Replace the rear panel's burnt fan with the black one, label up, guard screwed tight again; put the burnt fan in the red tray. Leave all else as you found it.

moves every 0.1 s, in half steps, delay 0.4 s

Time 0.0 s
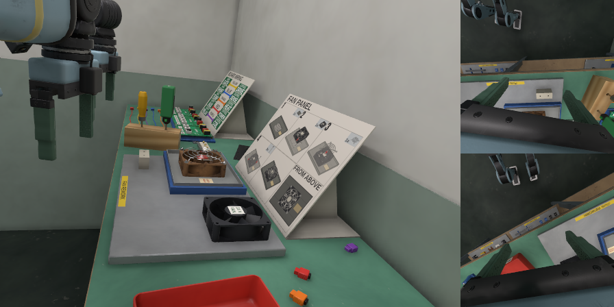C518 R438544369500600500504500600110e424500295 L417545460500600500504500600110e343484481

hold
R500494500e503506501 L500494500e500506509
R498480501e508508502 L498480501e502512521
R498464501e508500507 L500464500e503506528
R500452500499500498500e505490509 L500452500499500498500e506496524
R500450500e502482508 L500452500e506488520
R500452500e499476507 L500454500e506480515
R500458500e497474504 L500458500e507476512
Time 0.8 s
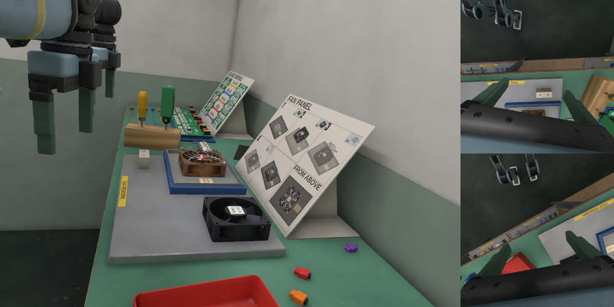C518 R438541369500600500504500600110e425501295 L417542460500600500504500600110e343485483

R500462500e497474504 L500460500e507476512
R500466500e499476503 L500466500e509478513
R502476499e499484503 L500476500501500502500e509482513
R503494501501500502500e501500502 L500494500e510496510
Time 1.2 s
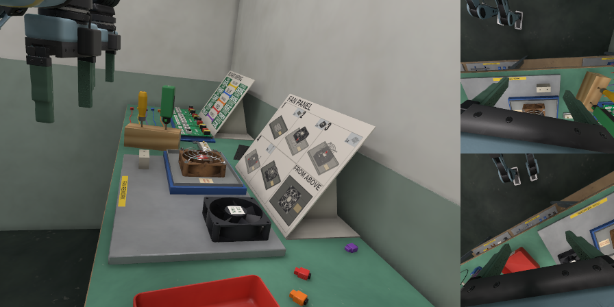C518 R438529369501600500504500600110e425496297 L417530460501600499504501600110e345481488

Le506506506
hold
hold
R497498499
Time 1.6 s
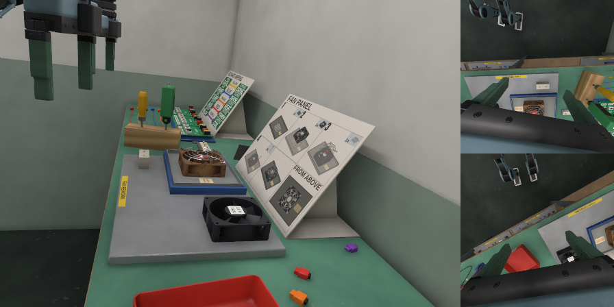C518 R439524369500600500504500600110e425493298 L417525460500600500504500600110e347478490

hold
L501500502500498500500
L502500504497496499500
L501502506497492499500
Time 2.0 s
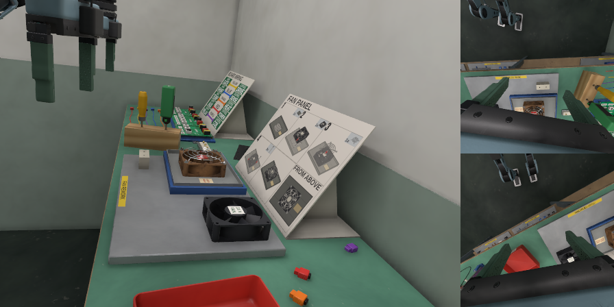C518 R439524369500600500504500600110e426493298 L417526460500600500504500600110e347479491

L498504510495488498500e495518507
L498508510493484499500e492526511
L499510512493480499500e495530512
L500512513493476499500e491532514
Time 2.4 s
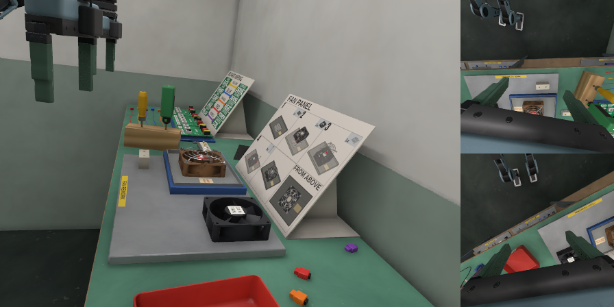C518 R438524369500600500504500600110e426493297 L417526460500600499502501600110e347479491

L502514512488474499500e492538515
L504518512487472500500e500544516
L507522510488470502500e504548516
L510524506488470502500e509548513
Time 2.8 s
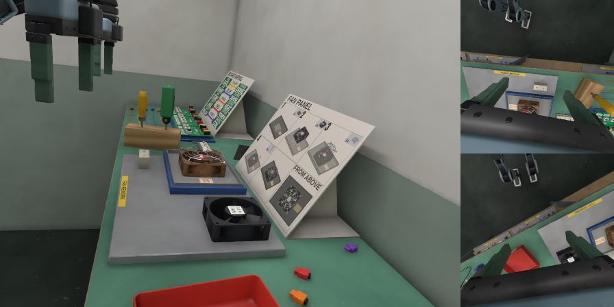C518 R438524369500600500504500600110e426493298 L417528463502600493486507599110e345486494

L512524501487470505500e514552513
L516524496487470505500e522554511
L520526491488470507500e525552509
L524524485489470508500e533550507
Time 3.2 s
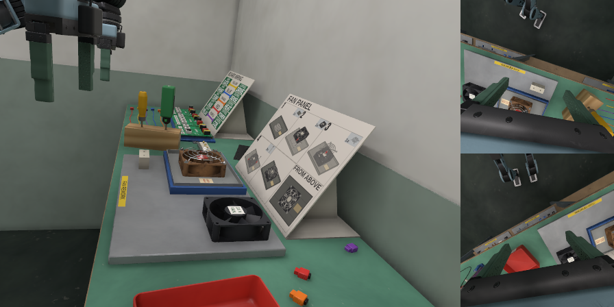C518 R438524369500600500504500600110e426493297 L419532465503599484464516592110e345496497

L528522480490472510500e541546505
L532520474491474509500e547538502
L534518470494476510500e551534498
L535512468497476511500e557530497
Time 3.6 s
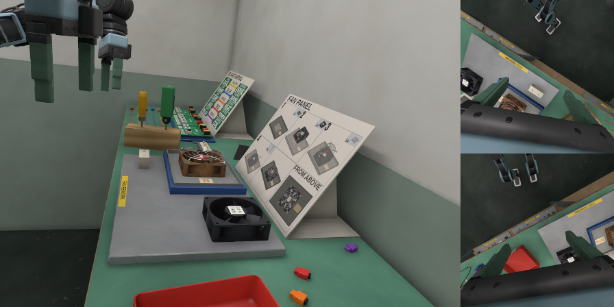C518 R438524369500600500504500600110e426493297 L423538463503597475443522579110e351507499

Re498498501 L536508465499476512500e557518492
L535504463501478511500e558510490
L535498463505480509500e557502488
L535496463509480509500e558496485
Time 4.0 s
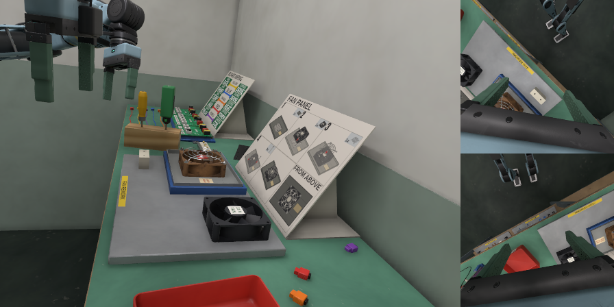C518 R438524369500600500504500600110e425493297 L430541456501596471428521566110e362515499

L534490466511480508500e557486483
L530488468513482507500e551482482
L527484470514482504500e545478483
L524482473513482502500e542474480
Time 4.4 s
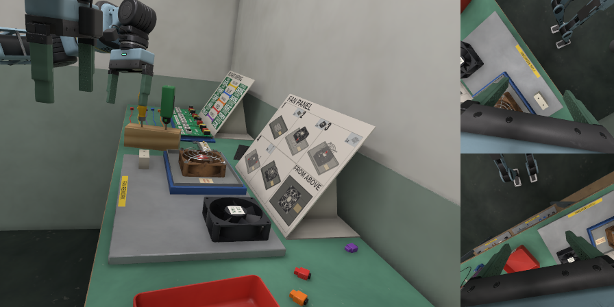C518 R438524369500600500504500600110e426493298 L438541448498597474417512554110e375516495

L523484479514482501500e536474483
L520482482513484500500e532474483
Re500502500 L517482484513486500500e527474483
L516482487512486498500e525474482
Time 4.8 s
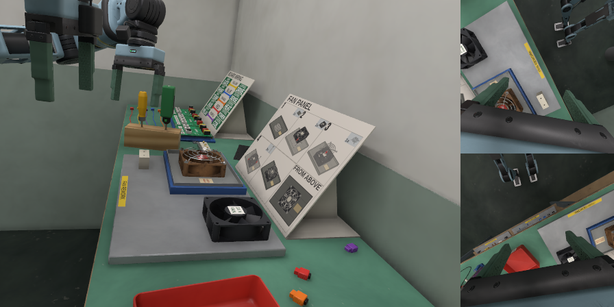C518 R438524369500600500504500600110e426493298 L443539443497598483410505544110e383512492

L512486489512488498500e516476487
L510488493511490499500e512478489
L506490494506492499500e510482490
L505492497504494498500
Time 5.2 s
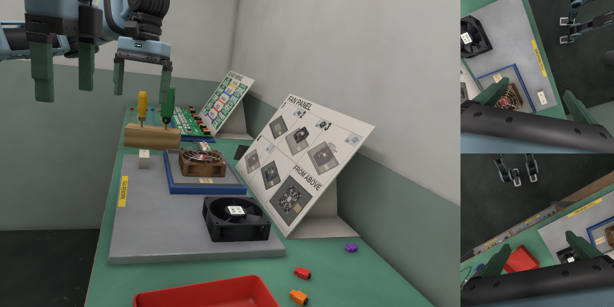C518 R438524369500600500504500600110e426493298 L448535439498600493406501533110e390507488

L502494499502498499500
L500498500
hold
hold
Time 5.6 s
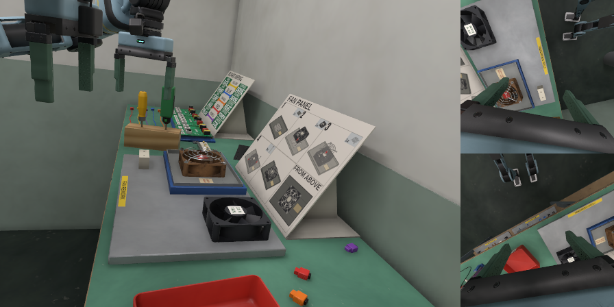C518 R438524369500600500504500600110e426493298 L450532437500600499403500526110e394502485

hold
B501503502
B504507504
B506512507
B508517510
B511521513
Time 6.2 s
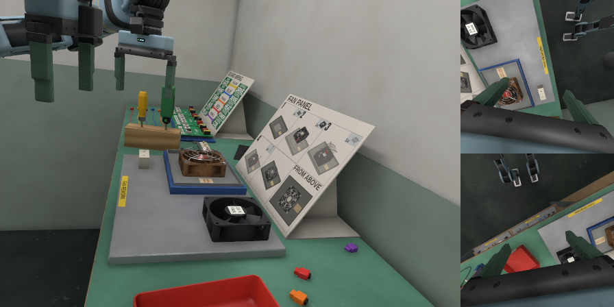C518 R438524369500600500504500600110e426493298 L450532437500600500403500525110e394502486

B513524515
B514528517
B515531519
B517534520
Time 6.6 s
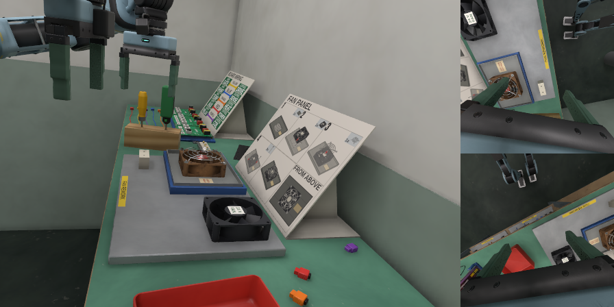C518 R442524379500600500501500600110e431493308 L451532448500600500403500522110e394502494

B518536522
B518537522
B518537523
B518537523
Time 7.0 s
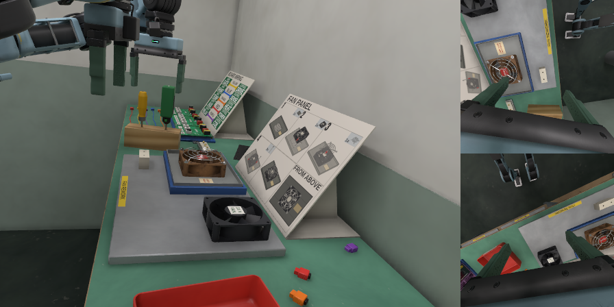C518 R446524396500600500496500600110e438493321 L452532465500600500402500518110e393502506

B518537523
B518536522
B517534520
B516532519
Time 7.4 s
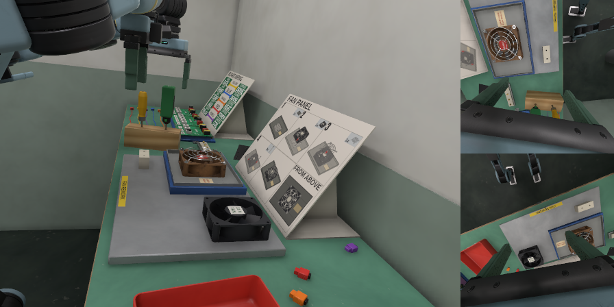C518 R452524423500600500488500599110e450493350 L452532492500600500401500510110e390502531

B514529518
B513525516
B511521513
B509518511
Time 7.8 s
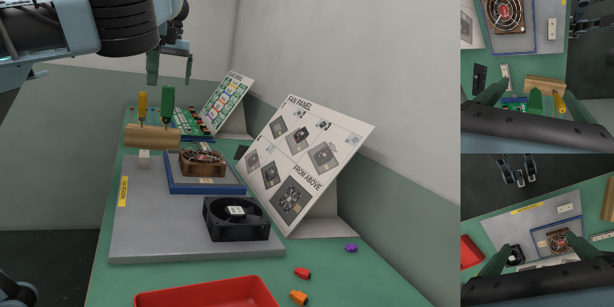C518 R455524446500600500482500598110e458493373 L451532514500600500400500504110e386502549

B507513508
B504509505
hold
hold
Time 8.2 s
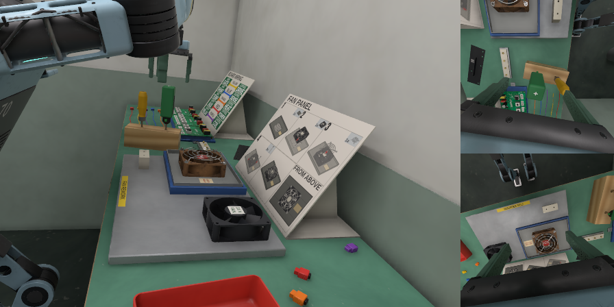C518 R456524460500600500478500598110e462493388 L450532529500600500400500500110e383502561

hold
hold
hold
hold
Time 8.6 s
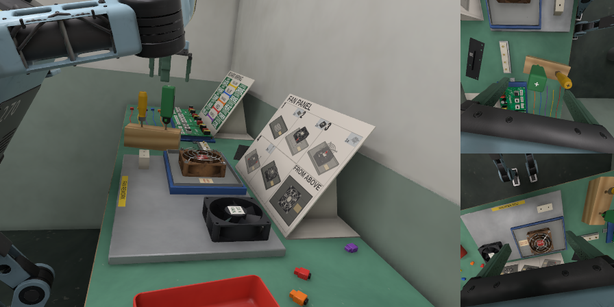C518 R456524464500600500477500597110e463493391 L449532533500600500400500499110e382502564

hold
hold
L500532509500500500462
L501566515
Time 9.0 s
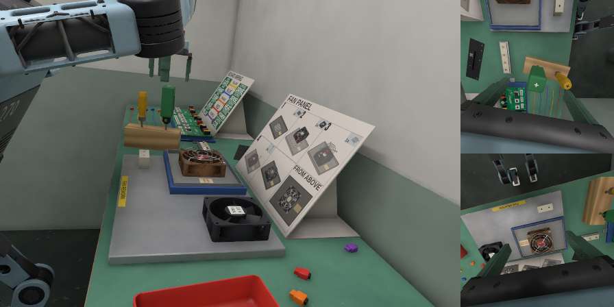C518 R456524464500600500477500597110e463493391 L449532532500600500400500499110e382502563

L499584512500498500500
L500584504
L500574500
L500558500
L500532500
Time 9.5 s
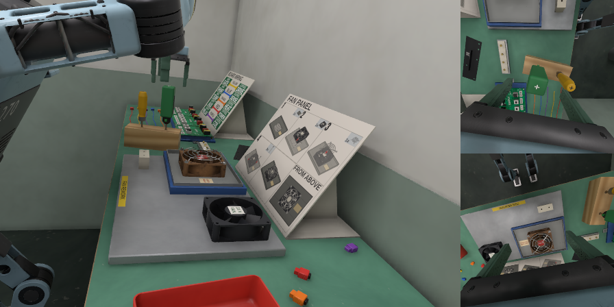C518 R456524463500600500477500597110e463493391 L449539534500600500400500499089e381505564

hold
hold
hold
L500500500500500500460
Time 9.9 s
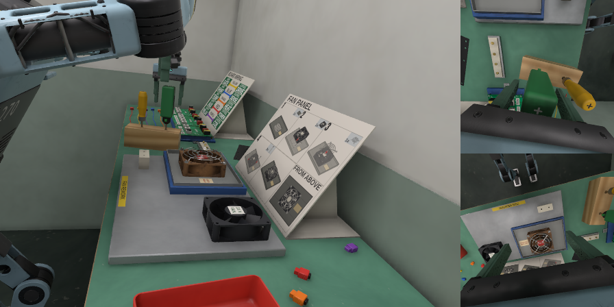C518 R456524463500600500477500597110e463493391 L449555534500600499400500498072e379510566

L500500500500500500460
L500500500500500500460
L500500500500500500460
L500500500500500500490
L500500500500500500490
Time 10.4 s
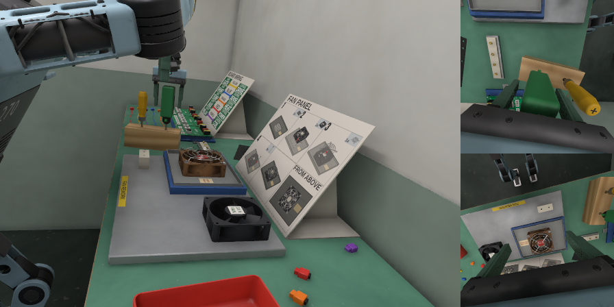C518 R456524464500600500477500597110e463493391 L449556534500600499400500498065e378511566

L500484500500500500490
L500456500e504480498
L500428500e508472498
L499412498e510468493
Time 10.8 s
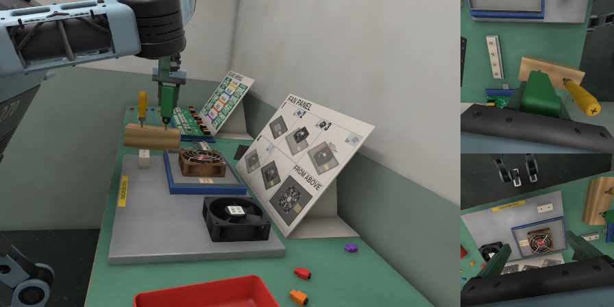C518 R456524464500600500477500597110e463493391 L449556534500600500400500498042e378511566

L502414492500506500500
L508422480500514500500
L513444466500524500500
L518474454500532500500
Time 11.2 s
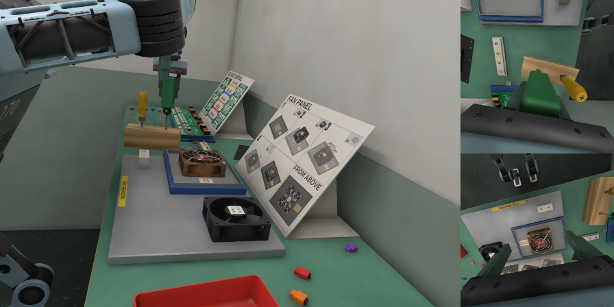C518 R456524464500600500477500597110e463493391 L449543534500600500400500498042e380506565

L521494450500534500500
L521500450500534500500
R508508498505500502500e506498481 L520498448500536500500
R525524496515500503500e516504458 L520498448500536500500
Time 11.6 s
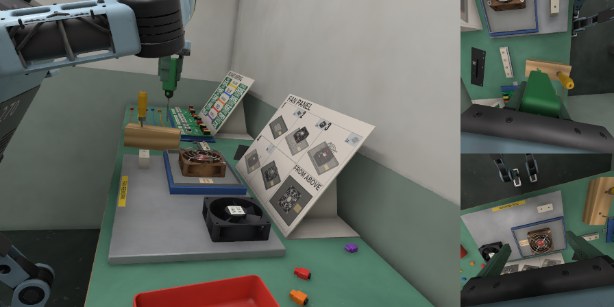C518 R456524464500600500477500597110e463493391 L451531527500600500401500515042e387501562

R543538491526500506500e528530438 L522498448500536500500
R551544489532500508500e530552429 L522500448500536500500e521496489
R553548490532500508500 L522500448499534498500e537490476
R553546490533500507500 L520496448500534500500
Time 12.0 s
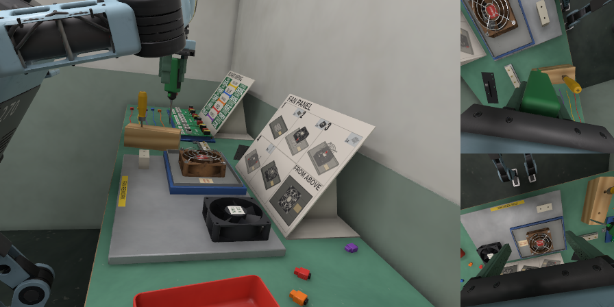C518 R458526463499600505477495597110e464494387 L456531516500600500409500540042e395500558

R553546490534500509500 L520498448500536500500
R554546487534500509500 L520498448500536500500e535490472
R555548489533500507500 L521498450500536500500e533480469
R553546490533500507500 L521496450499536498500e529476469
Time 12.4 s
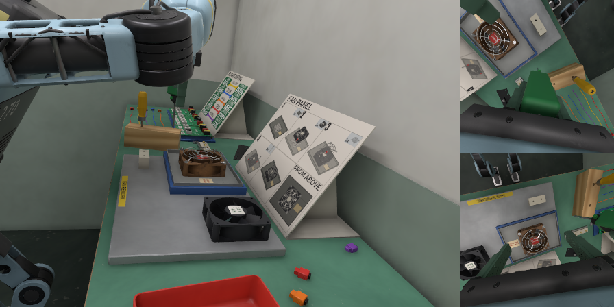C518 R468535461494597526478474594110e469503376 L460531506500600500420500561042e401498554

R551544489532500508500 L520498448499536498500e530484468
R551540489532500508500 L520498448500534500500
R544534490526500506500 L521498450500534500500
R532526492521500505500 L519498451500534500500
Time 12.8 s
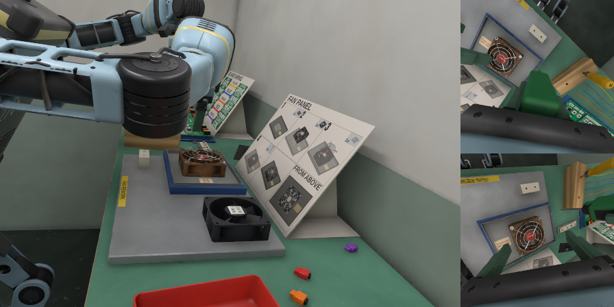C518 R480546459488586549480450584110e471518361 L464531495500600500440500580042e409496548

R519516497513500502500 L514498458500528500500
L511498469500520500500
L507498483497514499500
hold
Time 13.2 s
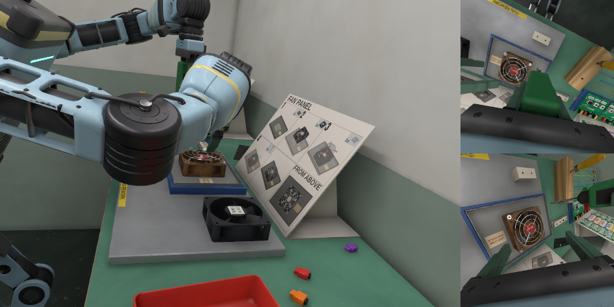C518 R491554456484572567483431570110e469534352 L469531483500600500466500594042e418494538

L500498500500500500500
hold
hold
hold
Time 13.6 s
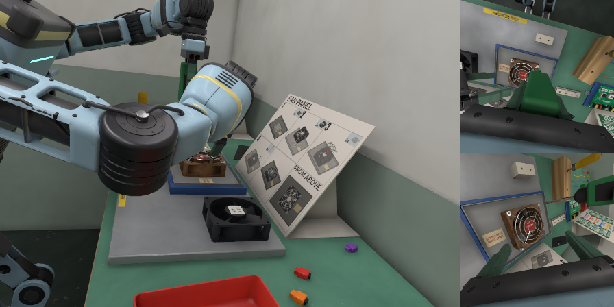C518 R492555456483571569483429569110e469535351 L471531478500600499477501597042e421494535

hold
R487500534
R475500568
R469498578
R470498563
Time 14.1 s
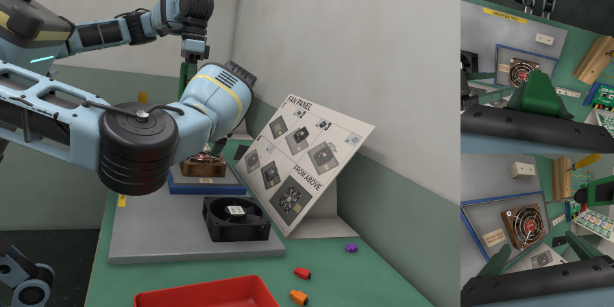C518 R492555456483571569483429569110e469535351 L471531479500600500476500597042e421494535

R472500533
R473500505
R471500493
R473500492
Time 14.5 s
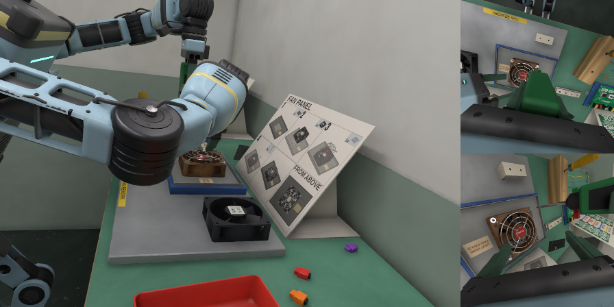C518 R488555467483571569483429569110e469534360 L471531479500600500476500597042e421494535

R496500497
R524500498
R533500478
R530500450
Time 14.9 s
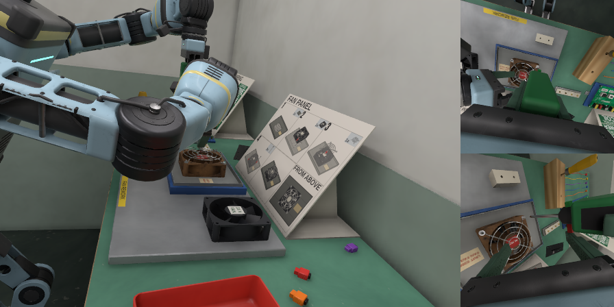C518 R482555471484571569484429569110e469534362 L471531478500600500476500597042e421494535

R525500437
R520498440
R510500463
hold
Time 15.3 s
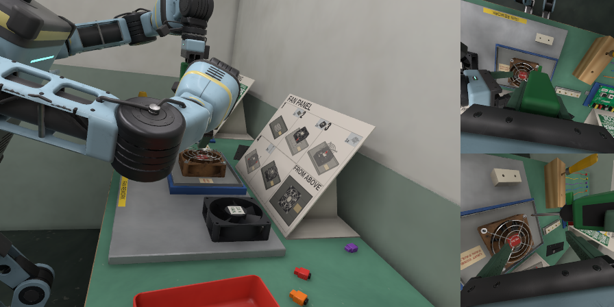C518 R485555467483571568483430569110e469535358 L471531479500600500476500597042e421494535

R500500500
hold
hold
R500500500
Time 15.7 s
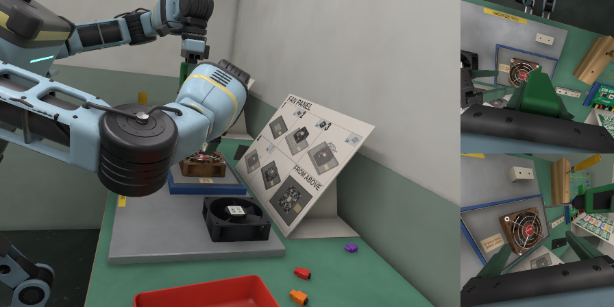C518 R488555457483571569483429569110e468535351 L471531478500600500476500597042e421494535

L500508500
L501526502
L502534504
L501526502
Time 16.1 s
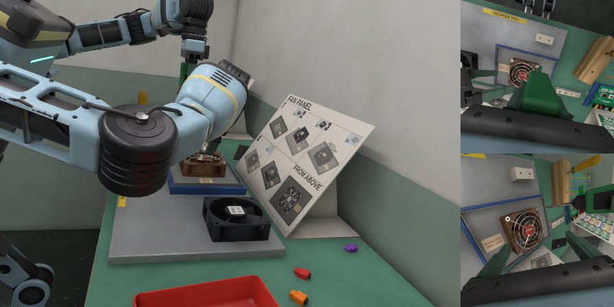C518 R489555457483571569483429569110e468535351 L471531479500600500476500597042e421494535

L500518500
L500520500
L500516500
L500516500
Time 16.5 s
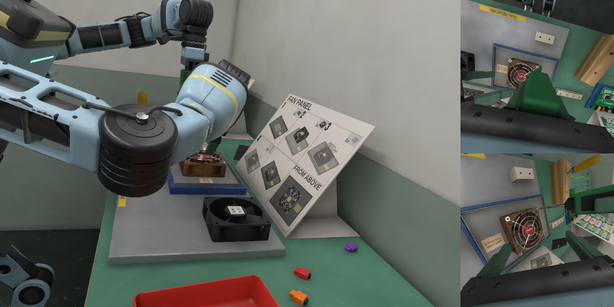C518 R489555457483571569483429569110e469535351 L471537479500600500476500597042e421497536

hold
hold
hold
R512502480491498496500e503480494
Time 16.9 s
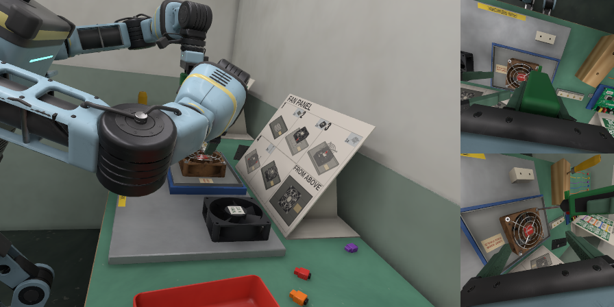C518 R488555457483571569483429569110e468535351 L471538479501600500476500597042e421498536

R523506458480494492500
R531506443473492492500
R531508438469492489500
R534506436468492487500
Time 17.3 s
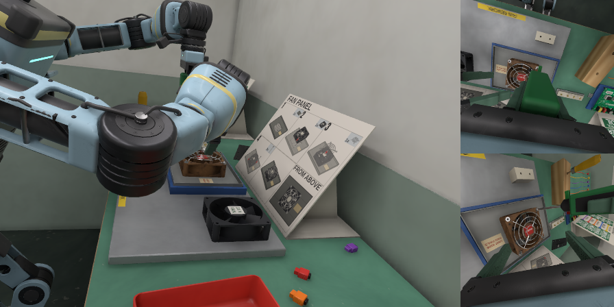C518 R489555456484573567482431570110e469534351 L471538479501600500476500597042e421498536

R536508436467492488500 L501516502
R536506436468492490500
R536506436469492489500 L501516502501500502500
R535506434468492487500
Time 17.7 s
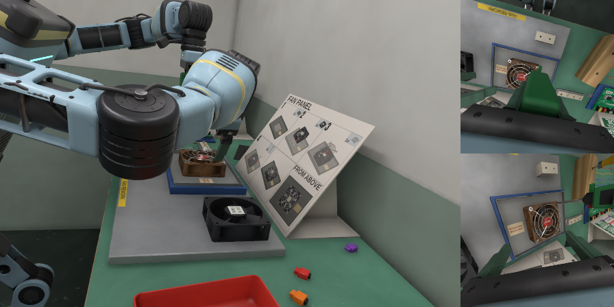C518 R495557444486585551474447581110e469528349 L471538479500600500476500597042e421498536

R533504435467492488500
R534504436468492490500
R532504442469492489500
R528502451476494490500
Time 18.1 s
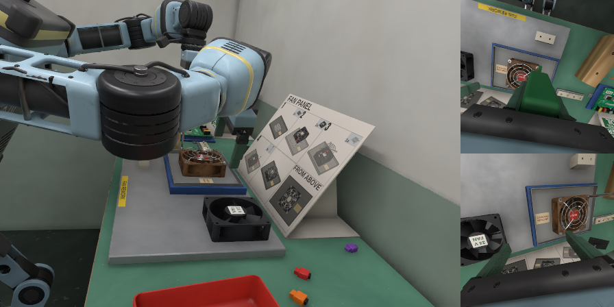C518 R502558430491595529465470589110e470522349 L471538479500600500476500597042e421498536

R520502465483496493500 L500516500
R512502480489498497500
hold
hold
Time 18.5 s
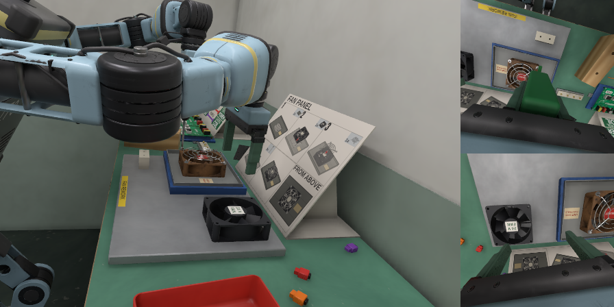C518 R509559416498600506459494591110e470517349 L471538479500600500476500597042e421498536

L501516502
hold
hold
hold
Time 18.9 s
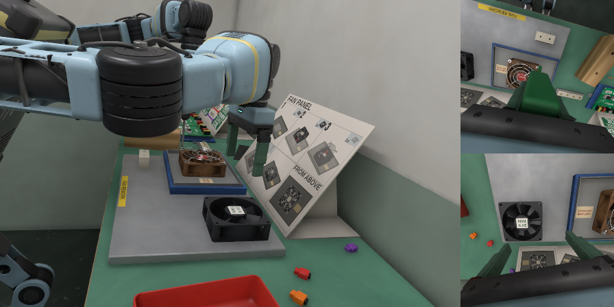C518 R510559412500600500457500590110e470515348 L471538479500600500476500597042e421498536

hold
hold
hold
hold
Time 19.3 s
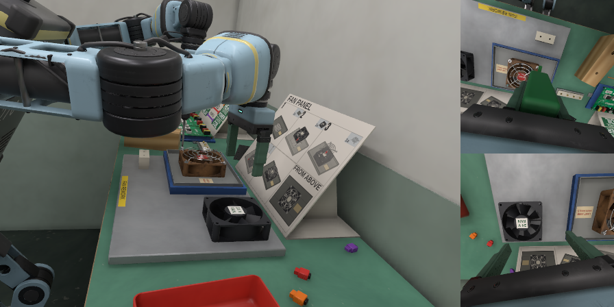C518 R510559412500600500457500590110e470515348 L471537479500600500476500597042e421498536

R504502503
hold
hold
hold
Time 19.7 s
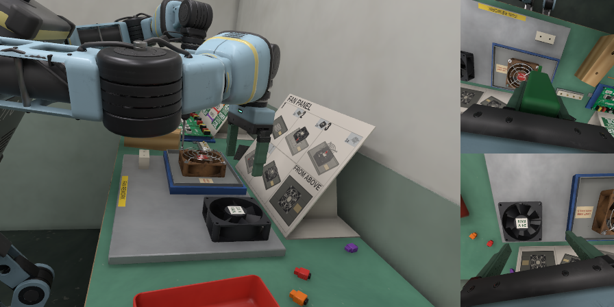C518 R510559412500600500457500590110e470515348 L471537479501600500476500597042e421498536

L500498500
L502480499e498486496
L511464492e505476484
L523462483e513476473
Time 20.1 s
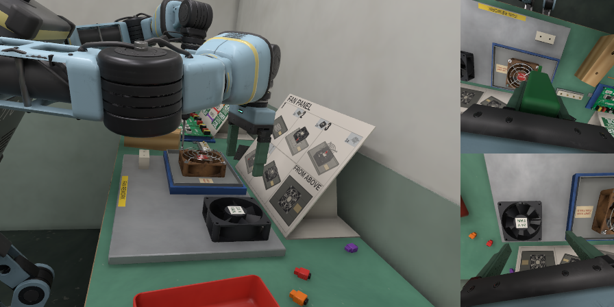C518 R511559413500600500457500590110e470515349 L471537479500600500476500597042e421498536

L547476468
L570492458
L581502452
L580500450
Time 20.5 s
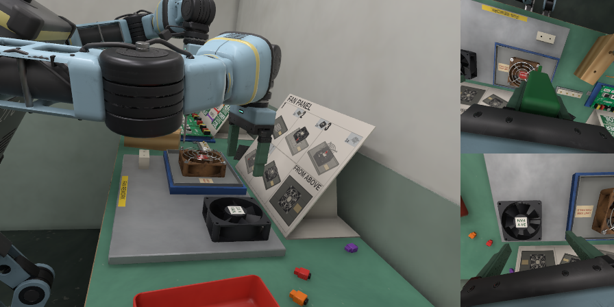C518 R511559413500600500457500590110e470515349 L474532477500600500476500597042e423494533

L575498453499502498500
L570500456
L556500465
L537500476
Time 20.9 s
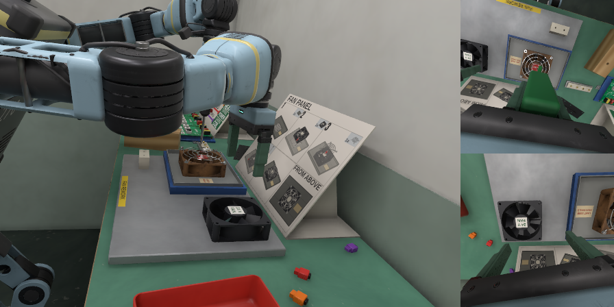C518 R511559413500600500457500590110e470515349 L490531467499600500476499597042e432493515

L519498490
hold
L500498500
hold
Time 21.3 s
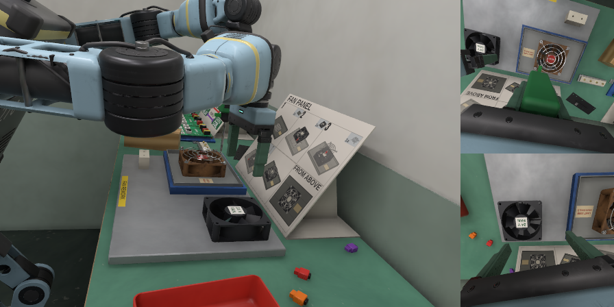C518 R511559413500600500457500590110e470515349 L502531459500600500477500597042e437494498

hold
L503518501
L504534503
L503532501
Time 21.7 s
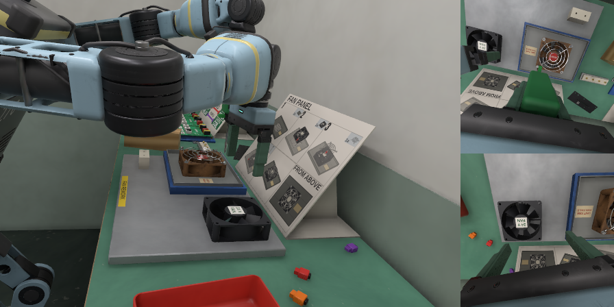C518 R511559413500600500457500590110e470515349 L503531459500600500477500597042e438494497

L501520502
L500518500e498504505
L500520500e500504504
L500518500
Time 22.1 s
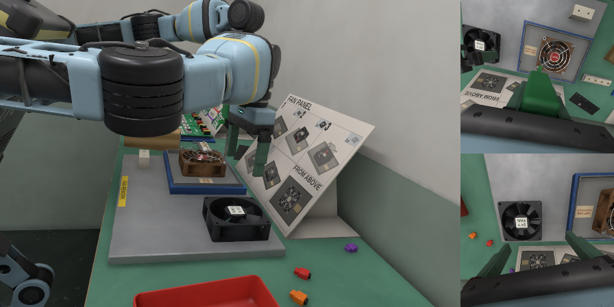C518 R511559413500600500457500590110e470515349 L504537459500600500477500597042e438497498

hold
hold
hold
hold
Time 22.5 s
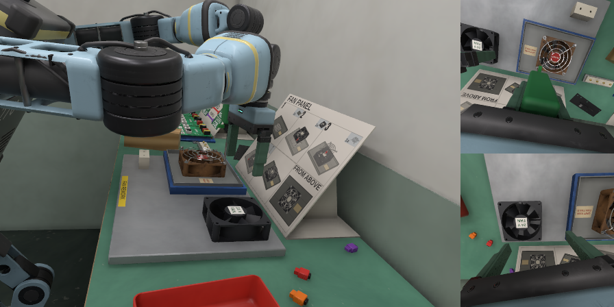C518 R511559413500600500457500590110e470515349 L503538459500600500477500597042e438497498

hold
L503518501
hold
hold
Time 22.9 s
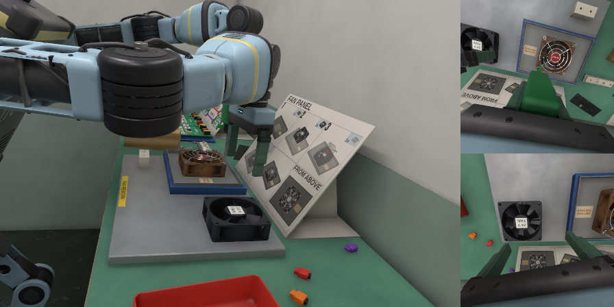C518 R511559413500600500457500590110e470515349 L503538459501600500477500597042e438497499

L502518499
hold
hold
L503518501
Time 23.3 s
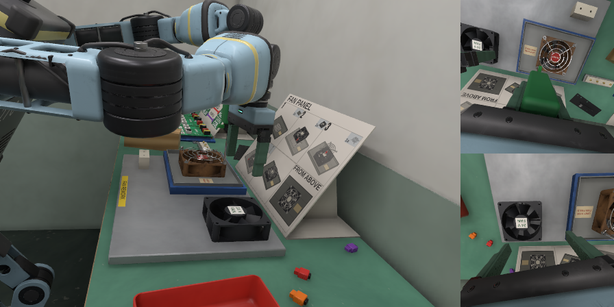C518 R511559413500600500457500590110e470515349 L503538459500600500477500597042e438497499

hold
L503518501
hold
L502518499
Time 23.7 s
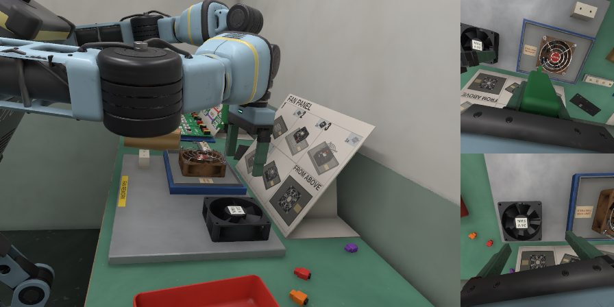C518 R511559413500600500457500590110e470515349 L503538459501600500477500597042e438497499

hold
L502518499
L503518501
L503518501
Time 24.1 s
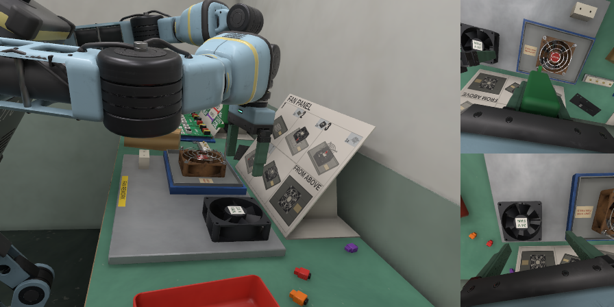C518 R511559413500600500457500590110e470515349 L503538459500600500477500597042e438497499

hold
L502518499
hold
L503518501
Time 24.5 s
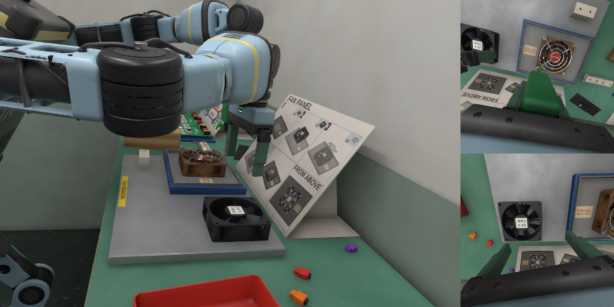C518 R511559413500600500457500590110e470515349 L503538459500600500477500597042e438497498

hold
hold
hold
R502502499500500500460 L500500500
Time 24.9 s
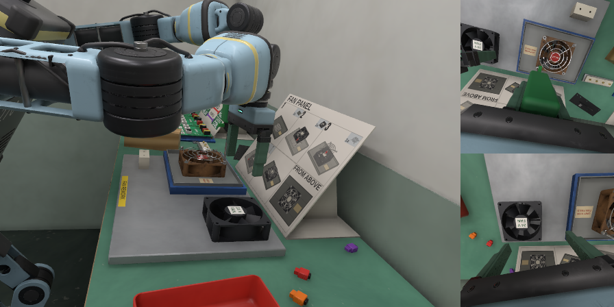C518 R511559413500600500457500590110e470515349 L503537459500600500477500597042e438497498

R502502499500500500460 L498482501
R500500500500500500460 L491466514
R498498501500500500460 L478458530
R498500501500500500460 L460474557
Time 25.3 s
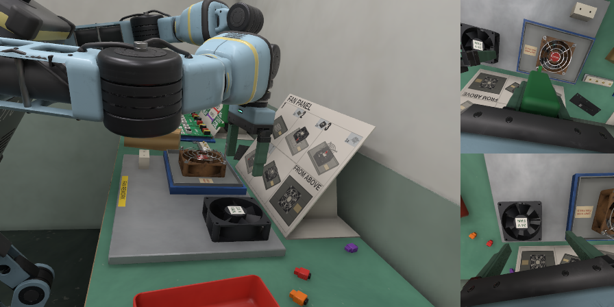C518 R511559413500600500457500590110e470515349 L503537459500600500477500597042e438497498

R500502504500502500460 L449490579e468494601
R498504517500510500472 L443498589e459496606
R494506531500520500500 L441496588e452502601
R491508539500530500500 L441496588e446508594
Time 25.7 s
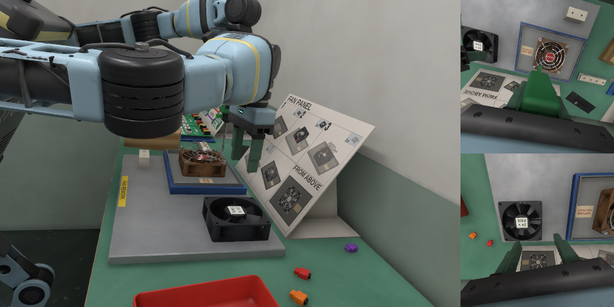C518 R511559412500600500457500590057e470515348 L500531464500600500477500597042e437494502

R491508543500534500500 L442498590e442508587
R491508548500534500500 L442498590e439508580
R491508548500534500500 L442498590e437506572
R491508548500536500500 L441498588e436510566
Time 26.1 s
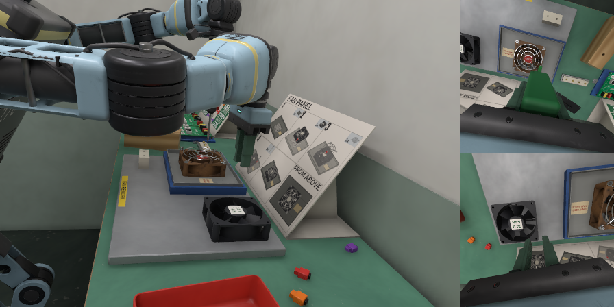C518 R510560417500600500467500594022e471515351 L488531483501600500477500597042e428494524

R491506548500536500500 L442496587e431510562
R490508546500534500500 L443498585e432510555
R490508546502534499500 L448498580e434510546
R490510546500534500500 L459498563e450512534
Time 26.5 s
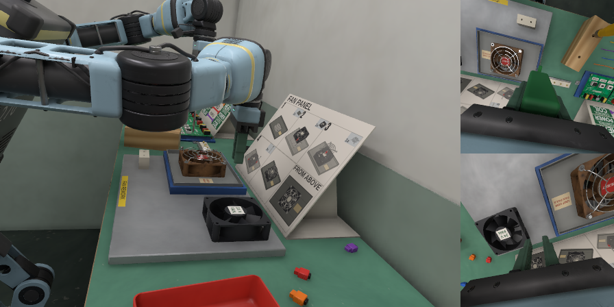C518 R508561429500600500497500600022e471516362 L474531505500600500477500597042e411496546

R493506547500534500500 L471496543e462508522
R493506547500534500500 L486498521e481502510
R491510548500534500500 Le495502503
R491512555502530499500
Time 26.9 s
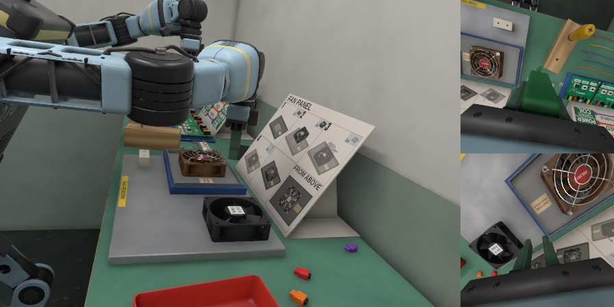C518 R506563438500600500520500598022e471516369 L464531521500600500477500597042e400498555

R489520560502526499500
R489522556500516500500
R492518540
R497510520
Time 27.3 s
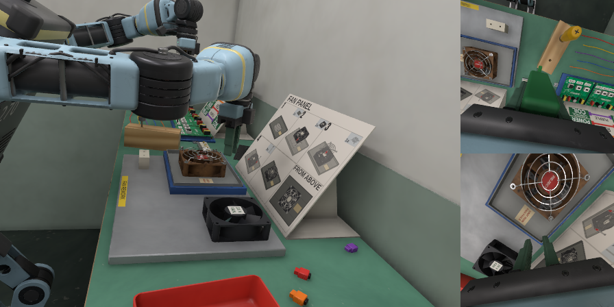C518 R505565448500600500544500590022e470517379 L461530525500600500477500597042e395499558

L499498498
R500500500
hold
hold
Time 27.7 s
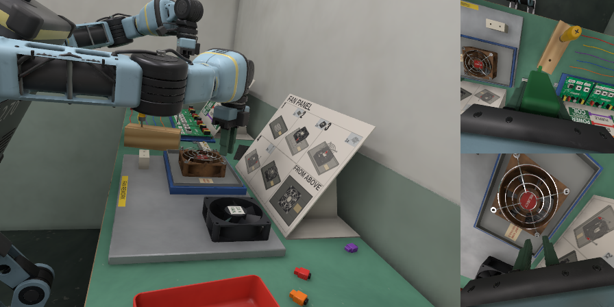C518 R503569459500600500553501585022e466518392 L461530525500600500477500597042e395499558

hold
R499500498
hold
R497500499
hold
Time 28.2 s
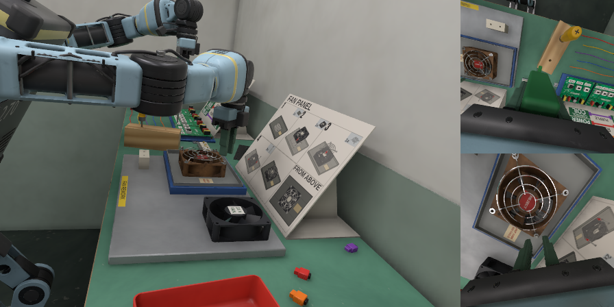C518 R503569459500600500552500585022e466518392 L461530525500600500477500597042e395499558

hold
hold
R499514498
R496528497
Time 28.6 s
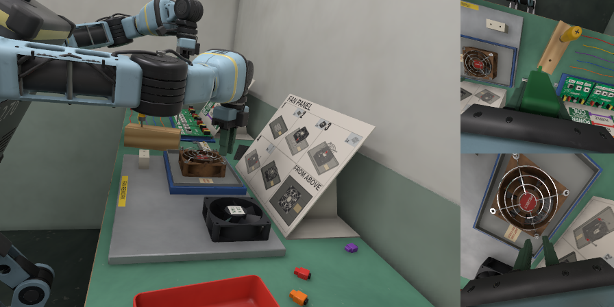C518 R503569459500600500552500585022e466518391 L461530525500600500477500597042e395499558

R497530499
R500524500
R500514500
hold
hold
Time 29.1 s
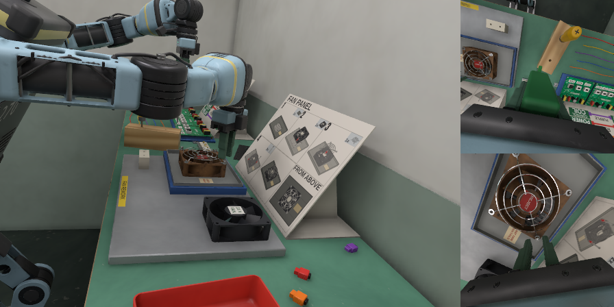C518 R502572459500600500552500585022e466520391 L461530525500600500477500597042e395499558

R500500500500500500478
hold
hold
hold
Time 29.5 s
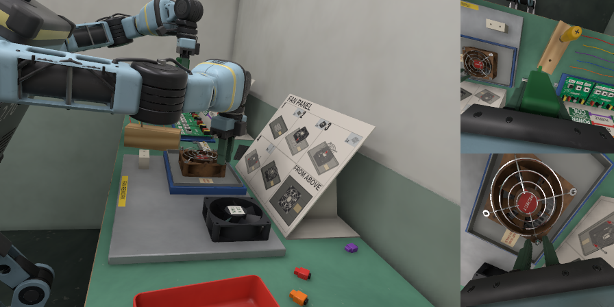C518 R502575459500600500552500585022e466522391 L461530525500600500477500597042e395499558

R499498498
R499494498
R499490498
R500484500
R500478500
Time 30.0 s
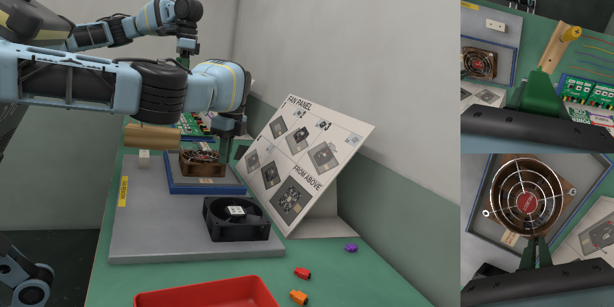C518 R502575459500600500552500585008e466522391 L461530525500600500477500597042e395499558

R500464500
R499452498
R500450500
R494458501
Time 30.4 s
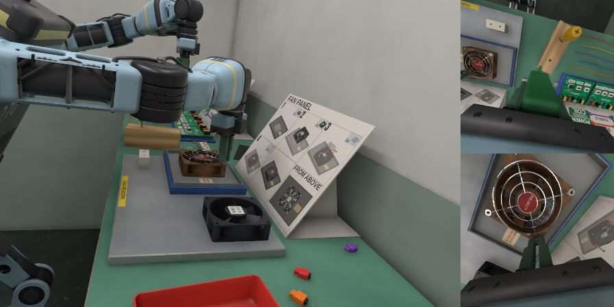C518 R502573459500600500552500585008e466520391 L461530525500600500477500597042e395499558

R469470505
R438484508
R414494512
R399500515
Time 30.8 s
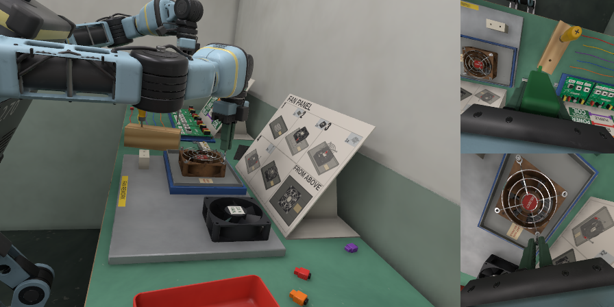C518 R502563459500600500552500585008e466515391 L461530525500600500477500597042e395499558

R396502517
R394504518
R393506516
R395510515
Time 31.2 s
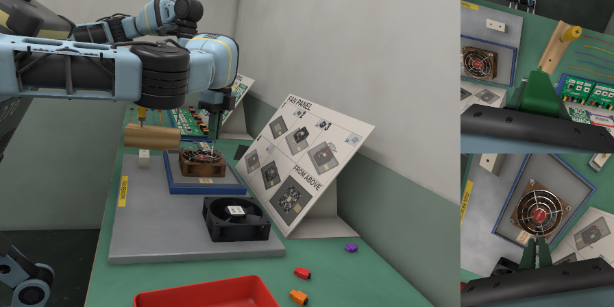C518 R488560461500600500552500585008e468515387 L461530525500600500477500597042e395499558

R402520516
R410528514
R429528511
R452520508
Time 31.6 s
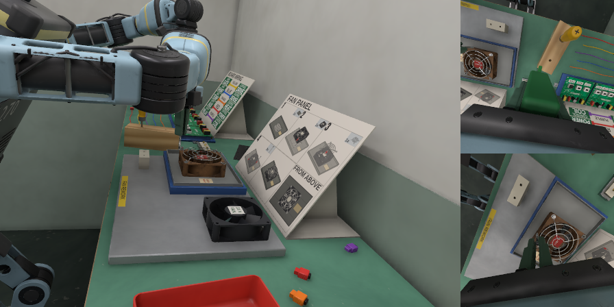C518 R468560464500600500552500585008e467516388 L461530525500600500477500597042e395499558

R477510503
hold
R498500501
hold
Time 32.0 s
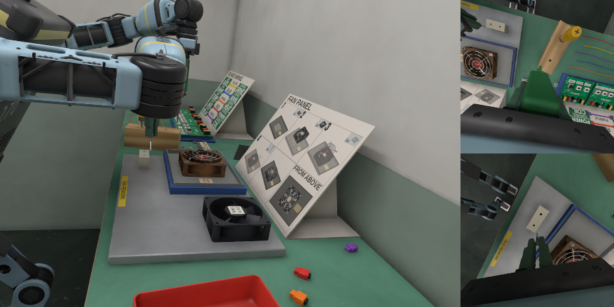C518 R447566468500600500552500585008e465520394 L461530525500600500477500597042e395499558

hold
hold
hold
R499506503
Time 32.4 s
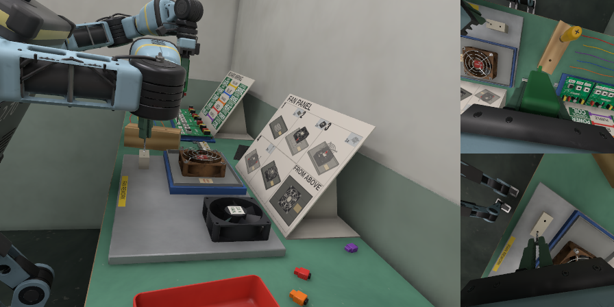C518 R445567468500600500552500585008e465521395 L461530525500600500477500597042e395499558

R498512505
R499512503
R502508499
R503506496
R501506497
R500504500
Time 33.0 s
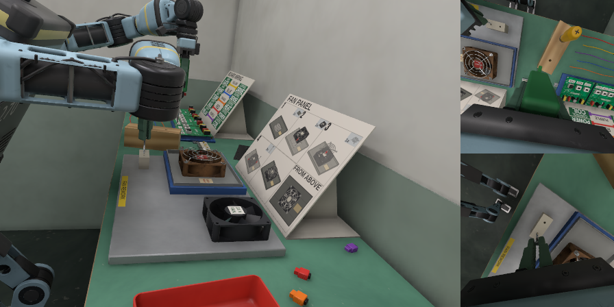C518 R445568469500600500552500585008e465521395 L461530525500600500477500597042e395499558

R499504503
hold
R500502500
hold
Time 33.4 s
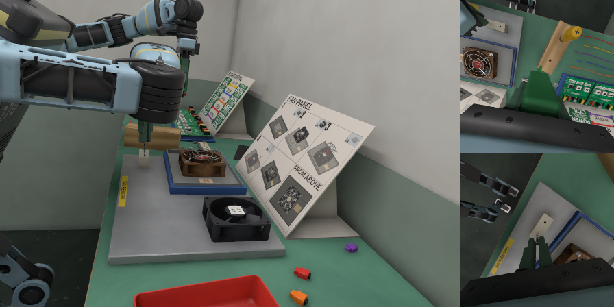C518 R446570468500600500552500585008e465522395 L461530525500600500477500597042e395499558

hold
R499516498
R501532497
R501538497
R500530500
R500516500
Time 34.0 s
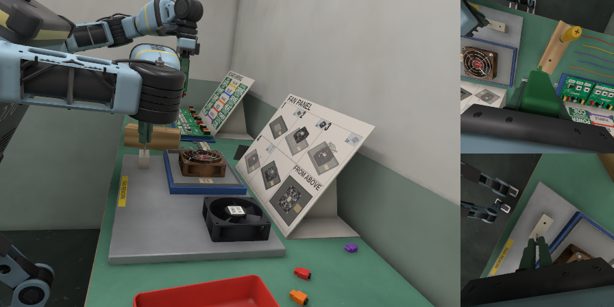C518 R446571469500600500552500585008e465523395 L461530525500600500477500597042e395499558

hold
hold
R500500500500500500514
hold
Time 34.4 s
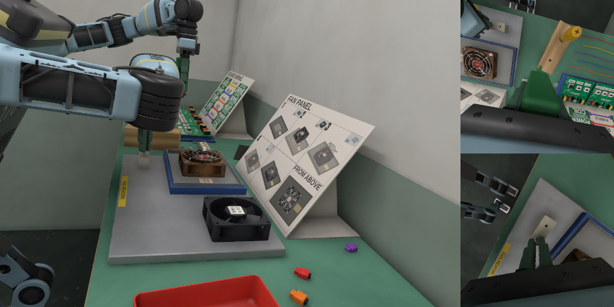C518 R446577468500600500552500585008e464526394 L461530525500600500477500597042e395499558

hold
hold
R499498498
R499484498
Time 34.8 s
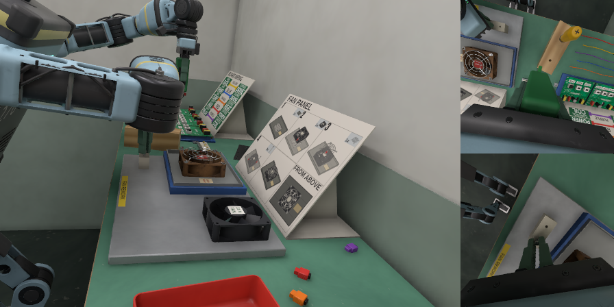C518 R446578468500600500552500585015e464526394 L461530525500600500477500597042e395499558

R503468501
R517460507
R535460515
R558472524
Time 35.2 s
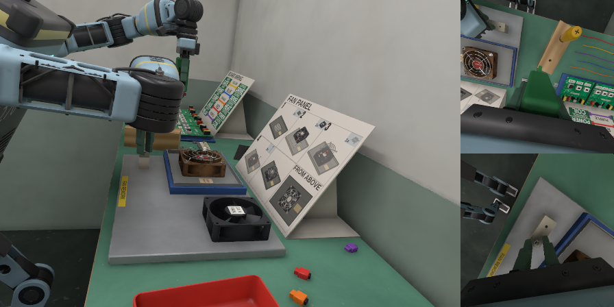C518 R446578468500600500552500585022e464526394 L461530525500600500477500597042e395499558

R575490530
R580498530
R571500528
R554498521
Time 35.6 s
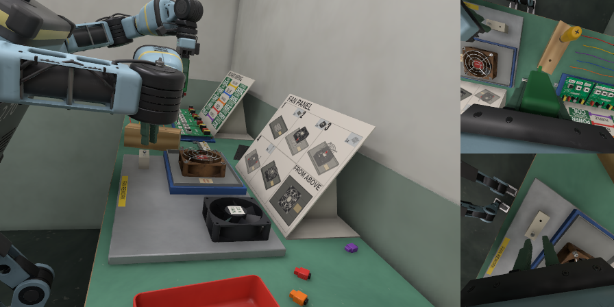C518 R451569471500600500552500585022e464521396 L461530525500600500477500597042e395499558

R537498514
R520500508
hold
hold
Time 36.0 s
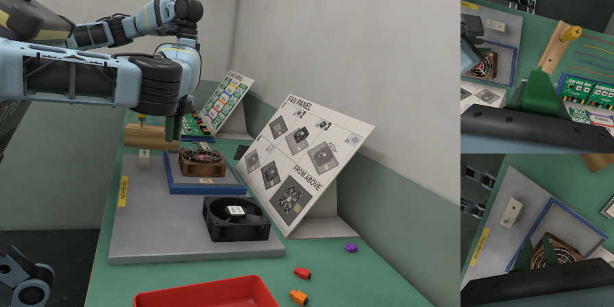C518 R466569476499600500552501585022e463520400 L461530525500600500477500597042e395499558

R500500500
hold
hold
hold
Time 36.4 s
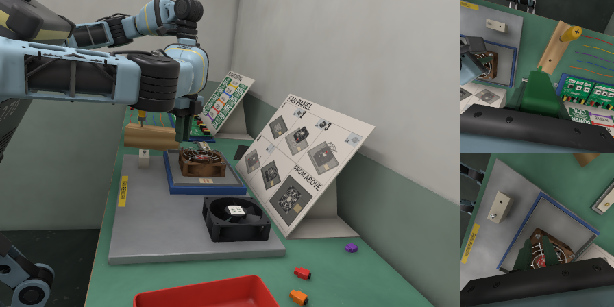C518 R471569478500600500552500585022e461519402 L461530525500600500477500597042e395499558

R500514500
R503528501
R503530501
R500524500
R499514498
hold
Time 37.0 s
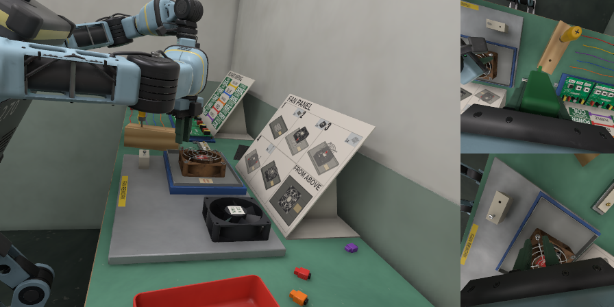C518 R471571478500600500552500585022e461520402 L461530525500600500477500597042e395499558

hold
hold
R500500500500500500478
hold
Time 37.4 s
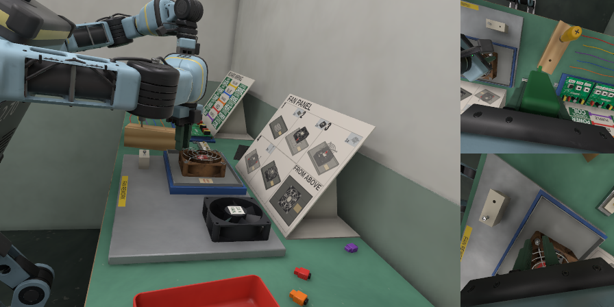C518 R471575478500600500552500585022e461522402 L461530525500600500477500597042e395499558

hold
hold
R500496500
R500492500
R500486500
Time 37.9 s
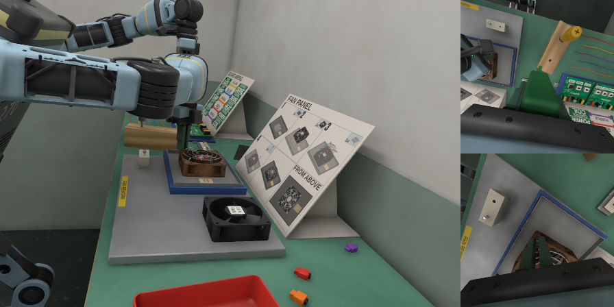C518 R471575478500600500552500585008e461522402 L461530525500600500477500597042e395499558

R498482501
R498472501
R500458500
R500450500
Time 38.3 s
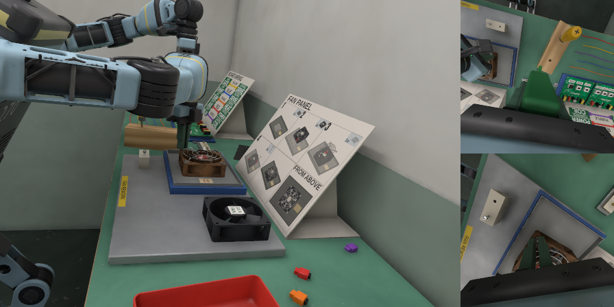C518 R471574478500600500552500585008e461522402 L461530525500600500477500597042e395499558

R499452498
R486464499
R464480496
R441496495
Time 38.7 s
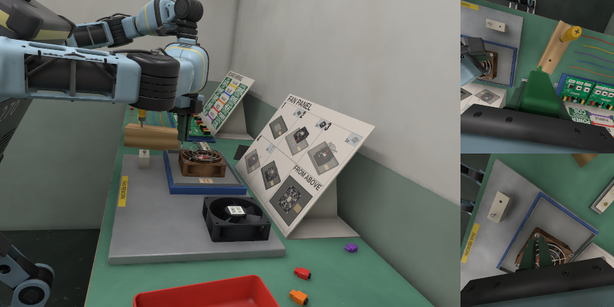C518 R471567478500600500552500585008e461518402 L461530525500600500477500597042e395499558

R422508494
R418518494
R423526496
R437526497
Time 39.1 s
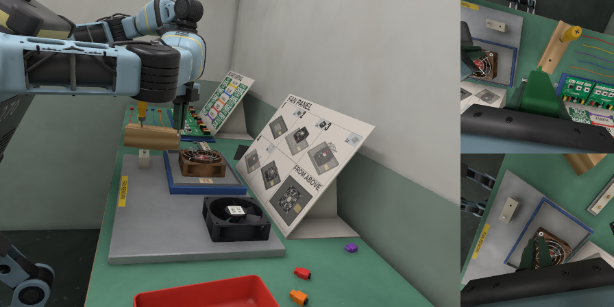C518 R466560478500600500552500585008e461514402 L461530525500600500477500597042e395499558

R453520498
R471512497
hold
hold
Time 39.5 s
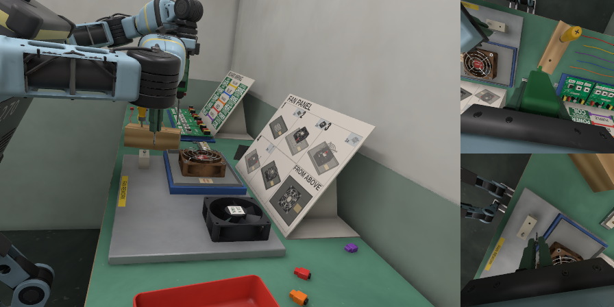C518 R449564477500600500552500585008e462517401 L461530525500600500477500597042e395499558

R500500500
hold
R500500500
hold
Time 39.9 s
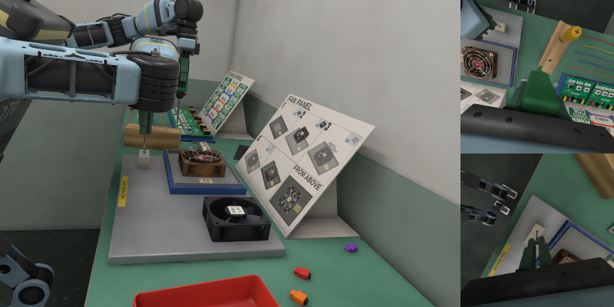C518 R444566477500600500552500585008e461519402 L461530525500600500477500597042e395499558

hold
R500506500
R498514501
R500514500
R502508499
R501506497
R501506497
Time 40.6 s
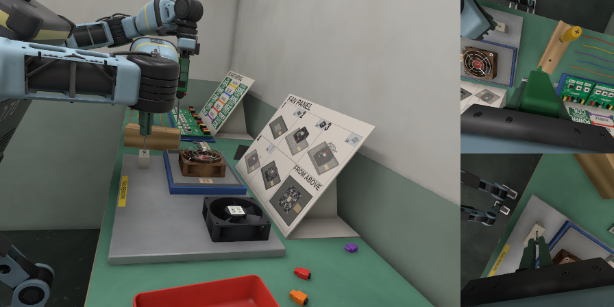C518 R444567477500600500552500585008e461519402 L461530525500600500477500597042e395499558

R499506498
R498504501
R498502501
hold
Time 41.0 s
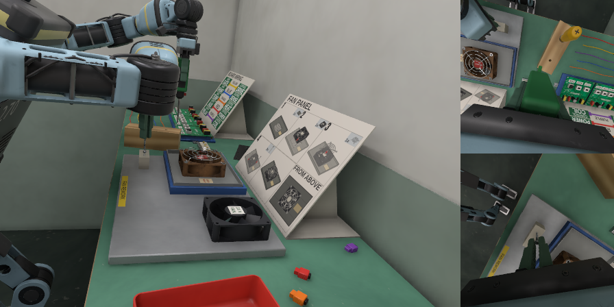C518 R444569476500600500552500585008e461521402 L461530525500600500477500597042e395499558

hold
R502518499
R500534500
R500536500
R500528500
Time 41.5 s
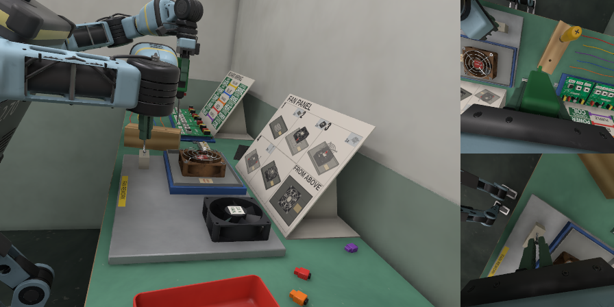C518 R444570477500600500552500585008e461521402 L461530525500600500477500597042e395499558

R500516500
R500506500
hold
hold
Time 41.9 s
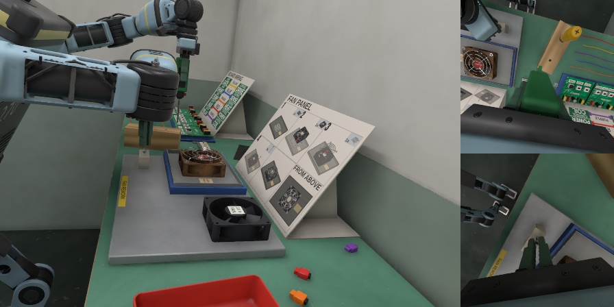C518 R444576477500600500552500585008e461524402 L461530525500600500477500597042e395499558

R500498500500500500540
R500498500500500500540
R500500500500500500540
hold
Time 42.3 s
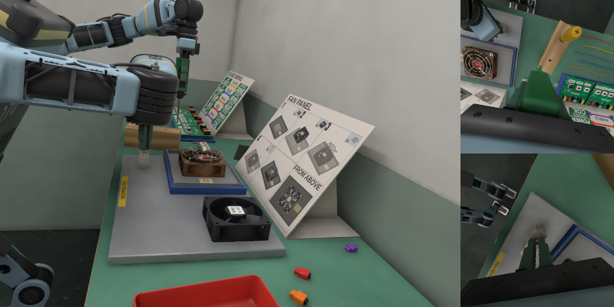C518 R444578476500600500552500585008e461525402 L461530525500600500477500597042e395499558

hold
hold
R500496500
R500484500
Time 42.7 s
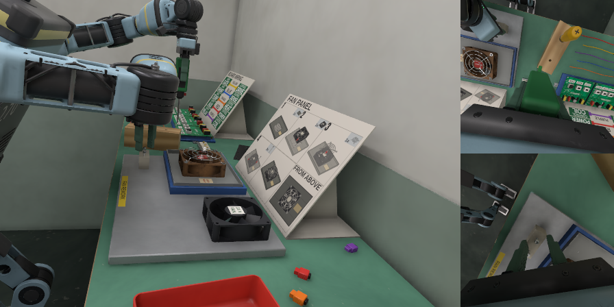C518 R444578476500600500552500585045e461525402 L461530525500600500477500597042e395499558

R502470499
R515458494500492500500
R532456488500482500500
R551470482500474500500
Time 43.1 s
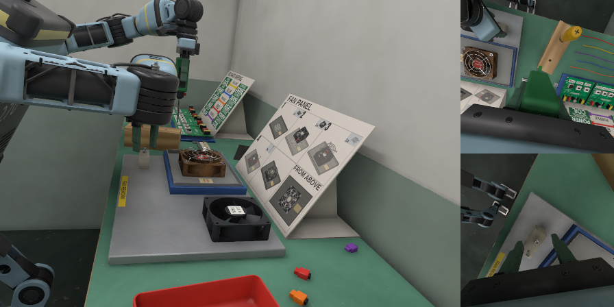C518 R444578476500600500552500585056e461525402 L461530525500600500477500597042e395499558

R566488476500468500500
R570496474500466500500
R570494474500466500500
R570494474500466500500
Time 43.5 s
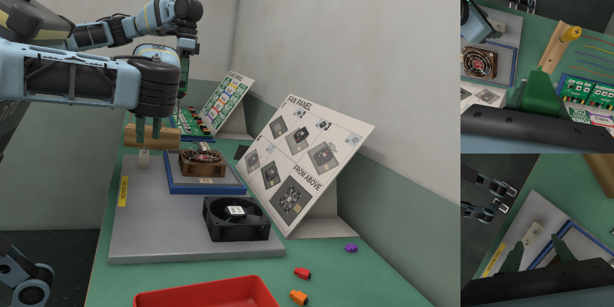C518 R449569475500600500544500590056e463520399 L461530525500600500477500597042e395499558

R570496474500466500500
R569496477500464500500
R569494477499464498500
R566494476499466498500
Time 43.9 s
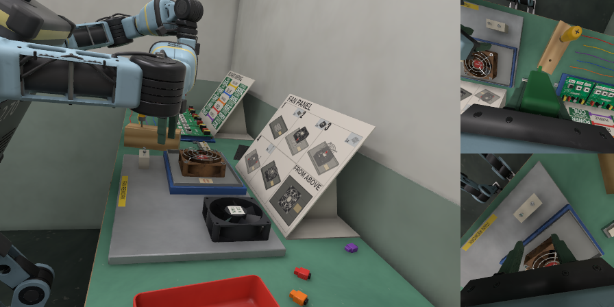C518 R462568470500600500523500597056e465519393 L461530525500600500477500597042e395499558

R562496476502470499500
R550498483502476499500
R533498489499484498500
R516498496499492498500
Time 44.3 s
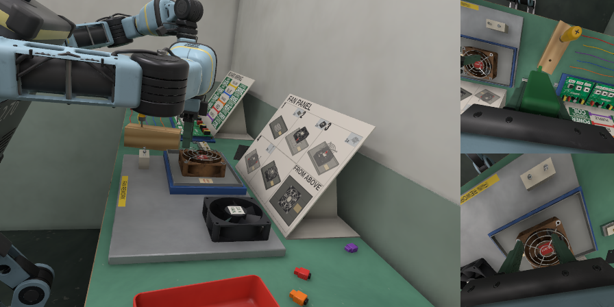C518 R479567464500600500494500600056e467517388 L461530525500600500477500597042e395499558

hold
hold
R499500498500500500500
hold
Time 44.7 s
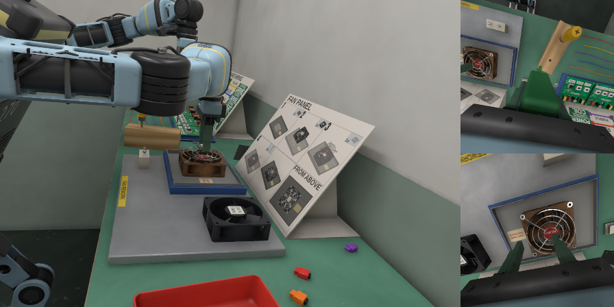C518 R489566460500600500478500598056e468517387 L461530525500600500477500597042e395499558

hold
hold
R500520500
R500540500
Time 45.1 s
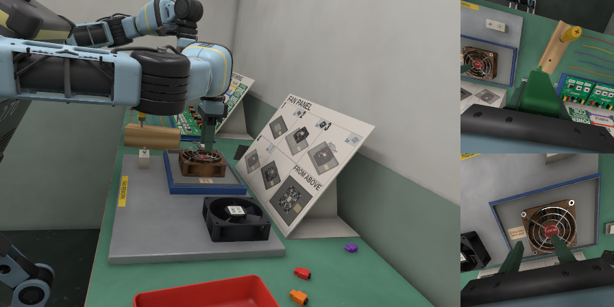C518 R489566460500600500478500597056e468517386 L461530525500600500477500597042e395499558

R500544500
R500534500
R500518500
hold
hold
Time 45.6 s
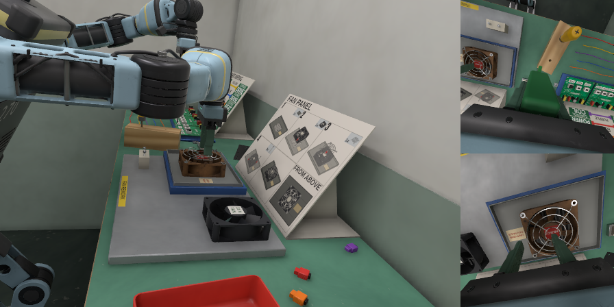C518 R489572460500600500478500597056e468520386 L461530525500600500477500597042e395499558

R500500500500500500460
R500500500500498500460
R500500500500498500460
R499500498500500500490
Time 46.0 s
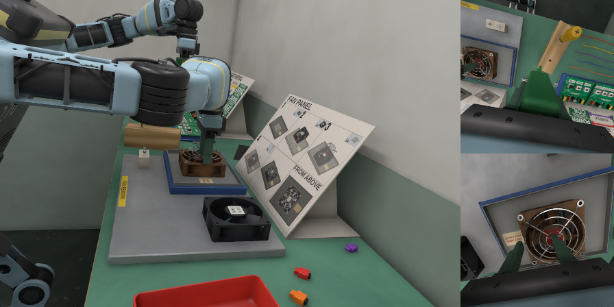C518 R489575460500600500478500597056e468521386 L461530525500600500477500597042e395499558

R499498498500500500490
R499486498500500500490
R498472496
R493466479
R486468457
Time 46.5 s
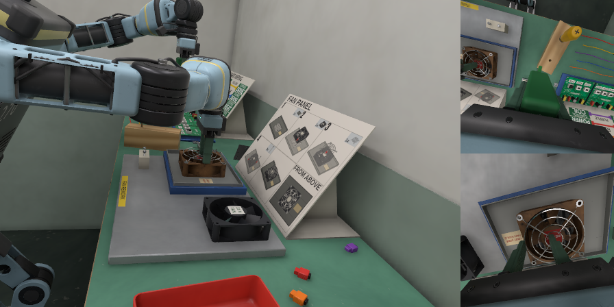C518 R489575460500600500477500597046e468521386 L461530525500600500477500597042e395499558

R478480428
R471494407
R469502399
R468504397
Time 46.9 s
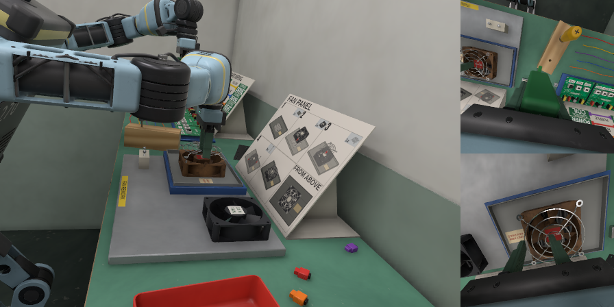C518 R488570458500600500477500597045e468519384 L461530525500600500477500597042e395499558

R466504398
R466504398
R469512399
R471526402
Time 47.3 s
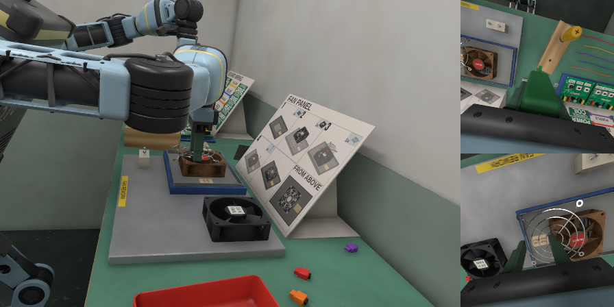C518 R481568438501600501477500597045e471519358 L461530525500600500477500597042e395499558

R472546413
R477560426
R484560449
R490552469
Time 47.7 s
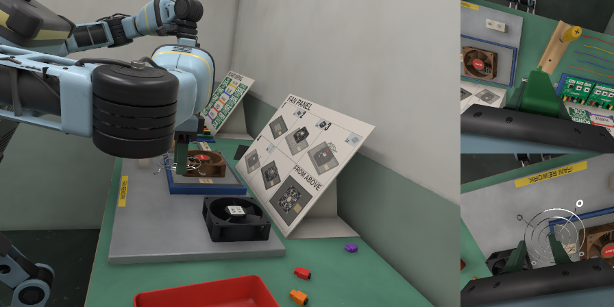C518 R474570416501600501477500597045e467522337 L461530525500600500477500597042e395499558

R494544485
R497536495
R499522498
hold
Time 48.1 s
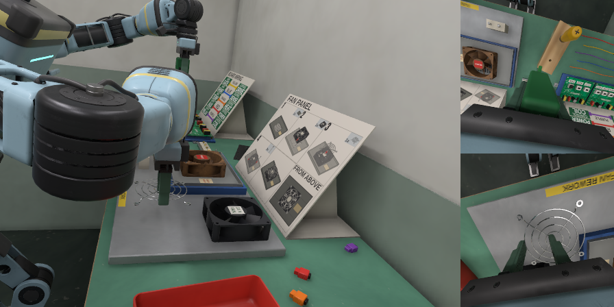C518 R470580403500600500477500597045e462526326 L461530525500600500477500597042e395499558

hold
R500500500500500500512
hold
hold
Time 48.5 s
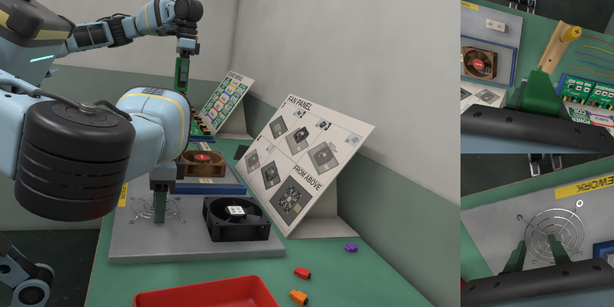C518 R469588400500600500477500597045e461530324 L461530525500600500477500597042e395499558

hold
R500498500
R500486500
R501470502
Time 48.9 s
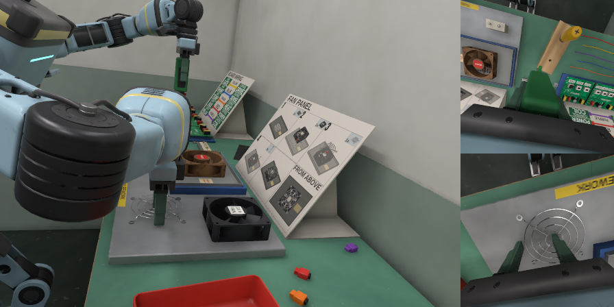C518 R469588400500600500477500597057e461530324 L461530525500600500477500597042e395499558

R504450512e510470510
R507434526
R511428546
R515434567500502500500
R521452582500506500500
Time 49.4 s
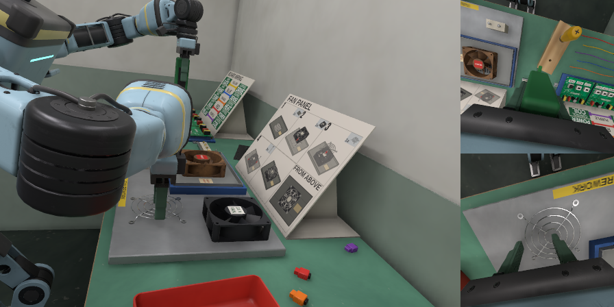C518 R469584401500600500477500597057e461529324 L461530525500600500477500597042e395499558

R523472590500508500500
R523486594500512500500
R523494599500514500500
R523500599500512500500
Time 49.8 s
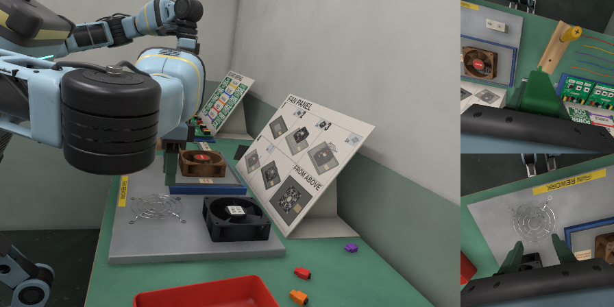C518 R473569413500600500478500598057e466522334 L461530525500600500477500597042e395499558

R525502598502512499500
R524502596502514499500
R524500596501514497500
R525500593501512497500
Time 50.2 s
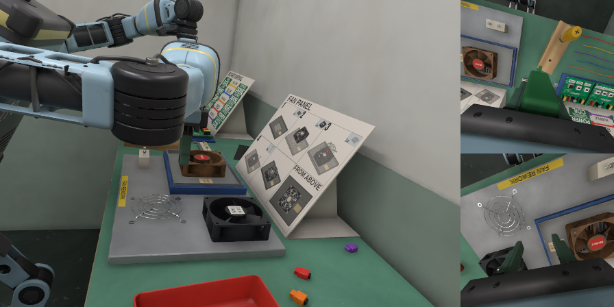C518 R478566436499600500488500599057e471519360 L461530525500600500477500597042e395499558

R524500587502512499500
R519502569502510499500
R512502548501506497500
R508500523
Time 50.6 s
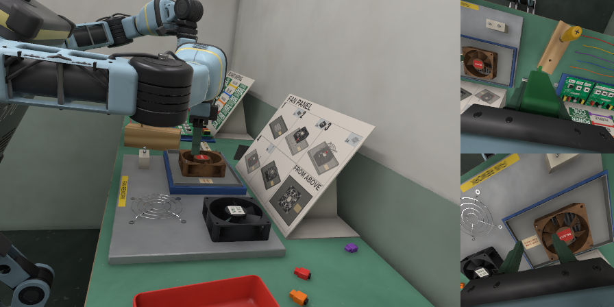C518 R483566454500600500497500600057e470519377 L461530525500600500477500597042e395499558

hold
hold
hold
hold
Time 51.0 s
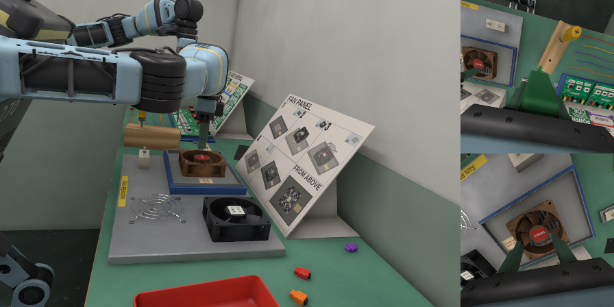C518 R487567468500600500503500600057e465517395 L461530525500600500477500597042e395499558

R500526500
R500550500
R500552500
R502540499
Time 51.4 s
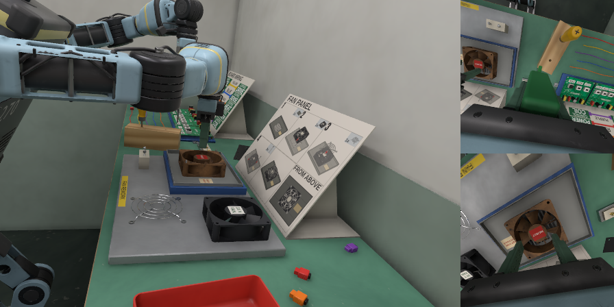C518 R487566468500600500503500600057e465517394 L461530525500600500477500597042e395499558

R500524500
hold
hold
R500500500500500500460
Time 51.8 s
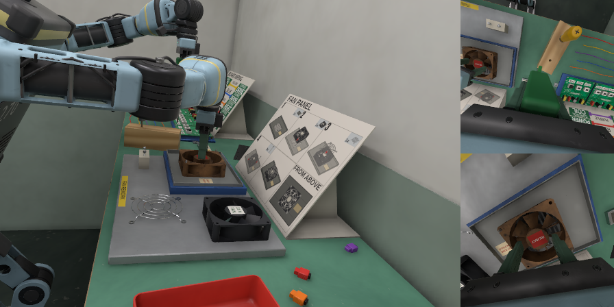C518 R487575468500600500503500600057e465521394 L461530525500600500477500597042e395499558

R500500500500500500460
R500500500500500500460
R500500500500500500490
R500494500498500501490
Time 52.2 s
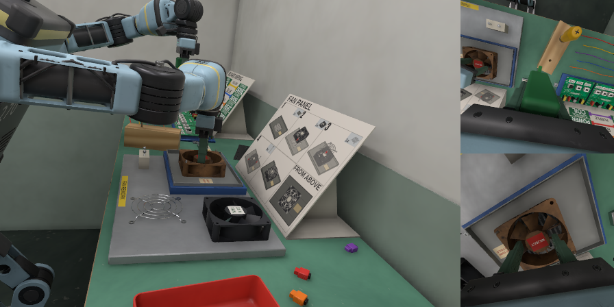C518 R487577468500600500503500600057e465523394 L461530525500600500477500597042e395499558

R500480500500500500490
R500462500
R499446498500500500500
R499440498
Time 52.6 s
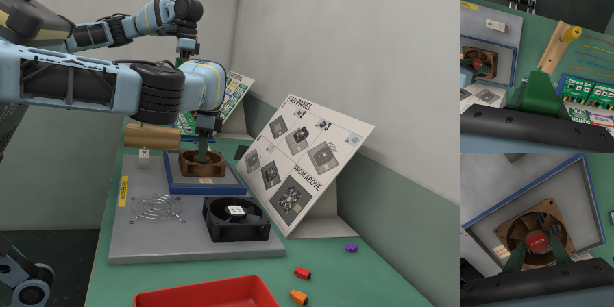C518 R487577468500600500503500600047e465523394 L461530525500600500477500597042e395499558

R500446500
R500460484
R504472457
R510484429
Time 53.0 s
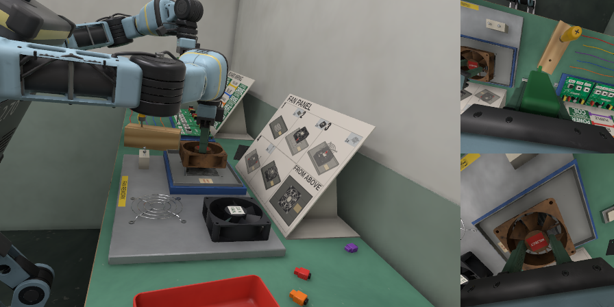C518 R487567468500600500503500600047e465517395 L461530525500600500477500597042e395499558

R510494408501498502500
R512500399
R512502396498498501500
R512500399498496501500
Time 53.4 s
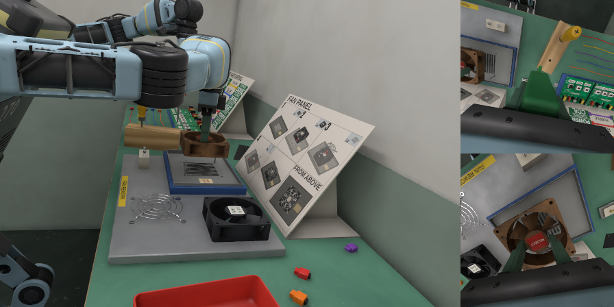C518 R488561462500600500503500600047e467515390 L461531525500600500477500597042e395499558

R512500399
R511500397500498500500
R511502397500498500500e489498404
R512502399
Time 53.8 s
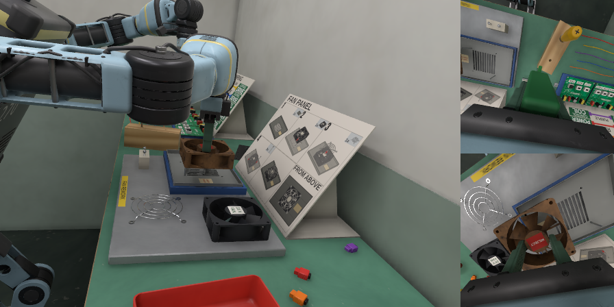C518 R490561440500600500501500600047e471516369 L461530525500600500477500597042e395499558

R513500398498498501500
R513500398
R512502399500498500500
R512500399500498500500
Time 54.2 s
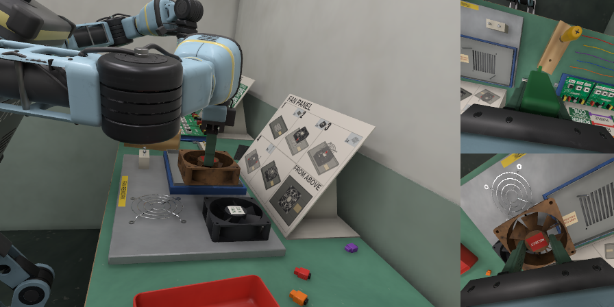C518 R492562418500600500499500600047e470517348 L461531525500600500477500597042e395499558

R512500399500498500500
R512500399500498500500
R512502396500498500500e455494433
R512500396498498501500
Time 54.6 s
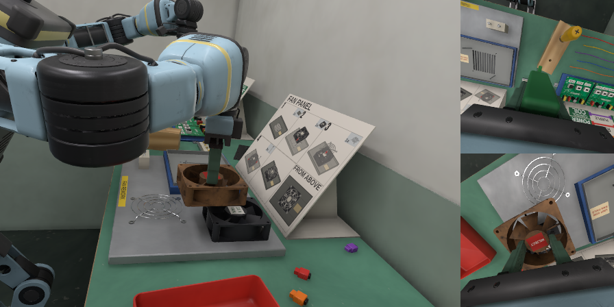C518 R495562393500600500497500600047e462518324 L461530525500600500477500597042e395499558

R512500399500498500500
R512500399500498500500
R513500398500498500500
R513502398
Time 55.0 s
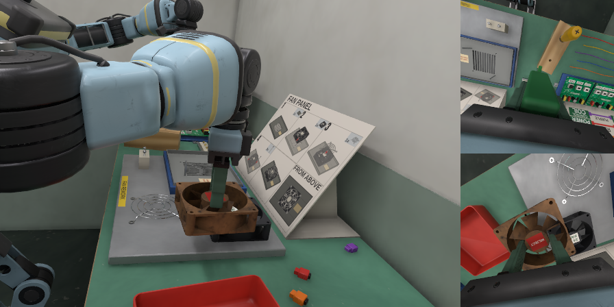C518 R498563373500600500496500600047e455518312 L461530525500600500477500597042e395500558

R512506399500498500500
R511512401
R510522404
R510528417
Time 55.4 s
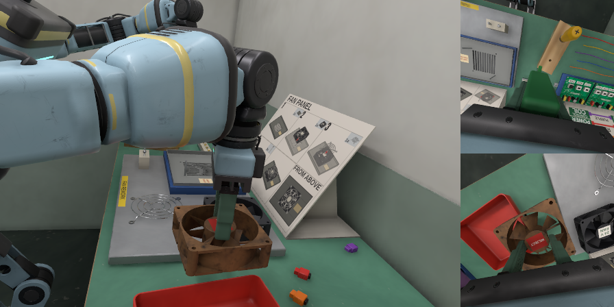C518 R500563348500600501494499600047e442518299 L461530525500600500477500597042e395499558

R509526436
R504518461497498499500
R500506484
R499500498500500500500
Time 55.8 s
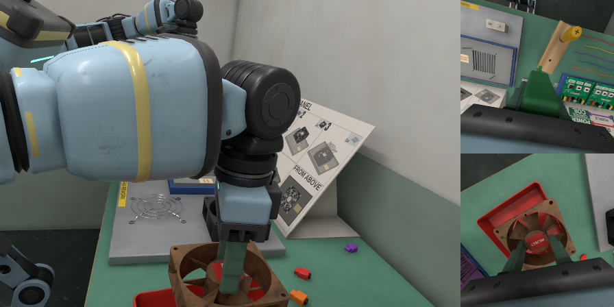C518 R502567329500600501493499600047e436518294 L461530525500600500477500597042e395499558

R500498500
R500498500
R498510501
R496530500e496498497
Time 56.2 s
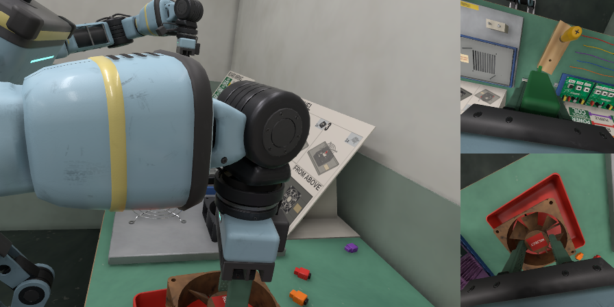C518 R503570322500600500492500600047e433519292 L461530525500600500477500597042e395499558

R497546499
R500550500
R498546501
R498536501
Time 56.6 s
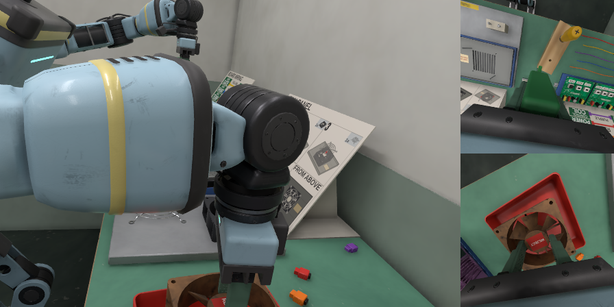C518 R503572322500600500492500600047e433519292 L461530525500600500477500597042e395499558

R500522500
hold
hold
hold
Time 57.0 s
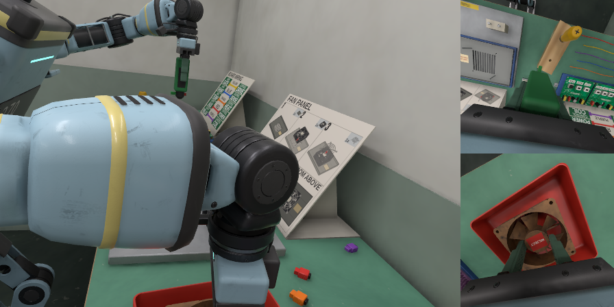C518 R503583322500600500492500600047e433521292 L461530525500600500477500597042e395499558

hold
R499500498500500500511
hold
hold
hold
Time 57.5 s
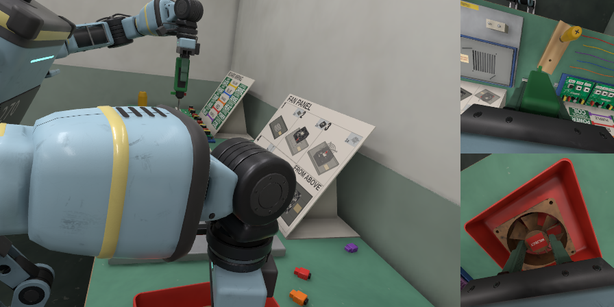C518 R503585322500600500492500600047e433521292 L461530525500600500477500597042e395499558

R500498500
R500484500
R500468504
R500452521
R502442542
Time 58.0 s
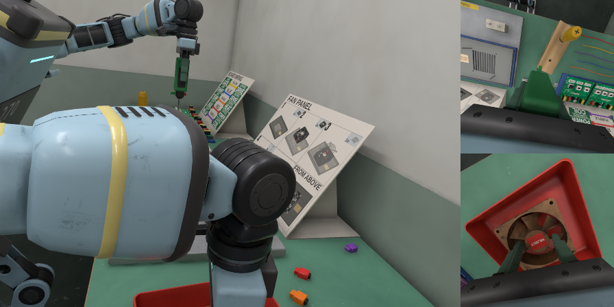C518 R503585322500600500492500600058e433521292 L461530525500600500477500597042e395499558

R506450571
R507468594500502500500
R507484603500504500500
R508494604500504500500e550498543
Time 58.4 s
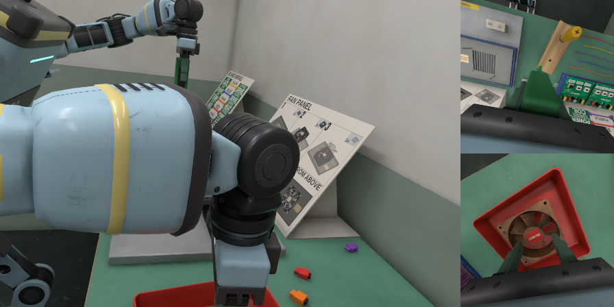C518 R503575326500600500492500600058e434520293 L461530525500600500477500597042e395499558

R508500604500504500500
R508500604500504500500
R506500605501504502500
R508500604500504500500
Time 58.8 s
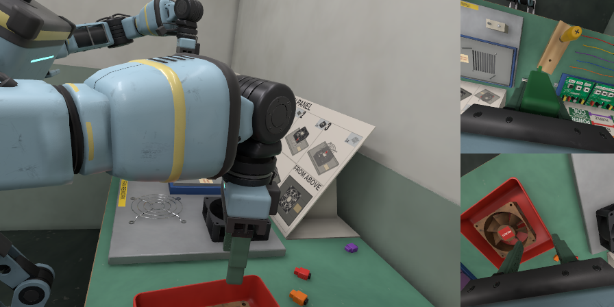C518 R505570348500600500495500600058e444520301 L461530525500600500477500597042e395499558

R509500606500504500500
R508500604500506500500
R507498603e540496574
R507498594502504499500e534494572
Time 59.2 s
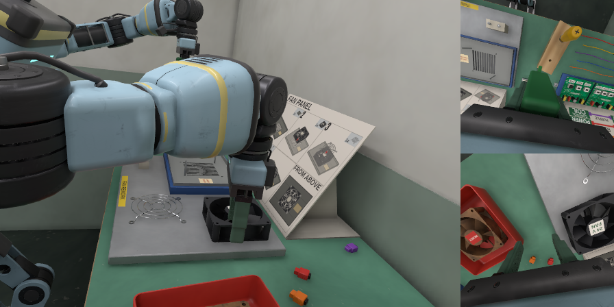C518 R507570368500600500498500600058e453520310 L461530525500600500477500597042e395499558

R506500574
R503500553500502500500
R501500527
hold
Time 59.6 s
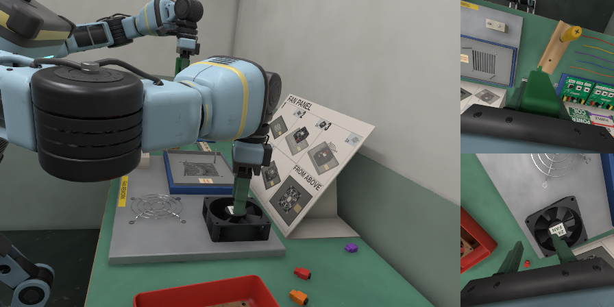C518 R509570391500600500501500600058e463521327 L461530525500600500477500597042e395499558

hold
hold
hold
hold
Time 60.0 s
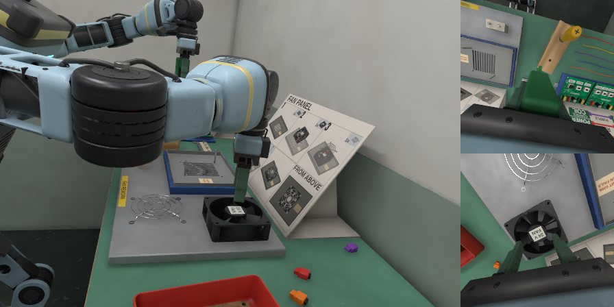C518 R509570400500600500502501600058e467520337 L461531525500600500477500597042e395499558

R502526499
R503548501
R500552500
R500540500
R500524500
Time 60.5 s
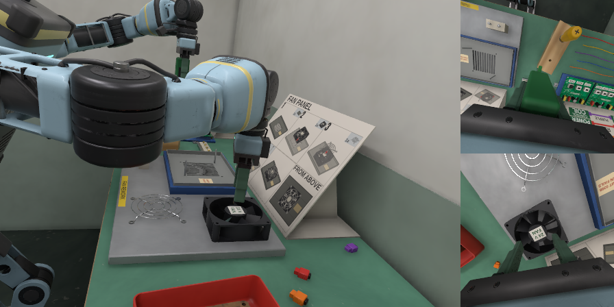C518 R509570400500600500502500600058e467521337 L461530525500600500477500597042e395499558

hold
R500500500
hold
R500500500500500500460
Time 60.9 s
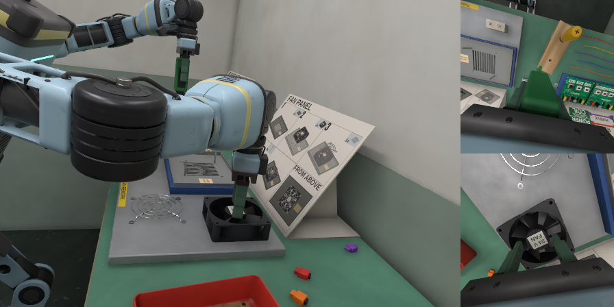C518 R510580400500600500502500600058e467525337 L461530525500600500477500597042e395499558

R500500500500500500460
R500500500500500500460
R500500500500500500460
R500498500500500500490
R500488500500500500490
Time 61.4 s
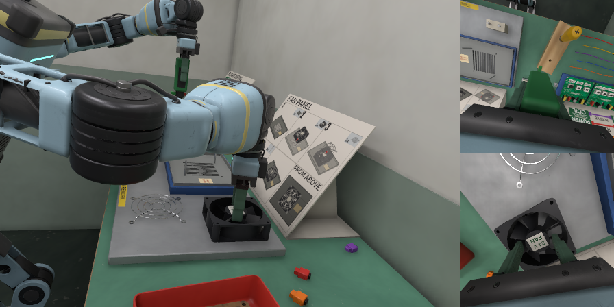C518 R510581400500600500502500600050e467525337 L461530525500600500477500597042e395499558

R498474501500500500490
R496452509
R490438524
R481446553
R473460580
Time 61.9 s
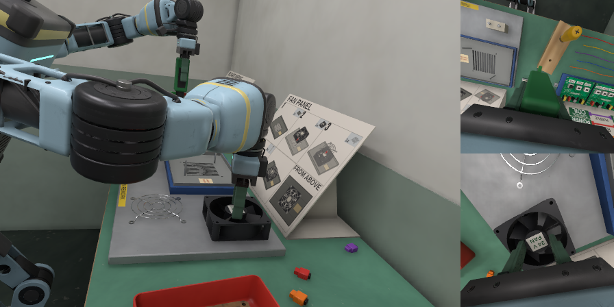C518 R510579400500600500502500600047e467524337 L461531525500600500477500597042e395499558

R469470591
R468474592
R468480592
R468484592
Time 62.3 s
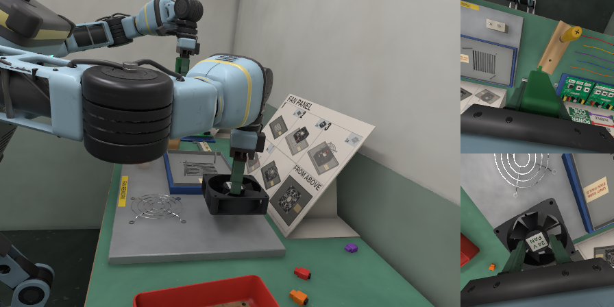C518 R506568411500600500502500600047e469520344 L461530525500600500477500597042e395499558

R466490593
R467496595
R467500595
R467502595
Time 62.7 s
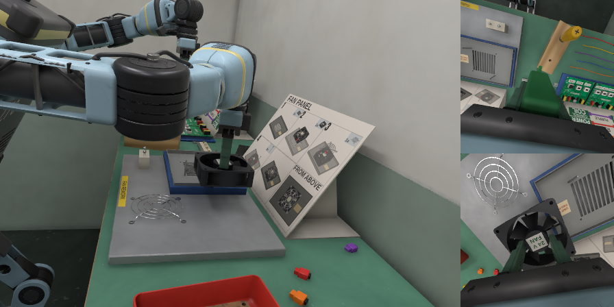C518 R500564429500600500502500600047e471518357 L461530525500600500477500597042e395499558

R468502589
R470502584502502499500
R476502565
R483502545
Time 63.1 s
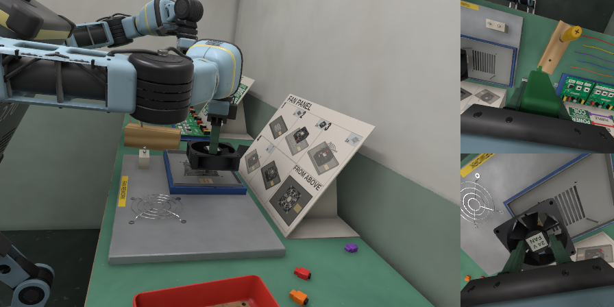C518 R493563450499600500502500600047e470517375 L461530525500600500477500597042e395499558

R493500522
hold
hold
hold
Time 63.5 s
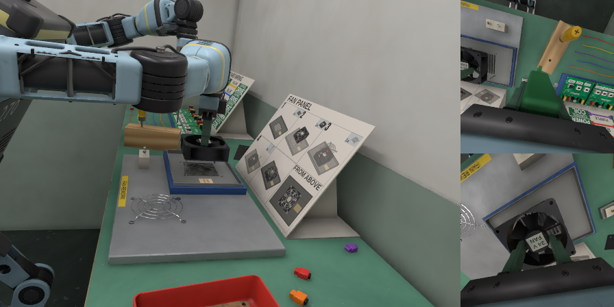C518 R487564467500600500503500600047e465517394 L461530525500600500477500597042e395499558

hold
R498500501500498500500
R499502503
R501506502498498501500
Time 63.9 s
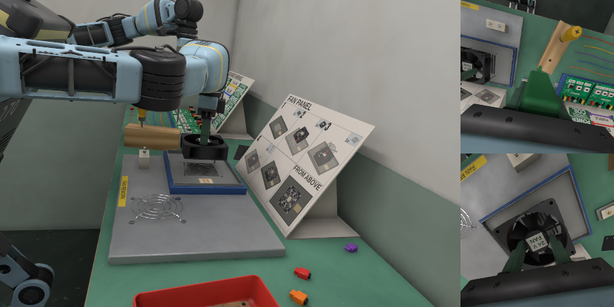C518 R487564468500600500503500600047e465517394 L461530525500600500477500597042e395499558

R500510500
R499514498
R499514498
hold
R500502500
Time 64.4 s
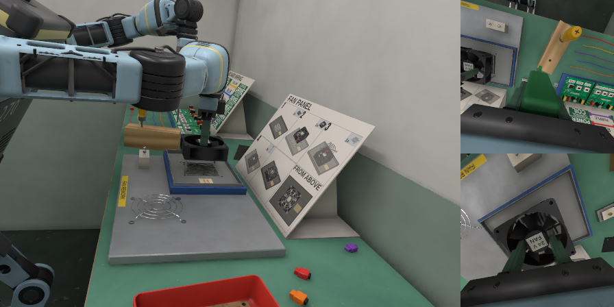C518 R487566468499600500502500600047e465517395 L461530525500600500477500597042e395499558

hold
hold
R500518500
R500536500
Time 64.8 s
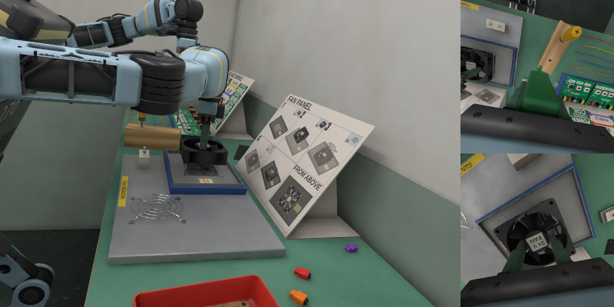C518 R487568468499600500502500600047e465518395 L461530525500600500477500597042e395499558

R500542500
R500534500
R499520498
hold
hold
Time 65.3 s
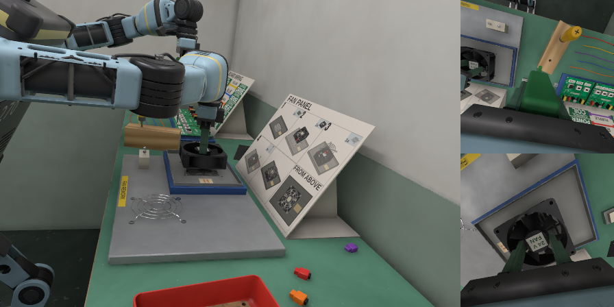C518 R487572468499600500502500600047e465521395 L461530525500600500477500597042e395499558

R500498500
R500500500500500500510
hold
hold
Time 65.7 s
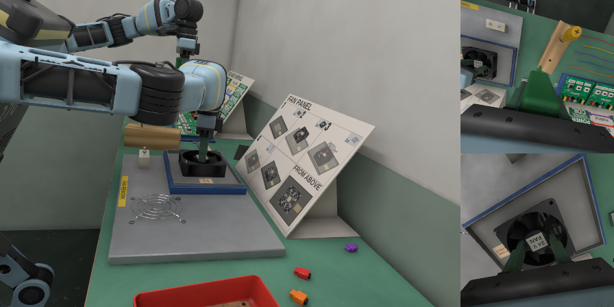C518 R487577468499600500502500600047e464523395 L461530525500600500477500597042e395499558

hold
R500498500
R500488500
R498476496
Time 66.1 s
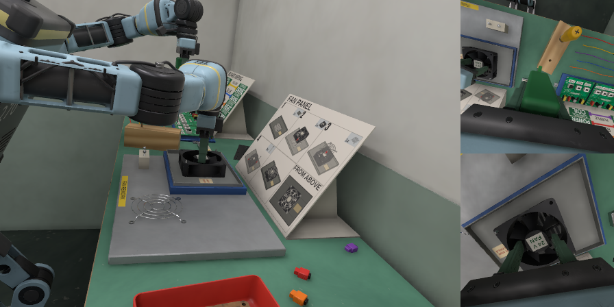C518 R487577468499600500502500600057e464523395 L461530525500600500477500597042e395499558

R493464479500498500500
R489460458500494500500
R484474432500490500500
R479494414500488500500
R477502406500488500500
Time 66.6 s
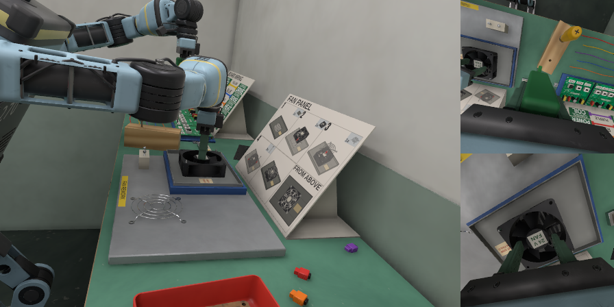C518 R487574467499600500502500600057e465522395 L461531525500600500477500597042e395499558

R476502404498488501500
R476502404498488501500
R474502405498488501500e501498404
R474502405501488502500
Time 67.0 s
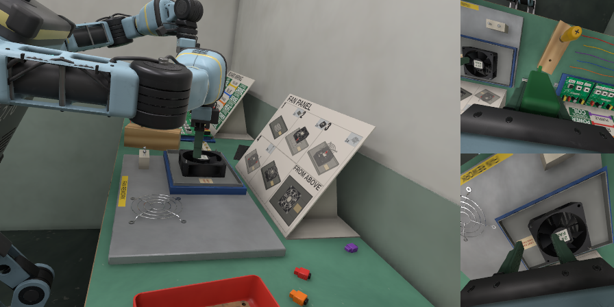C518 R482569449500600500493500600057e470521374 L461530525500600500477500597042e395499558

R476504404501488502500
R477514406498490501500
R477522410498492501500
R478532416498494501500
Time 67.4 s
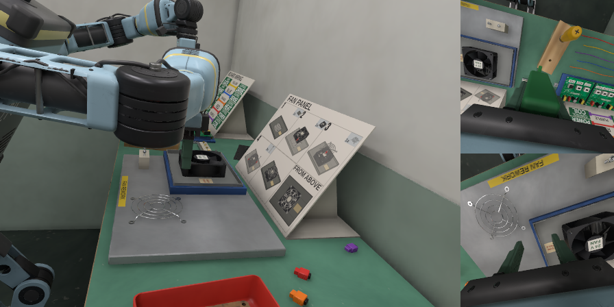C518 R477570431501600500485500599057e471521358 L461531525500600500477500597042e395499558

R480536424
R486532444
R491524462
R494512480
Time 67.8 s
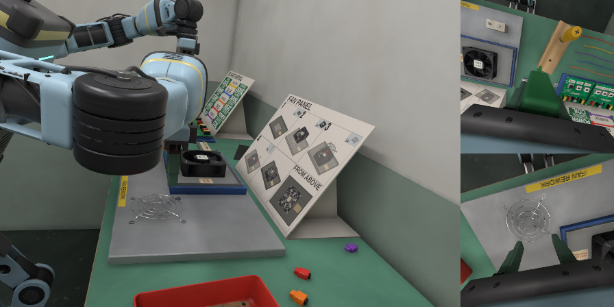C518 R472573411501600500478500598057e467523337 L461530525500600500477500597042e395499558

R499504494
hold
hold
hold
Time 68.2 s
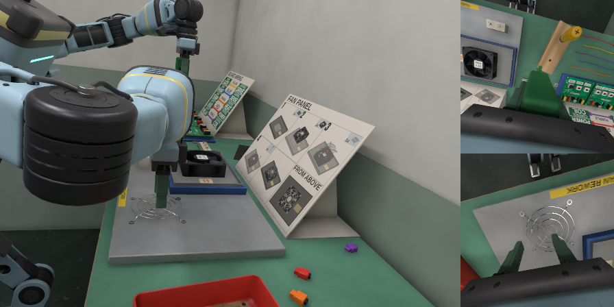C518 R469579400500600500477500597057e462526325 L461530525500600500477500597042e395499558

R500520500500498500500
R500540500
R500542500
R500534500
R500520500
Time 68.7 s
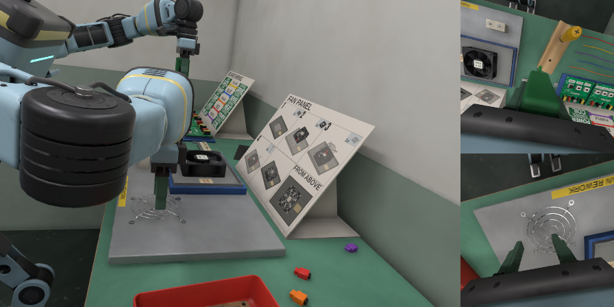C518 R469579400500600500477500597057e461526324 L461530525500600500477500597042e395499558

hold
hold
R500498500500500500460
R500498500500500500460
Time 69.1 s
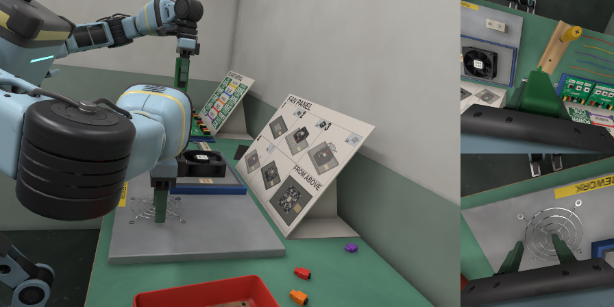C518 R469588400500600500477500597057e461531324 L461530525500600500477500597042e395499558

R500500500500500500460
R500500500500500500490
R500498500500500500490
R500488500500500500490
R500474500e503480496
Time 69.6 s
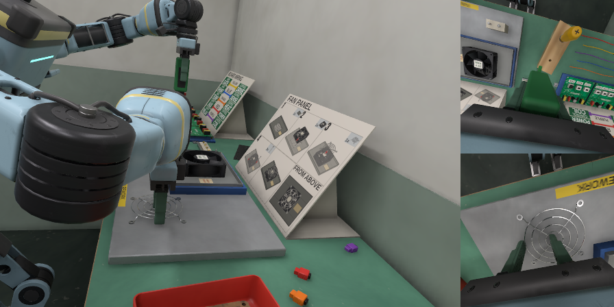C518 R469588400500600500477500597046e461531324 L461530525500600500477500597042e395499558

R502450508
R506430520
R513428545
R522436572
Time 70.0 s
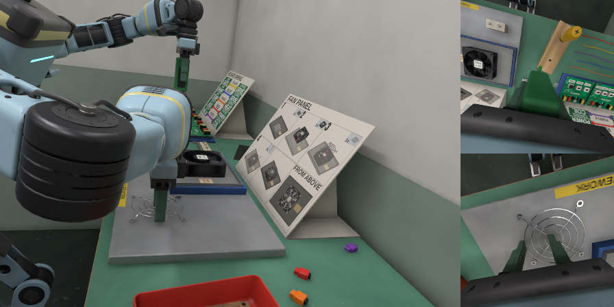C518 R469585400500600500476500597045e461529324 L461530525500600500477500597042e395499558

R528458591
R530480599
R531494601
R534500602
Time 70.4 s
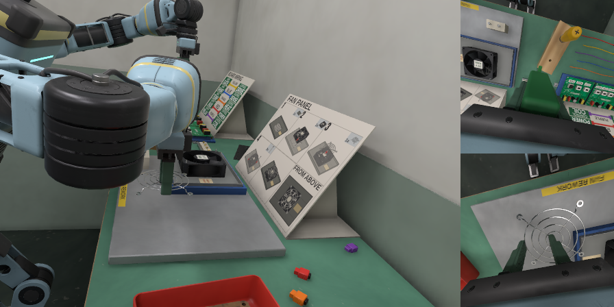C518 R472572407500600500477500597045e464524329 L461530524500600500477500597042e395499558

R532502603
R532502603
R533504600
R532508594
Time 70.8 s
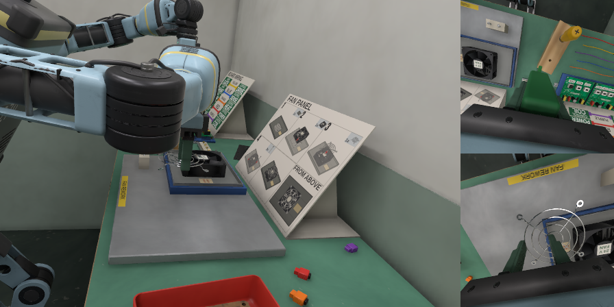C518 R479568429499600499477501597045e470521351 L461530525500600500477500597042e395499558

R523512574
R516516548
R510512524
R504504507502502499500
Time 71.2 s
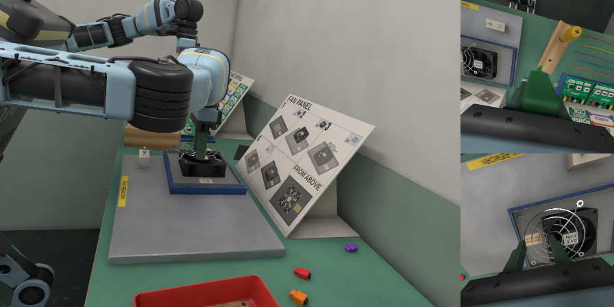C518 R486569451499600499477501597045e471520374 L461530525500600500477500597042e395499558

hold
hold
hold
hold
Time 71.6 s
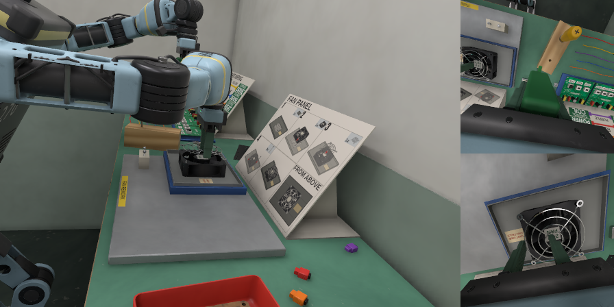C518 R489571460500600500477500597045e468520386 L461530525500600500477500597042e395499558

hold
R501502502500498500500
R499504503
R499510503500498500500
R500516500
R500516500
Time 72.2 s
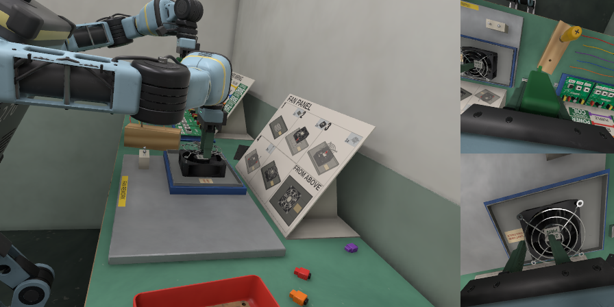C518 R489571460500600500477500597045e468520386 L461530525500600500477500597042e395499558

R500512500
R500506500
hold
hold
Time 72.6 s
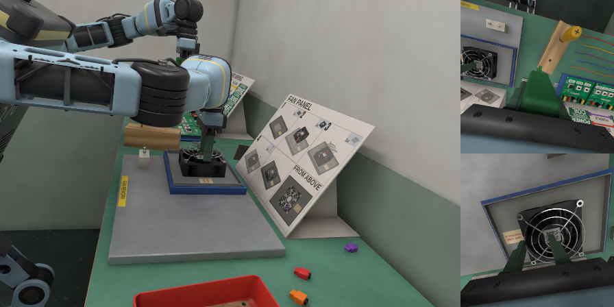C518 R489574460500600500476500597045e468522387 L461530525500600500477500597042e395499558

R500500500500500500511
hold
hold
hold
R500492500
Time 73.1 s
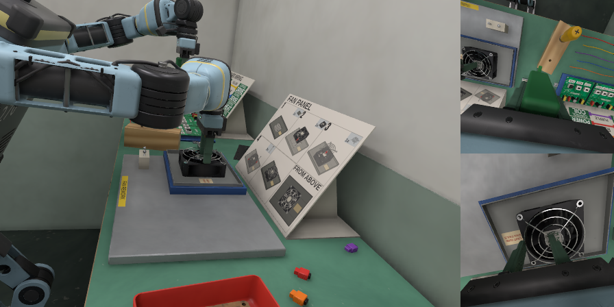C518 R489575460500600500476500597045e468522387 L461530525500600500477500597042e395499558

R500478500
R490464503500504500500
R472458508500514500500
R454468516500524500500
R439486521500530500500
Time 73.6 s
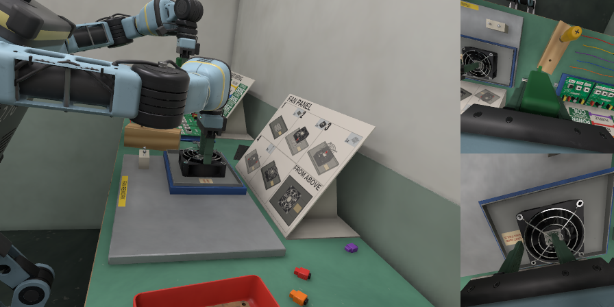C518 R489574460500600500476500597056e468521387 L461530525500600500477500597042e395499558

R429500524498534501500
R426504523498536501500
R429504524500536500500
R429504524500536500500
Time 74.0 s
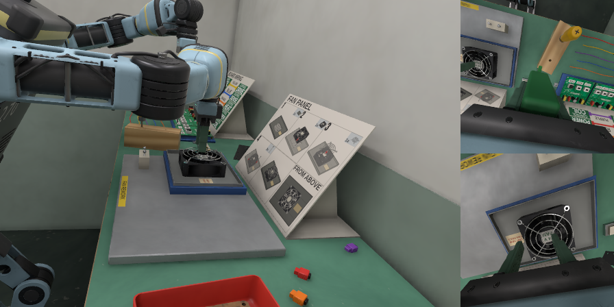C518 R484567462500600500486500599056e468518387 L461530525500600500477500597042e395499558

R429504524500536500500
R427504525500536500500
R429504524501536502500
R433504522501536502500
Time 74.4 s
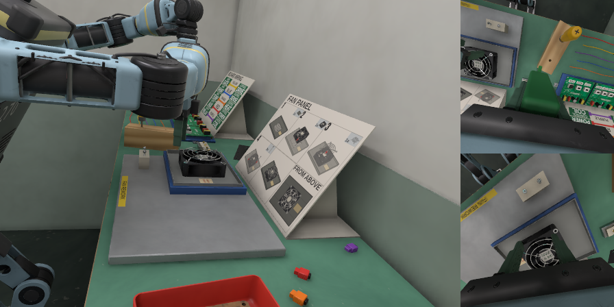C518 R468567468500600500512500599056e466519392 L461530525500600500477500597042e395499558

R444510518500528500500
R463520511500518500500
R482520505500510500500
hold
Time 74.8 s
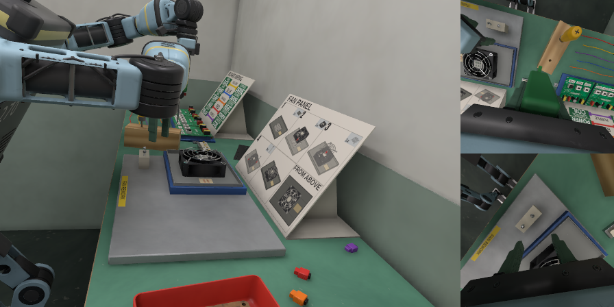C518 R453568473500600500539500592056e463521398 L461530525500600500477500597042e395499558

R498502501
hold
hold
hold
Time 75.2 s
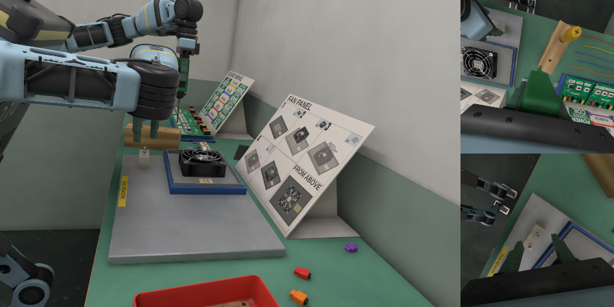C518 R444571476500600500552500585056e461523402 L461530525500600500477500597042e395499558

R500516500500500500466
R499530503
R499532503
R500524500
R500514500
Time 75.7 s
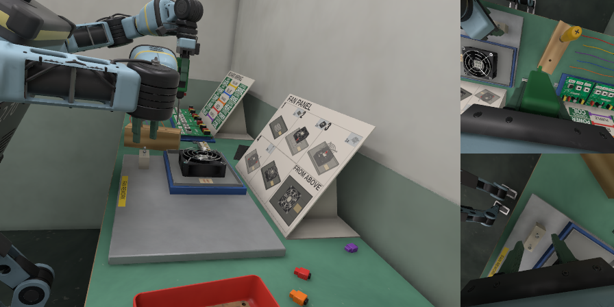C518 R444572476500600500552500585056e461523402 L461530525500600500477500597042e395499558

R500506500
hold
hold
R500498500500500500478
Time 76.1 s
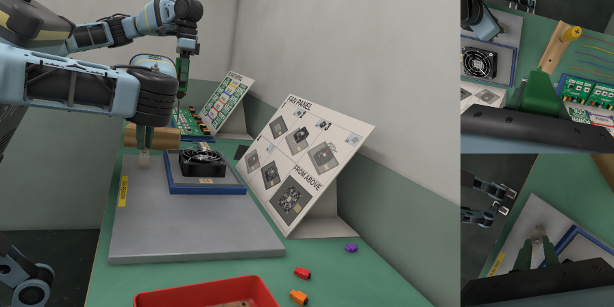C518 R444578477500600500552500585022e461526402 L461530525500600500477500597042e395499558

hold
hold
hold
R499498498
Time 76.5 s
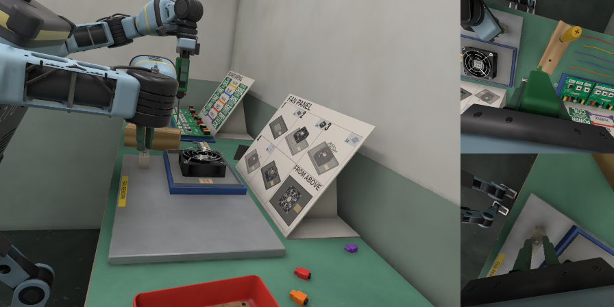C518 R444578477500600500552500585017e461526402 L461530525500600500477500597042e395499558

R499484498
R500466500
R500452500
R503442501
R516438500
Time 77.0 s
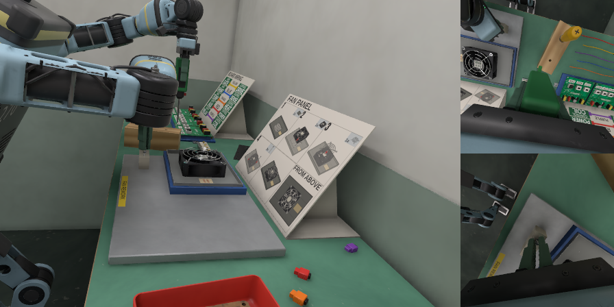C518 R444578477500600500552500585008e461526402 L461530525500600500477500597042e395499558

R535440502
R563462503
R583486503
R590502502
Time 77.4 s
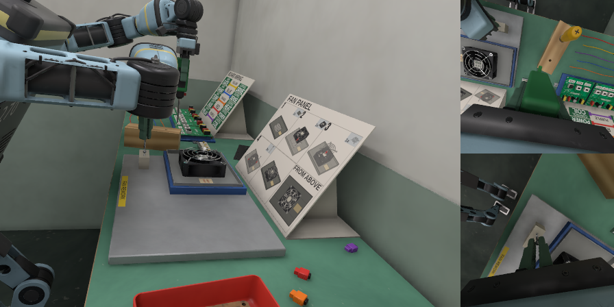C518 R444567477500600500552500585008e461519403 L461530525500600500477500597042e395499558

R582508504
R563512503
R540512503
R519508501
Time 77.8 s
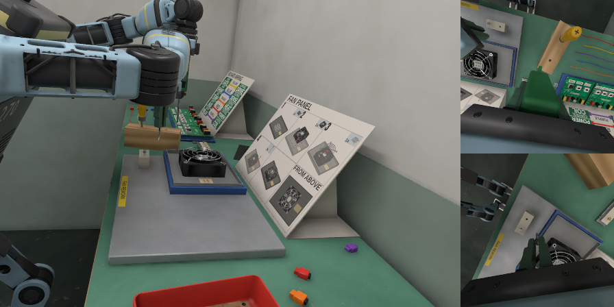C518 R459560477499600499553501585008e462516402 L461530525500600500477500597042e395499558

R504504500502500499500
hold
R500500500
hold
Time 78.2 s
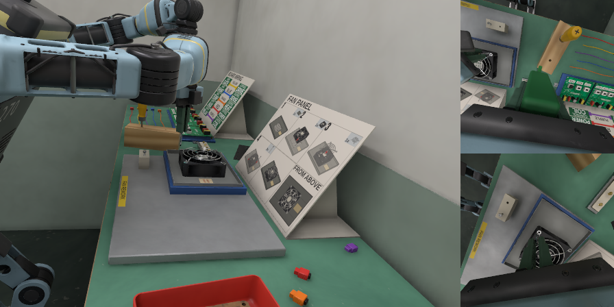C518 R470562478500600499552501585008e461516402 L461530525500600500477500597042e395499558

hold
hold
R499504503
R498508505
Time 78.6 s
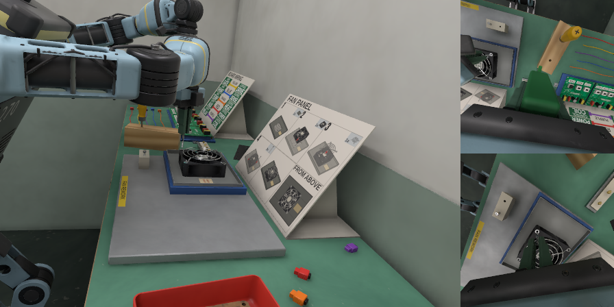C518 R471563478500600500552500585008e461516402 L461530525500600500477500597042e395499558

R497510504
R500506500
R501506497
R503506496
R502506499
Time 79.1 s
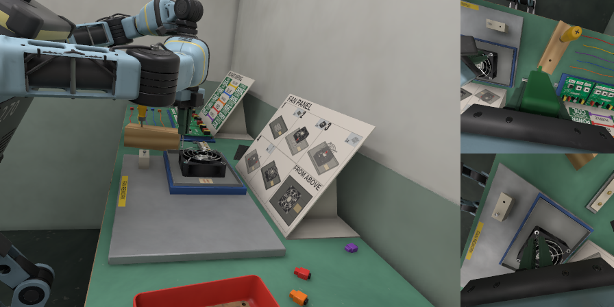C518 R471564478500600500552500585008e461517403 L461530525500600500477500597042e395499558

R500504500
R498504501
hold
hold
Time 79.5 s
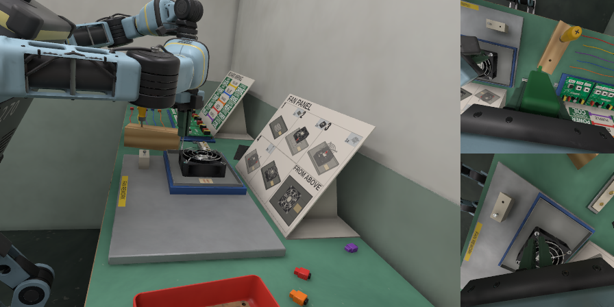C518 R471565478500600500552500585008e461517402 L461530525500600500477500597042e395499558

hold
R500518500
R501538497
R501544497
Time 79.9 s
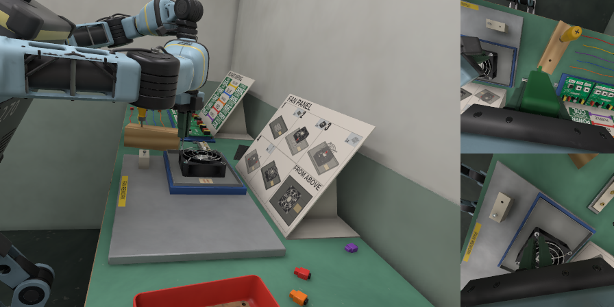C518 R471566478500600500552500585008e461518402 L461530525500600500477500597042e395499558

R500536500
R500520500
R500506500
hold
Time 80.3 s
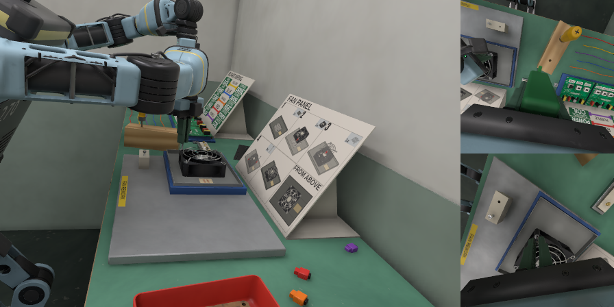C518 R471571478500600500552500585008e461520402 L461530525500600500477500597042e395499558

hold
R500498500500500500514
hold
hold
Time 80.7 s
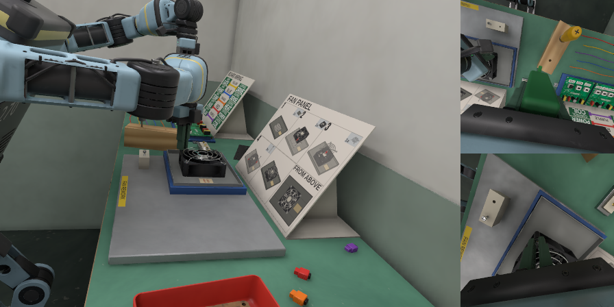C518 R471575478500600500552500585008e461523402 L461530525500600500477500597042e395499558

hold
R499492498
R499476498
R490464494
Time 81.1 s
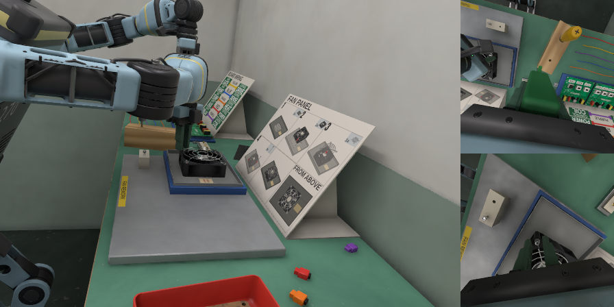C518 R471575478500600500552500585022e461523402 L461530525500600500477500597042e395499558

R471460488
R448472480
R428490471
R416504466
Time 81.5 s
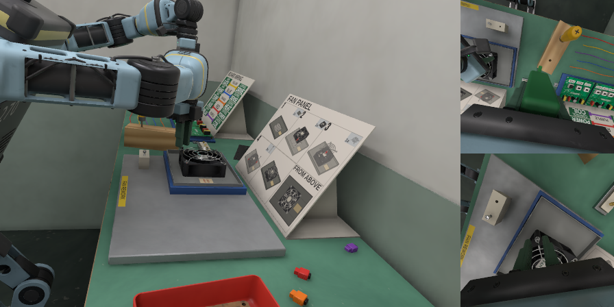C518 R471571478500600500553500585022e461521402 L461530525500600500477500597042e395499558

R418508465
R434514474
R459524483
R480522492
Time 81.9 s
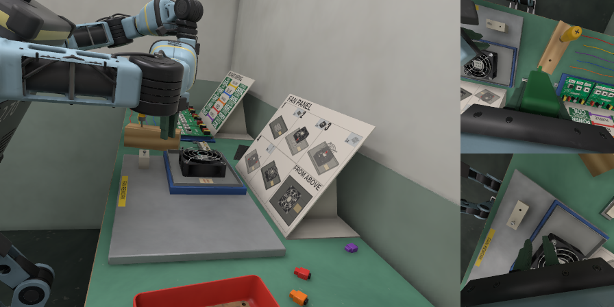C518 R456567472500600501552499585022e464520396 L461530525500600500477500597042e395499558

hold
hold
hold
hold
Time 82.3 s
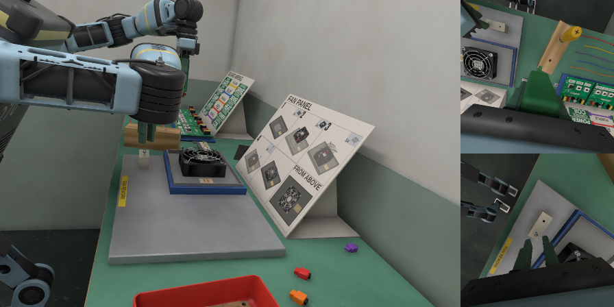C518 R446571468500600500552499585022e465522394 L461530525500600500477500597042e395499558

R500502500
hold
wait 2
R500516500
R500532500
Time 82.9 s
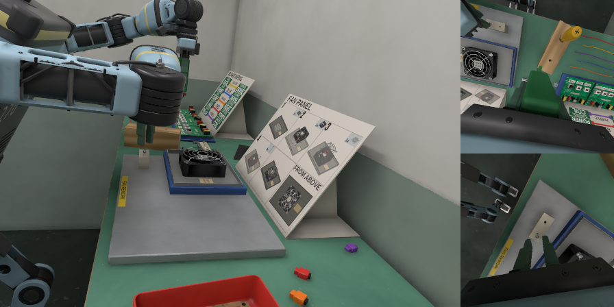C518 R446571468500600500553500585022e465523394 L461530525500600500477500597042e395499558

R500536500
R500526500
R500514500
hold
R500500500
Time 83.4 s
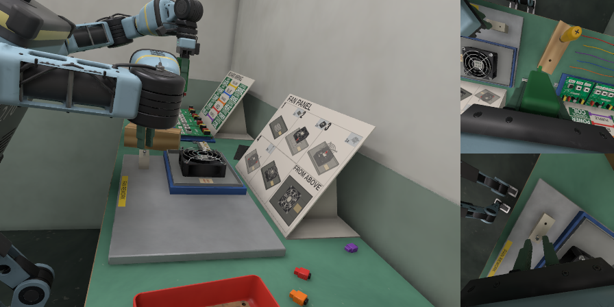C518 R446575468500600500552500585022e465525394 L461530525500600500477500597042e395499558

hold
R500500500500500500478
hold
hold
hold
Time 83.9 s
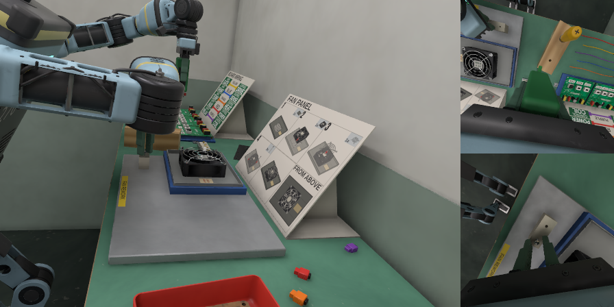C518 R446578468500600500552500585022e465527394 L461530525500600500477500597042e395499558

R500496500
R500482500
R500466500
R497452499
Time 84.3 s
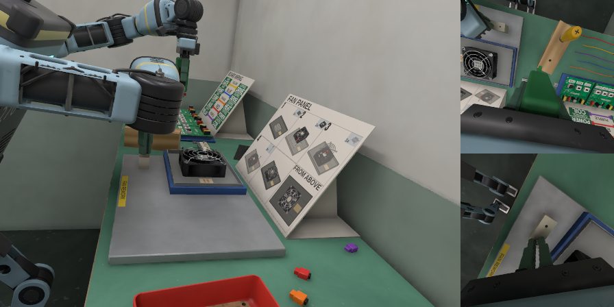C518 R446578468500600500552500585008e465527394 L461530525500600500477500597042e395499558

R502442499
R520436496
R546438493
R577460486
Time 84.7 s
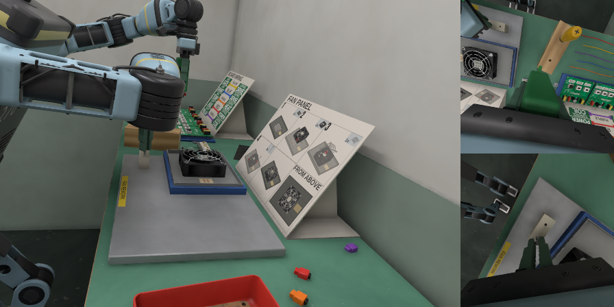C518 R446575468500600500552500585008e465525394 L461530525500600500477500597042e395499558

R597486482
R608498481
R609500483
R609500483
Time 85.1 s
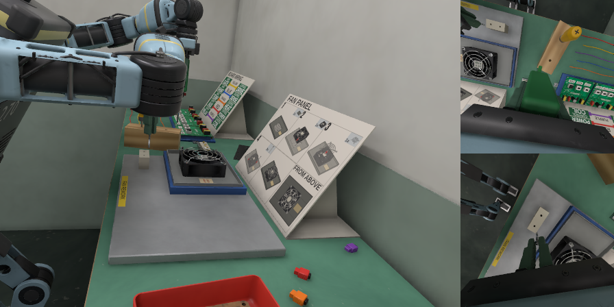C518 R451562468500600500552500585008e466518393 L461530525500600500477500597042e395499558

R609500483
R604502483
R598506484
R578512488
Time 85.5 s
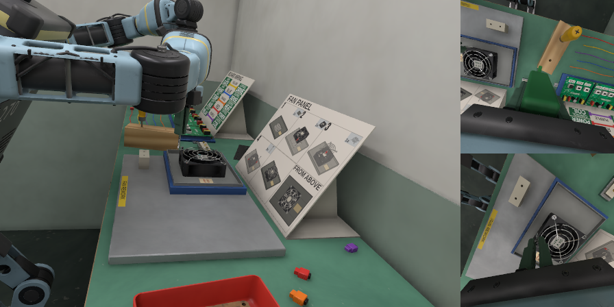C518 R473560463499600500552500585008e467516388 L461530525500600500477500597042e395499558

R553514492
R523510497
R506504499
hold
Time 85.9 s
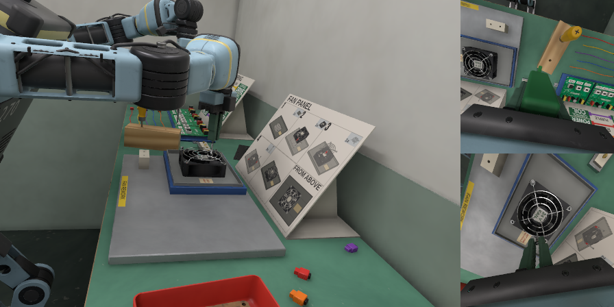C518 R496560459499600500552501585008e467515389 L461530525500600500477500597042e395499558

hold
hold
hold
hold
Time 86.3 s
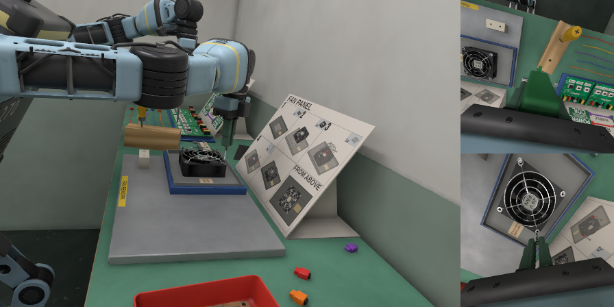C518 R503562458500600500552500585008e466515391 L461530525500600500477500597042e395499558

R499506503
R500512504
R499512503
R500508500
R501506497
R501504497
R500504500
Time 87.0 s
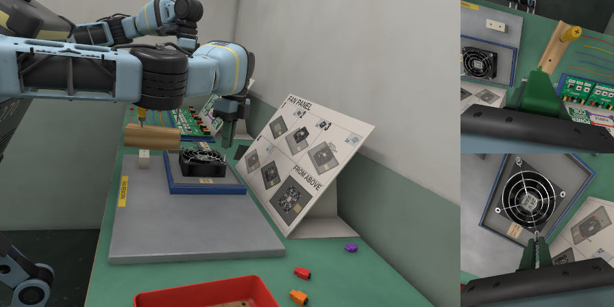C518 R503564459500600500553500585008e466516392 L461530525500600500477500597042e395499558

R500504500
R500504500
hold
hold
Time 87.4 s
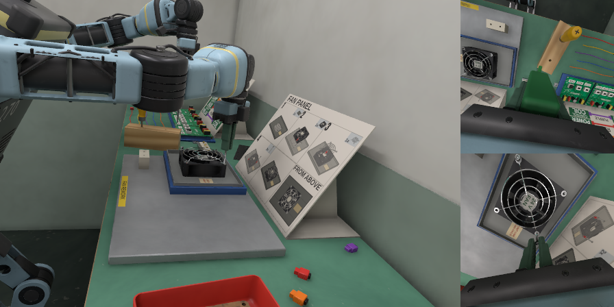C518 R503565459500600500552500585008e466516391 L461530525500600500477500597042e395499558

hold
R498518501
R499538498
R499544498
R500536500
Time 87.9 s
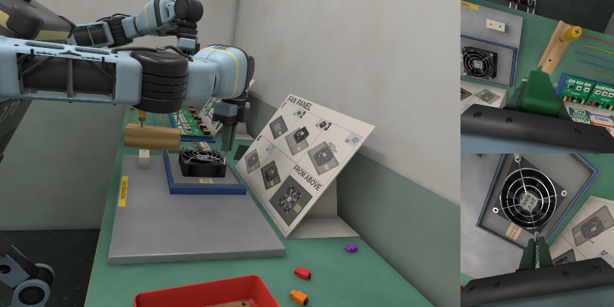C518 R503566459500600500552500585008e466517391 L461530525500600500477500597042e395499558

R500520500
hold
hold
R500500500500500500540 L505498484
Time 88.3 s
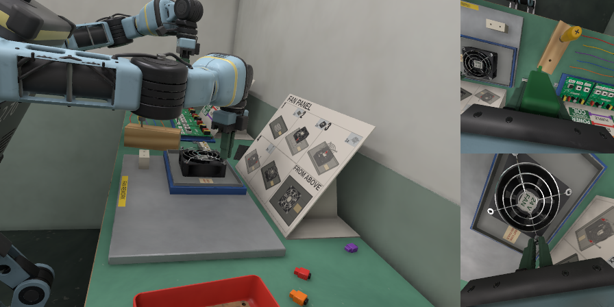C518 R503573458500600500552500585008e466521391 L461530525500600500477500597042e395499558

R500500500500500500540 L508498468
R500500500500500500540 L511498460
R501496497500500500540 L509498461
R500480500500500500540 L509498461
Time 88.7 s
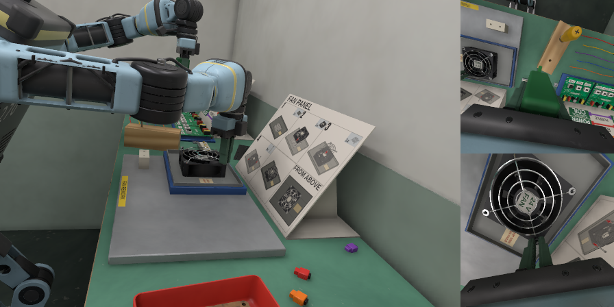C518 R503575459500600500552500585009e466521391 L461530524500600500477500597042e396499557

R497462499502498499540 L509496461e518488486
R487448498506494499536 L511496460
R478444493512488498500 L509496461
R468462492519482497500 L509498461
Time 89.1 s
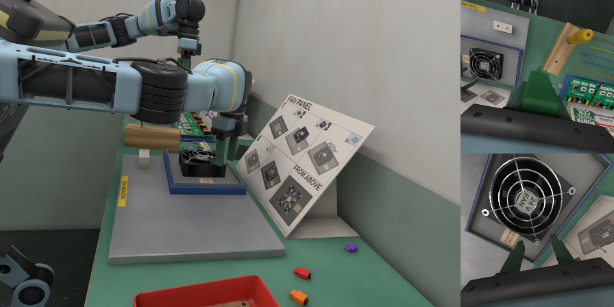C518 R503575458500600500552500585060e466521391 L463531517500600500477500597042e400499555

R460482489523478497500 L509498461
R455492488526476498500 L511498460
R455492488528476497500 L511498460
R456490490528474497500 L509498461
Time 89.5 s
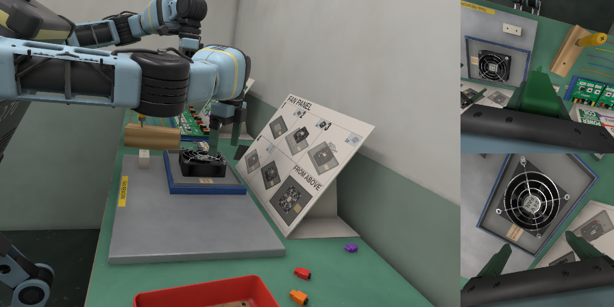C518 R500565458501600505548495587110e468517386 L465530509500600500477500597042e404497552

R456490490526474498500 L509498461
R453490489526476498500 L509496461
R453490489526476498500 L510498463e516488480
R454490486528474497500 L509498461
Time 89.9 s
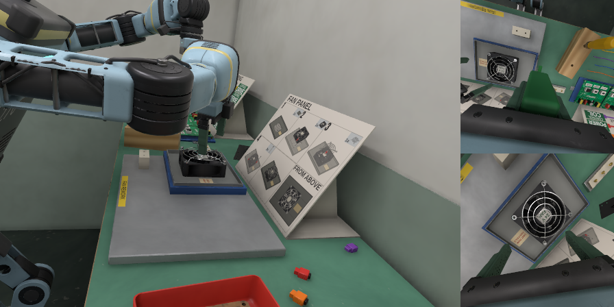C518 R491562456502597524532477592110e471521369 L467530500500600500477500597042e409496548

R454490486528476497500 L509496461
R455488488526476498500 L509496461
R453488489526474498500 L510498463
R453490489526476498500 L508498464
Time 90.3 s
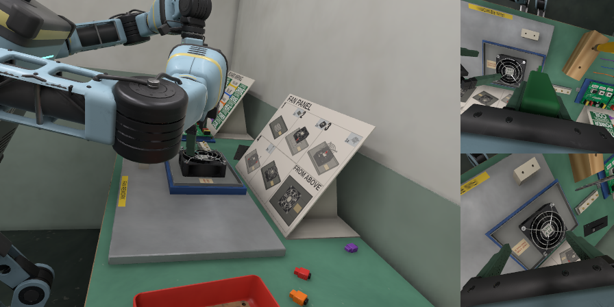C518 R481559453498590543514458590110e471527356 L469530492500600500477500597042e414495543

R458490489523478497500 L507496467
R468492490519482497500 L505498479
R476494493513488500500
R487496498507494501500
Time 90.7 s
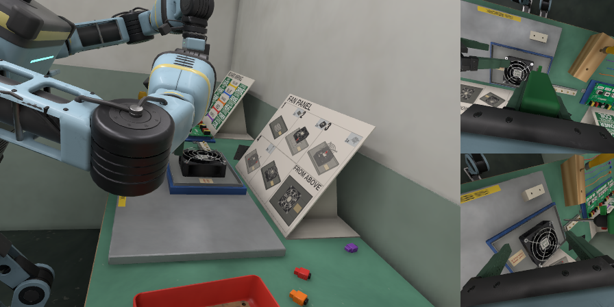C518 R471557451491580559496440580110e468533345 L471530483500600500477500597042e419494538

hold
hold
hold
hold
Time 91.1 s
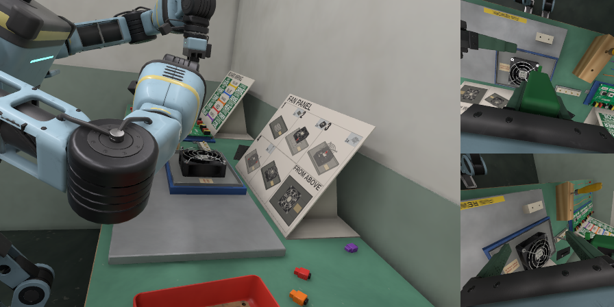C518 R463555448484571569484429569110e465539338 L472530479500600500477500597042e421493534

R496498522
R492496545
R490496562
R490496566
R492496557
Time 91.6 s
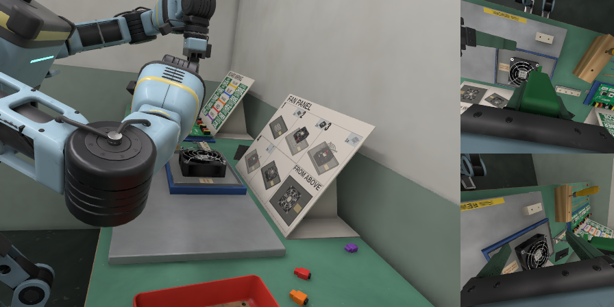C518 R463555448484571569484429569110e465539338 L472530479500600500477500597042e421493535

R500496543
R511498526
R522500511
R528500506
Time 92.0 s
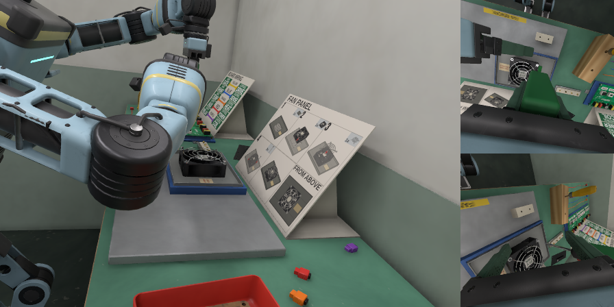C518 R461554462484571569484429569110e468538352 L472530479500600500477500597042e421493535

R526498506
R504498500
R480500488e499494485
R480500463500500500500
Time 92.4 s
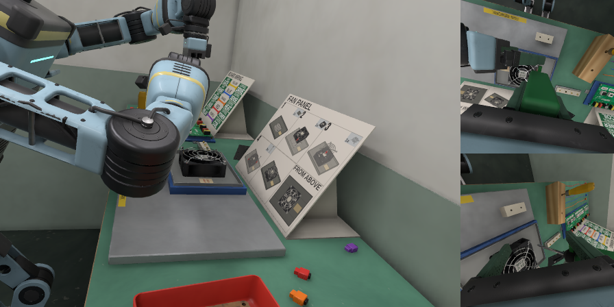C518 R464554467484571569484429569110e468538356 L472530479500600500477500597042e421493534

R498500440
R507502433
R510500438
R507500462
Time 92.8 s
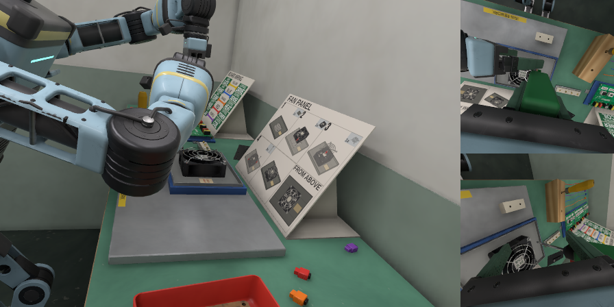C518 R465554467484571569484429569110e468537356 L472530479500600500477500597042e421493535

hold
hold
hold
L499516498
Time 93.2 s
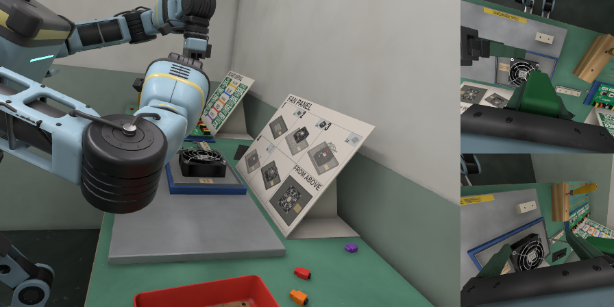C518 R465554453484570569484429569110e466538343 L472530479500600500477500597042e421493535

L496534497
L497534499
L500522500
L500518500
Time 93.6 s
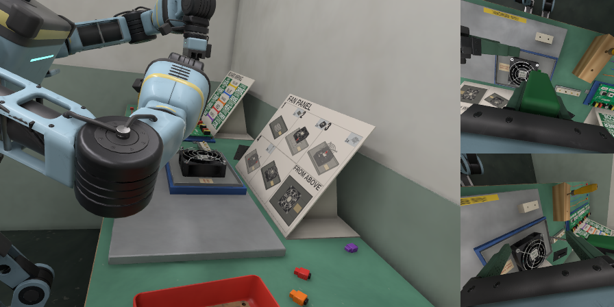C518 R465554452484571569484429569110e466538341 L472530479500600500477500597042e421493535

L498520501
L500518500
hold
hold
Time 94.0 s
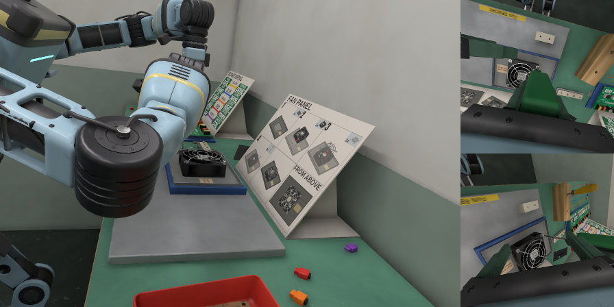C518 R465554452484571569484429569110e466538341 L472537479500600500477500597042e421497536

hold
hold
R522502482489498497500
R546506462480494492500 L501518502
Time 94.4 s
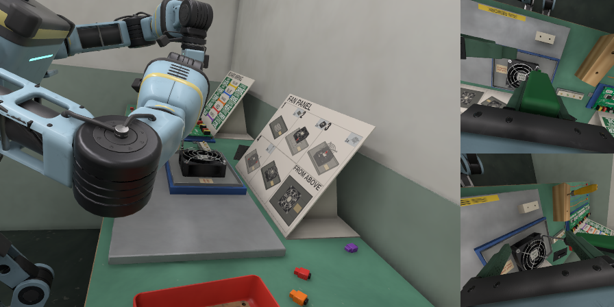C518 R465554452484571569484429569110e466538341 L471537479500600500477500597042e421497536

R560508450474492489500
R566510445469492489500
R569508443468492490500 L501518502
R569508443467492488500 L501518502
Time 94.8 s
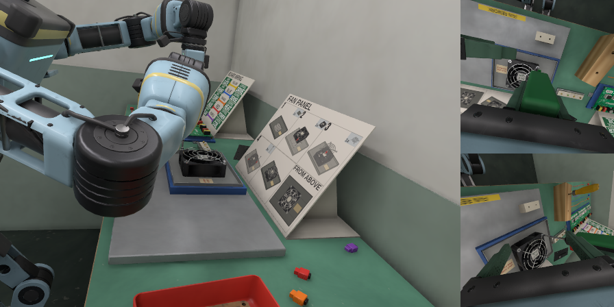C518 R467554450484573567483432571110e466537341 L471538479500600500477500597042e421497536

R569508443468492487500
R568508441468492487500
R568508441467492488500 L501518502
R569506443467492488500 L501518502
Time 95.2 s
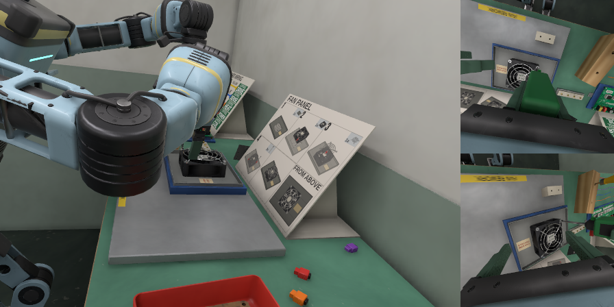C518 R480556438486586548473450582110e467529341 L471538479500600500477500597042e421497536

R567506444469492489500
R566506445471492488500
R553504456476494490500 L500518500
R539502470483496493500
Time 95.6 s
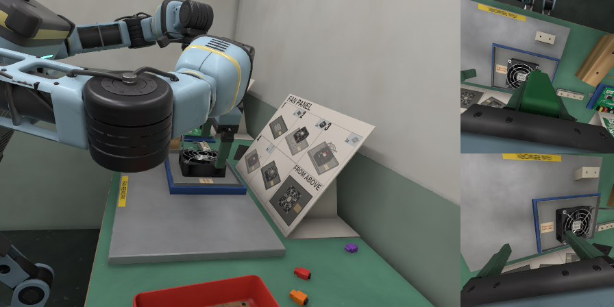C518 R497558423493597522463476590110e469521344 L471538479500600500477500597042e421497536

R521502484489498497500 L501518502
R509502495
hold
L501518502
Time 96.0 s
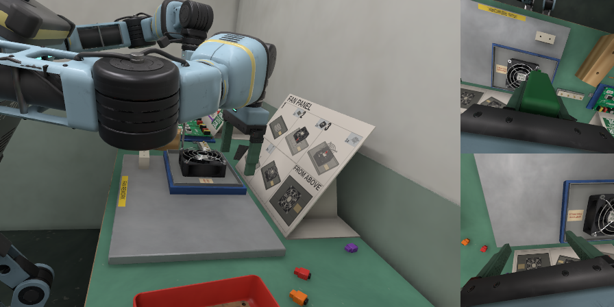C518 R508558413498600505458495591110e470518347 L471538479500600500477500597042e421497536

hold
hold
hold
hold
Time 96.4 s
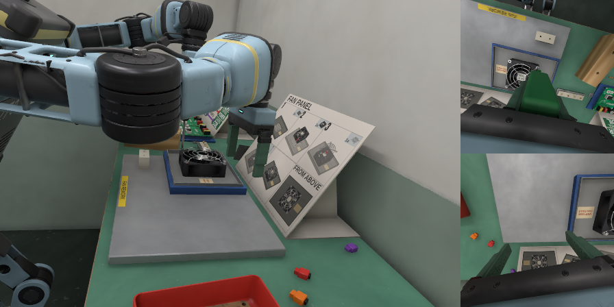C518 R511559411500600500457500590110e470517348 L471538479500600500477500597042e421497536

R504502503
hold
R501502502
hold
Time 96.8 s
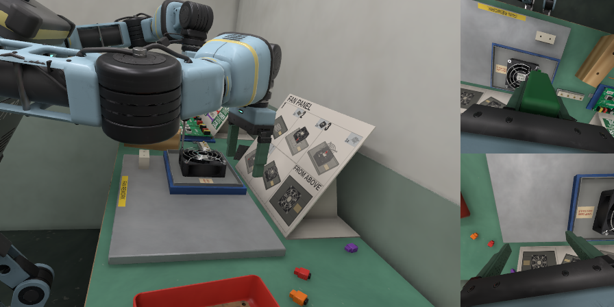C518 R511559411500600500457500590110e470517348 L471539479500600499477500597042e421498536

hold
L500506500
L500498500500504500500
L500496500500498500500
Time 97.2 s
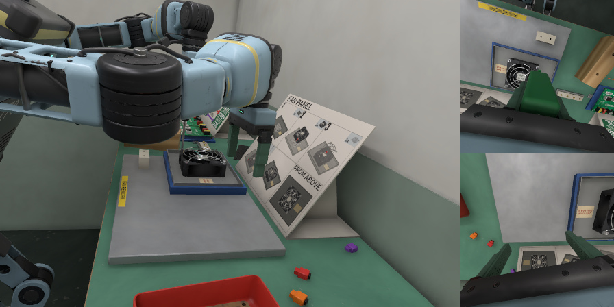C518 R511559412500600500457500590110e470517348 L472539479500600500475500597042e421498536

L499496498500492500500
L499494498500492500500
L500492500
L500486500
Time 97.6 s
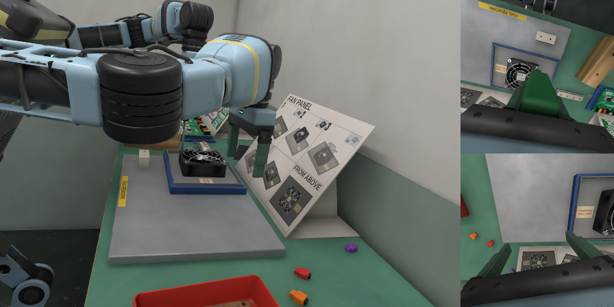C518 R511559412500600500457500590110e470517348 L472539479500600500475500597042e421498536

L502480499
L510472493e504480486
L523468483500502500500
L548476470
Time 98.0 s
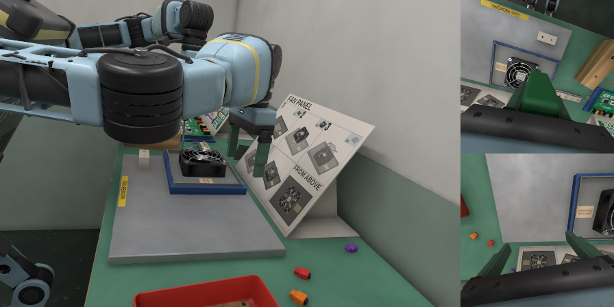C518 R511559412500600500457500590110e470517348 L472538479500600500471500596042e421497536

L570488458500504500500
L580496450500506500500
L580498450
L575498453501504497500
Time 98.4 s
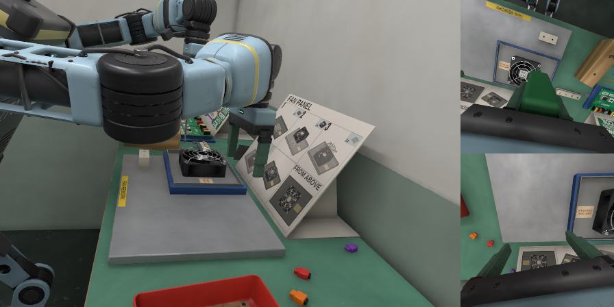C518 R511559412500600500457500590110e470517348 L474532477500600500472500596042e423494533

L570496456501504497500
L555496466500504500500
L538498478
L519500490
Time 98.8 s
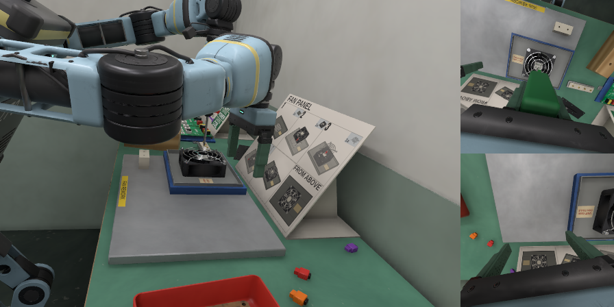C518 R511559412500600500457500590110e470517348 L490531467499600500474500597042e432493515

hold
hold
hold
hold
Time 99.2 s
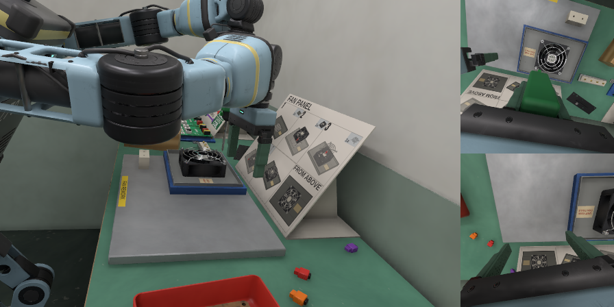C518 R511559411500600500457500590110e470517348 L503530459499600500477500597042e438493496

L503516501
L504534503
L504534503
L501522502e499504507
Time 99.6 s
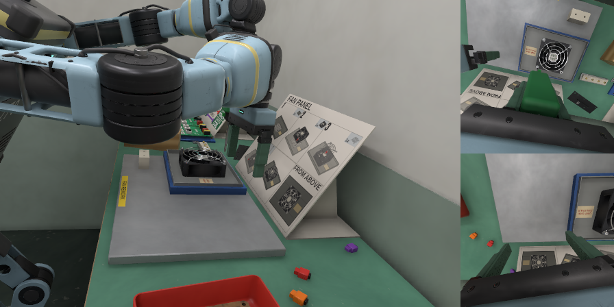C518 R511559412500600500457500590110e470517348 L503530459500600500477500597042e438493496

L499518498
L498518501
L500518500
hold
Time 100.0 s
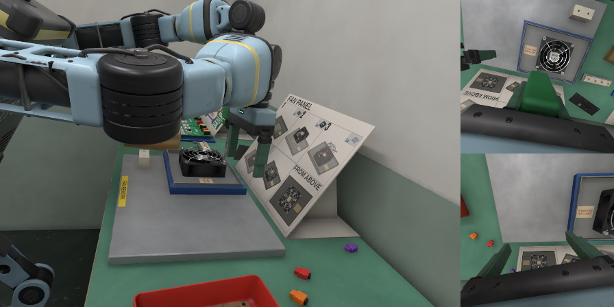C518 R511559412500600500457500590110e470517348 L504537460500600500477500597042e438496498

hold
hold
hold
hold
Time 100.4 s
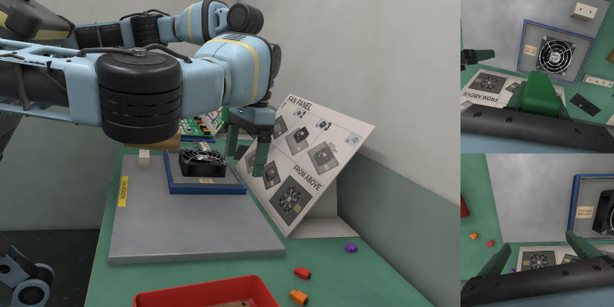C518 R511559412500600500457500590110e470517348 L503537459500600500477501597042e438496498

hold
L501518502
hold
hold
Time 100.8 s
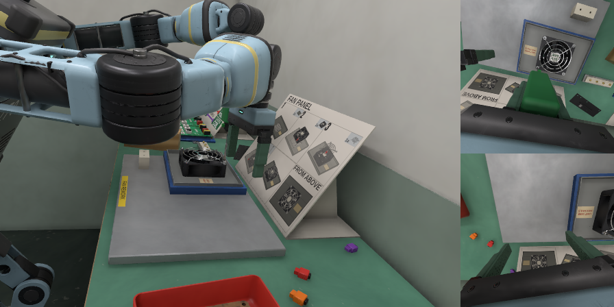C518 R511559412500600500457500590110e470517348 L503538459500600500477500597042e438497498

L502518499
hold
L500518500
L501518502
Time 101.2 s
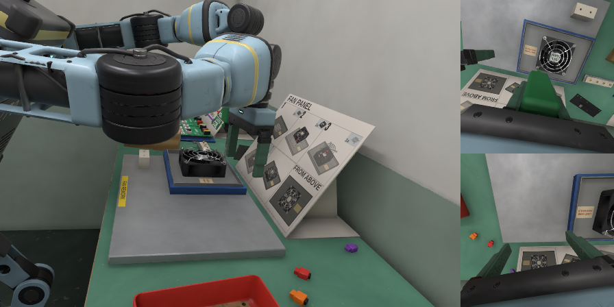C518 R511559412500600500457500590110e470517348 L503538460500600499477501597042e438497498

hold
hold
hold
L500518500
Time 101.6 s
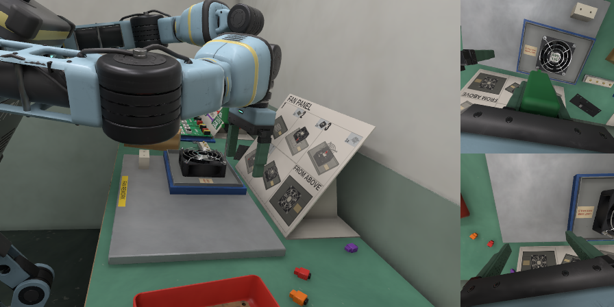C518 R511559412500600500457500590110e470517348 L503538459500600500477500597042e438497499

hold
hold
L503518501
hold
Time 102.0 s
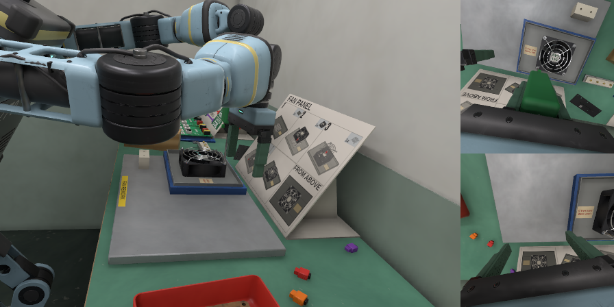C518 R511559412500600500457500590110e470517348 L503538460500600499477501597042e438497499

hold
L500518500
hold
hold
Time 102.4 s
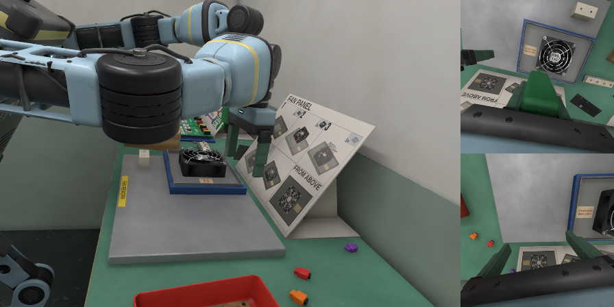C518 R511559412500600500457500590110e470517348 L503538460500600500477500597042e438497499

hold
hold
hold
L500508500
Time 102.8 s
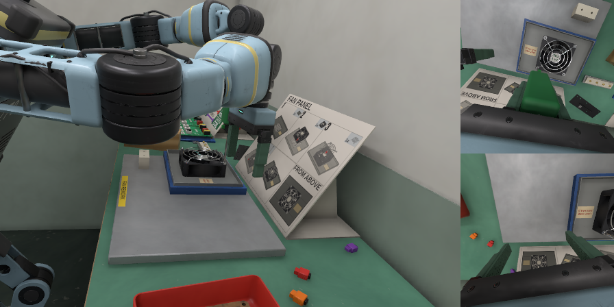C518 R511559411500600500457500590110e470517348 L504538459500600500475500597042e438497498

L500498500
L500496500500498500500
L500494500500492500500
hold
L499492498
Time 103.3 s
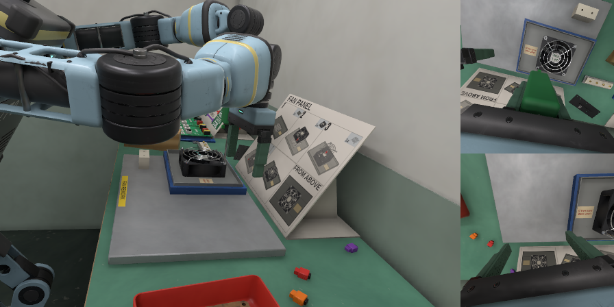C518 R511559412500600500457500590110e470517348 L503538459500600500475500597042e438497499

L499488498
L498480501500498500500
L490472515500492500500
L478468530500486500500
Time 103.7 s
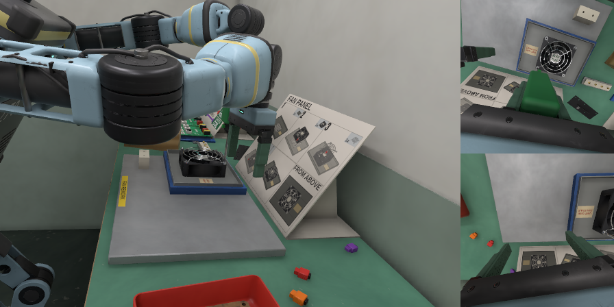C518 R511559412500600500457500590110e470517348 L504538459500600500472500596042e438497498

L462478552500476500500
L449490570501466502500e467490595
L442496578501462502500e458490600
Re499496498 L442496578500460500500
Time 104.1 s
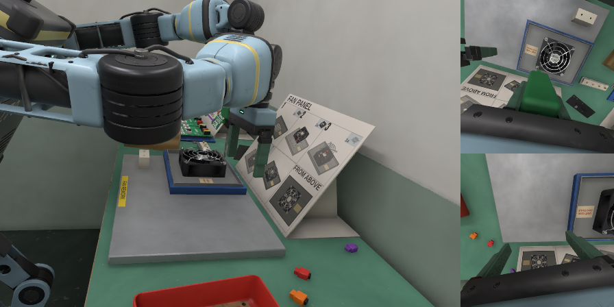C518 R511559411500600500457500590110e470517348 L503534460500600500469500595042e437495499

L441500577499460503500
L442496578499462503500
L442500578501462502500
L442496578500460500500
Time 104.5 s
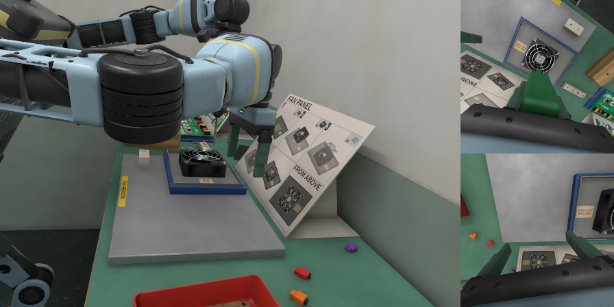C518 R511559412500600500457500590110e470517348 L491531476501600500445500584042e428492523

L442496578500460500500
L442498578501462502500
L441498577501462502500e432502555
L441498577500462500500e428504552
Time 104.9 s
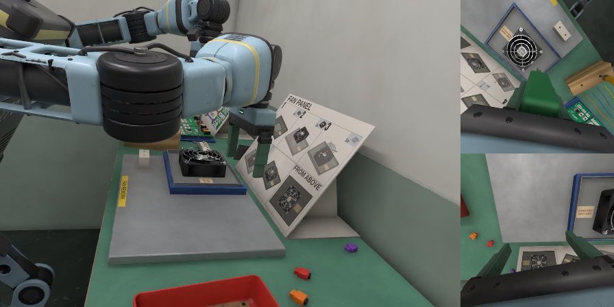C518 R511559412500600500457500590110e470516348 L480531491500600500426500567042e419493536

L442498578500462500500e426510548
L444498578498462501500e430514542
L445506575499462503500e429518538
L448510568501464502500e433516531
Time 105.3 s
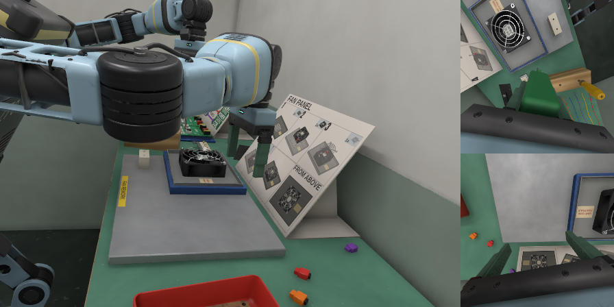C518 R511559412500600500457500590110e470516348 L468531508500600500409500542042e405495550

L460512553500472500500e446512522
L472508537500480500500
L487504518
L496500505
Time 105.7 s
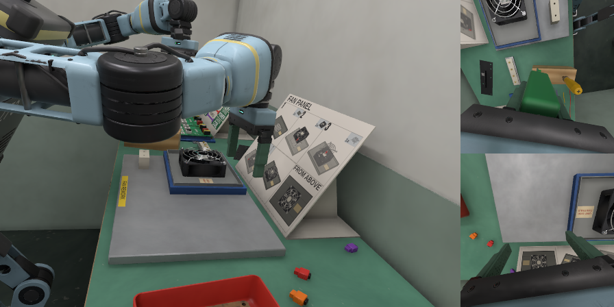C518 R511559412500600500457500590110e470516348 L455532525500600500401500515042e389498560

hold
hold
hold
L500516500
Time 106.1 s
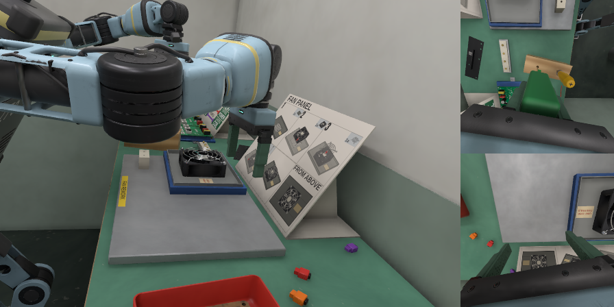C518 R511559412500600500457500590110e470517348 L449534534500600500400500499042e380500564

L500534500
L499534503
L501526502
L500526500
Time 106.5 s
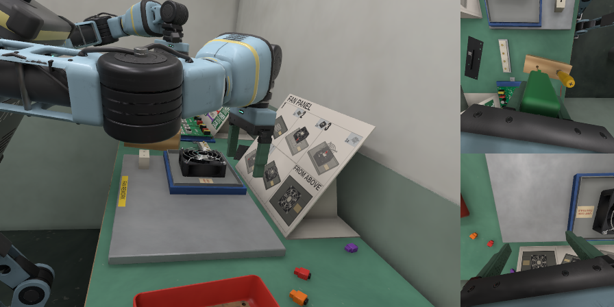C518 R511559412500600500457500590110e470517348 L449534534500600500400500499042e380500564

L499532498
L500542500
L500552500
L500548500500498500500
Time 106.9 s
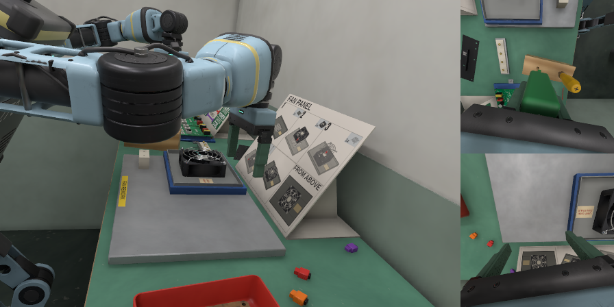C518 R511559412500600500457500590110e470517348 L449542534500600500400500499042e379503564

L500536500
L500518500
L500504500
hold
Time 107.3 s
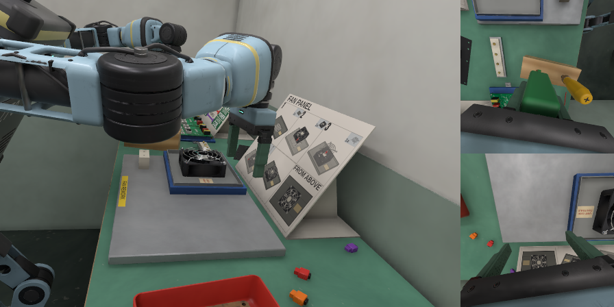C518 R511559412500600500457500590110e470517348 L449552534500600500400500499042e379506565

hold
L500500500500500500533
hold
hold
hold
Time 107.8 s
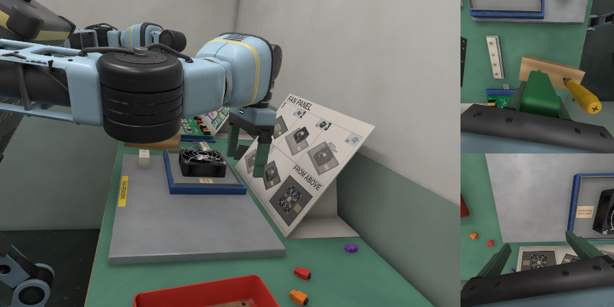C518 R511559412500600500457500590110e470517348 L449556534500600500400500499042e378508565

hold
hold
L500484500
L498454501e503480496
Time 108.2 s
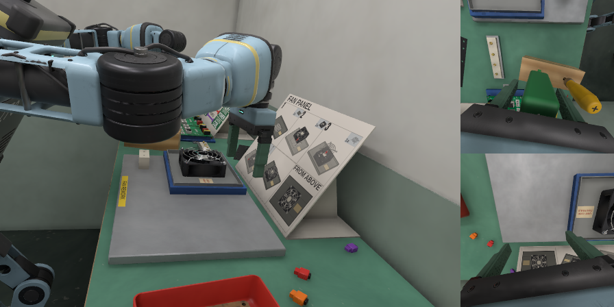C518 R511559412500600500457500590110e470517348 L449556534500600500400500499075e378508565

L500426500e506472494
L499412498e510468493
L497420499e510472493
L500434500e510474493
L500460500
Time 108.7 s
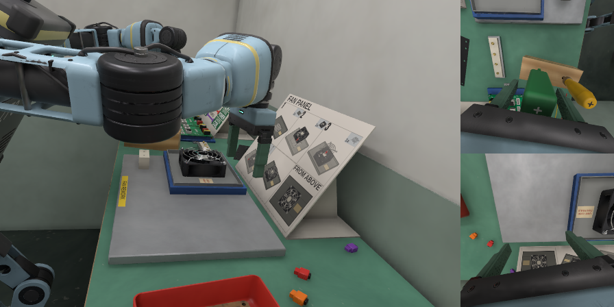C518 R511559412500600500457500590110e470516348 L449549535500600500400500498075e379505565

L500482500
hold
hold
hold
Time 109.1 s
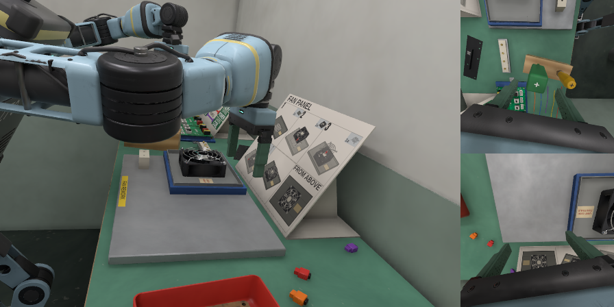C518 R511559412500600500457500590110e470516348 L449534534500600500400500498075e380500564

hold
hold
hold
hold
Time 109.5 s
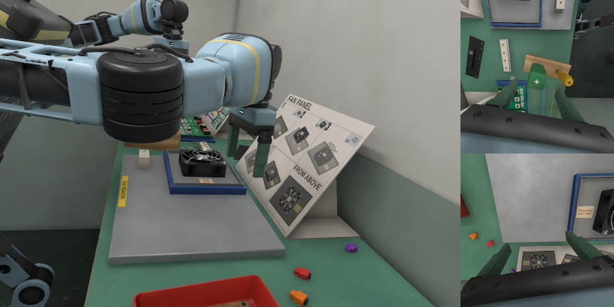C518 R511559412500600500457500590110e470516348 L449532534500600500400500498075e380499564

hold
hold
hold
hold
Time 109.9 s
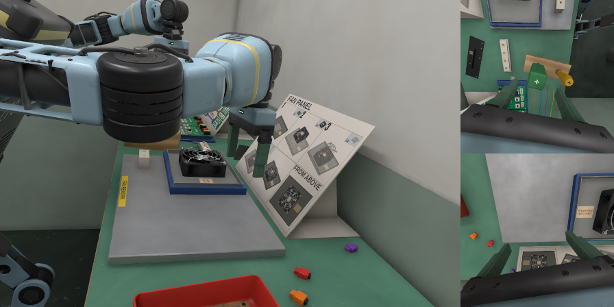C518 R511559412500600500457500590110e470516348 L449532534500600500400500498075e380499563

hold
hold
hold
hold
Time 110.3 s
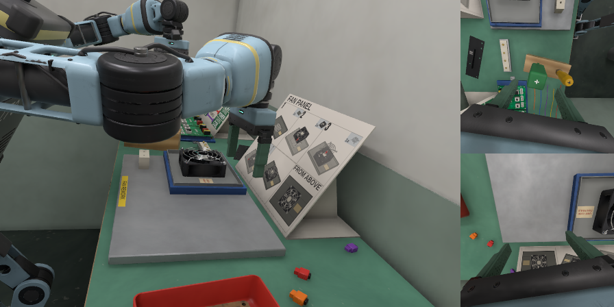C518 R511559412500600500457500590110e470516348 L449532534500600500400500498075e380499563

done
